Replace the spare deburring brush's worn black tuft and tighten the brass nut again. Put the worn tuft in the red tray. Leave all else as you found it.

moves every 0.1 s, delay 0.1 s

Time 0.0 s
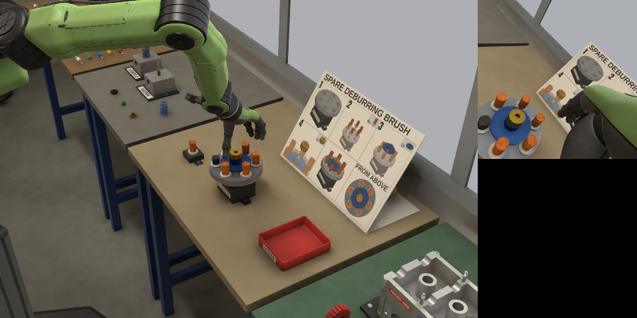C536 R497715565500600500562500579096t515488623i521606624m504606625r487607622e471607505

hold
Rm500498500
Ri498500500m500481499r500489501
Ri496500500m500456485r500458494
Ri495500500m502445462r502437467
Rm502460457r503451448
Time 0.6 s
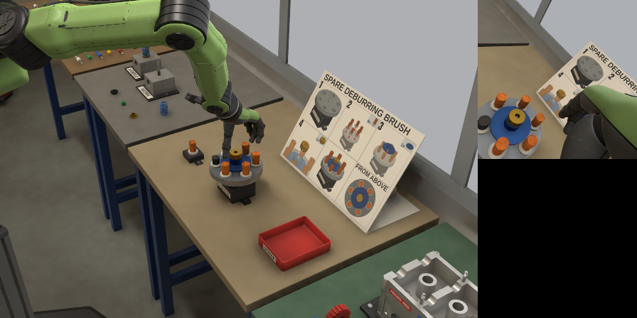C536 R497715565500600500562500579085t515488623i518605624m504571617r487575620e471607505

Ri498500500m502484470r502479458
Rm501496488r501497480
Rm500499494r500499493
Rm500500495r500500495
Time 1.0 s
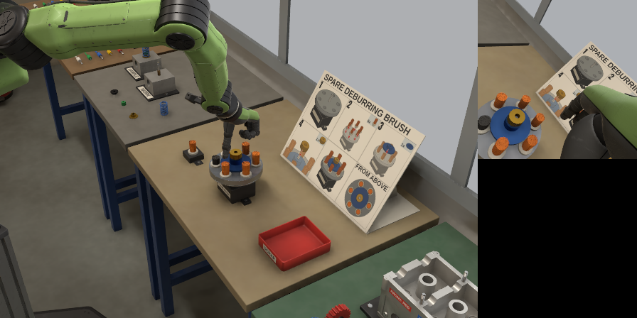C536 R497715565500600500562500579072t515488623i515605624m506543579r490540570e471607505

B498500504
B492500514
B483500528
R498498500 B475499541
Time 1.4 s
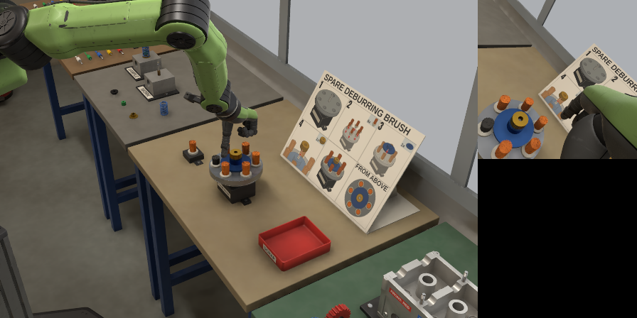C536 R496715567500600500560500580072t515488623i515606624m506544574r490540566e471607506

B469499553
B464498562
R499500500 B460497569
B457497572
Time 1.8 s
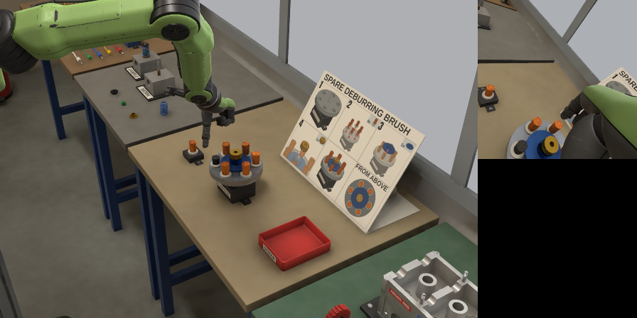C536 R480715580500600500545500589072t515488623i515606624m506544574r490540566e467606514

R500500500 B456497571
B457497570
B460497566
B465498559
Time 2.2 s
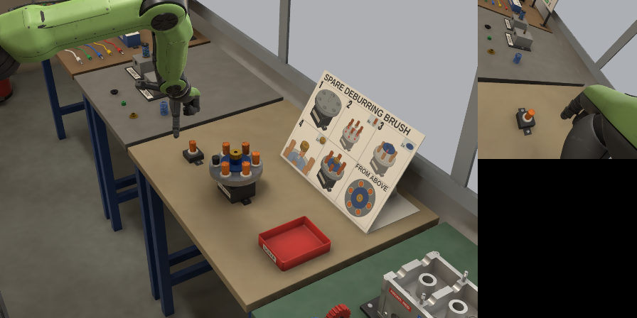C536 R457714592500600500524500597072t515488623i515606624m506544574r490540566e459606526

B470498549
B476499539
B484499526
R501500500 B493499512
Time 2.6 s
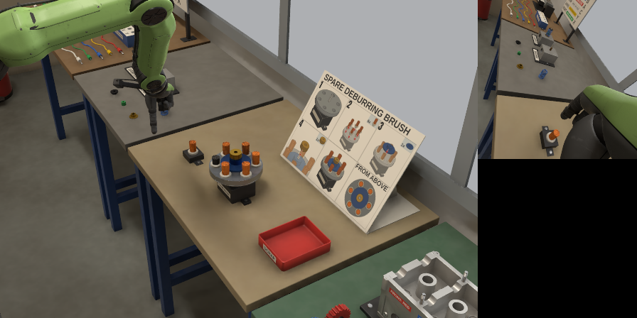C536 R441715597500600500511500599072t515488623i515606624m506544574r490540566e452606533

R501501500
hold
hold
hold
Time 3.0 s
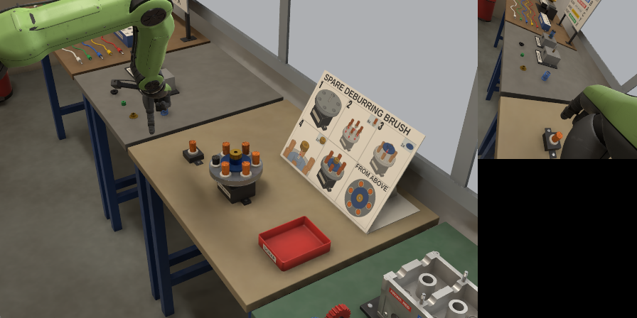C536 R441715597500600500510500600072t515488623i515606624m506544574r490540566e451607533

hold
R507496500501497506500t500505501i500495501 B500500500
R516492501502493512500t500512501i500489501
R521489499503490513500t500513501i500488501
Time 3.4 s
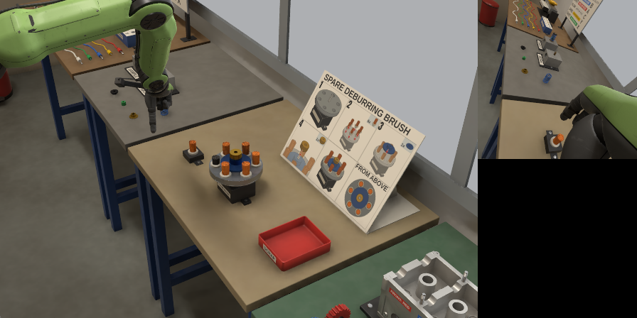C536 R442714598494600501506499600067t515491624i515602625m506544574r490540566e452608530

R522486497504489512500t500513500i500487500
R524482496504487509500t500512500i500487500
R526479496504485505500t500513500i500487500
R530476496503484501500t500507500i500493500
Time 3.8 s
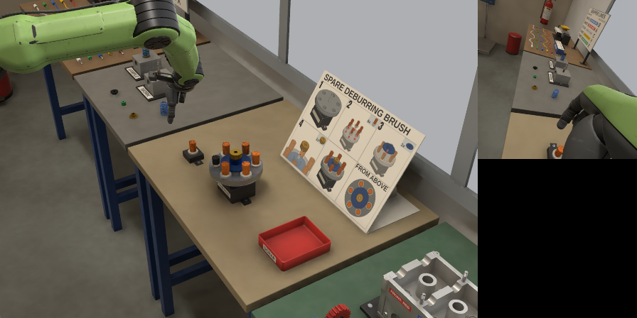C536 R452707596478597504488493599041t515508624i515584625m506544574r490540566e455613520

R534473496502483498500t501513499i501487499m500500499r500500499
R538471495501485495500t500501500i500497500m500500501r500501500
R539469495500487493500t499502500i499499500m500500501
R538469496500491492500t500511498i500489498m500500499r500500499
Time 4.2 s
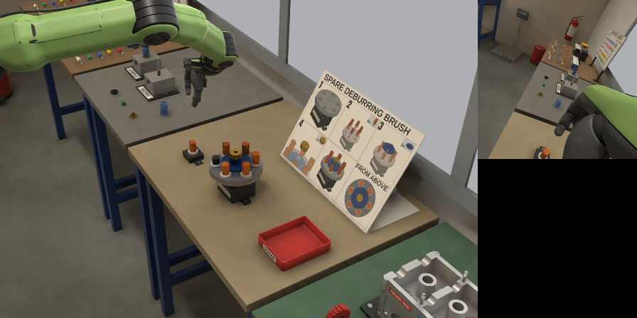C536 R466696594481598503467491594026t516518624i516573625m506544574r490540566e455611521

R538470496499494492500t502529493i503470492m500500497r500500497
R535472496499496492500t500505500i500497500m500500499r500499500
R531475497499498493500t499489502i499514503m500500502
R526480498499500493500m500500502r500500502
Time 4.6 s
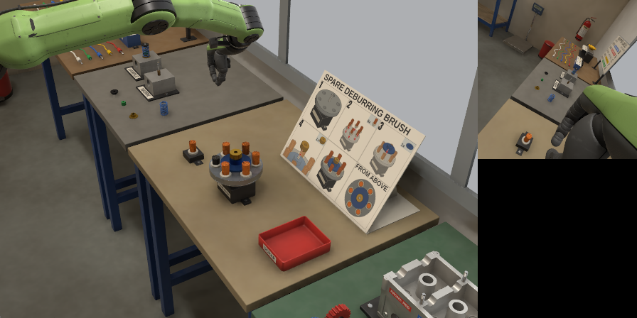C536 R485682592493600501456496590005t516532622i516561623m506544573r490540565e453608526

R520485498499500494500
R510492499
R503497500
hold
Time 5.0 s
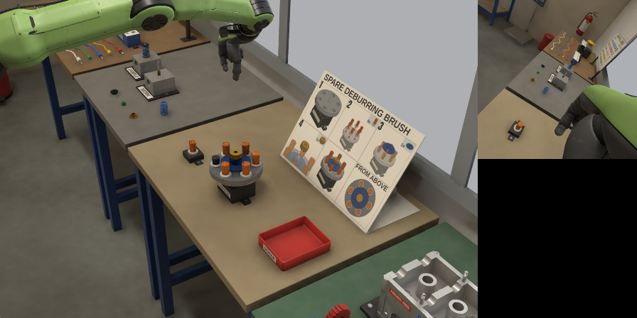C536 R492676591500600500456500590026t515519624i515575626m506544574r490540566e452607528

hold
hold
R499503500e500503499
R499508500e500508499
R500513500e500514499
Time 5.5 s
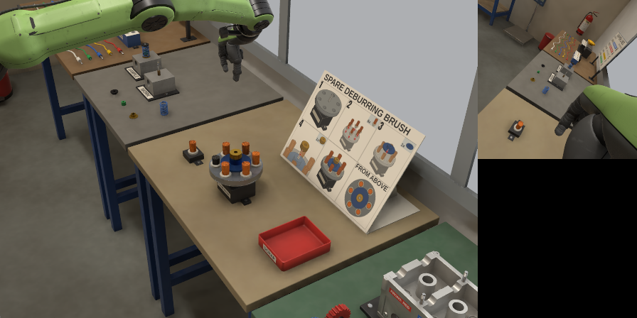C536 R492677591500600500456500590026t515518624i515575626m506544574r490540566e452608528

R500518500e500519500
R500523500e500521499
R500526501e501522499
R500526501e501522499
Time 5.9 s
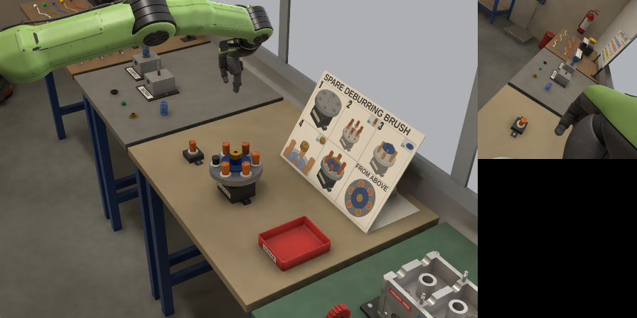C536 R492687591500600500456500590026t515518624i515575626m506544574r490540566e452615528

R500522500e500522499
R500522500e500522499
R500522501e500522499
R500521501e500521500
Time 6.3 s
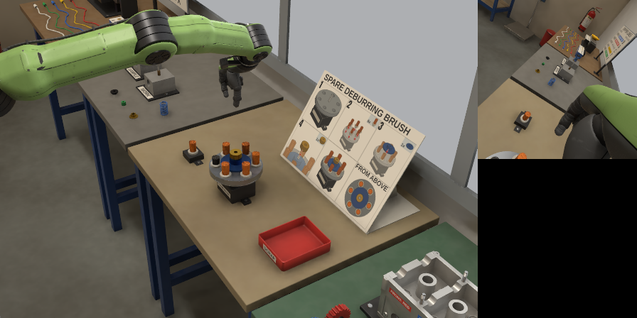C536 R492697591500600500456500590026t515518624i515575626m506544574r490540566e453625528

R500522500e500522500
R501522500e500522499
R501522500e500522499
R500522501e500522499
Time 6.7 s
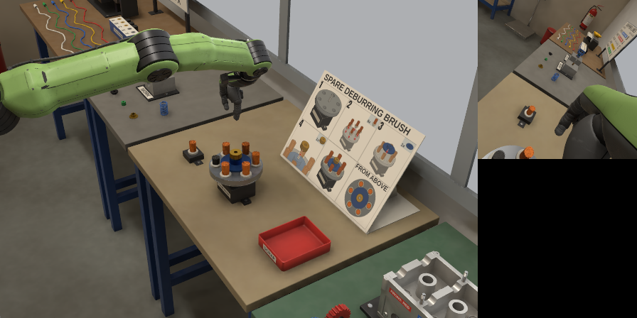C536 R492707591500600500456500590026t515518624i515575626m506544574r490540566e453635528

R500522501e500522500
R500522501e500522500
R500522500e500522499
R500521500e500522499
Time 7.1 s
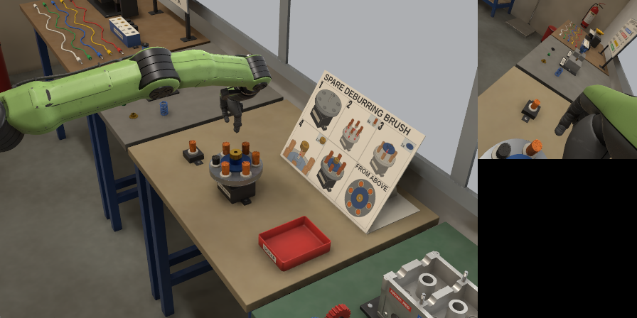C536 R492717591500600500456500590026t515518624i515575626m506544574r490540566e453645528

R500518500e500521500
R500513501e500517500
R500507501e500510500
hold
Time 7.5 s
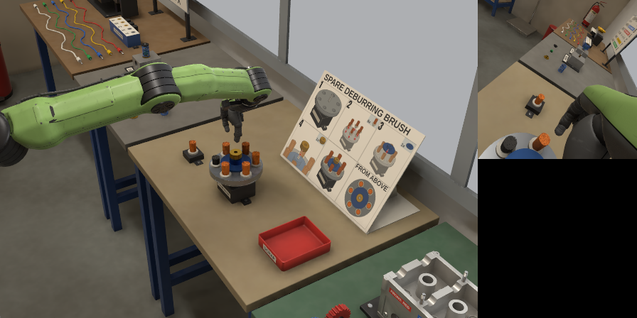C536 R492724591500600500456500590026t515518624i515575626m506544574r490540566e452654528

hold
R502504495500504502500
R505507491499507503500
R507508490498509504500
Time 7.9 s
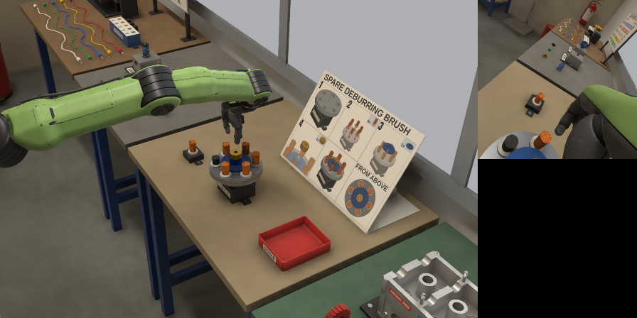C536 R493725590498600500460499591026t515518624i515575626m506544574r490540566e453656528

R506509492498510504500
R504513495499513504500
R501517498499515505500
R501518499499517506500
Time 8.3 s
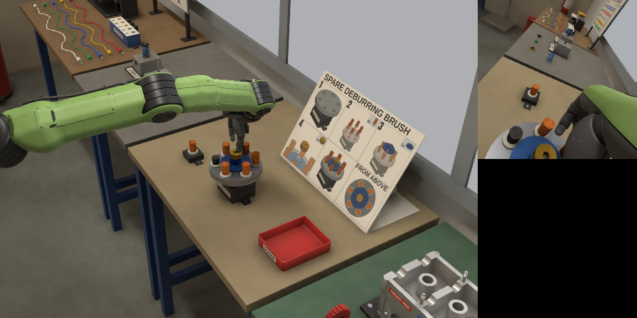C536 R495730587491600498476499597026t515518624i515575626m506544574r490540566e454658525

R501516500499517506500
R501511500499514505500
R501506500500511504500
R501504500500509504500
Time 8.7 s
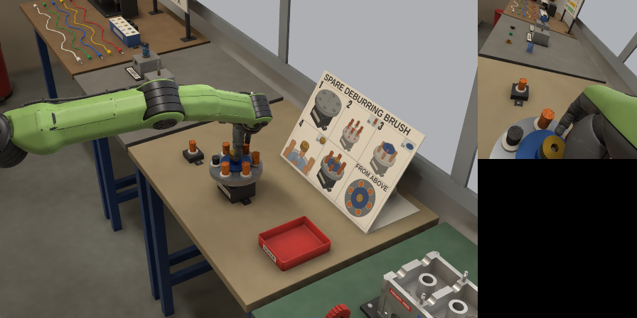C536 R495736587482598500499500600026t515518624i515575626m506544574r490540566e455661522

R500503500500508504500
hold
R500500500500502501500
hold
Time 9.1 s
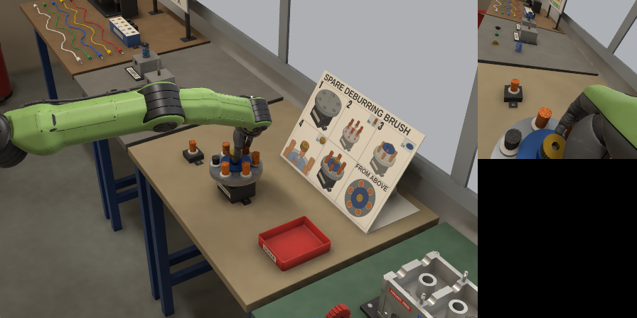C536 R495737587477597502508500600026t515518624i515575626m506544574r490540566e455661521

hold
Rt501505500i500496500
Rt501512500i500488500
R499500500t501507499i501493499m500500499r500500499
Rt500499500i500499499m500500501r501500500
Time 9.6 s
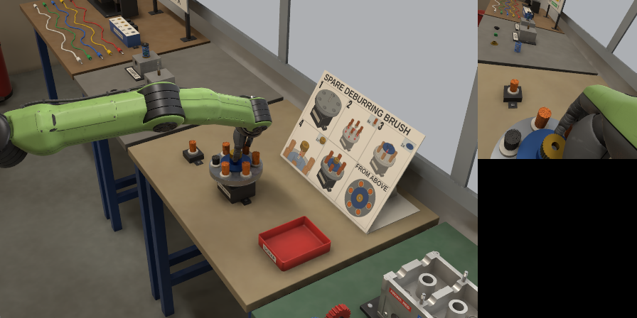C536 R495737587477597502509500600019t515523624i515571626m506544574r490540566e455661521

Rt500509498i501488497m500500499r500500499
Rt501520495i502478494m500500497r500500497
R499500500500499499500t502528491i504471490
R499499500500494496500m500500497r500500497
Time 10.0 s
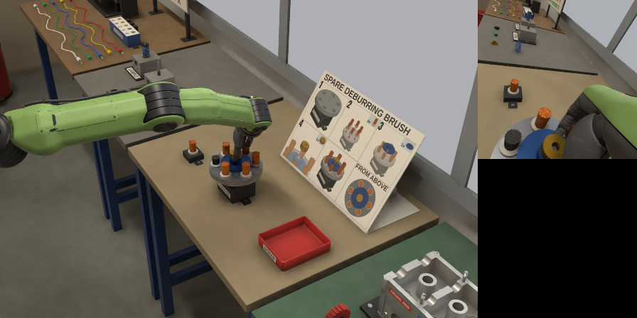C536 R495737587477597502509500600016t515525624i515568625m506544573r490540565e455661521

R498499500500488493500t502528491m500500497r500500497
R498499500501485491500t502527491m500500497
R498499500501485491500m500500497r500500497
R498500500501485491500
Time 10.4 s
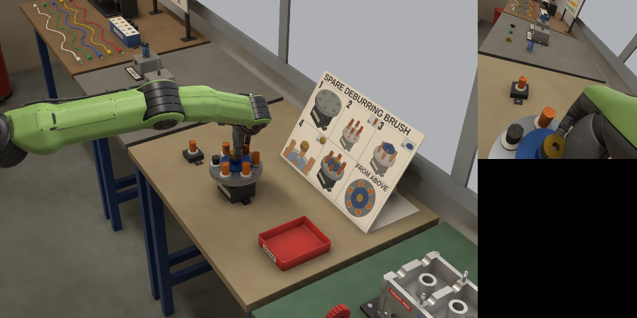C536 R495737587486599500494499600015t516526624i515568625m506544569r490540561e455661522

R498500500501485492500m500500497r500501497
R498500499502485492500
R498500499503485492500m500500497r500501498
R498500499503485493500
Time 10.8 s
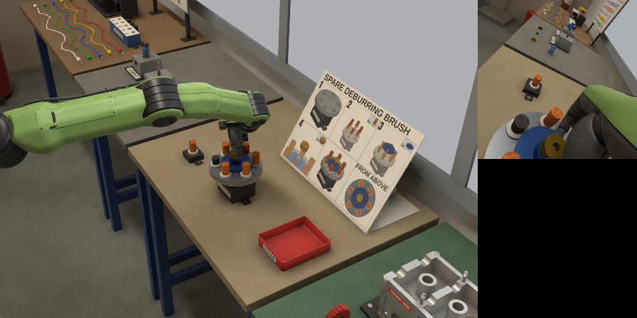C536 R495737587499600500471500596015t516526624i515568625m507544565r490541557e454660524

R498500499503485493500
R498500499504485493500m500501499r500502499
R498500499504485493500
R499500498505485493500
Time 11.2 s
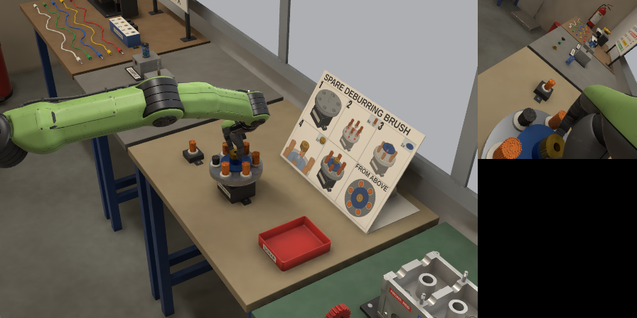C536 R494737587510599506450499587015t516526624i515568625m507544563r490542556e454660523

R499500498505486493500
R499500499503492496500
hold
hold
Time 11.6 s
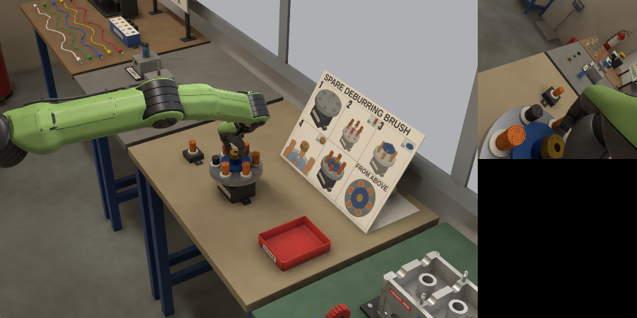C536 R494737587517598515435500576016t515526624i515568625m506545563r490544555e455660522

R500499500500499500500t501521494i504479494
Rt500507499i501493499
R500498500t500499500i500501500
Rt500498500i499502500
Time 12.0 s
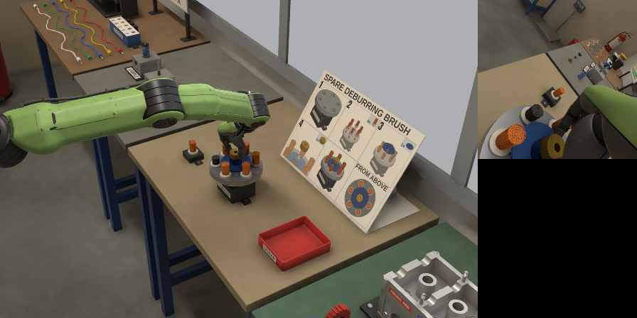C536 R494737587516598515434500575017t515525624i515569626m506545563r490544555e455660522

R501498500499506503500t500497500i500503500
R501497500498512506500t500496500i500503500
R502497500498514507500t500494500i500506500m500499505r500498504
R502497500498514508500i500504500m500498507r500497506
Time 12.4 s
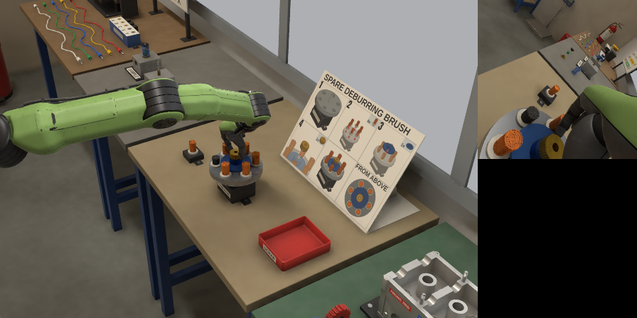C536 R495736587512599511443497582023t515521624i515573626m506545563r490543556e455660522

R501497500498514508500m500499508r500498507
R501498501499515508500m500500506r500499506
R502498501499515508500m500501504
R501496501499513508500r500500503
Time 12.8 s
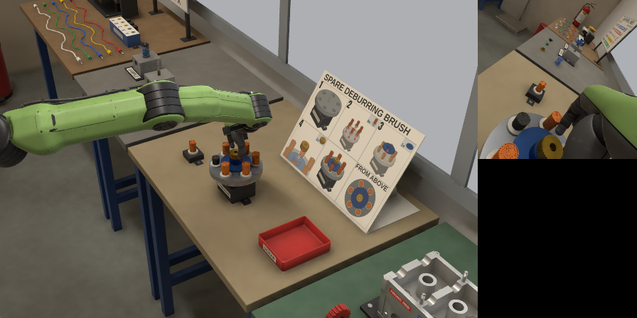C536 R495735587501600508463494593027t515517624i515576626m507543572r490540564e455661521

R501493500503509507500
R501491499506504505500m500500501r500500501
R500493498505501503500
hold
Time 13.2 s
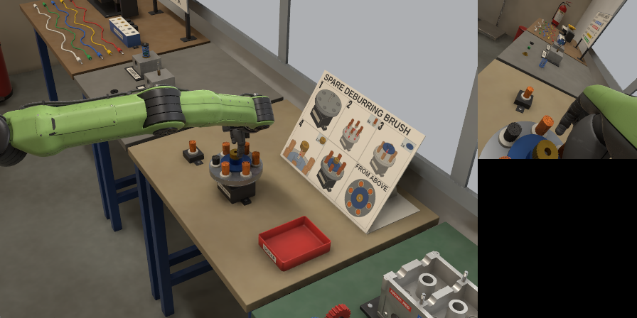C536 R495732587493599513475486596028t515517624i515576626m507544574r490540566e456662517

hold
hold
Rt504502501i501503500m500500501
Rt529517498i500515499m499502517r500499506
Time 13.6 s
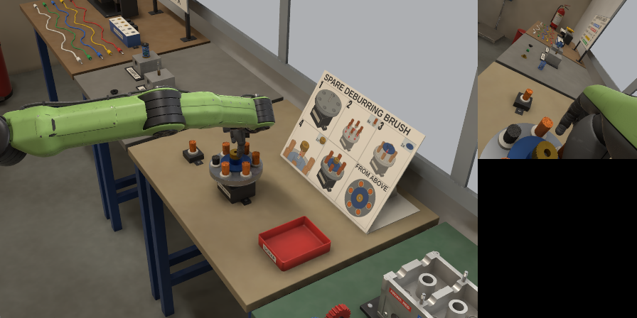C536 R495732587492599513475485596028t515517624i515576626m507544574r490540566e456662517

Rt549538486i505542490m497527544r499506531
Rt547557468i507556478m497579544r495546553
Rt518564456i509544477m499598513r494598527
Rt490552462i507521485m501579481r495590501
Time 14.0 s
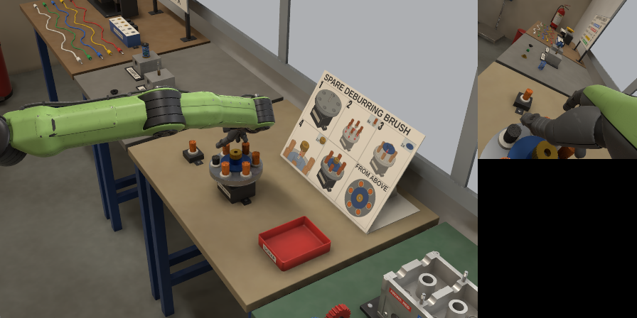C536 R495732587492599513474485596033t571563604i520627611m503596627r490565615e456662517

Rt485529478i505508492r495551482
Rt493509493i501500501m500510491
Rt499493506i494478517m499481513r499493505
Rt495478513i491445528m499433520r501456517
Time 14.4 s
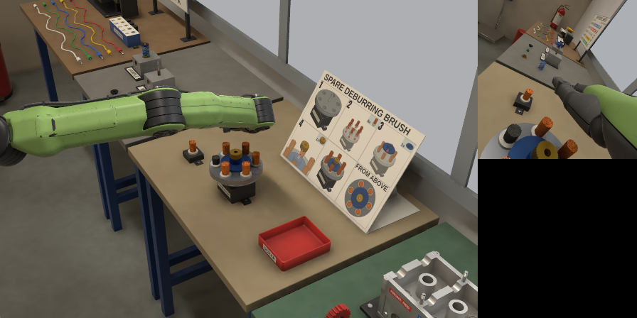C536 R495732587492599513474485596028t560602574i525639602m504651605r483639604e456662517

Rt484465513i493422520m501402489r505414497
Rt471458502i498433505m503420454r506417460
Rt471463494i500462497m500463454r505452451
Rt481477495m500492480
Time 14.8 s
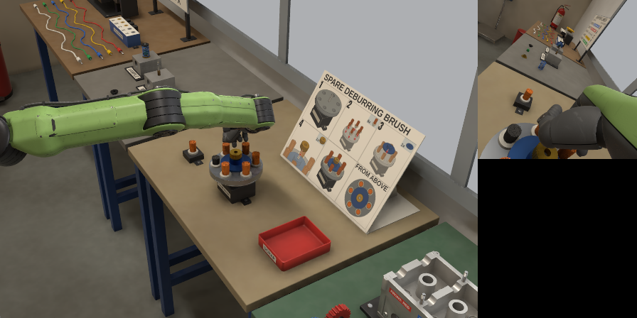C536 R495732587492599513474485596000t537562587i517555627m505546588r489544588e456662517

Rt491492495i500496499m501499494
Rt497498498i500498500r500500494
R498501505502503501500t498498499i500498499m501500497
R494503514505508503500t498498499
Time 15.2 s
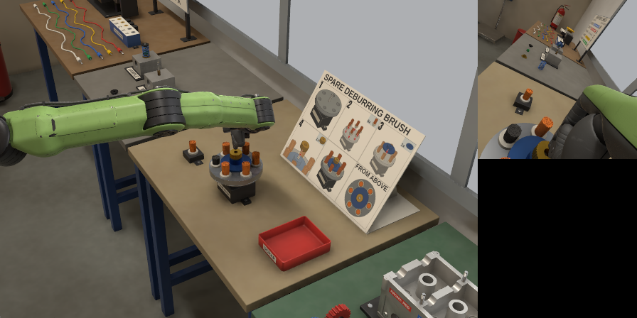C536 R495732587492599514475485596000t523546582i517550625m506544575r490540568e456662517

R492506516508511504500
R494509511508510504500
R497510504506507502500i500502501
R500510499503503500500i500502501
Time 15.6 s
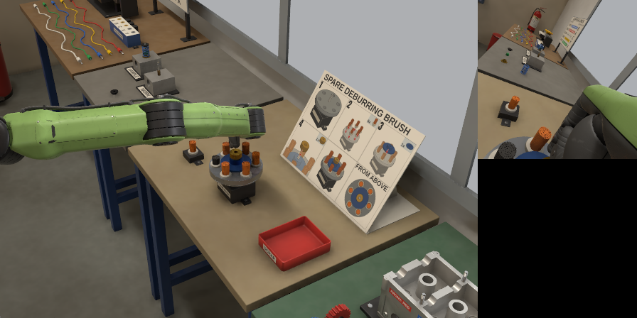C536 R493735593490596525490474596000t522544581i517546624m506544575r490540567e457665512

R498507493501498500500
R493503485501491502500
R493500480500488503500
R499499480500491503500
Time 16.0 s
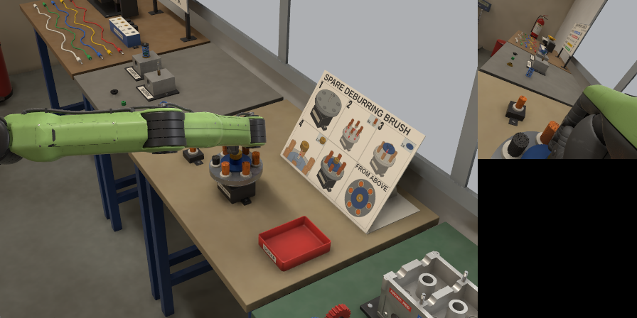C536 R491737589486595526483472594000t521544581i517550625m506544575r490540567e457669509

R507500483500497501500i500497499
R515500487500502499500i500496499
R521499493499507498500
R527500501500512496500i500497499
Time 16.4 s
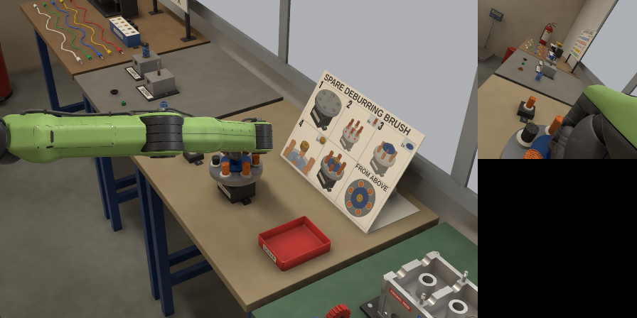C536 R493737582484595526481471594000t521544581i518545623m506544575r490540567e457671508

R521501510500512497500i499501500
R511499516500511496500i499501500
R500497518500508497500i499503501
R491498517i500502501
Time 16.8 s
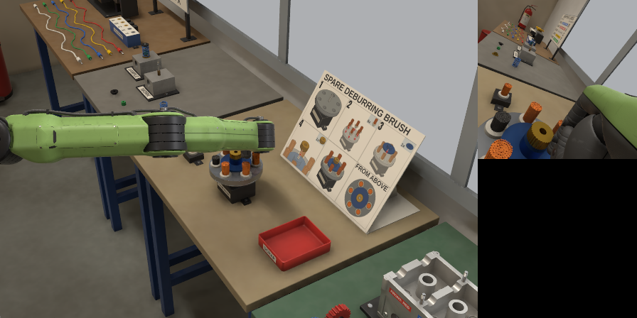C536 R501737586493596528495472596000t521544581i518543623m506544575r490540567e457670508

R484500513500498500500i499503501
R477500507500492502500i499503501
R476499498500489503500
R480499490500488504500i500499500
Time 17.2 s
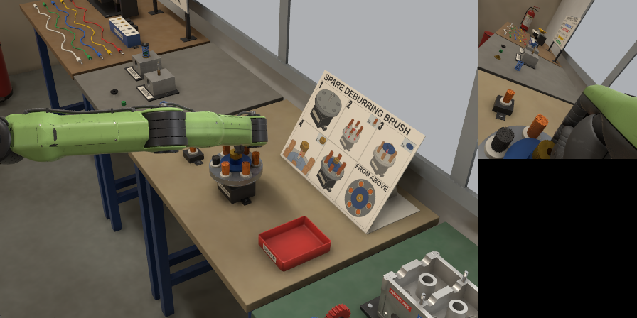C536 R494737591491596527490472596000t521544581i516553626m506544575r490540567e457668509

R490500484500490504500i500497499
R499501482500492503500i501496499
R507500484499497501500
R515499488499502499500i501495498
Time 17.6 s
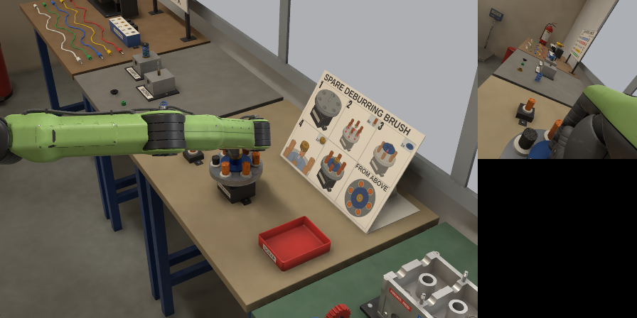C536 R490737585483595525478471593000t521544581i517550625m506544575r490540567e457670508

R521499494500507497500
R527500501501512496500i500498499
R520501509500512497500i499503502
R510499516500511497500i499504502
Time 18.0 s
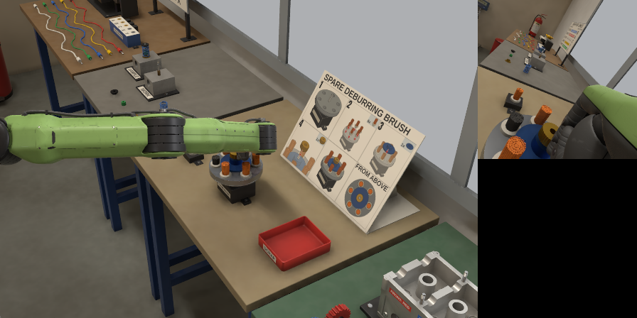C536 R499737583489596527489472595000t521544581i518544623m506544575r490540567e457671507

R499498518500507497500i499503501
R491499516
R485500513500498501500
R477499507500493503500i499502501
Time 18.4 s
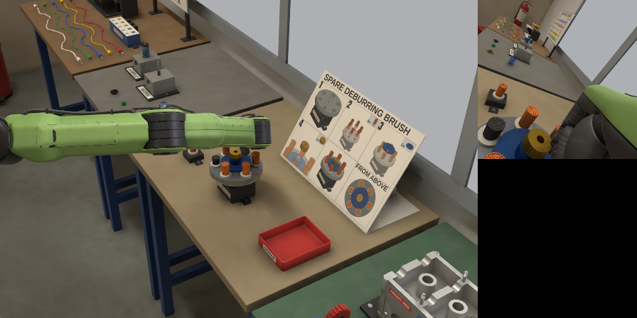C536 R500737588495596527496472596000t521544581i518546624m506544575r490540567e457669509

R474499499500489503500i500501500
R479499490500488503500i500497499
R489500484500489503500i500498500
R499501482500492503500i501494498
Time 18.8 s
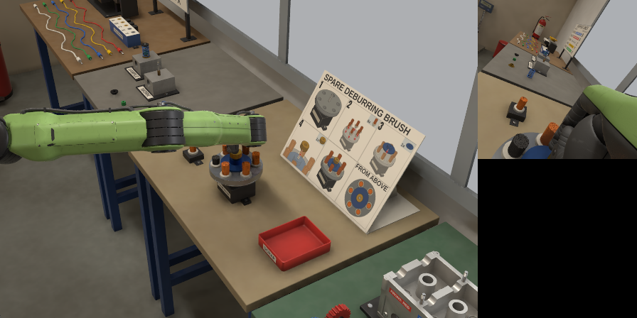C536 R490736588486596526482472594000t521544581i517551625m506544575r490540567e457668509

R507501484i501495498
R515500487500502499500
R521499493500507498500
R525499501500511497500i499500500
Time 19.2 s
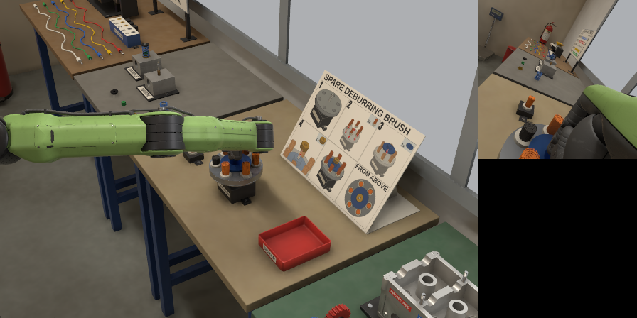C536 R493737582485595526480472594000t521543580i518544623m506544575r490540567e457670508

R519499510500512497500i499501500
R509499516500511496500i500501501
R500499518500508497500
R492499517
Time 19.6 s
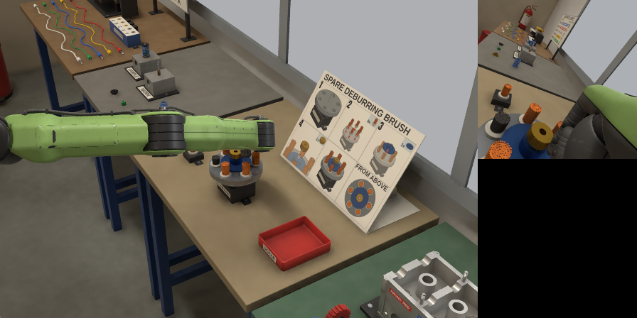C536 R501737586493596527495472596000t521544581i518542622m506544575r490540567e457670508

R489499513i499506502
R491500507
Ri499502501
Ri500501500
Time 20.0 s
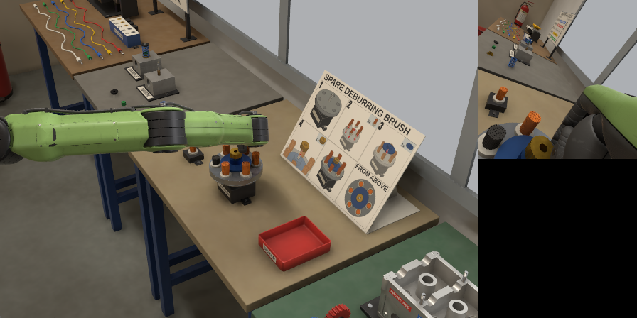C536 R498737591494596527496472596000t521544581i517549625m506544575r490540567e457668509

Ri500498500
R494500500500497501500i500499500
R485500499500493502500
R481500496500490503500i500498499
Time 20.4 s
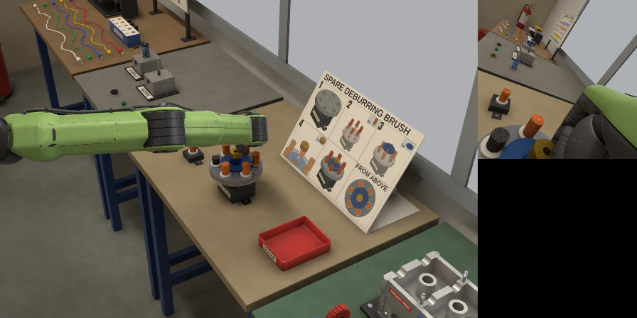C536 R496737591492596527493472596000t521544581i516552626m506544575r490540567e457668509

R482500490500488503500i500496499
R489500484500489503500i501495499
R498500481500492502500
R507500483499497501500i501496499
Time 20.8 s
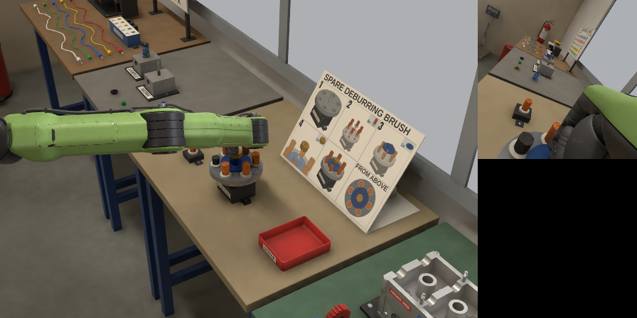C536 R490737586484595526480471594000t521544581i517550625m506544575r490540567e457669509

R515500487499502499500i500496499
R520500493500507498500i500495498
R526500501501512496500
R520501509500512497500i500501501
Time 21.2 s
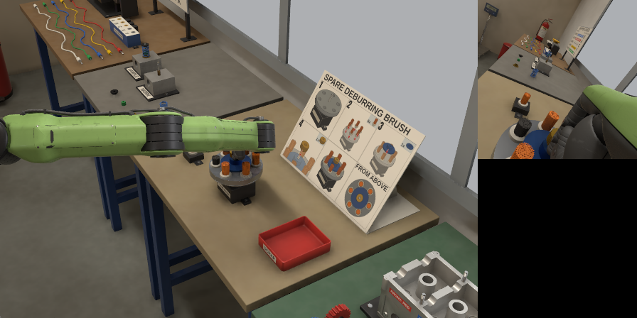C536 R496736582486596526484472595000t521544581i518543623m506544575r490540567e457670508

R510500515500511497500
R500498517500507497500i499502501
R492498516
R484500513500498500500i499506502
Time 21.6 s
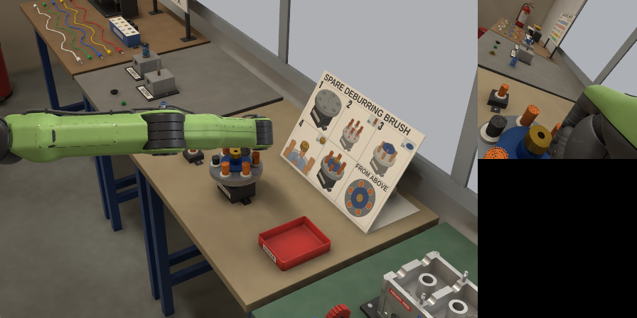C536 R501736587494596527496472596000t521544580i518544623m506544575r490540567e457669508

R476500508500493502500
R474499500500489503500
R480498490500488504500
R490500484500490504500i500495499
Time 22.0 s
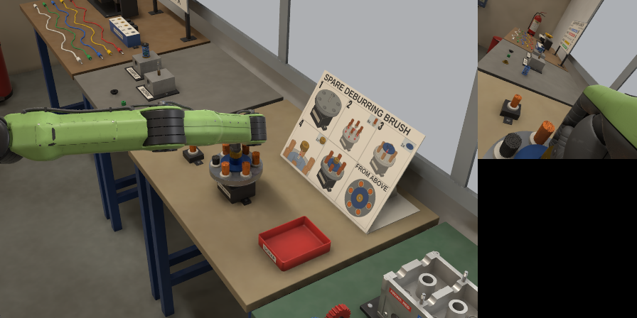C536 R492736590488596526485472595000t521544581i517551625m506544575r490540567e457668510

R499501482500492503500i500497499
R507500484500497501500i500497499
R515500487500502499500i500497499
R522500493500508497500i500498499
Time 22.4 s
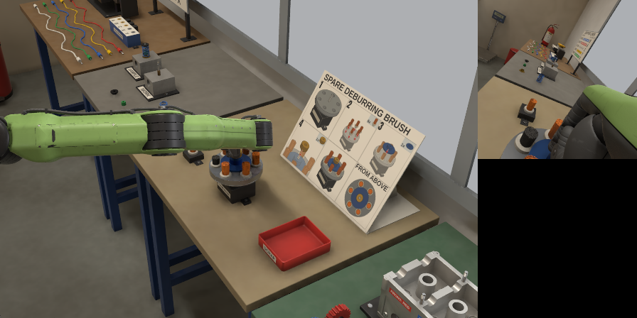C536 R491736583482595525478471593000t521544581i517548624m506544575r490540567e457670508

R526500501500511496500i500501500
R519500510500511497500i500501500
R509499516500511497500i499504501
R499498517500508497500i499505502
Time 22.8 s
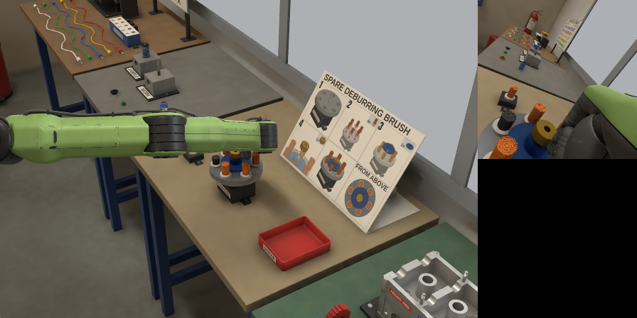C536 R500737584491596527491472596000t521543580i518544623m506544575r490540567e457670508

R492499516
R485500513500498501500
R477500508500492503500
R475499500500489503500
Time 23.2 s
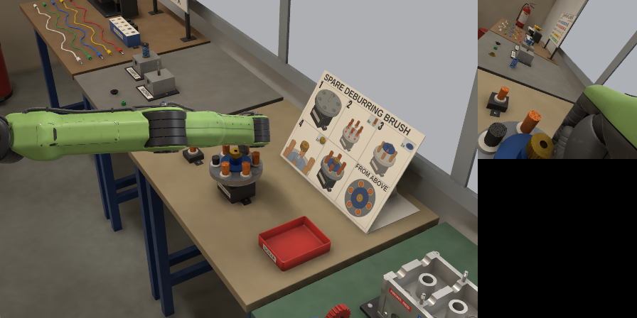C536 R498736590492596527494472596000t521544581i516553626m506544575r490540567e457668509

R481499490500488503500
R490500484500489503500i501496499
R499501482500492503500i501496499
R507500484i501495498
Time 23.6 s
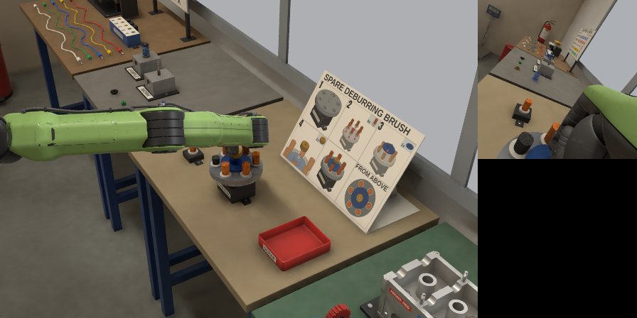C536 R490736586484595525479472594000t521544581i517551625m506544575r490540567e457668509

R514500487500502500500
R520500494500507498500i500496498
R526501501500511497500i500498499
R520501510500512497500i499500500
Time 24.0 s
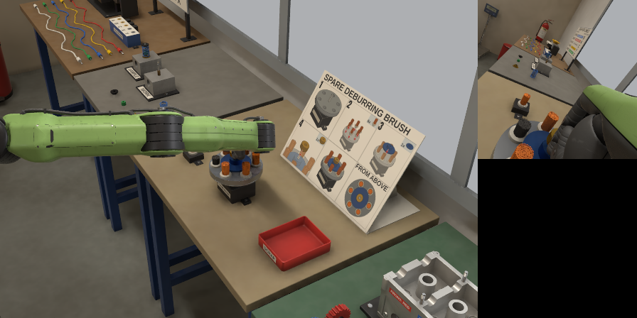C536 R496736582486596526484472594000t521544581i518543622m506544575r490540567e457670508

R510499516500511497500i499501501
R499497517500507497500i500502501
R491499516i499503501
R489500513i499504501
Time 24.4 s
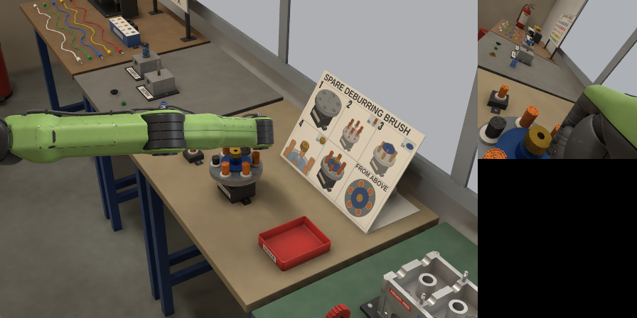C536 R501736588494596528495472596000t521544580i518543623m506544575r490540567e457670509

Ri499506502
R491499502i499503501
R494499499i499504501
hold
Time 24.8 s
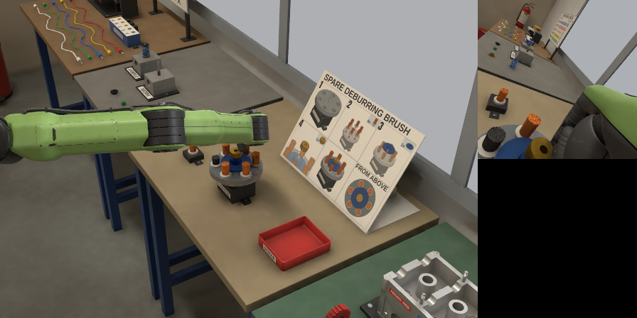C536 R498736591494596528495472596000t521544581i517550625m506544575r490540567e457668509

hold
R490501500500496501500
R482501499500491503500i499500500
R480501493499488504500i500499500
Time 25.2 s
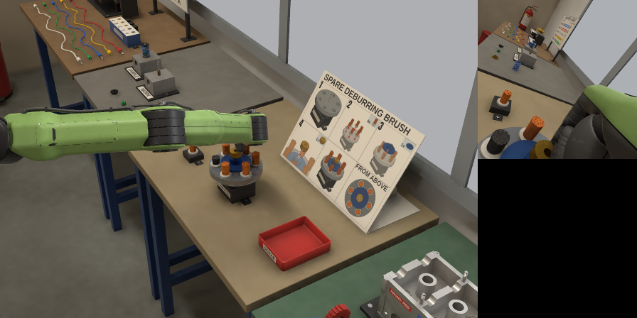C536 R496736591491596527491472596000t521544581i517552626m506544575r490540567e457668509

R485500487499488503500i500497499
R494499483500491503500i501496499
R502500481500495502500
R510500484500500500500i501496499
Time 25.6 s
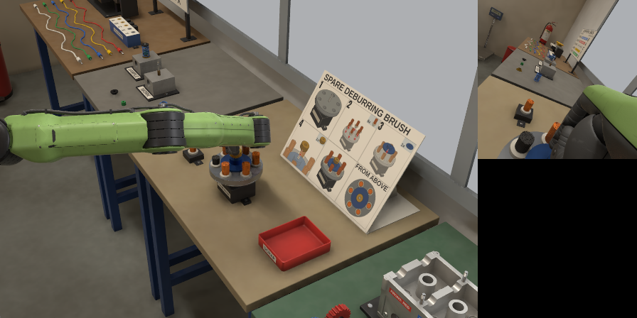C536 R490736587484595525479472594000t521544581i516553626m506544575r490540567e457669509

R518500489500505498500i500494498
R524500497500510497500i500493498
R527501506500512496500i499498499
R516501514500511497500
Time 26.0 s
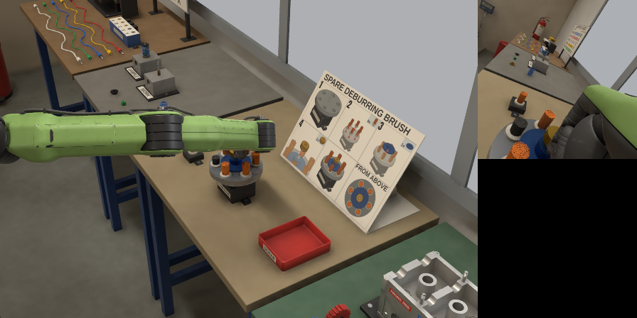C536 R497736582487596526486472595000t521544581i518544623m506544575r490540567e457670508

R506499517501510497500
R495498516i499504501
R488499514500501499500i499505502
R480500510500495501500i499506502
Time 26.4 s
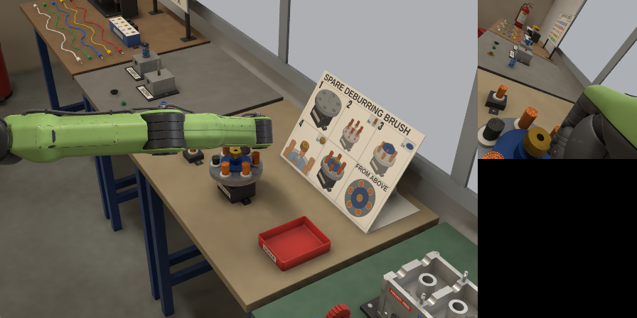C536 R501736588494596528496472596000t521543580i518545623m506544575r490540567e457669509

R474500504499491503500
R475500495499488504500
R484500486500488504500i500497499
R496501482500491503500
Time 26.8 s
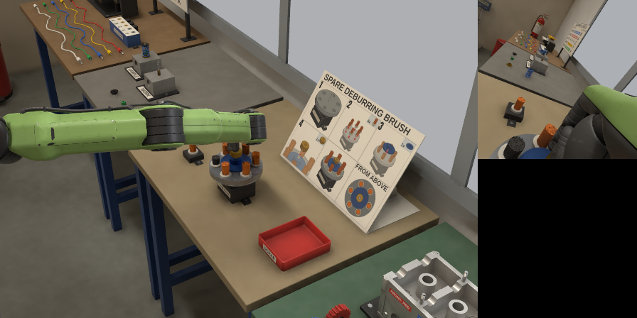C536 R491736589486596526483472595000t521544581i517548625m506544575r490540567e457668510

R504501482500495502500
R510500485500500500500
R517500490500504498500
R522501498500509497500i500502501
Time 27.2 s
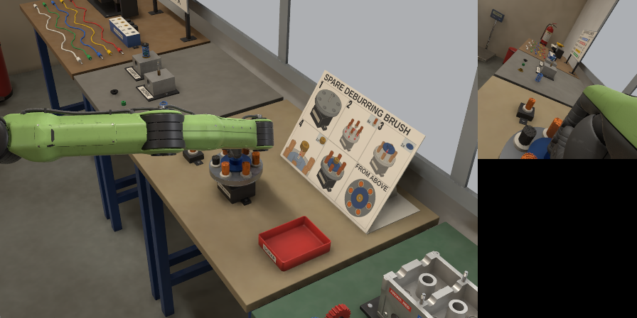C536 R493735582483595525479472594000t521544580i518544623m506544575r490540567e457669508

R520501506500511497500i500502501
R513500513500511497500i499503501
R506499517500510497500i499505502
R502499517500510499500
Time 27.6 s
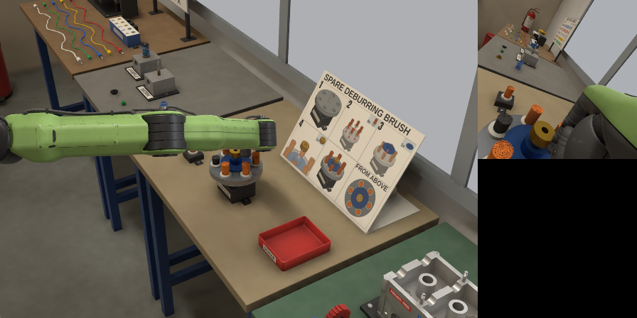C536 R500736584491596527491472596000t521544581i518545624m506544575r490540567e457670508

R501498515498510501500i499504501
R501494509495504500500
R499490504493496498500i500499500
R495490500492491497500i500498499
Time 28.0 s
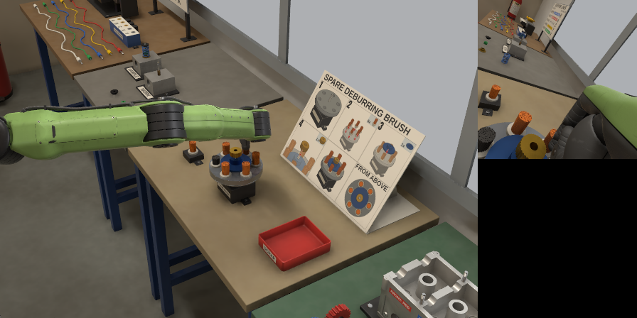C536 R501734590494597523501477597000t521544581i517550625m506544575r490540567e457666511

R492492498491488497500i500498500
R491495496491486497500
R491497496492485496500
R492498497494487496500
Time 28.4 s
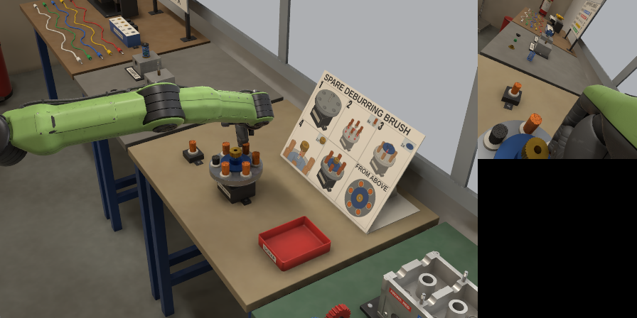C536 R498731589496599509482490598000t521544581i517548624m506544575r490540567e455660519

R494499497495489497500
R495499497496491498500
R495499498496492498500
hold
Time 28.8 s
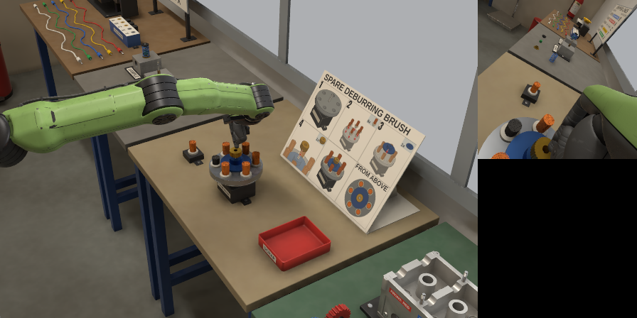C536 R496731587499600502466498594000t521544581i517548624m506544575r490540567e454659524

hold
R500500500500500500500
hold
hold
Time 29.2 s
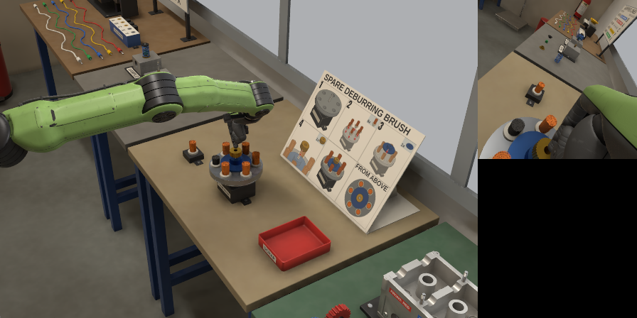C536 R495731587500600500463500593000t521544581i517548624m506544575r490540567e454658525

R499500500t499500508i499508503
Rt498492529i498527505
Rt495468542i498545502
R500500500t495449532i499546496
Rt496455513i500531495
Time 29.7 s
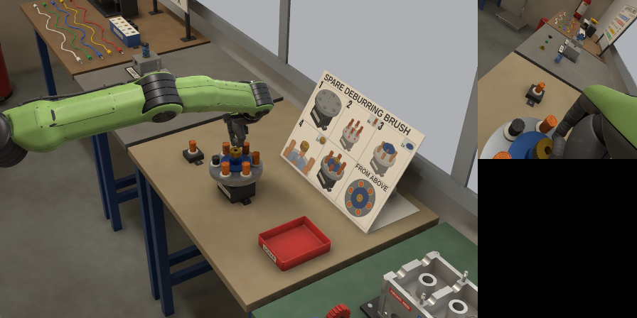C536 R495731587500600500463500593009t519535610i515575629m506544575r490540567e454658525

Rt498473499
hold
Rt500495499
hold
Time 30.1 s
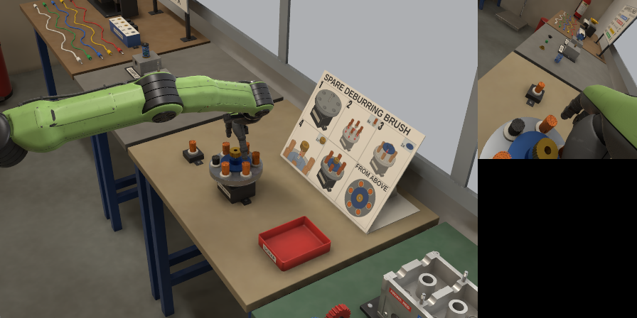C536 R495731587500600500463500593070t515490623i515606624m506544575r490540567e454658525

hold
R499500500t500510501i500496501
R498501500499501501500t500512502i500488502
R498502500499502501500t500513501i500486501
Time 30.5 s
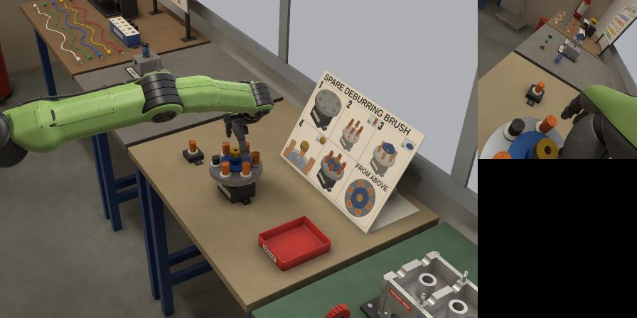C536 R495731587500600500463500593069t515490624i515604624m506544575r490540567e454658525

R499504500500502501500t500513500i500487500
R500505500t500511500i500489500
R500506500500501499500t500511500i500487500e501502498
R500507500500502499500t500511500i500488500
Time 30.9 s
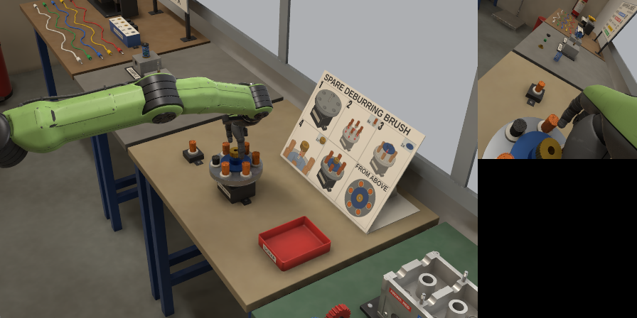C536 R495733587498600500466500594043t515507624i515587625m506544575r490540567e454659525

R499508500501502499500t500507500i500494500m500500499r500500499
Rt500499500i500498500
Rt500502500i500499500
Rt500506499i500493499
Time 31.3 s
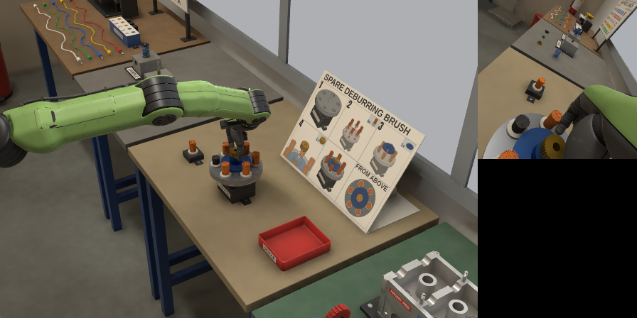C536 R495736587500600500468500595030t515516625i515576625m506544574r490540566e454659524

Rt501518497i502482497m500500497r500500497
Rt500504500i500497500m500500501r500500501
Rt500496501i500507501r500500501
Rt500494501i499509501
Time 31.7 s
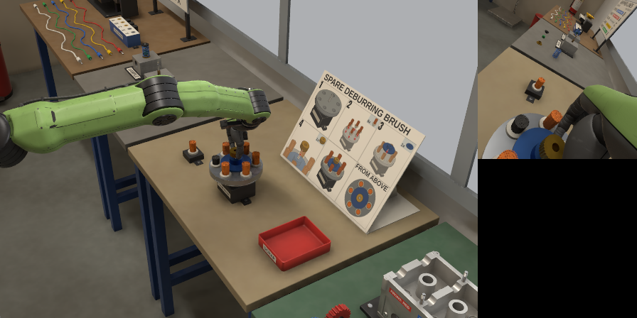C536 R495735587500600500468500595018t515523624i516568625m507544572r490540564e454659524

Rt500504500i500496500m499500500
Rt501512498i501486498m500500497r500500497
Rt500504500i500497500m500500499r500500501
Ri499500500m500500501r500500501
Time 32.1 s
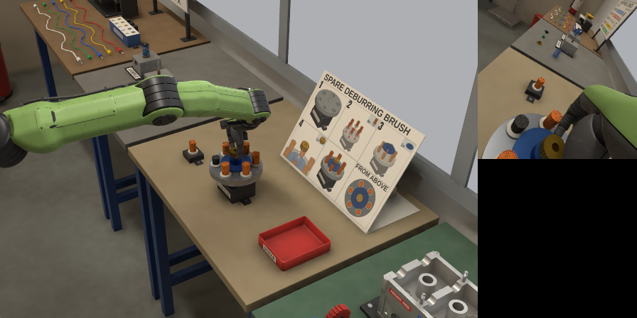C536 R495735587500600501468499595018t515524624i516569625m506544573r490540565e454659524

Rt500507499i500495499m500500501r500500501
Rt501513497i501488497m500500497r500500497
Rt501516496i502485496
Rm500500497r500500497
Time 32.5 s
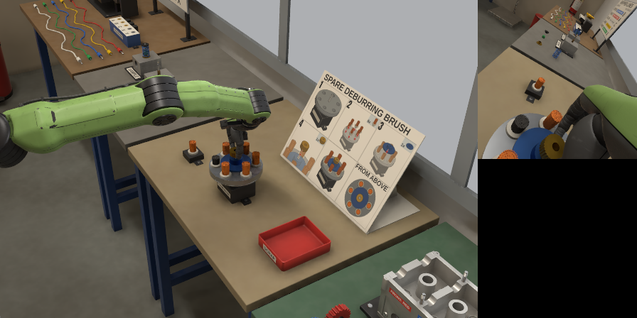C536 R495735587500600501468499595016t515525624i515569625m506543573r490540565e454659524

R499496500500498500500t501515496i502485496m500500497r500500497
R499489500500494500500m500500497
R495486500499491500500m500500497r500500497
R489488499499489501500m500500497r500501497
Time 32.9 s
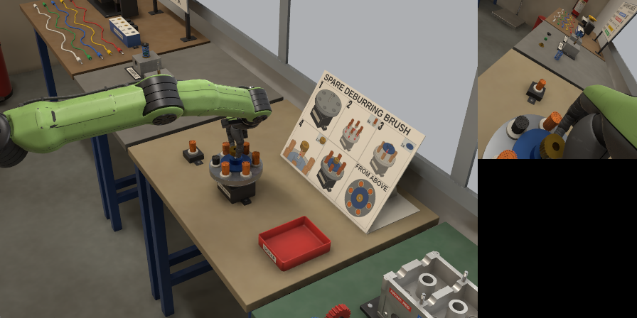C536 R495733587500600501464500593016t515526624i515568625m506544568r490540561e454659524

R484493498499488503500
R478499497498486504500m500500497r500501498
R473503496498484505500
R470505496499484505500
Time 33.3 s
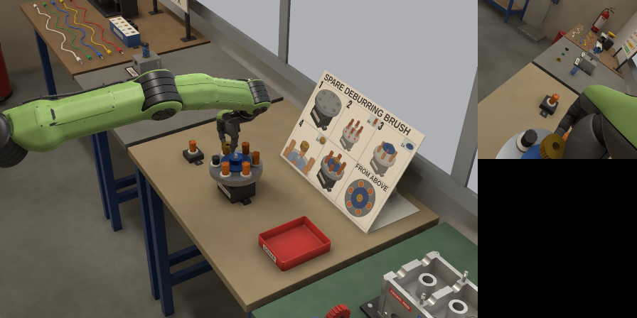C536 R488731586497600498447500585016t515526624i515568625m506544565r490541558e453657527

R469507496500484505500m500501499r500501499
R469510496501486505500
R472515496501489504500
R477521497502492501500
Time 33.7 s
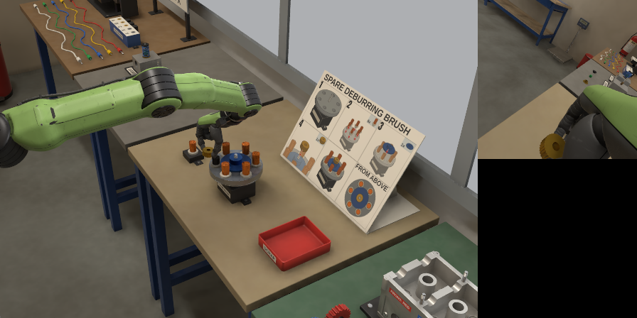C536 R474734585490599496429495570016t515526624i515568625m506544563r490542557e453657528

R481529497502495498500
R483535497502499496500
R484537497501504495500
R485535498501508495500
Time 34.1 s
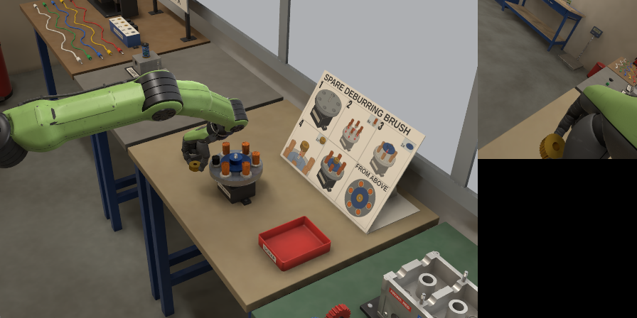C536 R466747584492600498423495564016t515526624i515568625m506545563r490542556e454659527

R488530499501512496500
R491526499501515497500
R494521499500517498500
R497517500500517499500
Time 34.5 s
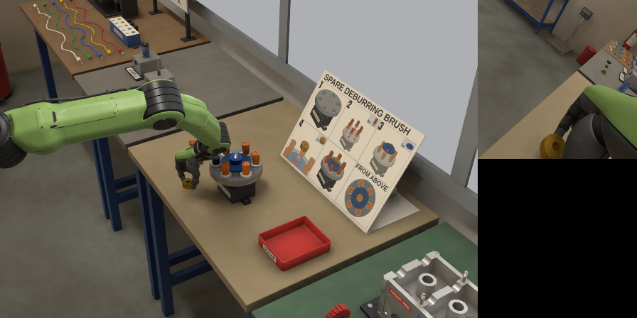C536 R460761583498600500435499576016t515526624i515568625m506545563r490542556e455662523

R499513500500516499500
R500511500500515499500
R500508500501511499500
R499503500501505499500
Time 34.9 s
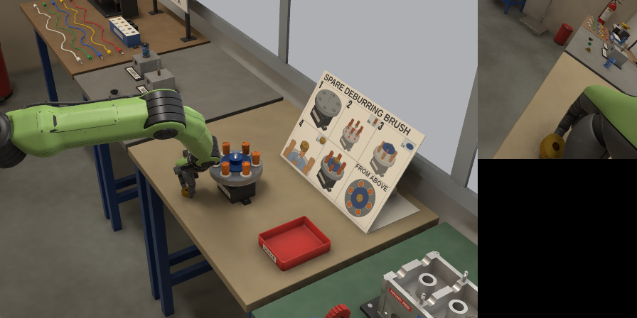C536 R460767583500600499456500590016t515526624i515568625m506545563r490542556e456665518

hold
hold
R500500500500499500500t502512498i501489498r500501499
R500499500t500504499i500497499r500501500
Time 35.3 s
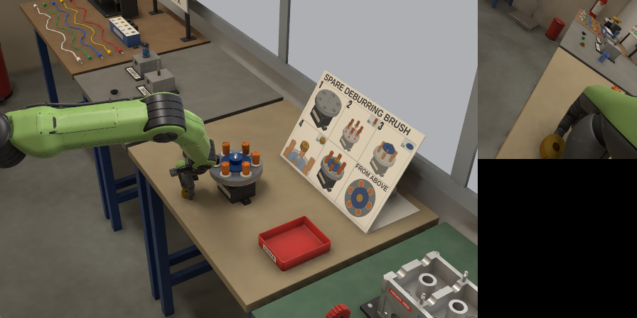C536 R460768583500600500460500592016t515525624i515568625m506545563r490542556e456666517

R500499500500498500500t500499500i500501500r500499500
R500498500500497500500t500498500i501502500r500499501
R500495500499493500500t500497500i500503500
R500491501499489500500t500496500i500504500
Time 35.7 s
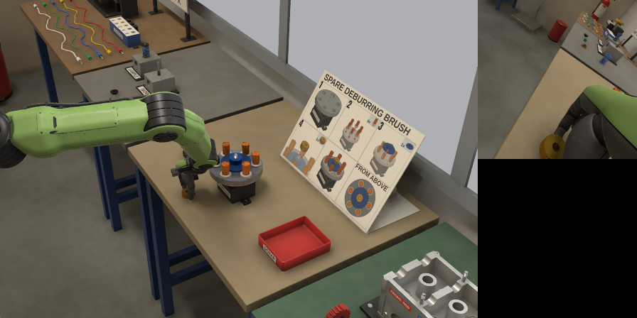C536 R460768583500600500457500590019t515523624i515570625m506545563r490542556e456665517

R500488501500485501500t500497500
R501486500500483501500t500497500i500502500m500499505r500499504
R503482500500483501500i500501500m500500506r500499505
R505478500500484502500i500501500m500500506r500499506
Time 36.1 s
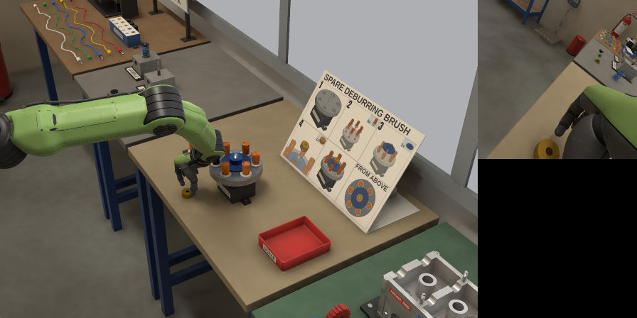C536 R460763583499600500439500579025t515520624i515574625m506544564r490542558e455663522

R508473501500486503500i500501500m500500506r500499505
R512468501499488504500m500499505r500499504
R516463502498493505500
R517462502498499505500
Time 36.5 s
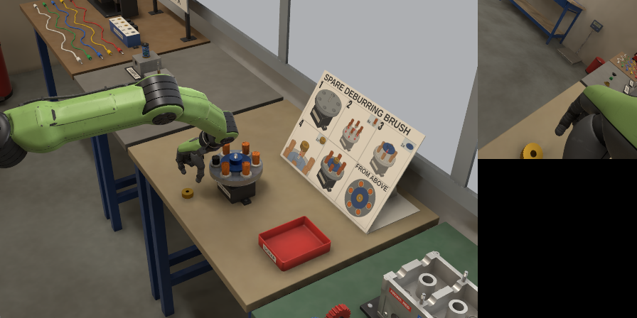C536 R464751584495600499423497564026t515518624i515575625m506544573r490540565e454659526

R518466503498503504500
R520473503498507502500
R525481503499511499500
R529487503499514496500
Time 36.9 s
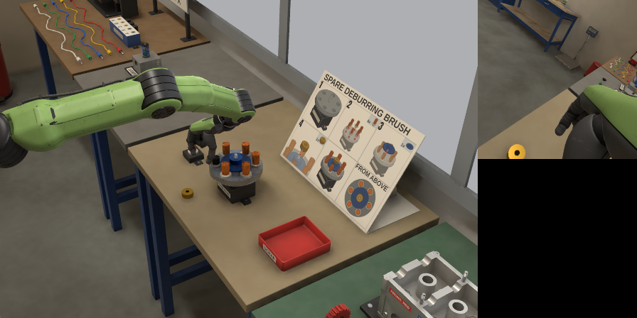C536 R472737585490599497426494567026t515518624i515575625m506543574r490540566e453657527

R530491503499516495500
R529494503500516495500
R528496504501516496500
R526498505501516496500
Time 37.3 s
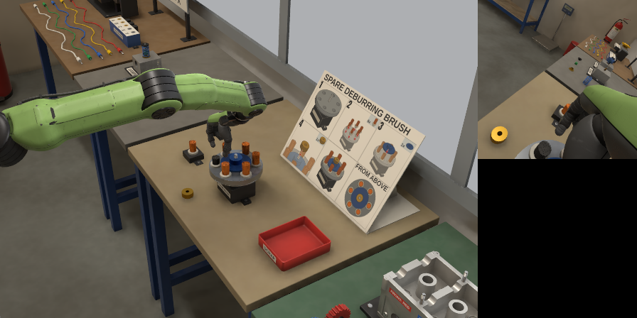C536 R485732586495600498443499582026t515518624i515575625m506543574r490540566e453657526

R520503504501514496500m500500501
R514508502501512497500
R507515500500512498500
R502519500500511499500
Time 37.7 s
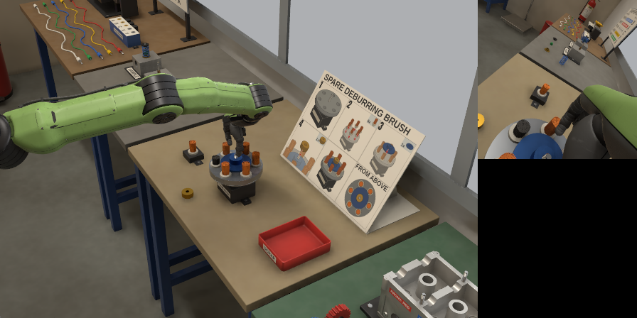C536 R494733587499600500462500592026t515518624i515575625m506543574r490540566e454659525

R500519500500509500500
R500515501500507500500
R500508501500504500500
R500503500
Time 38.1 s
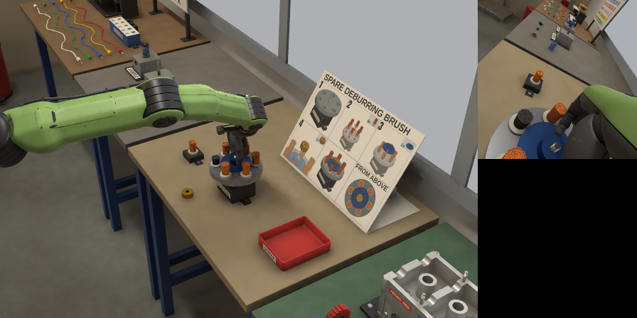C536 R495741587500600500476500597026t515518624i515575625m506543574r490540566e455660523

hold
hold
Rt500504500i500497500
Rt500511500i500489500
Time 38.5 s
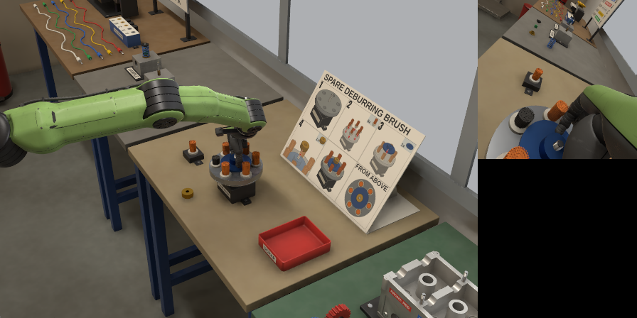C536 R495742587500600500477500597026t515519624i515575625m506543574r490540566e455660523

Rt500504500i500496500m500500499
Rt501509498i501492498m500500497r500501498
Rt502514496i502487496r500500497
Ri502487497m500500497r500500497
R500498501t501514497i502486497m500500497r500500497
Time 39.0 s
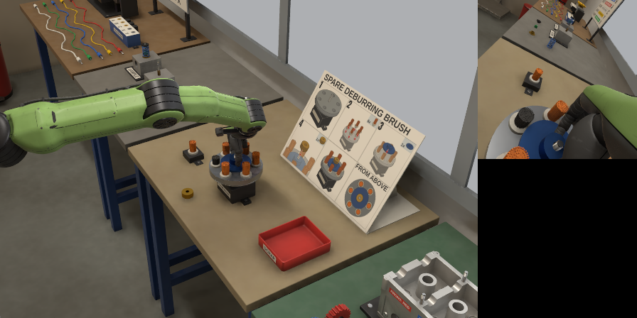C536 R495742587500600500477500597017t515525624i515569625m507543572r490541564e455660523

R500491501500496500500m500500497r500500497
R500482501501492500500m500500497r500500497
R500477500501490500500m500500497r500501497
R500476498500489500500
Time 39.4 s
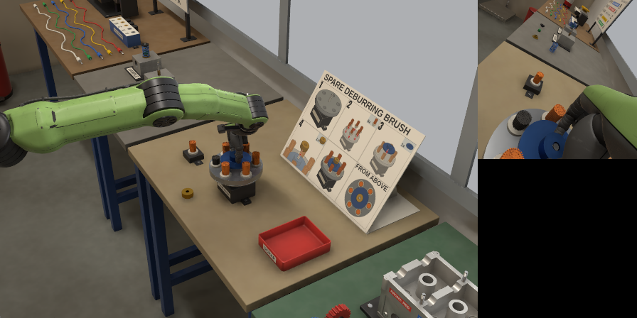C536 R495738587500600500471500596016t515525624i516569625m507543568r490540560e454660523

R499480494499490501500m500500497r500501498
R499487488499491502500
R500493480499491504500m500501498r500501498
R500497473499490505500
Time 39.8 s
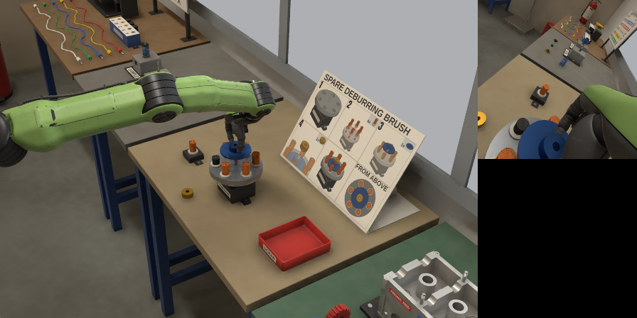C536 R495730585499600500457500590016t515525624i516569625m507543565r490542557e454658525

R500499466499489506500
R500500460499489506500m500501499r500501499
R500502459500490506500
R499503461501492506500
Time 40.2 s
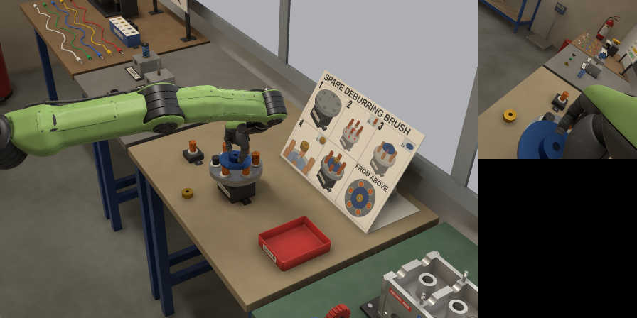C536 R495729570491600498443496582017t515525624i516569625m507544564r490543556e455663521

R499509467500495505500
R499515474500496502500
R499524480500497500500
R499532485501499497500
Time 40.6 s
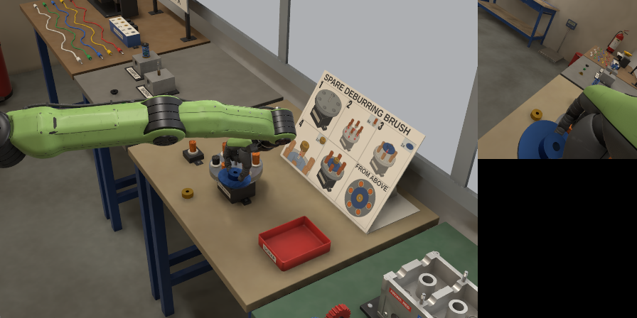C536 R494733556485599499436492577017t515525624i516569625m507545563r490543555e456667515

R499539490501500495500
R498543493500502493500t502515497
R499542497500506493500
R499537498500510493500
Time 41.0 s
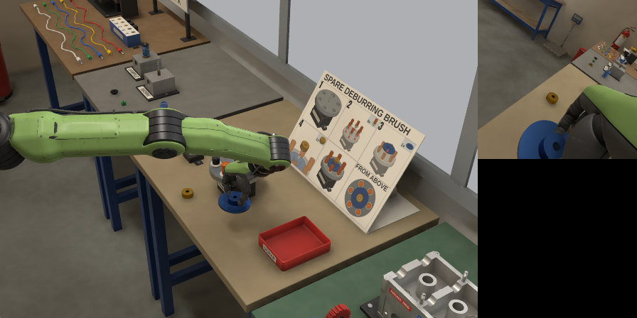C536 R494750550492600500436495577017t515525624i516569625m507545563r490543555e457672511

R500531499500512495500
R500525499500513497500
R500518500500512498500
R500511501500509499500
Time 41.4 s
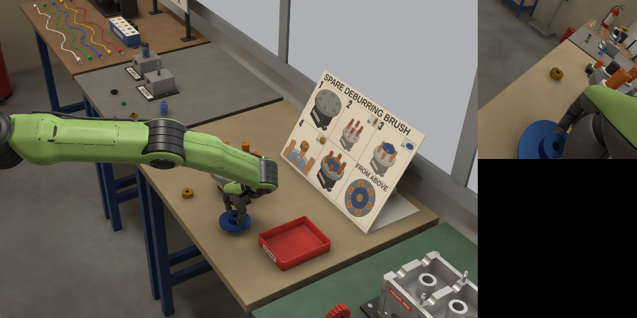C536 R494765550499600500450500587017t515525624i516569625m507545563r490543555e457675505

R500505500
R500502500
hold
hold
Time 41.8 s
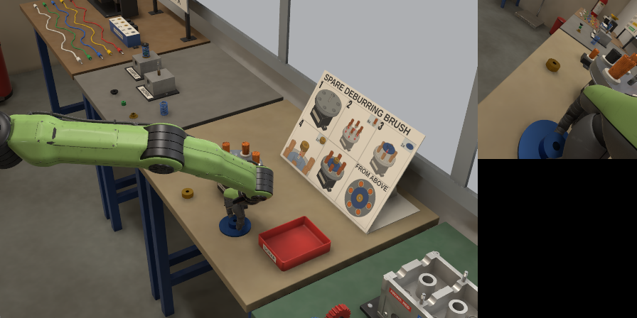C536 R494768550500600500457500590017t515525624i516569625m507545563r490543555e457676503

R500500500t502511497i501489497
R500499500500498500500t500504499i500496499
Rt500499500i500501500
R500497500500498500500t500498500i500502500
R499490500500493500500t500497500i500503500
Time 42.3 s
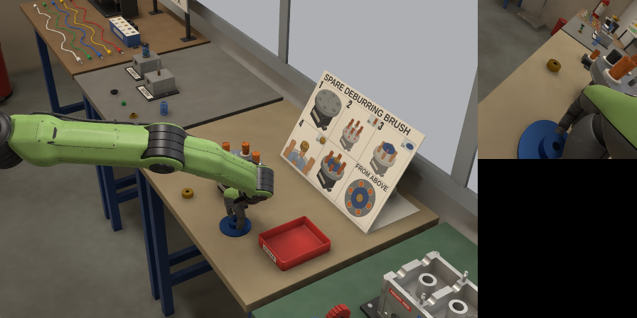C536 R494768550500600500456500590019t515524624i516570625m507545563r490543555e457676504

R499483501500488501500t500497500i500503500
R499475504500485501500t500497500i500502500m500500501r500500501
R497469509501483502500t500497500m500499505r500498505
R494463515501484504500m500498507r500499505
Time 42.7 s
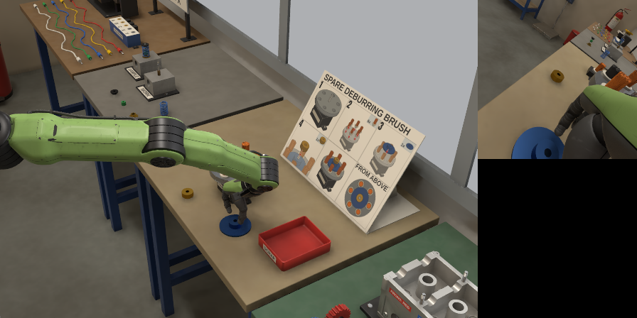C536 R494761550499600500442499582024t515521624i516574625m507545563r490543556e457674508

R492459520501487505500t500499500m500499507r500499505
R492458522501491505500m500500506r500499505
R492460522500494505500r500499505
R492467522500496504500r500499504
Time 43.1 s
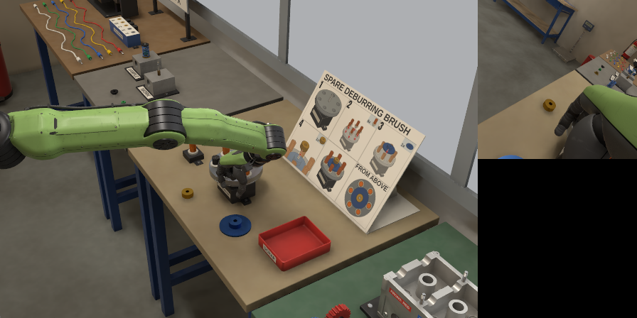C536 R491743559493600501427494568025t515519624i516574625m507543572r490541562e456668516

R491476524500498501500
R489487529499499499500m500500501
R486494533498500497500
R486498535499502496500
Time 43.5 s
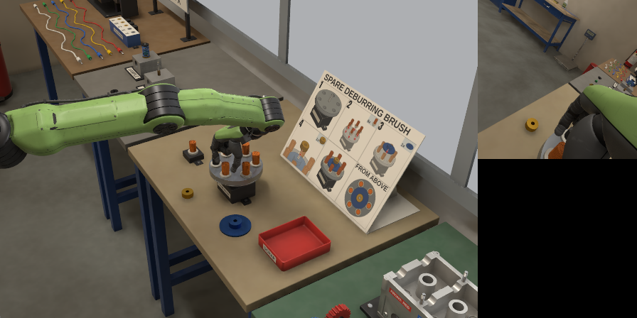C536 R487732570491600500425493565025t515519624i516574625m507544574r490540566e455662522

R487500534501504495500
R490503527501505496500
R492507520501505496500
R495513512501508498500
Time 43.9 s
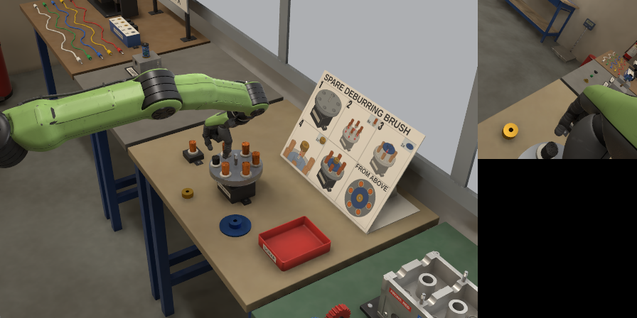C536 R482733584497600499428499569025t515519624i516574625m507544574r490540566e453657528

R498518506500510499500
R500519502500510499500
R500517500501509500500
R500509500501506500500
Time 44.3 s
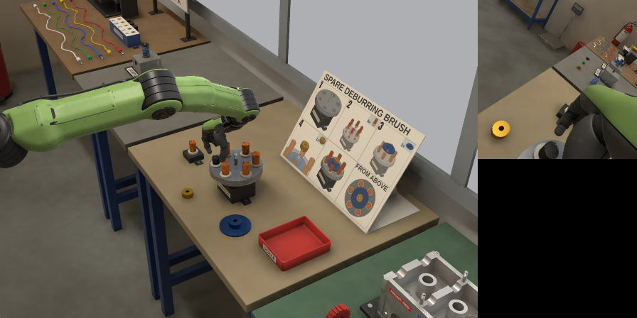C536 R481740587500600499437501578025t515519624i516574625m507544574r490540566e453658527

R500502500
hold
hold
R500500500t500508500i500493500
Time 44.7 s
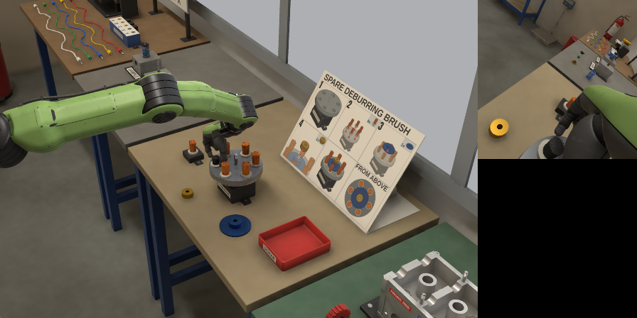C536 R481742587500600500442500581025t515519624i516574625m507544574r490540566e454659525

Rt500512500i500489500
Rt500512500i500489500
Rt500511500i500489500
Rt500502499i500497499
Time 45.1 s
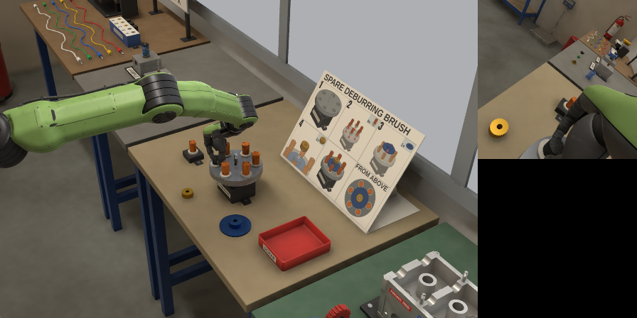C536 R481742587500600500442500581009t515530625i516564626m507544574r490540566e454659525

Rt501507497i501493497m500500498r500500498
Rt501513495i502487495m500500497r500500497
Rt501514495m500500497r500500497
R500494500500497500500t501514496i502486496m500500497r500500497
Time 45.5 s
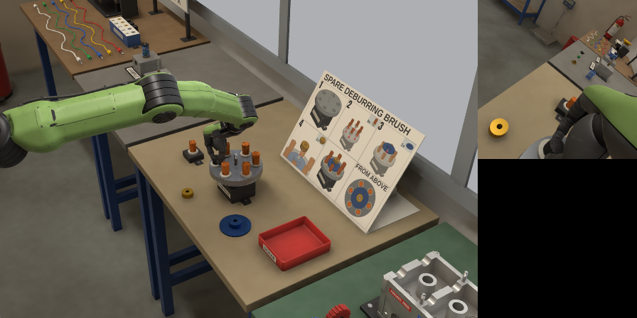C536 R481742587500600500442500581007t515531624i515562625m507544572r490540564e454659525

R500485500500492500500m500500497r500500497
R500477499500489501500m500500497r500500497
R503471497500489502500m500500497r500500497
R506472493500492503500
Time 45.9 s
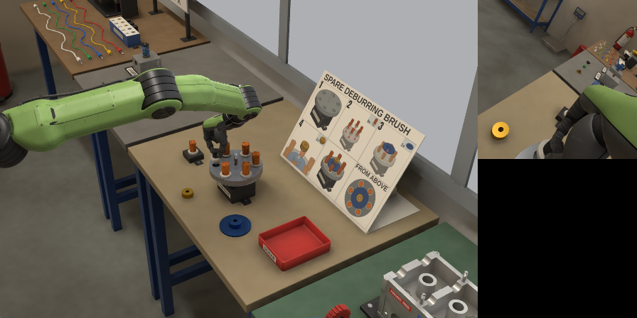C536 R481735587499600501432499574007t515531624i515562625m507544569r490540560e453657527

R509478489500497503500m500500497r500501497
R514486484500501503500
R519493478500505503500m500500497
R524498471499509503500m500500497r500501499
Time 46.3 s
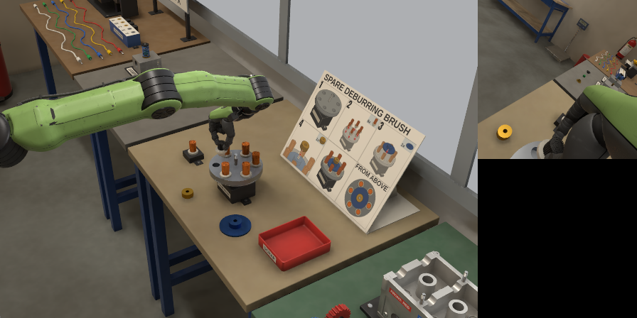C536 R486726581495600501430496572007t515531624i515562625m507544565r490541557e453657527

R529500467498513502500
R530502465498516502500
R529505466499517501500
R527510469498517500500
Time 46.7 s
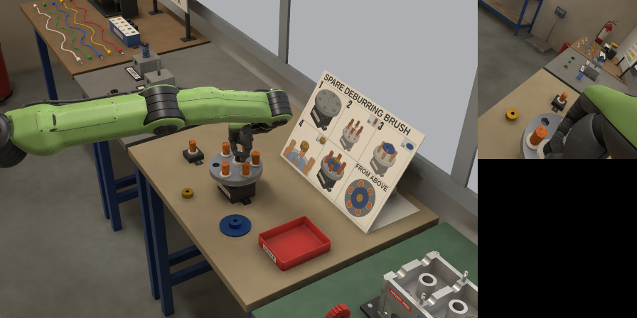C536 R498727567491600501447495585007t515531624i515562625m507544563r490542556e455663520

R524515472497518499500
R523517474497518499500
R522518475498518499500
R521517476498518499500
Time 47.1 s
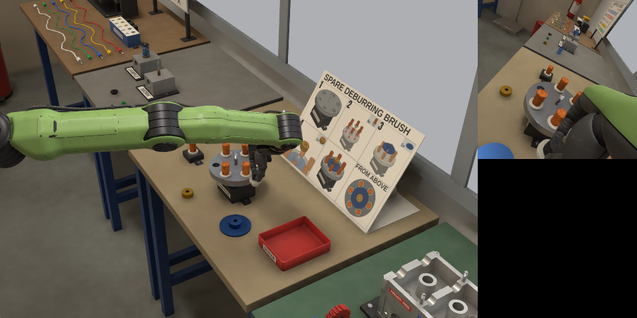C536 R509733554492600500472498596007t515531624i515562625m507544563r490542556e457669513

R520516477498518498500
R520516478498517498500
R519516478499517498500
R519515479499518498500
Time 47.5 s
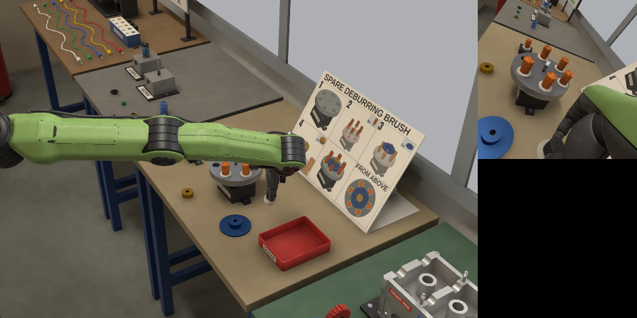C536 R518741544494600499498501600007t515531624i515562625m507544563r490542556e457673507

R519515479499518498500
R519515479499518497500
R519515479500518497500
R517514481500516497500
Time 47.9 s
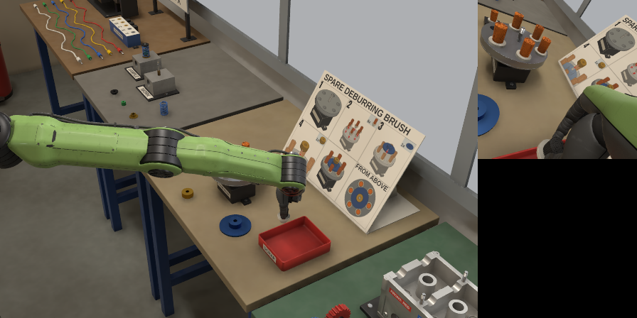C536 R526747534497600499526501597007t515531624i515562625m507544563r490542556e457677502

R514512483500514497500
R510508488500510498500
R505503495500505499500
hold
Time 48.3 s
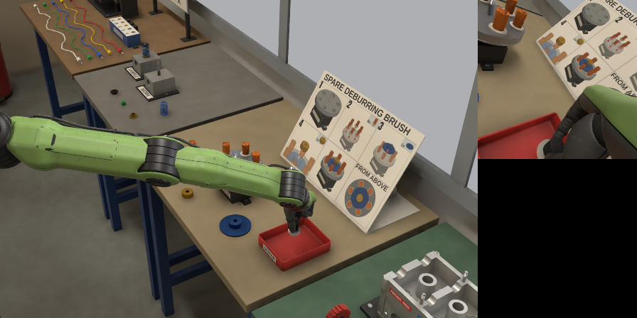C536 R531752528500600500543500590007t515531624i515562625m507544563r490542556e456680498

hold
R500507501500503500500t500512497i502487496m500501500r500501499
R500514501500507500500t500510497i502489496
R500518500500509500500t500509498i502490497
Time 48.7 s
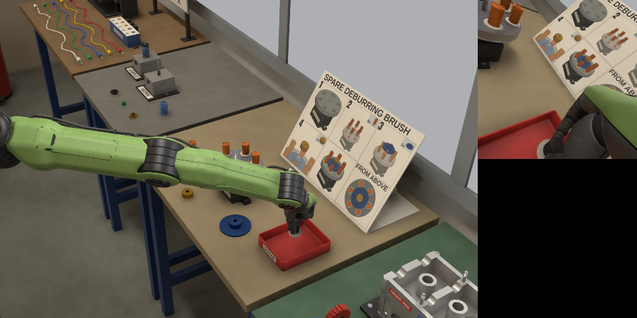C536 R531754528500600500547500588008t515531624i515562625m507545563r490543556e456680497

R500518500500510500500t500508498i501492497
R499515500500508500500t500507498i501493498
R500510500500506499500
R500505500
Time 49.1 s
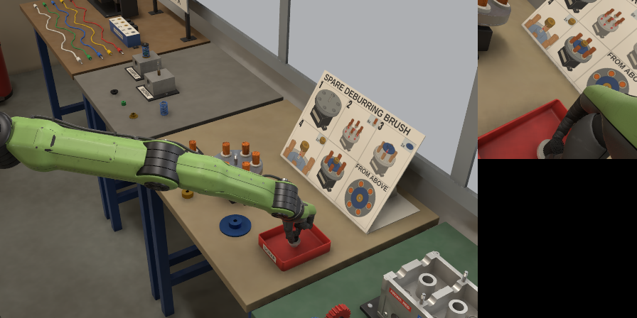C536 R531761528500600500558500582008t514530624i515562625m507545563r490543555e456681496

R499502500500501500500t501507498i501494498r500500501
hold
Rt501506499m500500501
Rt500504499i500495499
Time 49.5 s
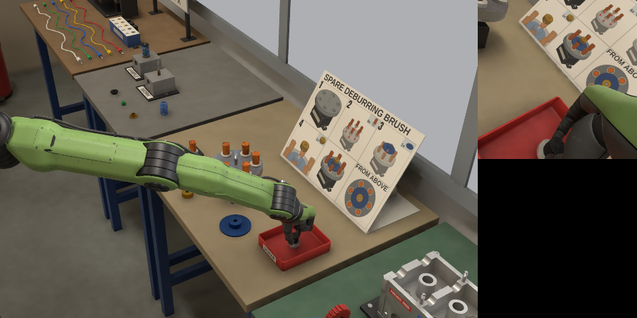C536 R531762528500600500559500580008t515531624i516563625m507545563r490543556e456682496

R500499500t500502500i500498500m499500500
R500498500500499500500t500499500i500501500m500500499
Rt500498500i500502500
R500497500500498500500t500497500i500503500
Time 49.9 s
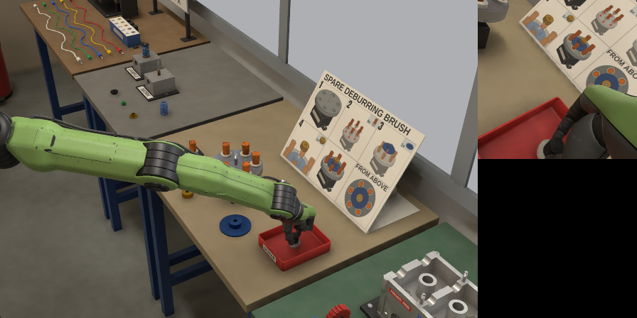C536 R531762528500600500559500581010t515529624i515564625m507545563r490543556e456682496

R500491500500495500500t500496500i500504500
R499484501500491501500t500493500i500507500m500499505r500498504
R497480505500488501500i500506500m500499506r500499505
R493479510500486501500t501496500m499500507r500499505
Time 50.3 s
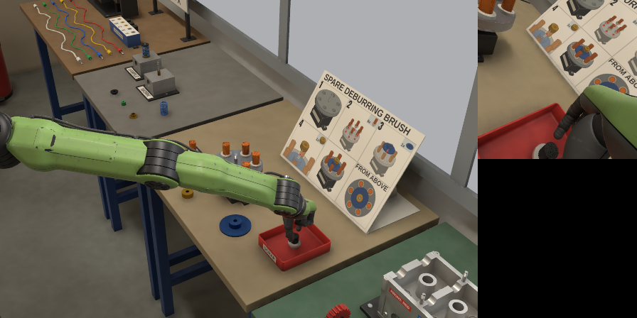C536 R531757528500600500551500586019t514524624i515570625m507544565r490542558e456681496

R489480516500484502500i500502500m499500506r500499505
R485483521501483502500m500500505r500499504
R482484525501482502500t500499500m500499503r500499503
R481484527501482502500m500500502
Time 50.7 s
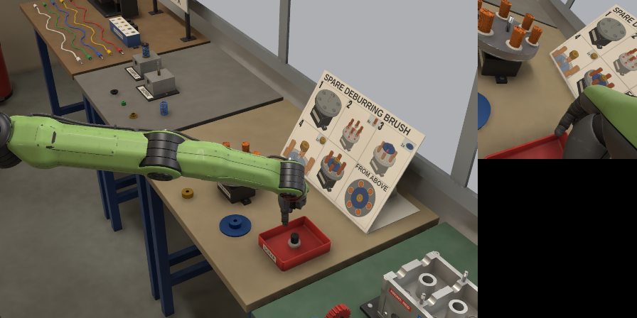C536 R526749536497600501528500596023t515521624i515573625m506544573r490541564e457678500

R479482530501482503500
R477481531501483503500r500500501
R476480534501483503500
R475479536501483503500
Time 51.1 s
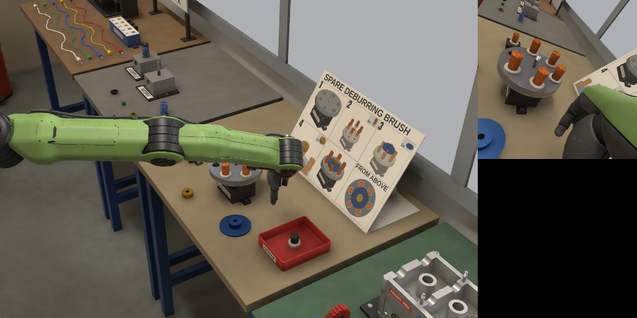C536 R517741549494600501501500600023t515521624i515573625m506544574r490540566e457674507

R474479537501485503500
R473481538501487503500
R472486539500489502500
R472491540499491501500
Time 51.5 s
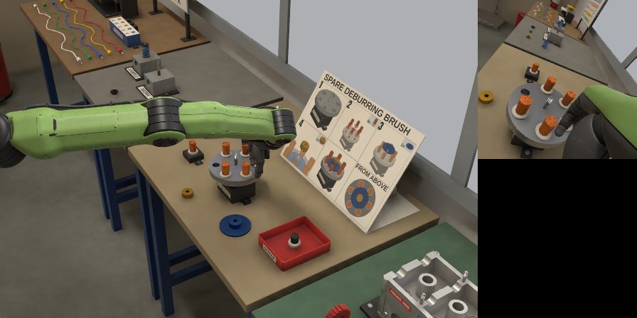C536 R506733566490599500479498598023t515521624i515573625m506544574r490540566e456667515

R471494541499494501500
R471496541499496500500
R471496541499499500500
R471496541499501499500
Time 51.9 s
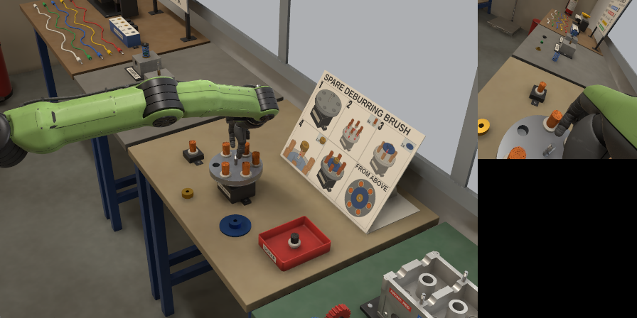C536 R493731584489599496471500596023t515521624i515573625m506544574r490540566e454660523

R471496541499504498500
R471496541499506498500
R471496541499507498500
R471497541499509497500
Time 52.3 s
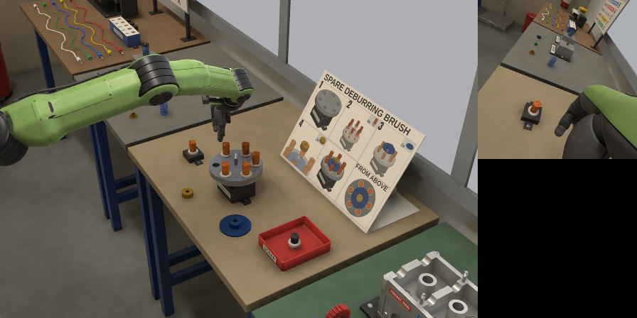C536 R481729603492599494477504597023t515521624i515573625m506544574r490540566e451651532

R471497541500511497500
R471496540502511496500
R474497536503511496500
R477497532503510497500
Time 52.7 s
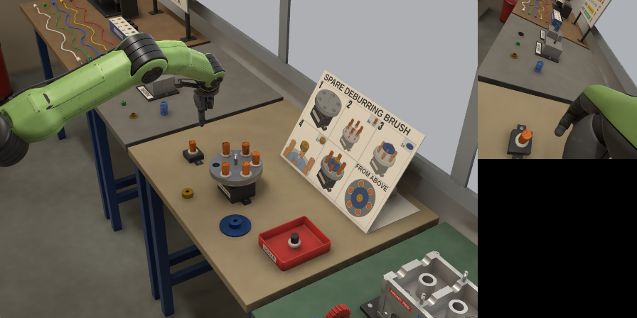C536 R469727621497600495493504600023t515521624i515573625m506544574r490540566e444644543

R481498525503508498500
R486498519503506498500
R492498510
R497499503501501500500
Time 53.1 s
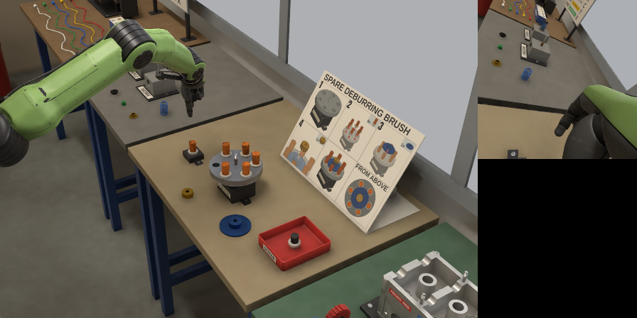C536 R462727631500600499505501600023t515521624i515573625m506544574r490540566e437640551

hold
hold
R500502500e501504498
R500508500e501509498
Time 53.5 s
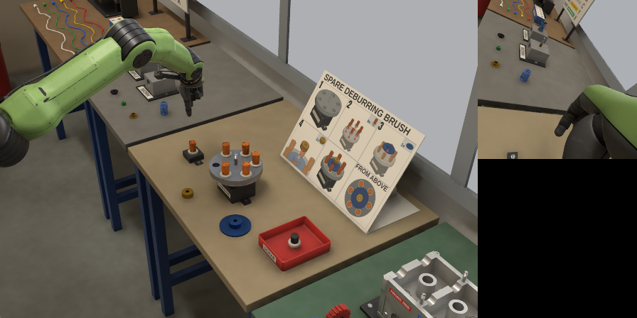C536 R461727631500600500505500600023t515521624i515573625m506544574r490540566e437640551

R500515500e501516499
R500521500e500520500
R500527500e500523501
R500527501e500523502
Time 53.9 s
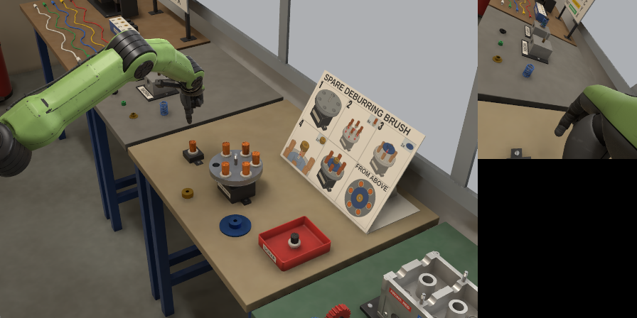C536 R461734631500600500505500600023t515521624i515573625m506544574r490540566e437646551

R500524501e500522501
R500521501e500521499
R500521500e500521499
R500522500e500521499
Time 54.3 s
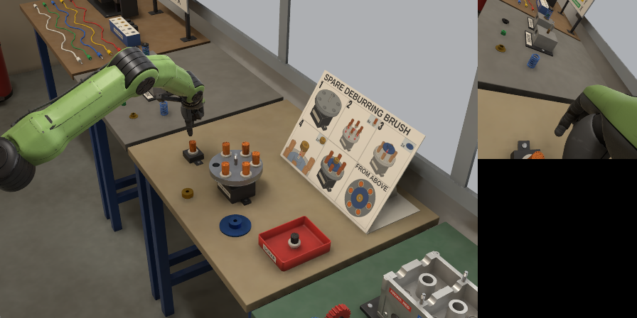C536 R461745631500600499505501600023t515521624i515573625m506544574r490540566e437656551

R500518501e501521499
R500511501e501515498
hold
hold
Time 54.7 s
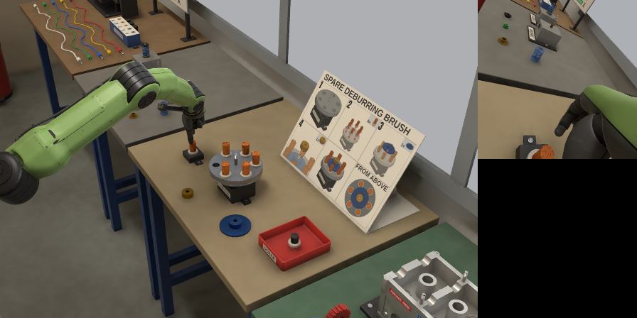C536 R461752632500600500505500600023t515521624i515573625m506544574r490540566e437665551

hold
hold
hold
R501507500500503500500
R501513500500505500500
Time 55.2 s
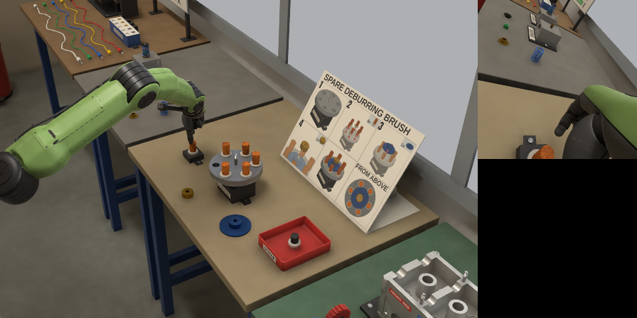C536 R461752631500600500505500600023t515521624i515573625m506544574r490540566e437665551

R500516500500506500500
R500516500501506500500
R500514500500506500500
R500511500500504500500
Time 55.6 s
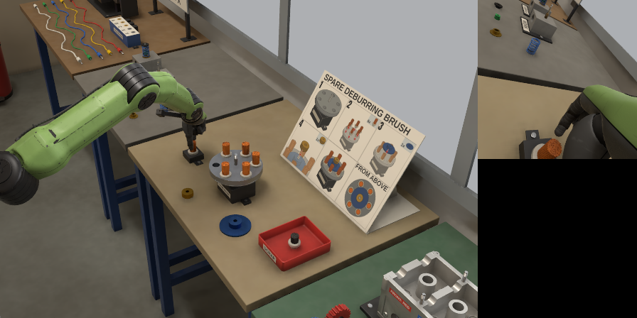C536 R462758631500600500514500599023t515521624i515573625m506544574r490540566e437667553

R500506500
R500502500500501500500
R500500500
hold
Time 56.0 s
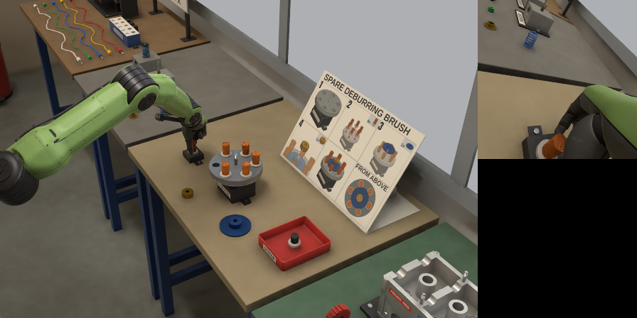C536 R462761631500600500518500598023t515521624i515573625m506544574r490540566e436669554

Rt500504500i500497500
Rt500512500i500489500
Ri500489500
Rt500511500i501488500
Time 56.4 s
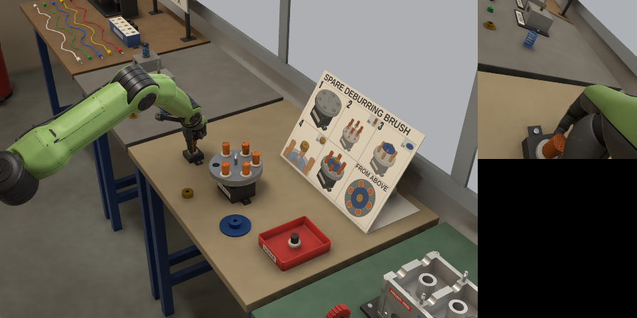C536 R462761631500600500518500598013t515528624i515567625m506544574r490540566e436669554

Rt500501499i500498499
Rt501506497i501493497m500500498r500500498
Rt501512495i502488495m500500497r500500497
Rt501514496i502487496m500500497r500500497
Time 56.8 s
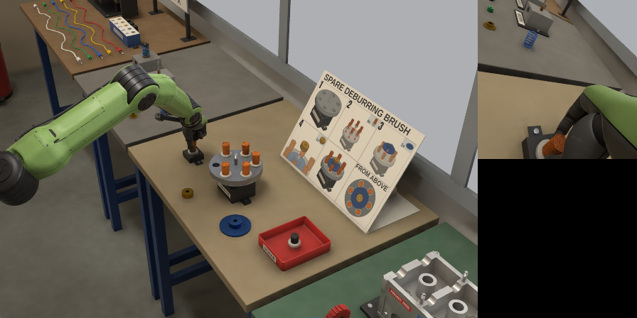C536 R462761631500600500518500598008t515530624i516563625m506544573r490540565e436669554

Rm500500497r500500497
Rm500500497r500500497
Rm500500497r500500497
Rm500500497r500500497
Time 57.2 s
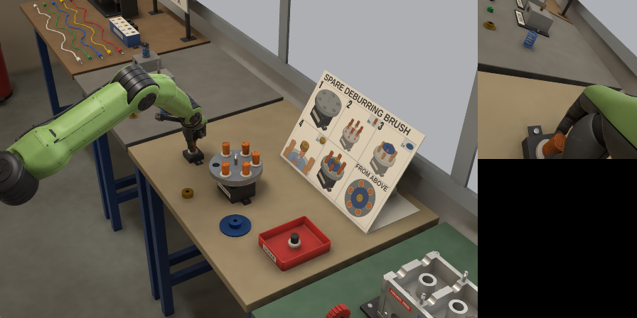C536 R462761631500600500518500598007t515532624i516563625m506544569r490541561e436669554

hold
R499499500m500500497r500501497
R499495500e500495499
R500488500m500500497e500488500
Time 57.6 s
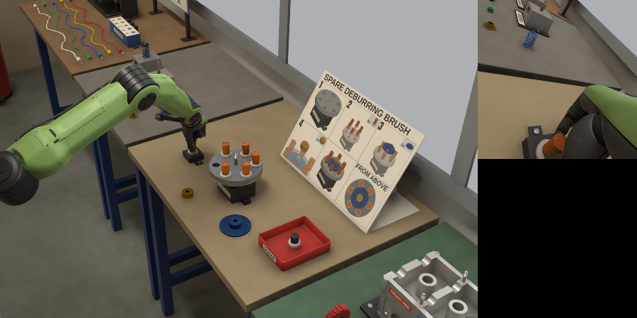C536 R461761631500600500518500598007t515532624i516563625m506544566r490541557e436669554

R500481500m500501498r500501499e500481499
R499475499e501478498
R499472499e501476497
R500473499500500499500e501476498
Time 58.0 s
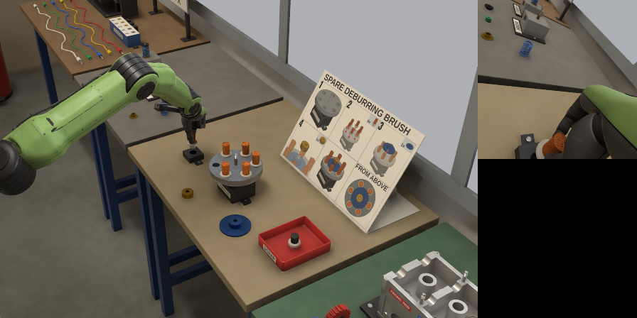C536 R462751632499600500518500598007t515532624i516563625m507545563r490542556e436661554

R500477500e500478499
R499478500e500478500
R499478499e500478500
R499479499e500479500
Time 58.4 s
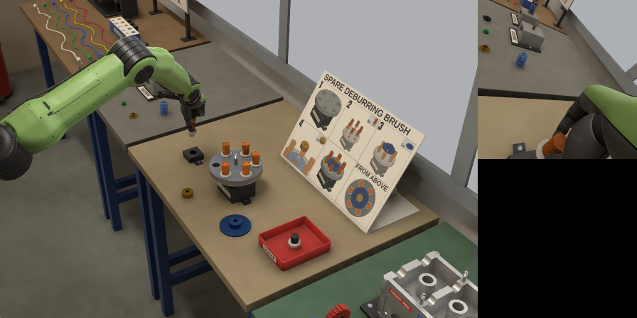C536 R462741632500600501517499598007t515532624i516563625m507545563r490542556e437651554

R500485499e499482502
R500493500
hold
hold
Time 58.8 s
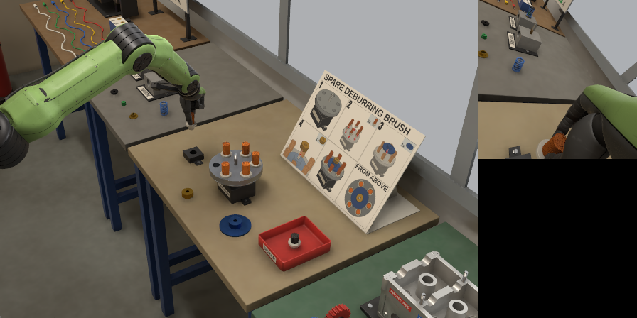C536 R462736631500600500518500598007t515532624i516563625m507545563r490542556e436643554

R500499500
hold
hold
R502499494498495500500
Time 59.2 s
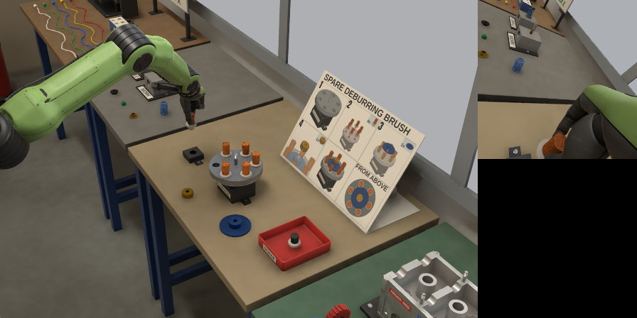C536 R462736631500600500518500598007t515532624i516563625m507545563r490542556e436644554

R506498486496490500500
R509497481495486500500
R509497479495484500500
R509497479496483500500
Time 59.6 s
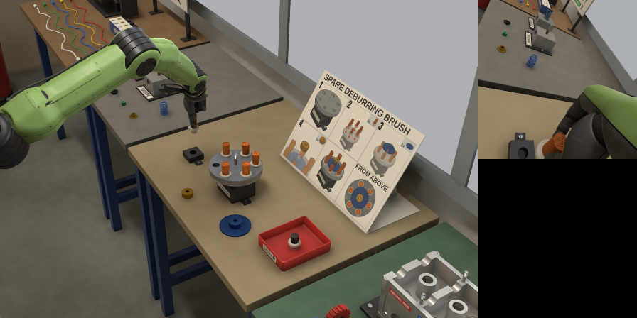C536 R464735625501600494501506600007t515532624i516563625m507545563r490542556e439644551

R509497479496483500500
R510497478497483500500
R510497478498483500500
R510497477499483501500
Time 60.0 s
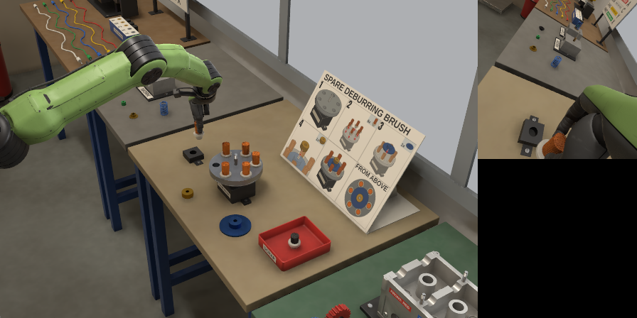C536 R469734615503599490475510596007t515532624i516563625m507545563r490542556e443646545

R510497477499482501500
R510497476500482501500
R511497475501483502500
R512496472502484503500
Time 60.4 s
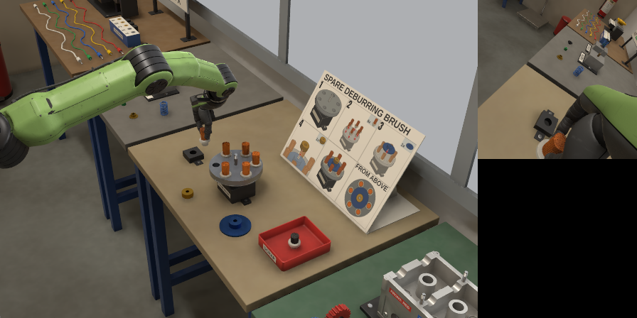C536 R473733605504600492450509586007t515532624i516563625m507545563r490542556e447649539

R513496469504485504500
R513498470504488504500
R512501473504492503500
R508506481503496502500
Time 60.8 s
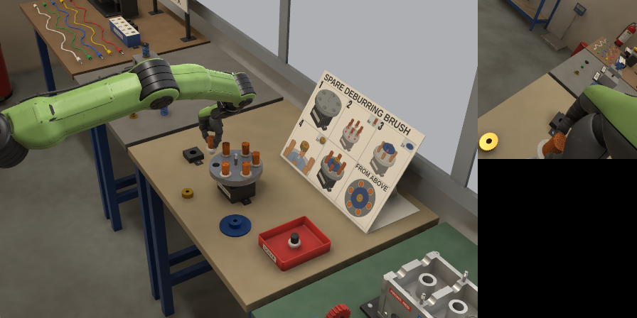C536 R479732592500600498433501575007t515532624i516563625m507545563r490542556e451654532

R504511489501499500500t502513496m500500499r500501500
R501509495
R500504498
R500501500
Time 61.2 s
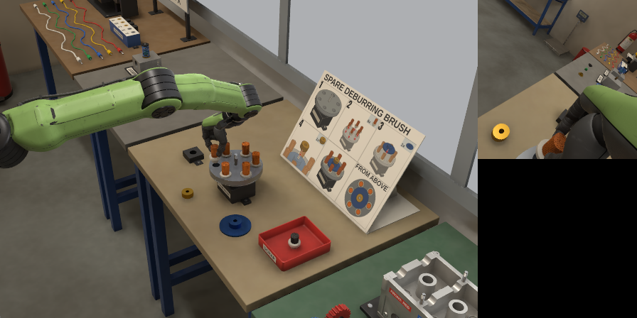C536 R480735587499600500432499573007t516532624i516563625m507545562r490543556e453657528

hold
hold
R500501500
R500503500500502499500
R501505500500503499500
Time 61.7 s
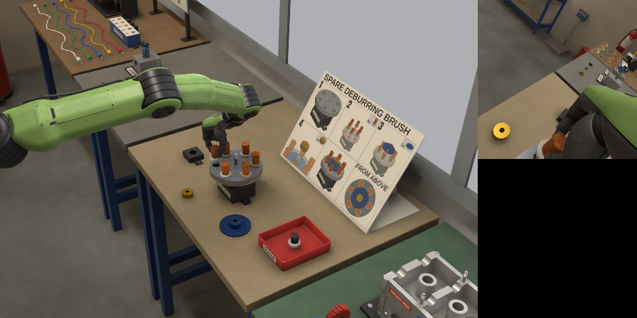C536 R481736587500600500432500574007t516532624i516563625m507545562r490543556e453657528

R501505500500504500500
R502505500500504500500
R501505501500503500500
R500506501500503500500
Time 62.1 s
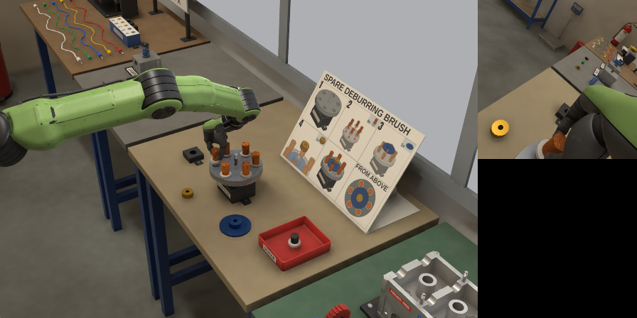C536 R481738587501600500437500577007t516532624i516563625m507545562r490543556e453657527

R500506500500503500500
R500505500500503501500
R500505500500503501500
R501504500500503500500
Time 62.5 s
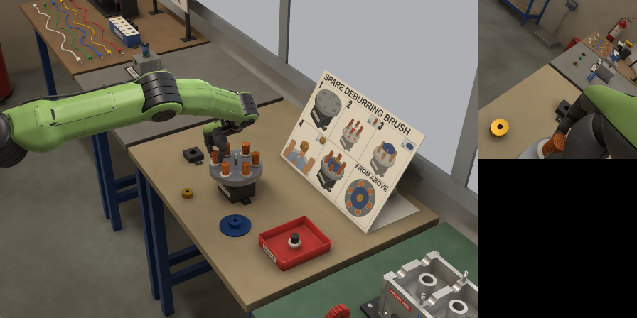C536 R481741587500600500440500580007t516532624i516563625m507545562r490543556e454658526

R500502500
hold
hold
R500500500
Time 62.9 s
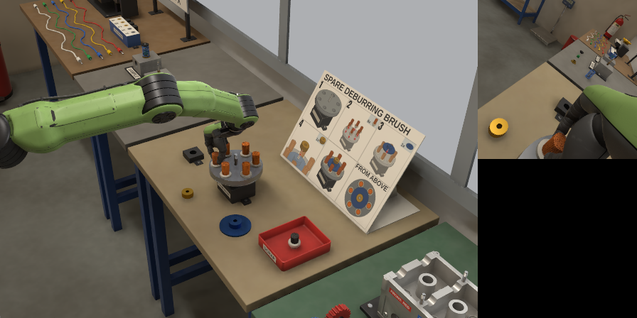C536 R481742587500600500442500581007t516532624i516563625m507545562r490543556e454659526

Rt500507498i501492498
R500499500500499500500t500501500i500499500
Rt500499500i500501500
R500499500500499500500t500497500i500502500
R499495500500497500500t500496500i500503500
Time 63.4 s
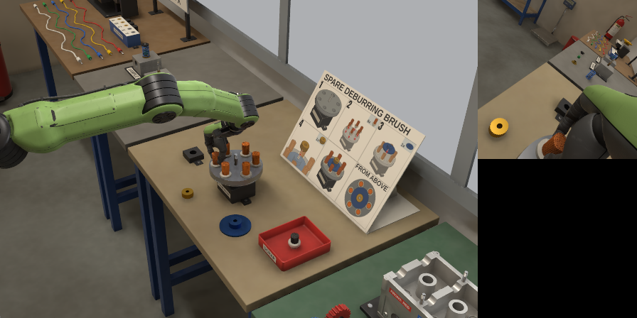C536 R481742587500600500441500581010t516530624i516565625m507545562r490543556e454659526

R499487500500493500500t500492500i500507500m500499502r500499502
R500481500500491500500t500491500i500509500m500499507r500499505
R501478498500490501500t499493500m500499509r500499505
R503481492501491502500t499496500m500499507r500499505
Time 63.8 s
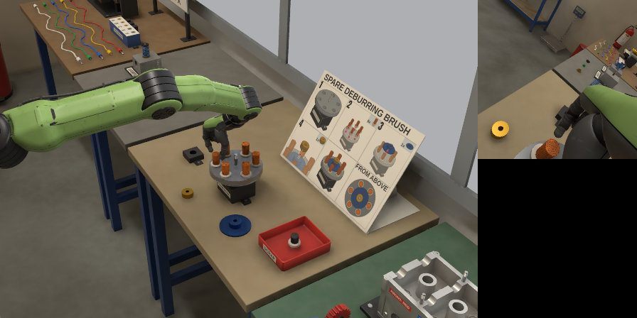C536 R481736587500600500433500574022t516522624i516573625m507544567r490542560e453657527

R505488485500494503500m500500505r500499504
R508494477499496504500r500499504
R511499469500497505500r500499503
R512503464500498505500
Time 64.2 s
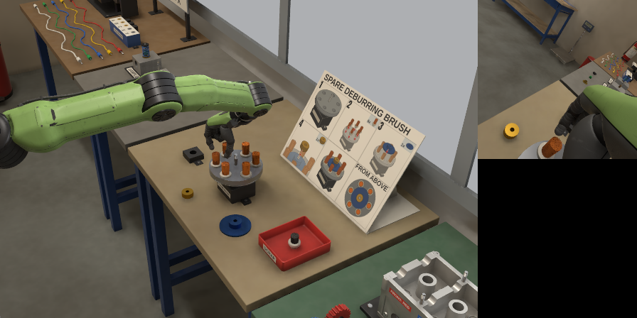C536 R484731580495600500427496568025t515519624i515575625m507543573r490541565e453658527

R513506463500499504500
R511511467500500502500m500500501
R508519473500501500500
R507528478499503498500
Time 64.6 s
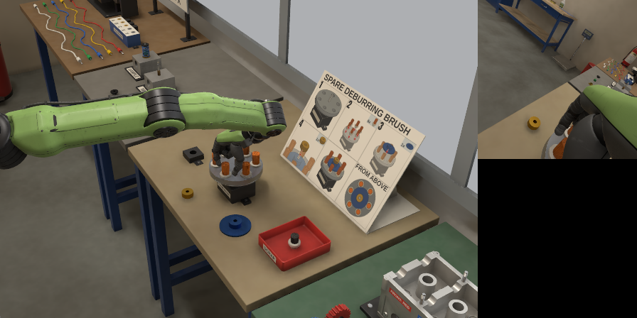C536 R489735564489599501426491567025t515519624i516575625m507544574r490540566e456664520

R506536479499504496500
R506540480499505494500
R506539481499508494500
R505533484499509495500
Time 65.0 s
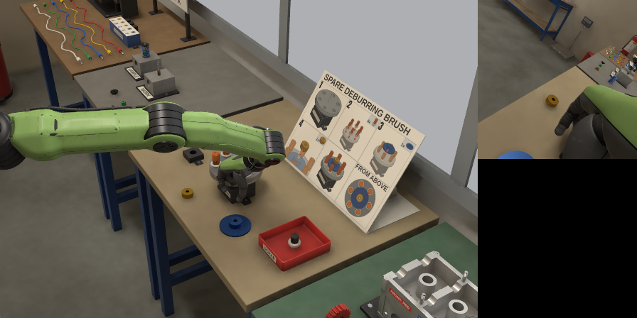C536 R492751555496600500431497572025t515519624i516575625m507544574r490540566e457670514

R504525488500509496500
R502517492500508498500
R501509496500505499500
R501504498
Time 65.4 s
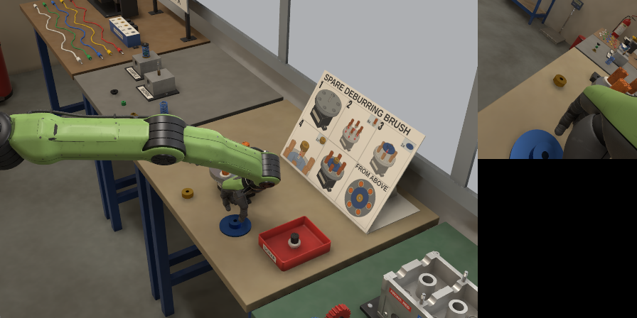C536 R493761550499600500440500580025t515519624i516575625m507544574r490540566e457674508

hold
hold
hold
R500506500500505500500
R500512500500510500500
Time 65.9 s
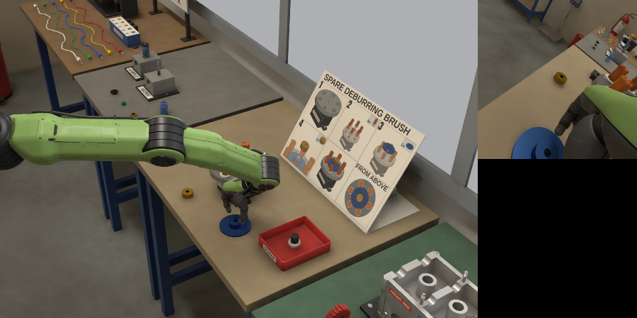C536 R494762550500600500441500581025t515519624i516575625m507544574r490540566e457674507

R499513500500511500500
R500511500500510500500
R500506500
R500502500500502499500
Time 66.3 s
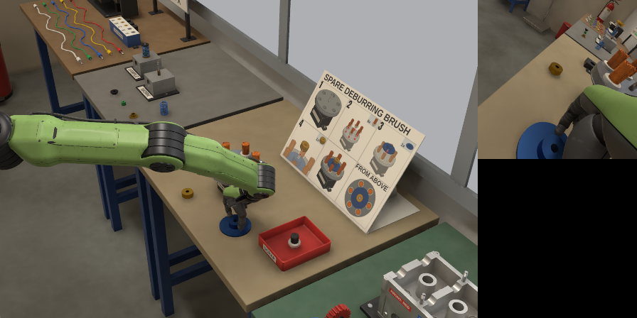C536 R494767550500600500454500589025t515519624i516575625m507544574r490540566e457676504

hold
hold
R499499500500500500500t500503500i500497500
Rt500510500i500490500
Rt500504500i500496500m500500499r500500499
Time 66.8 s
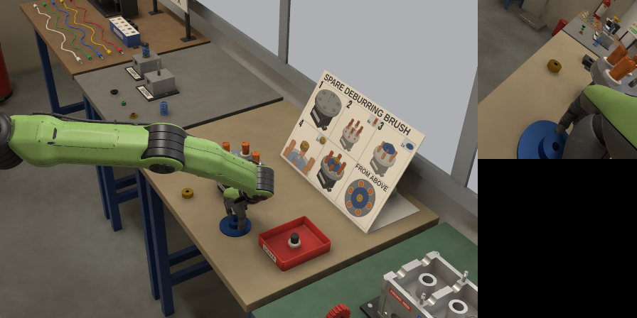C536 R494767550500600500455500589025t515519624i516574625m507544574r490540566e457676504

Rt500498500m499500500r499500500
Rt500503499i500495499m500500499
Rt501510498i501489497m500500497r500500497
R500498500500499500500t501516497i502484496
R500491500500495500500i502486496m500500497
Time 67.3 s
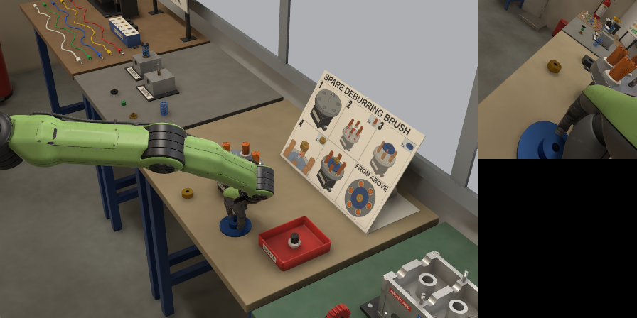C536 R494767550500600500455500589018t515523624i515569625m506544573r489540565e457676504

R500483500500490501500m500500497r500500497
R500475501500487502500m500500497
R500468502500487504500m500500497r500500497
R500461502500490506500m500500497r500501497
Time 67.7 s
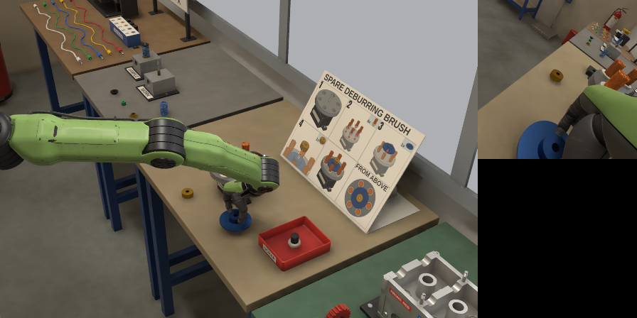C536 R494761550498600500444499583017t515524624i516568625m506544569r490540561e457674507

R500456503500493507500
R500456505499496507500m500500497r500501498
R500458508499499506500
R499464514499500504500m500501498r500501498
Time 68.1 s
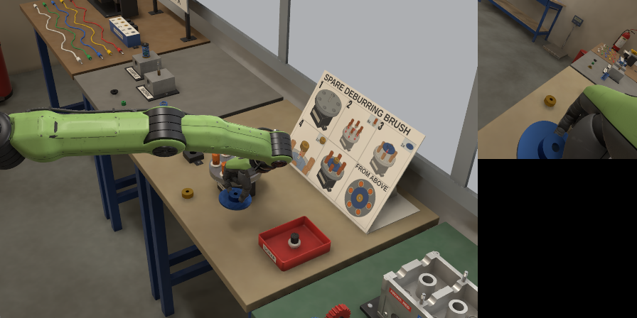C536 R494745551490599500435494576017t515524624i516568625m506544566r490541558e457671513

R499472519499501501500
R499481524499503498500
R499488529499504496500e497488513
R499493535499506495500e497490514
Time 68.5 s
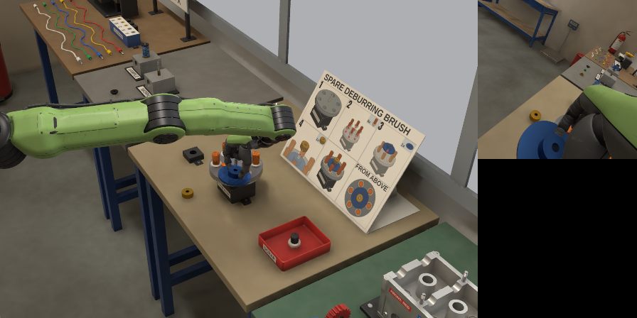C536 R494730560487599498437493577018t515524624i516568625m506545564r490542556e456665518

R500496540499509494500
R500496540500510494500
R499497536502510494500
R500499529502510495500
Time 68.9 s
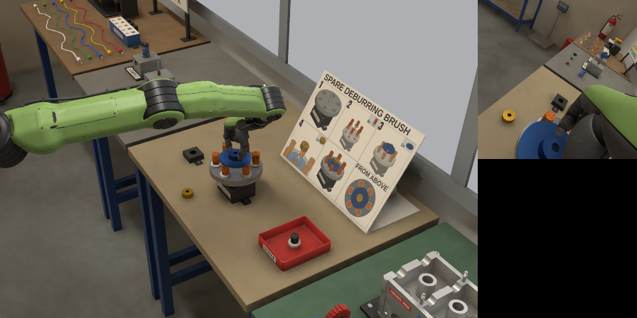C536 R494728576494600497446499584018t515524624i516568625m506545563r490542556e454660524

R500503522502509496500
R500508514501509498500
R500510508501508499500
R500508504
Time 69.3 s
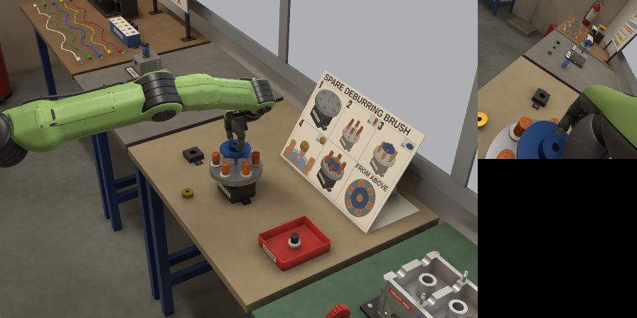C536 R494729586499600499458500591018t515524624i516568625m506545563r490542556e454658526

R500503501500502499500
R500501500500501500500
hold
R500499500
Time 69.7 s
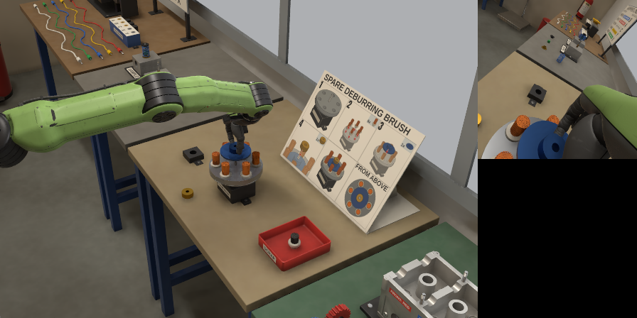C536 R495732587500600500462500593018t515524624i516568625m506545563r490542556e454658525

Rt502515497m500500499r500501500
hold
hold
R500501500
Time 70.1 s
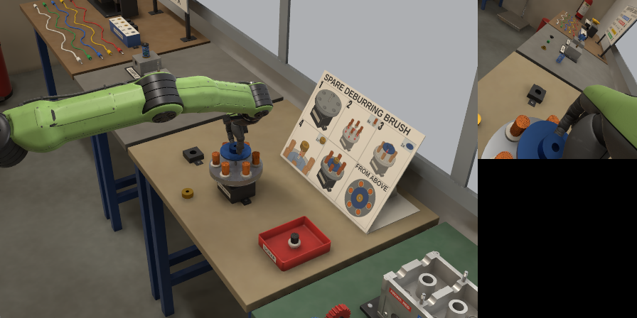C536 R495732587500600500462500593017t515524624i516568625m506545563r490543556e454658525

R500503500500502500500
R500505500500503500500
R500505500500502500500
R500505500500502500500
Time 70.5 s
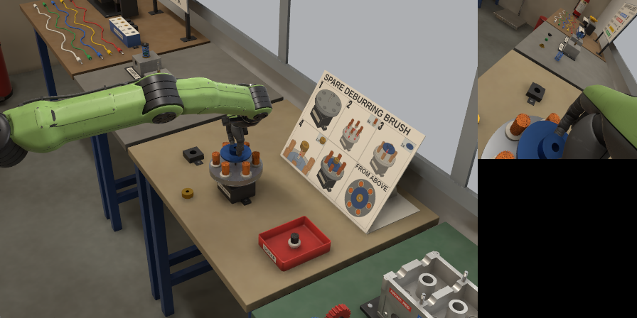C536 R495733587500600500465500594017t515524624i516568625m506545563r490543556e454658525

R499505500500503500500
R500505500500503500500
R500505500500503500500
R500505500500502500500
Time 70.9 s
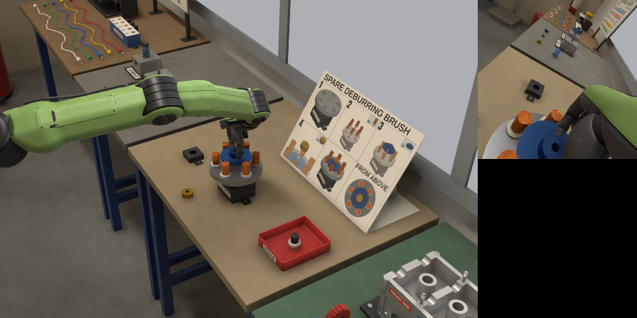C536 R495736587500600500469500595017t515524624i516568625m506545563r490543556e454659524

R499505500500502500500
R499505500500503500500
R500505500500503500500
R500505500500503500500
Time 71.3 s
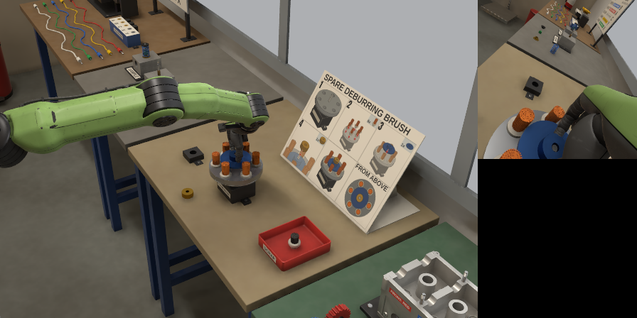C536 R495738587500600500473500596017t515524624i516568625m506545563r490543556e454660524

R500505500500503500500
R500505500500503500500
R500505500500503500500
R500503500
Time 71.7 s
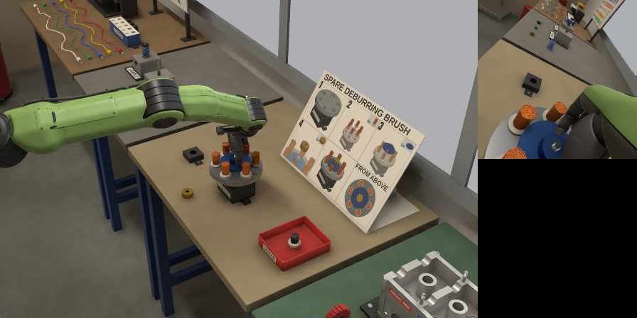C536 R495741587500600500477500597017t515524624i516568625m506545563r490543556e455660523

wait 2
Rt501508499i501493499
Rt501500500i500499500
R500500500t500498500i500501500
R500498501500498500500t500497500i500502500
R500491501500495500500t500497500i500503500
R499483500501492500500t500495500i500505500m500499503r500499502
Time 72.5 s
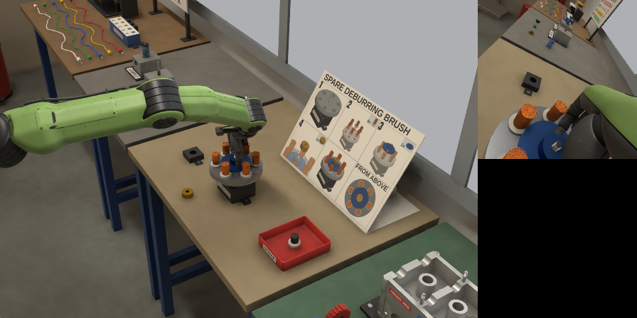C536 R495741587500600500477500597021t515522624i516570625m506545563r490543556e455660523

R497480500501490501500t500496500m500499506r500498506
R493482499500489502500m500500506r500497507
R486488498500487503500i499501500m500500506r500498506
R479493497500486505500i499501500m500500506r500499504
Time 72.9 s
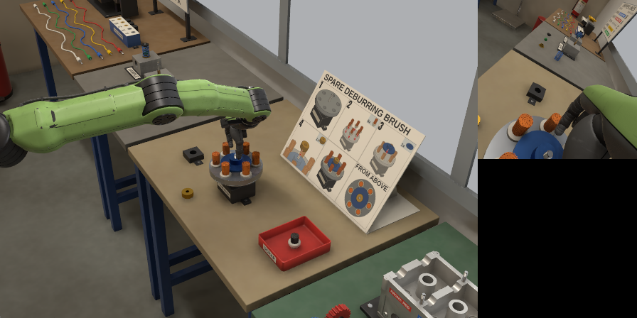C536 R493734587499600500463499593027t515517624i516575625m506544568r490541561e454659524

R473497496499484506500
R470500496499483506500r500500502
R468504496500484506500
R469508496501485505500
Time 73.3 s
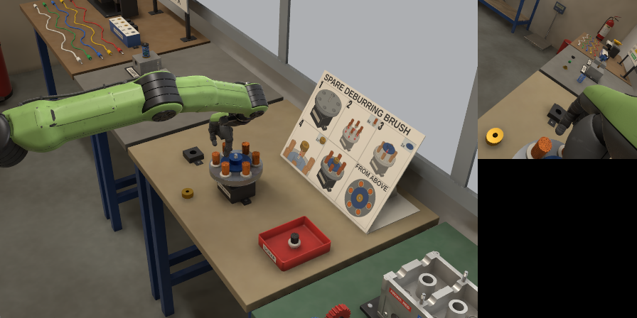C536 R482732586491600499443496582028t515517624i515576625m506544574r490540565e454657525

R474515496501488502500
R478523497501491500500
R479533497501494497500
R480540497501496495500
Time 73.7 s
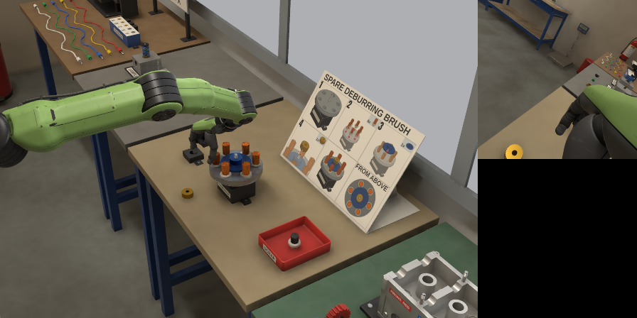C536 R470739584488599498429493570028t515517624i515576625m506544574r490540566e454658526

R482539497501500494500
R483536498501504494500
R486529498501507495500
R489521498501508497500
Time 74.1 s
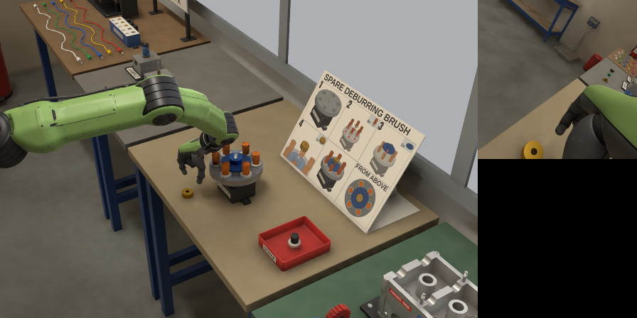C536 R463756583497600499428498569028t515517624i515576625m506544574r490540566e454660525

R494512499501506498500
R498505500
hold
R499500500
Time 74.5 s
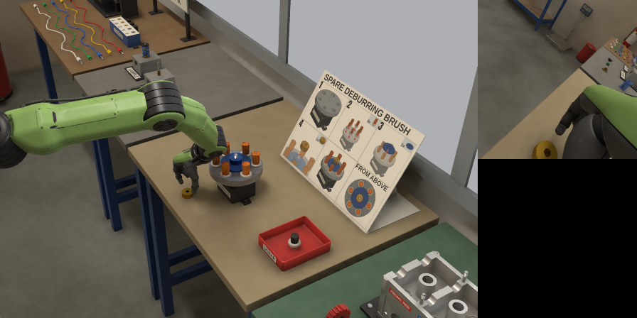C536 R460762583500600500434500575028t515517624i515576625m506544574r490540566e455662523

hold
hold
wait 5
R500504501500506500500
R500508501500512500500
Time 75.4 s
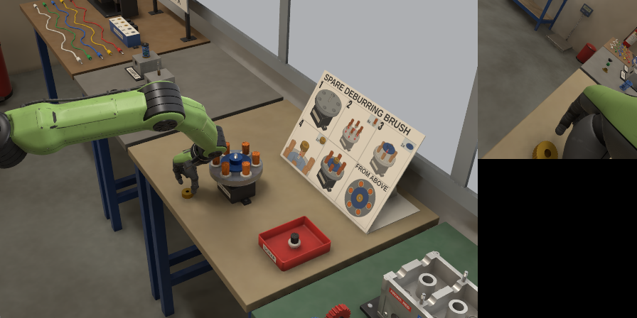C536 R460762583500600500434500576028t515517624i515576625m506544574r490540566e455662523

R500509500500514501500
R500509500500515501500
R500510501500514500500
R500509500500513500500
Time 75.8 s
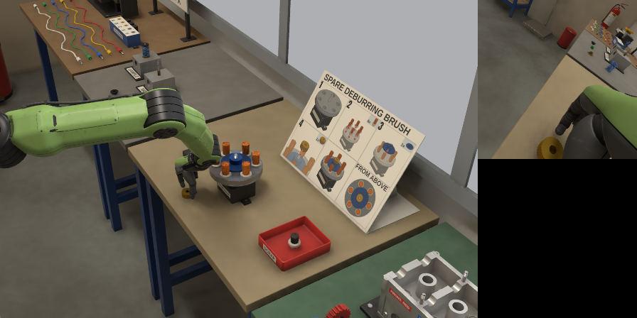C536 R460766583499600500450500587028t515517624i515576625m506544574r490540566e456664519

R499505500500508500500
hold
hold
hold
Rt500509500i500492500
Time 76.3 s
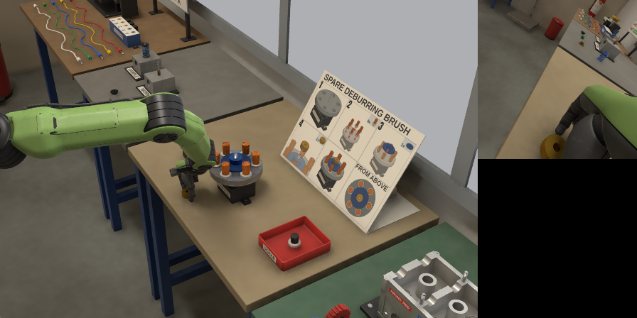C536 R460768583499600500461500592028t515517624i515576625m506544574r490540566e456666517

Rt500502500i500498500
Rt500507499i501493499m500500499r500500499
Rt500504500i500495500m500500501r500501500
Ri500496500
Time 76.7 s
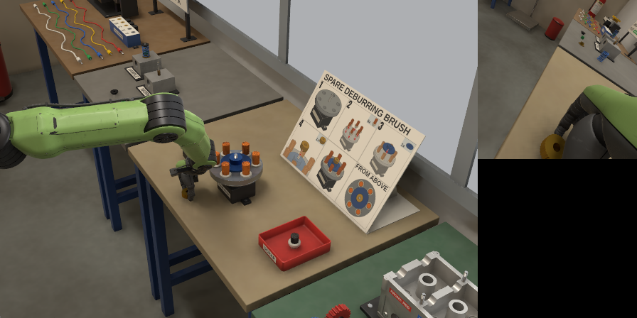C536 R460768583499600500461500592019t515523624i515570625m507544573r490540566e456666517

Rt500500499i500501500
Rt500506499i501495499m500500499r500500499
Rt501512497i502489497m500500497r500500497
Rt501515497i502486497
Rm500500497r500500497
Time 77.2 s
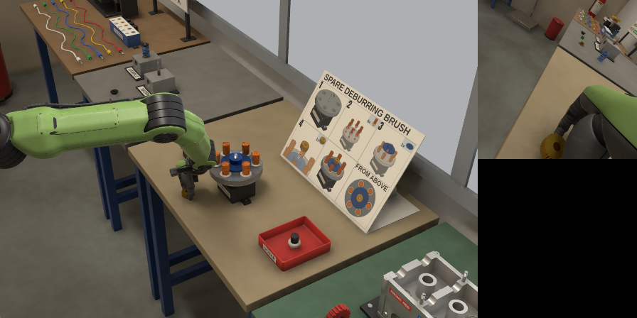C536 R460768583499600500461500592017t515525624i516568625m507544573r490541565e456666517

R500498500500498500500t501515496i501486496m500500497r500500497
R500495500500493500500m500500497
R500493500500490500500m500500497r500500497
R500492500500490500500
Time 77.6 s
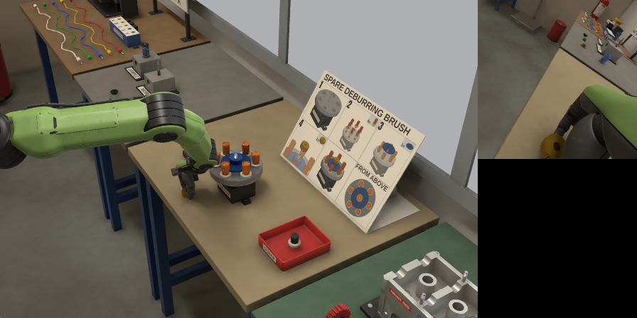C536 R460768583499600500456500590016t515525624i515568625m507544569r490541561e456666518

R500489500500489501500m500500497r500501497
R502485500500486501500
R504479500500483501500m500500497r500501498
R507473501500483502500
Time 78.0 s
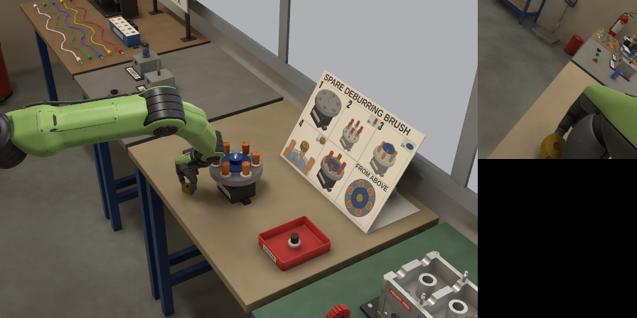C536 R460763583498600500441499581016t515525624i515568625m507544566r490542558e455663521

R510468501499485504500m500501498r500501498
R513462502499488505500
R515458502499493506500
R515458502498498506500
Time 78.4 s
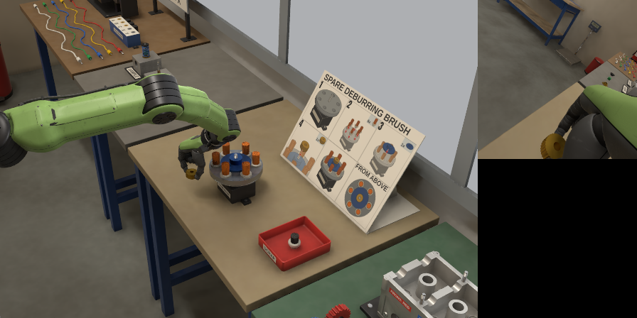C536 R464749584493600499424496565016t515525624i515568625m507545563r490543556e454659526

R515464502498502504500
R517472503499505502500
R522480503499508499500
R528488503498512496500
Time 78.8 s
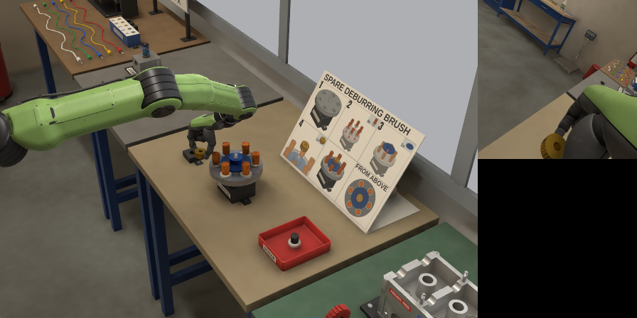C536 R471733585487599498426492567016t515525624i515568625m507545563r490543555e453656527

R531493503499515494500
R531496504500516494500
R529498504500517494500
R527501504501517495500
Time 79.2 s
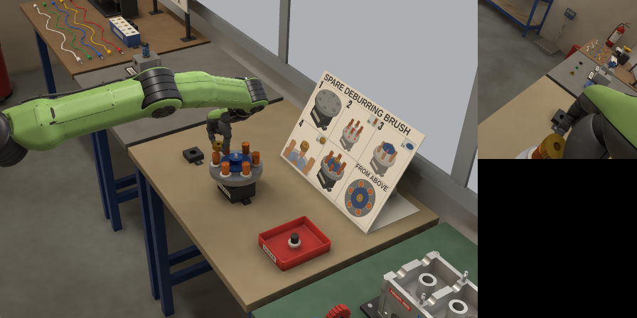C536 R485729586494600498441498581016t515525624i515568625m507545563r490543555e453656527

R521505503501515496500
R513509502501512498500
R506509501500508499500
R503505501500504499500
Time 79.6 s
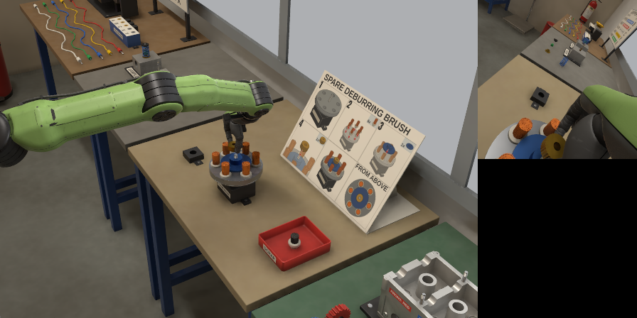C536 R494732587499600500461500592016t515525624i515568625m507545563r490543555e454658525

R501502501
hold
hold
R500500500
R500502500500501500500
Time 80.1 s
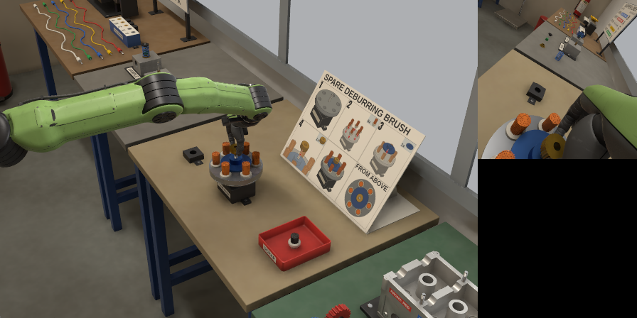C536 R495733587500600500464500593016t515525624i515568625m507545563r490543555e454658525

R500504500500502501500
R500505500500503501500
R500505500500503500500
R499504500500502500500
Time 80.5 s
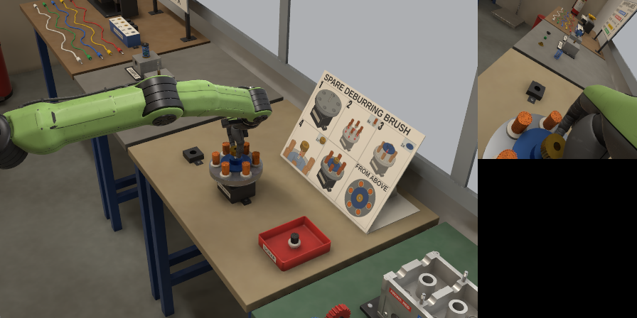C536 R495735587499600500467500594016t515525624i515568625m507545563r490543555e454660524

hold
R500500500500501499500
hold
hold
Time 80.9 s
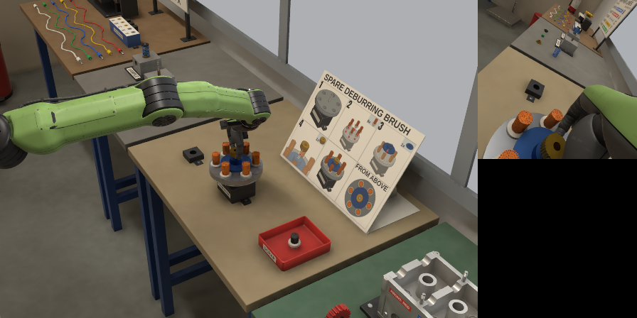C536 R495736587500600500469500595016t515525624i515568625m507545563r490543555e454659524

Rt501510498i502490498
Rt500503500i500497500
R500499500500499500500t500499500i500501500
R500498500501499501500t500498500i500502500
R502494500504502503500t500497500i500503500
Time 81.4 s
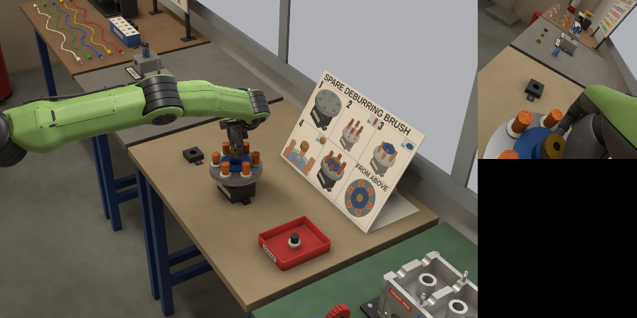C536 R495736587500600500469500595018t515524624i515569625m507545563r490543555e454659524

R503488499506504504500t500496500i500504500m500500501r500500501
R502486498508504505500t500495500i500505500m500499505r500498505
R501488497508503505500m500498507r500497506
R500493498505501503500m500499507r500498507
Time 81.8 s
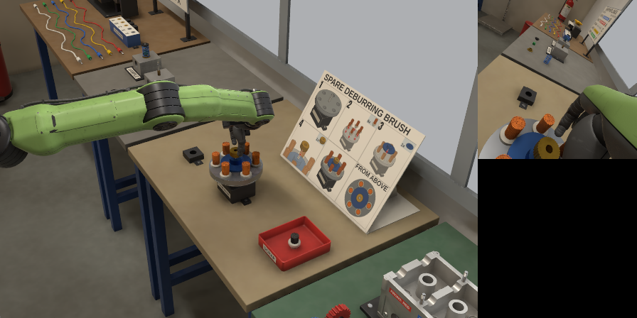C536 R496732587494599508473490596024t515520624i515574625m507544565r490542557e455661520

Ri500501500m499500506r500500505
Rr500500504
hold
R499500500
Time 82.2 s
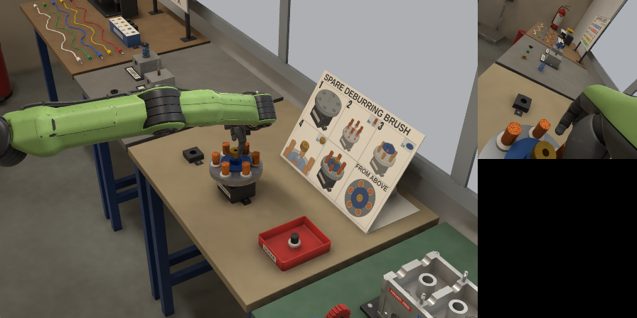C536 R496730587492599513474485595027t515518624i515576625m506543573r490540565e456662517

hold
Rt504502501i500504500m500500502
Rt529516498i500519498m500500514r500499507
Rt549538486i503545490m498529546r499508533
Rt547557468i508554479m498581544r495549553
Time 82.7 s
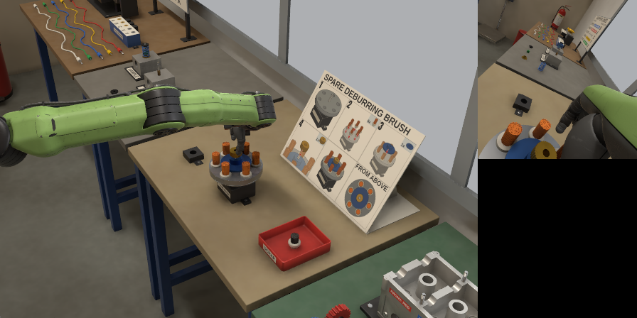C536 R496730587492599513474485595026t525521625i515583625m506543578r490539567e456662517

Rt518564457i509544475m499601513r494593531
Rt491551462i508522483m501574485r494590498
Rt485528479
Rt492508495i501498502m500506495r499514490
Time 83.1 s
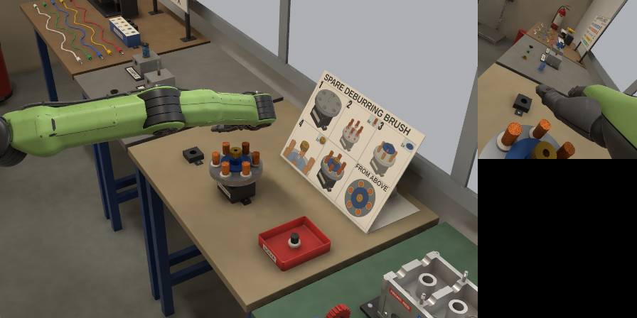C536 R496730587492599513474485595036t572585587i523639603m504633619r485610619e456662517

Rt499493507i494478518m499480512r500495504
Rt494479513i491445528m499432515r502457518
Rt483465511i492421521m501405482r505414498
Rt470457500i498431506m503425454r507416461
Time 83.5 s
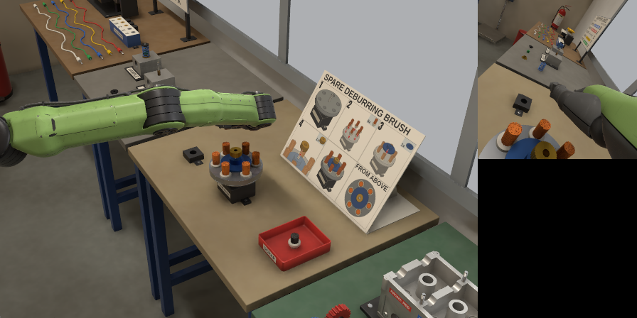C536 R496730587492599513474485595010t557593584i520617619m503618624r483624613e456662517

Rt472465494i501461497m502467454r506451451
Rt480477493
Rt492491496i500496499
Ri500498500r500500494
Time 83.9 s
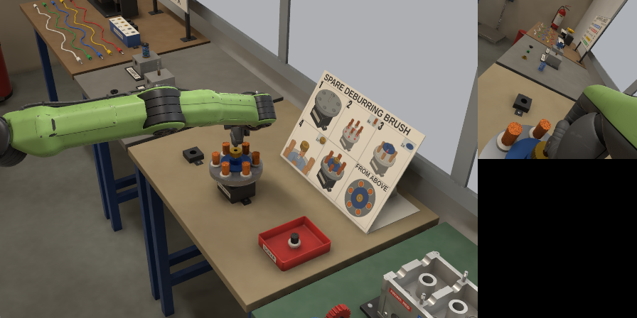C536 R496730587492599513474485595000t526548584i517551625m506544576r490540573e456662517

R500501494502499501500t498498499i500498500
R500504483505496503500
R500506479508497504500
R500509484508500505500
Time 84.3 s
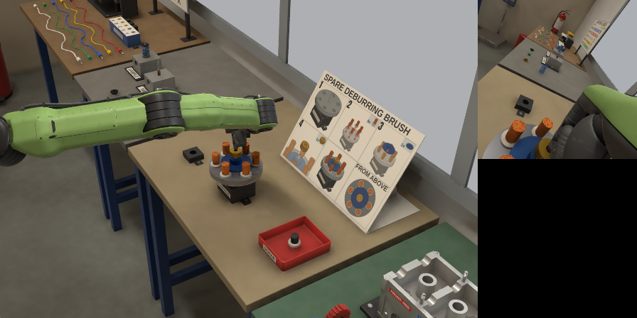C536 R495731584490598516472482594000t521545581i517548625m506543575r490540567e456664514

R499510493505504504500
R500510500502507504500
R495507505500505503500
R487505509500500503500
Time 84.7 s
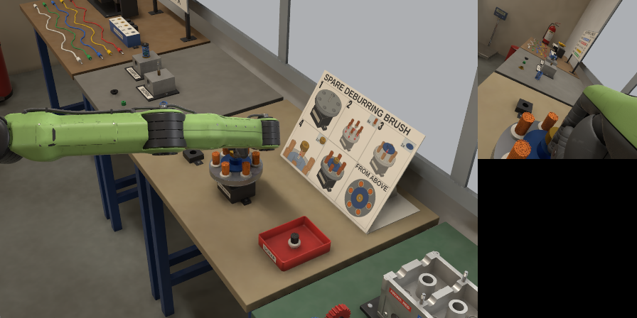C536 R495735580485596525478472593000t521544581i517547624m506543575r490540567e457669508

R485500514500498501500
R490499518500501499500i500502501
R498500519500505498500
R507500517500509497500
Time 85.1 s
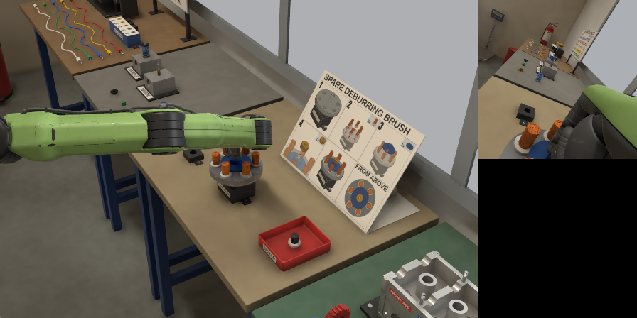C536 R490736585483595525479472594000t521544581i518544623m506543575r490540567e457668509

R515499512500512497500i499506502
R523499505501512496500i499505502
R523501496501509497500i499501500
R518501489i499499500
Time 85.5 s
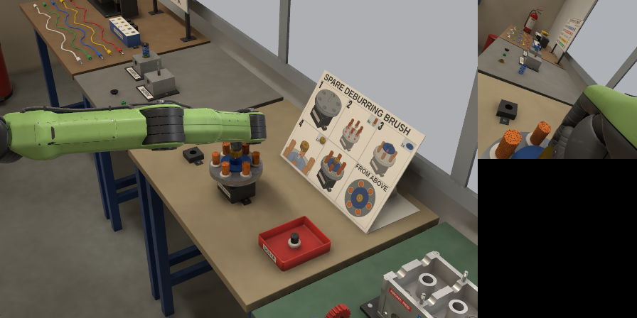C536 R495736591491596527492472596000t521544581i517552626m506543575r490540567e457667510

R510500485500499500500i500497499
R502500482500494502500
R493500484500491503500i501494498
R484501488499489504500i501491497
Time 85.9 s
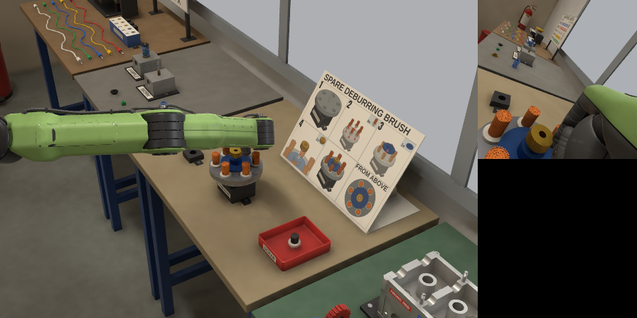C536 R501736585492596527492472596000t521544581i516555627m506543575r490540567e457669508

R476500495499488504500i501491497
R473500503499490503500
R479498511i500499500
R489500516500500500500
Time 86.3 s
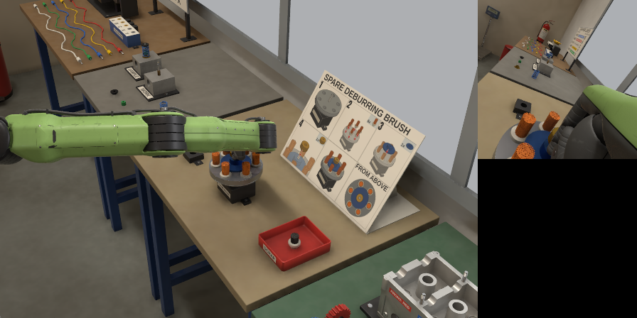C536 R493736582483595525480472594000t521544581i518543623m506543575r490540567e457670508

R500501516501505498500i499503501
R508500514501509497500i499504502
R515499511500512496500i499505502
R523499506500512496500i499504502
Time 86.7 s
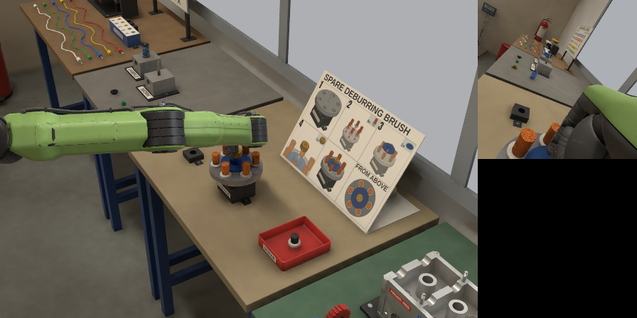C536 R490736589486596526485472595000t521544581i518545623m506543575r490540567e457668509

R524501497501509497500i500501500
R521501488i500498500
R512499482500500500500
R502500481500495502500i501496499
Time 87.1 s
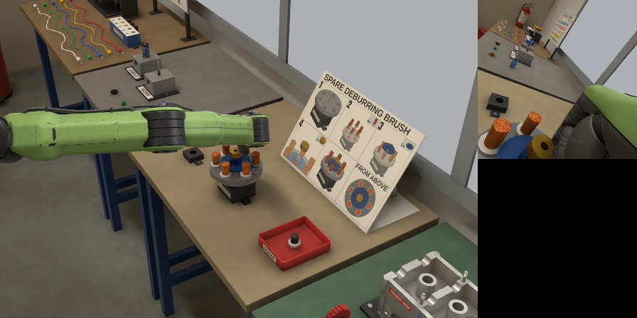C536 R500736589494596528496472596000t521544581i517552626m506543575r490540567e457669509

R492500485500491503500i501494498
R484500489499488504500
R477500495499488504500i500497499
R476499504500491502500i500501501
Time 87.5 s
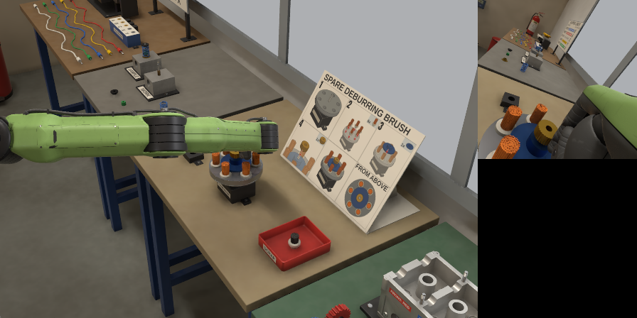C536 R498737582487596526486472595000t521544581i518545623m506543575r490540567e457670507

R481499511500495501500i500501501
R490500516500500500500i499504501
R499500516500505499500i499503501
R507500515500510497500i498508503
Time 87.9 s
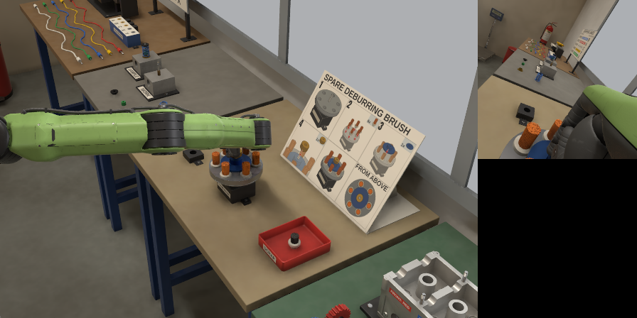C536 R490736586483595525479472594000t521544581i518542622m506543575r490540567e457669509

R515499512500512496500i499507503
R523500506501512496500
R524501497501509497500i500501500
R520500488i500498499
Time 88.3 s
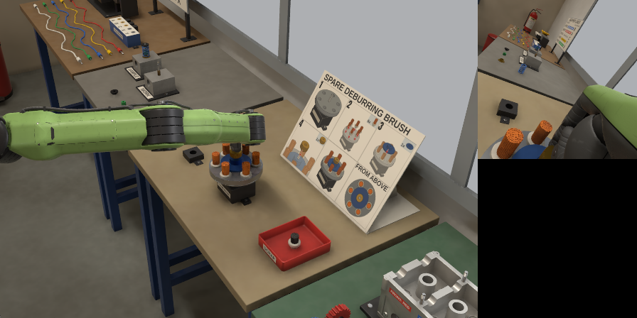C536 R495736591491596527492472596000t521544581i517552626m506543575r490540567e457668509

R512500483500500500500
R502500482500495502500i500497499
R497500486500493502500i500497499
R496500493
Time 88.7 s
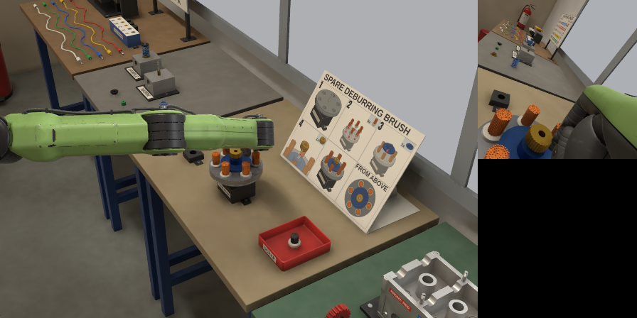C536 R501736585492596527493472596000t521544581i517550625m506543575r490540567e457670508

hold
hold
hold
R491500497499495502500i499502501
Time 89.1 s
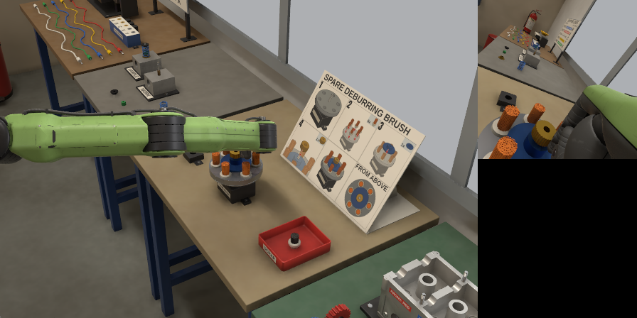C536 R500736583490596527490472595000t521544581i517546624m506543575r490540567e457670507

R483500495499490503500
R478501500500490503500
R479500507500493502500i499505502
R485500513500498501500i499506502
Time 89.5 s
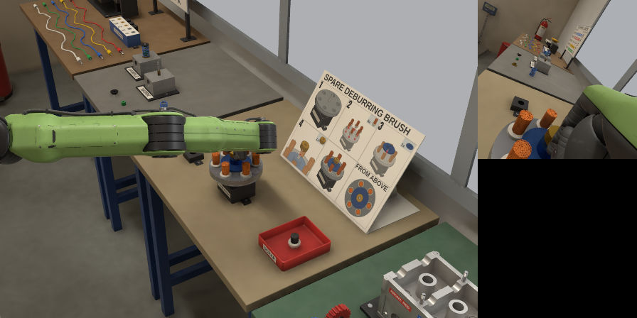C536 R494737582485595526481472594000t521544581i518543623m506543575r490540567e457670508

R493500518500503499500i498508503
R503499518500508498500
R512499515500511497500i499507502
R520500509501512496500i499507502
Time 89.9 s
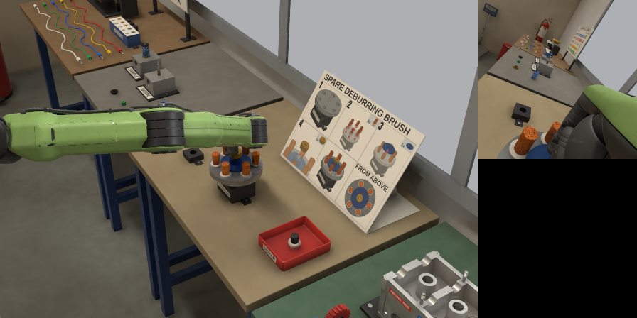C536 R490737588486596526484472595000t521544581i517547624m506543575r490540567e457668509

R523500501501511497500i499503501
R522500492500507498500
R516500486500502499500
R506500484500496501500
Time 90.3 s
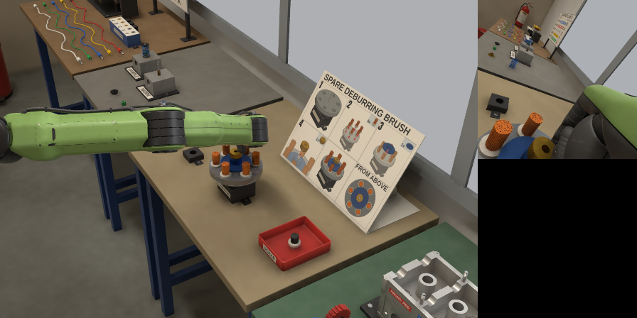C536 R499737589494596527497472596000t521544581i516553626m506543575r490540567e457668509

R497500485500492502500i500497499
R488500488500490503500i500497499
R481500491499488504500
R473500499499488504500i501495499
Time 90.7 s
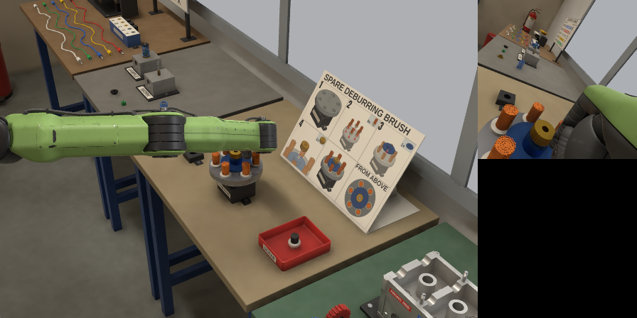C536 R500737583490596527489472595000t521544581i516554626m506543575r490540567e457670507

R470500509499492502500i500499500
R478498516500497501500i500501501
R489498518500503499500i499503501
R504501517500508498500i499504501
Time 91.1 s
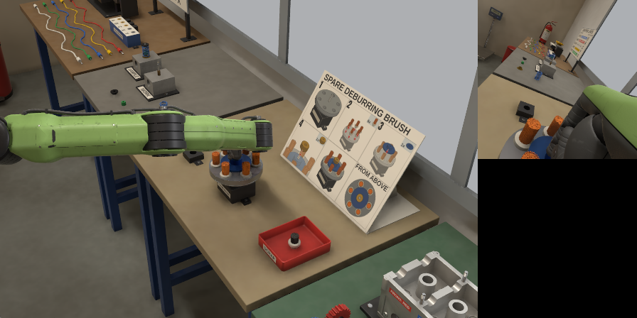C536 R490737585483595525480472594000t521544581i518544623m506543575r490540567e457670508

R513501513500511497500i500502501
R519500507501512496500
R523500500501511496500i500499500
R522501492500507498500i500498499
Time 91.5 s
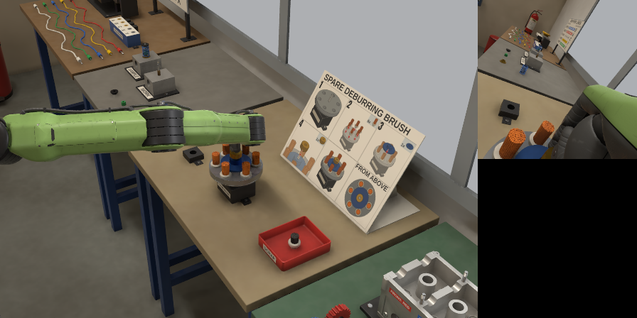C536 R494737591490596527492472596000t521544581i517551625m506543575r490540567e457668510

R516501485
R506501483500497501500i500497499
R496500483500492502500
R488500487500489502500
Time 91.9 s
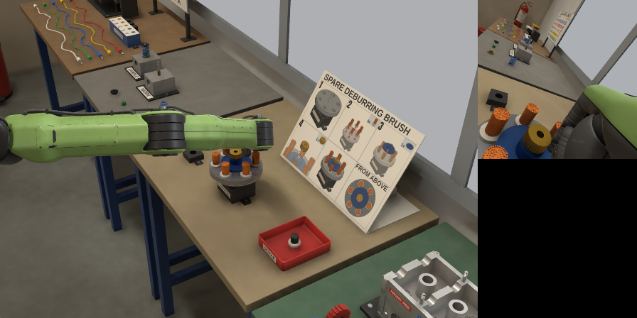C536 R501737586492596527495472596000t521544581i517547624m506543575r490540567e457670508

R482500493500488503500
R477500500499490503500
R478499507499493502500i499503501
R484499515500498501500i499503501
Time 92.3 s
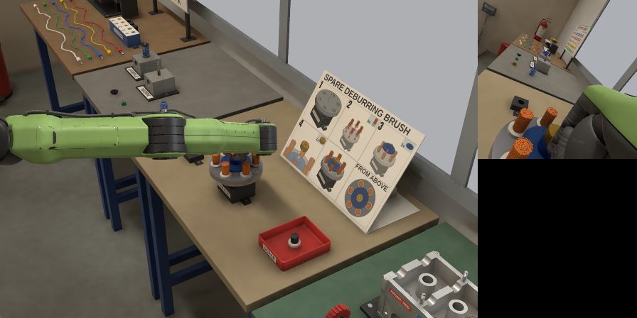C536 R495737582484595526482472594000t521544581i518544623m506543575r490540567e457671508

R492499519500503499500t500501500i499507502
R503499518500508497500i498508503
R512500515500512496500
R520499509501513496500
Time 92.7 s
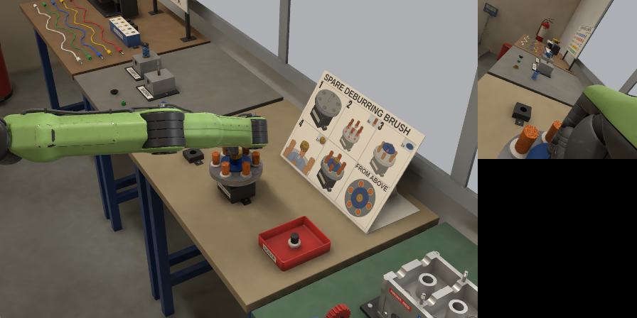C536 R490737588486596525484472595000t521544581i518545624m506543575r490540567e457669509

R523500501501511497500i499502501
R522501492501507498500
R516500488
R508499492i500499500
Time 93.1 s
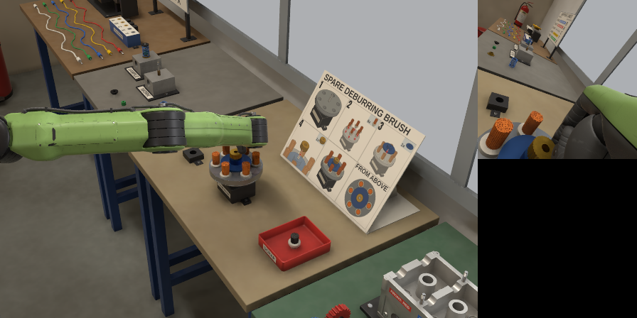C536 R499737589494596528497472596000t521544581i516553626m506543575r490540567e457669509

Ri501496499
hold
hold
R497500493499496501500
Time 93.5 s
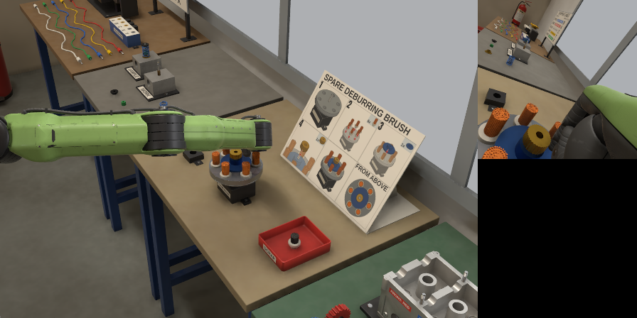C536 R501737587494596528498472596000t521544581i517549625m506543575r490540567e457670508

R494500486499491502500i500499500
R488500487500489503500
R481500491500488504500i500497499
R475500499499489504500
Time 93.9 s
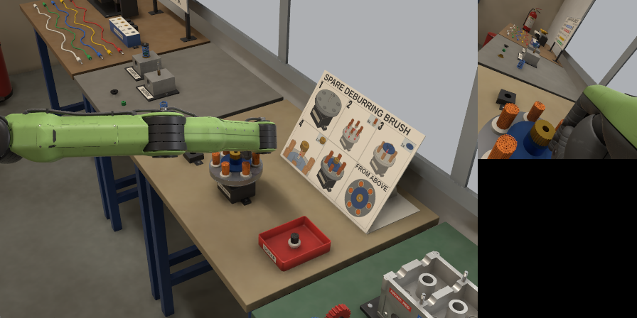C536 R500737583490596527489472595000t521544581i517548625m506543575r490540567e457670507

R477500508499493502500i500501501
R485500514500498501500i499503501
R493501518500503500500i499505502
R503500518500508498500i499507502
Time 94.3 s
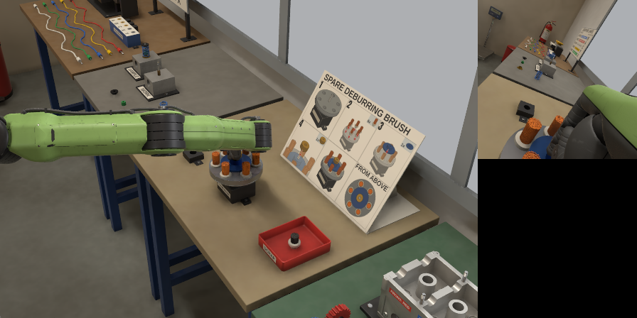C536 R491737584484595525480472594000t521544580i518543623m506543575r490540567e457669508

R512499516500511496500
R520499510501512495500i499505502
R526499504501513496500i499505502
R523501499500513500500i499503501
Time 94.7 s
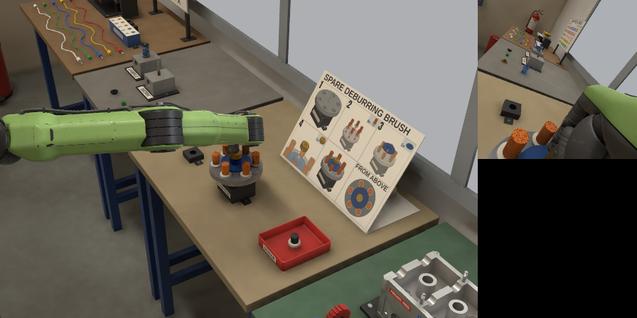C536 R493737591491596527491472596000t521544581i517549625m506543575r490540567e457669510

R515498500498512502500i499501500
R506493502495505500500i500499500
R500489504493496498500i500497499
R497490501492490498500
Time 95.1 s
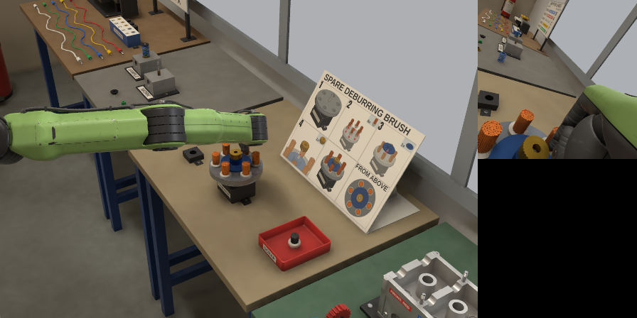C536 R501736591494597524505476597000t521544581i517550625m506543575r490540567e457666511

R494492497491487497500
R492494495491486497500
R491496495492485496500
R493499495493487497500
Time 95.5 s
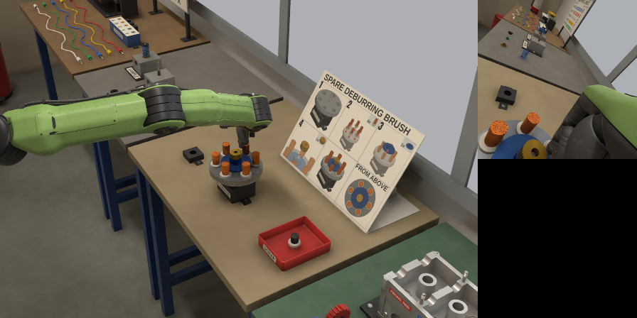C536 R499733590495599511487489599000t521544581i517548625m506543575r490540567e455660519

R495499497495490498500
R496500498496491498500
R496500498496492498500
R497499498498495499500
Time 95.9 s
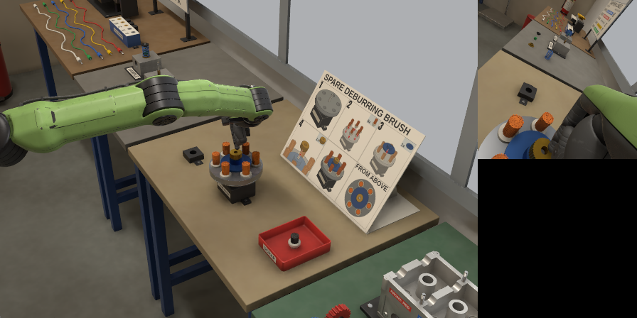C536 R496732588499600502470498595000t521544581i517548625m506543575r490540567e454659523

hold
R500500500
hold
hold
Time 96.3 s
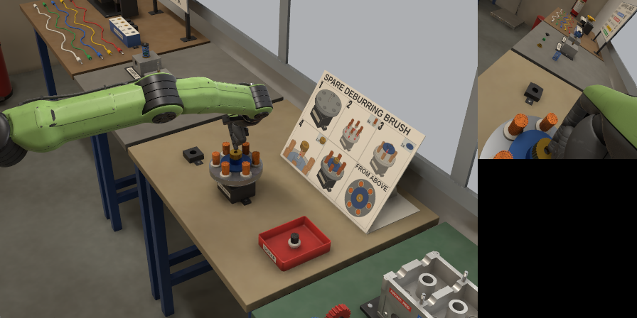C536 R495732587500600500466500594000t521544581i517548625m506543575r490540567e454658525

Rt500500508i499509503
Rt498491529i497527504
Rt496467542i498545502
Rt495449532i499546497
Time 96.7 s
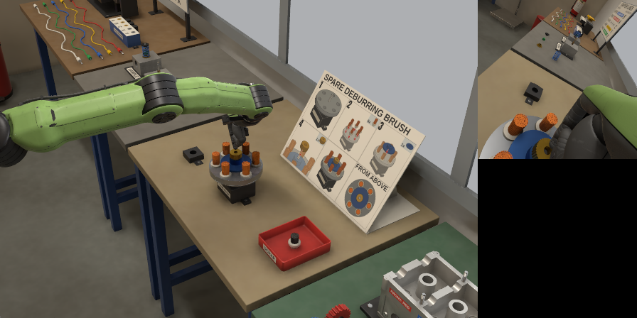C536 R495732587500600500466500594000t520544592i516559627m506543575r490540567e454658525

Rt497456513i501531495
Rt498473500
hold
hold
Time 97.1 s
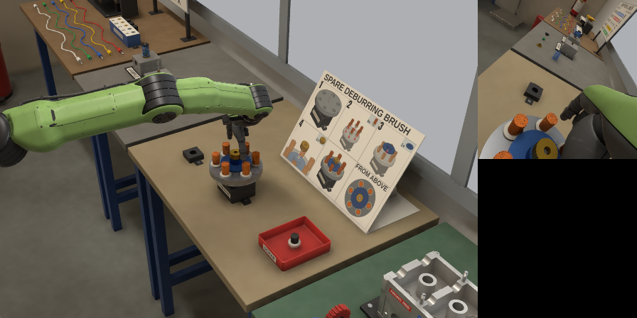C536 R495732587500600500466500594067t515492624i515605624m506543575r490540567e454658525

hold
R498501500500497499500t500509501i499496501
R497501500500494498500t500517502i499489502
R498502500501493497500t500515501i500488501
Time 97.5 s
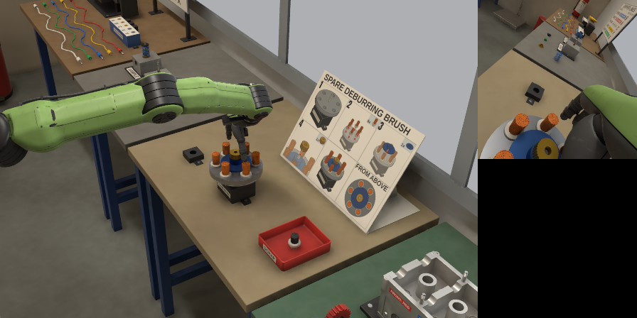C536 R495733587501600500463500593065t515493624i515603625m506543575r490540567e454658525

R499504499502493496500t500512500i500487500
R499506499502493496500t500510500i500489500
R499506499502493496500t500513500i500488500
R499507500503493496500t500505500i500488500
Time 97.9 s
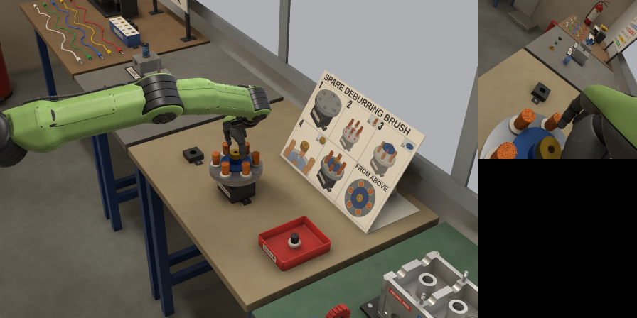C536 R495734587507600503454500589039t515510625i515586625m506543575r490540567e454658524

R499508500503494496500t500503500i500495500
R499505500502496497500t500502500i500496500
hold
Rt500499500i500499500
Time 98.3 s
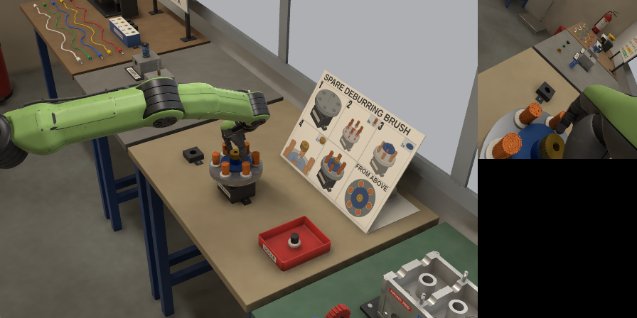C536 R495737587511599507447500585029t515516625i515577625m506543575r490540567e454660523

Rt500504499i500494499m500500499r500500499
Rt500502500i500499500
Rt500506499i500495499
Rt500507500i500494500m500500501
Rt500505500
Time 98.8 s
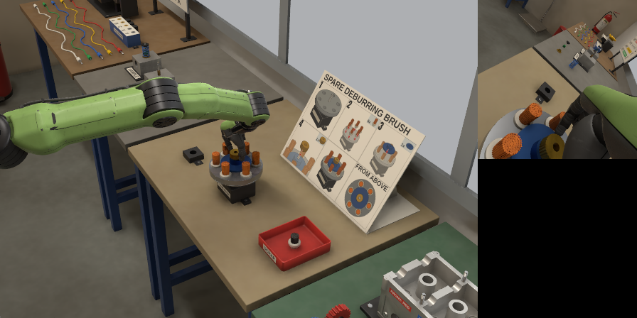C536 R495737587511599507447500585024t515519624i515574625m506543574r490540566e454660523

Rt500505500i500496500m500501500
Rt501511497i501490497m500500497r500500497
Rt502519495i503482495
Rt502519495m500500497r500500497
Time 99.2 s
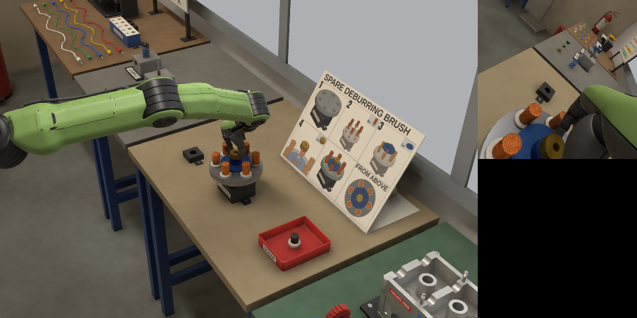C536 R495737587511599507447500585017t515524624i515568625m506543572r490540564e454660523

R499499500499503501500t501520494i502481494m500500497r500500497
R499499500497508504500i502481494m500500497
R500499500496512506500m500500497r500500497
R501499501496514506500t503520495m500500497r500500497
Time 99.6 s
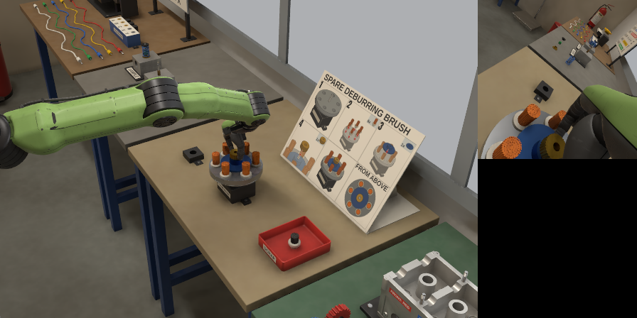C536 R495737587507600504454500589015t514525624i515568625m506543569r490540561e454660524

R501499501497515507500
R501499500498515507500t505520495m500500497r500501498
R501499500498515507500
R502499500498515507500t509520495m500501498r500501499
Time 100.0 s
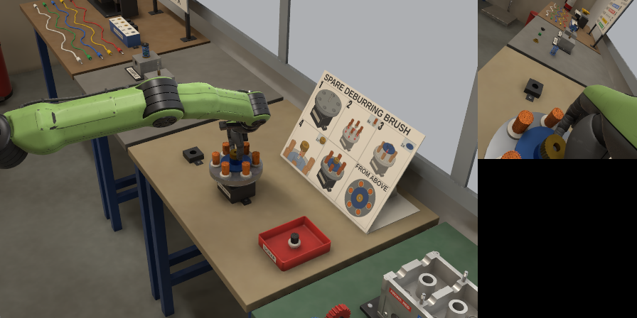C536 R495737587496600499475500597015t510526624i516567625m506543565r490541557e454660524

R502500500499515508500
R502499500499515508500t511519495m500501499r499501499
R502499500499512506500
R501500500
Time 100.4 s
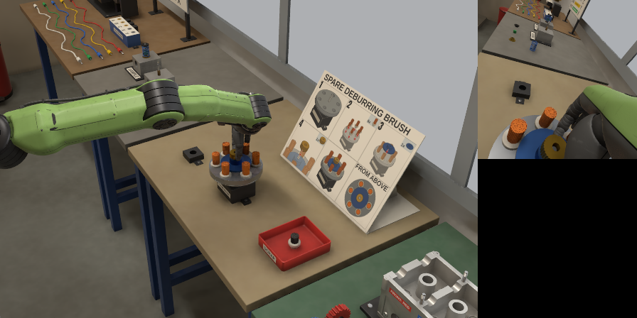C536 R495737587484599499496500600015t510526624i516567625m506544563r490542556e455661523

Rt512520494r500501499
hold
R500500500500501500500
hold
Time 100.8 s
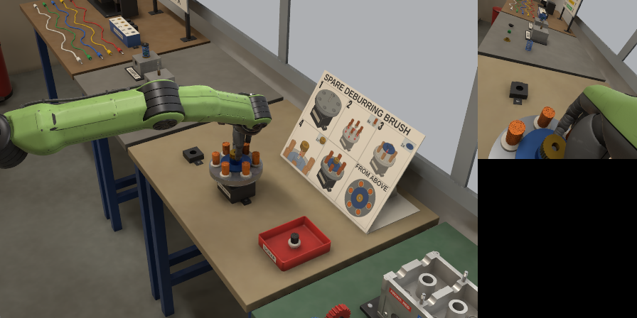C536 R495737587483599499498500600015t511526624i516568625m506545563r489543555e455661522

R500499500t506510498i500491498
R500498500500500500500t499500500i500499500
R500494500t500498500i500501500
R501488500500500502500t500497500i500502500
R500481500500499504500t500497500i500503500
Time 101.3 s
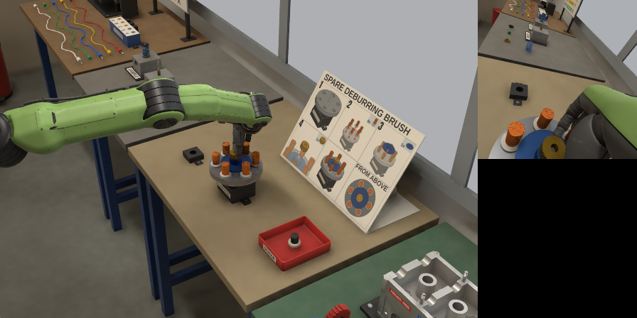C536 R495735587483598499498500600018t510524624i516570625m506545563r490543555e455660522

R498475499500498505500t501491500i500508500m500499503r500499503
R494470498500496507500t503484500i499517500m500500506r500499505
R490468496499495509500t504479500i499522500m500499507r500499505
R488469495498494509500i499515500m500500506r500499505
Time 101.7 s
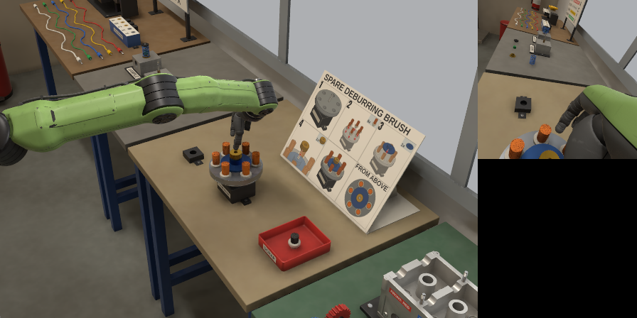C536 R493724586474596499494500600037t512512624i516583625m506544568r490542559e454658523

R488472496497494508500t502491500m500500505r500499505
R489477497497495507500r500499504
R491482497498496505500i500501500r500499503e498497504
R494488497499498503500
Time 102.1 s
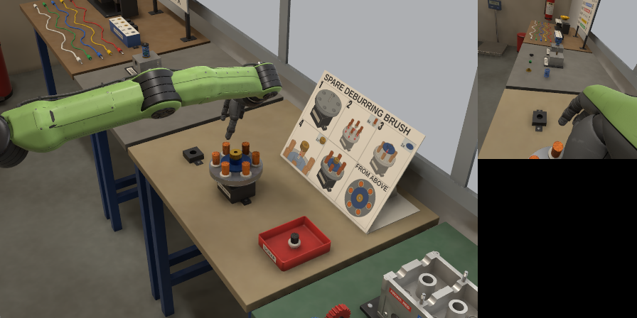C536 R488713585464593493486502599055t515499624i515594625m506544574r490541565e453656525

R497494498
hold
hold
hold
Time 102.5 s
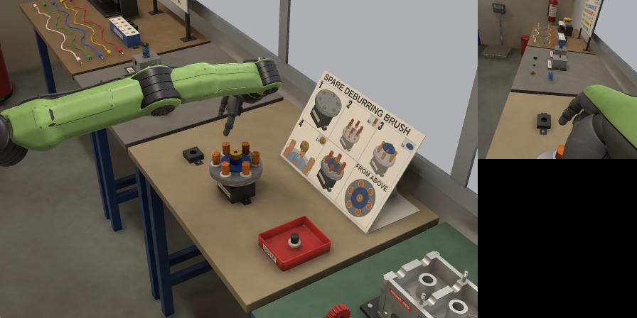C536 R487710584462592492484502599055t515499624i515594625m506544574r490540566e453654526

R499500500
R499500500500500500500
hold
hold
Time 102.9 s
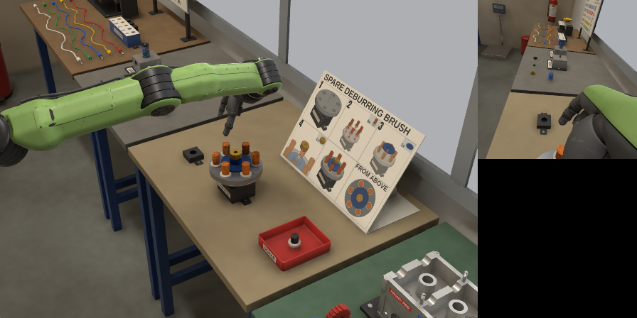C536 R487710584462592492484502599055t515499624i515594625m506544574r490540566e453654526

hold
hold
hold
hold
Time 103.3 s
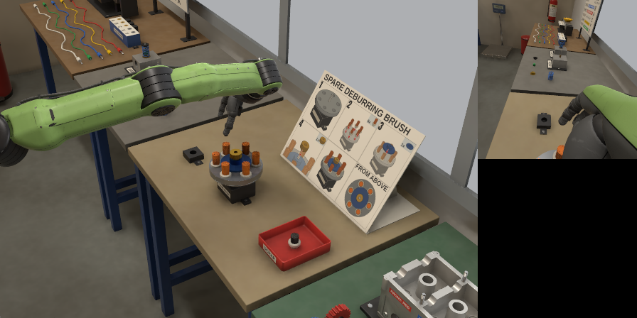C536 R487710584462592492484502599055t515499624i515594625m506544574r490540566e453654526

done
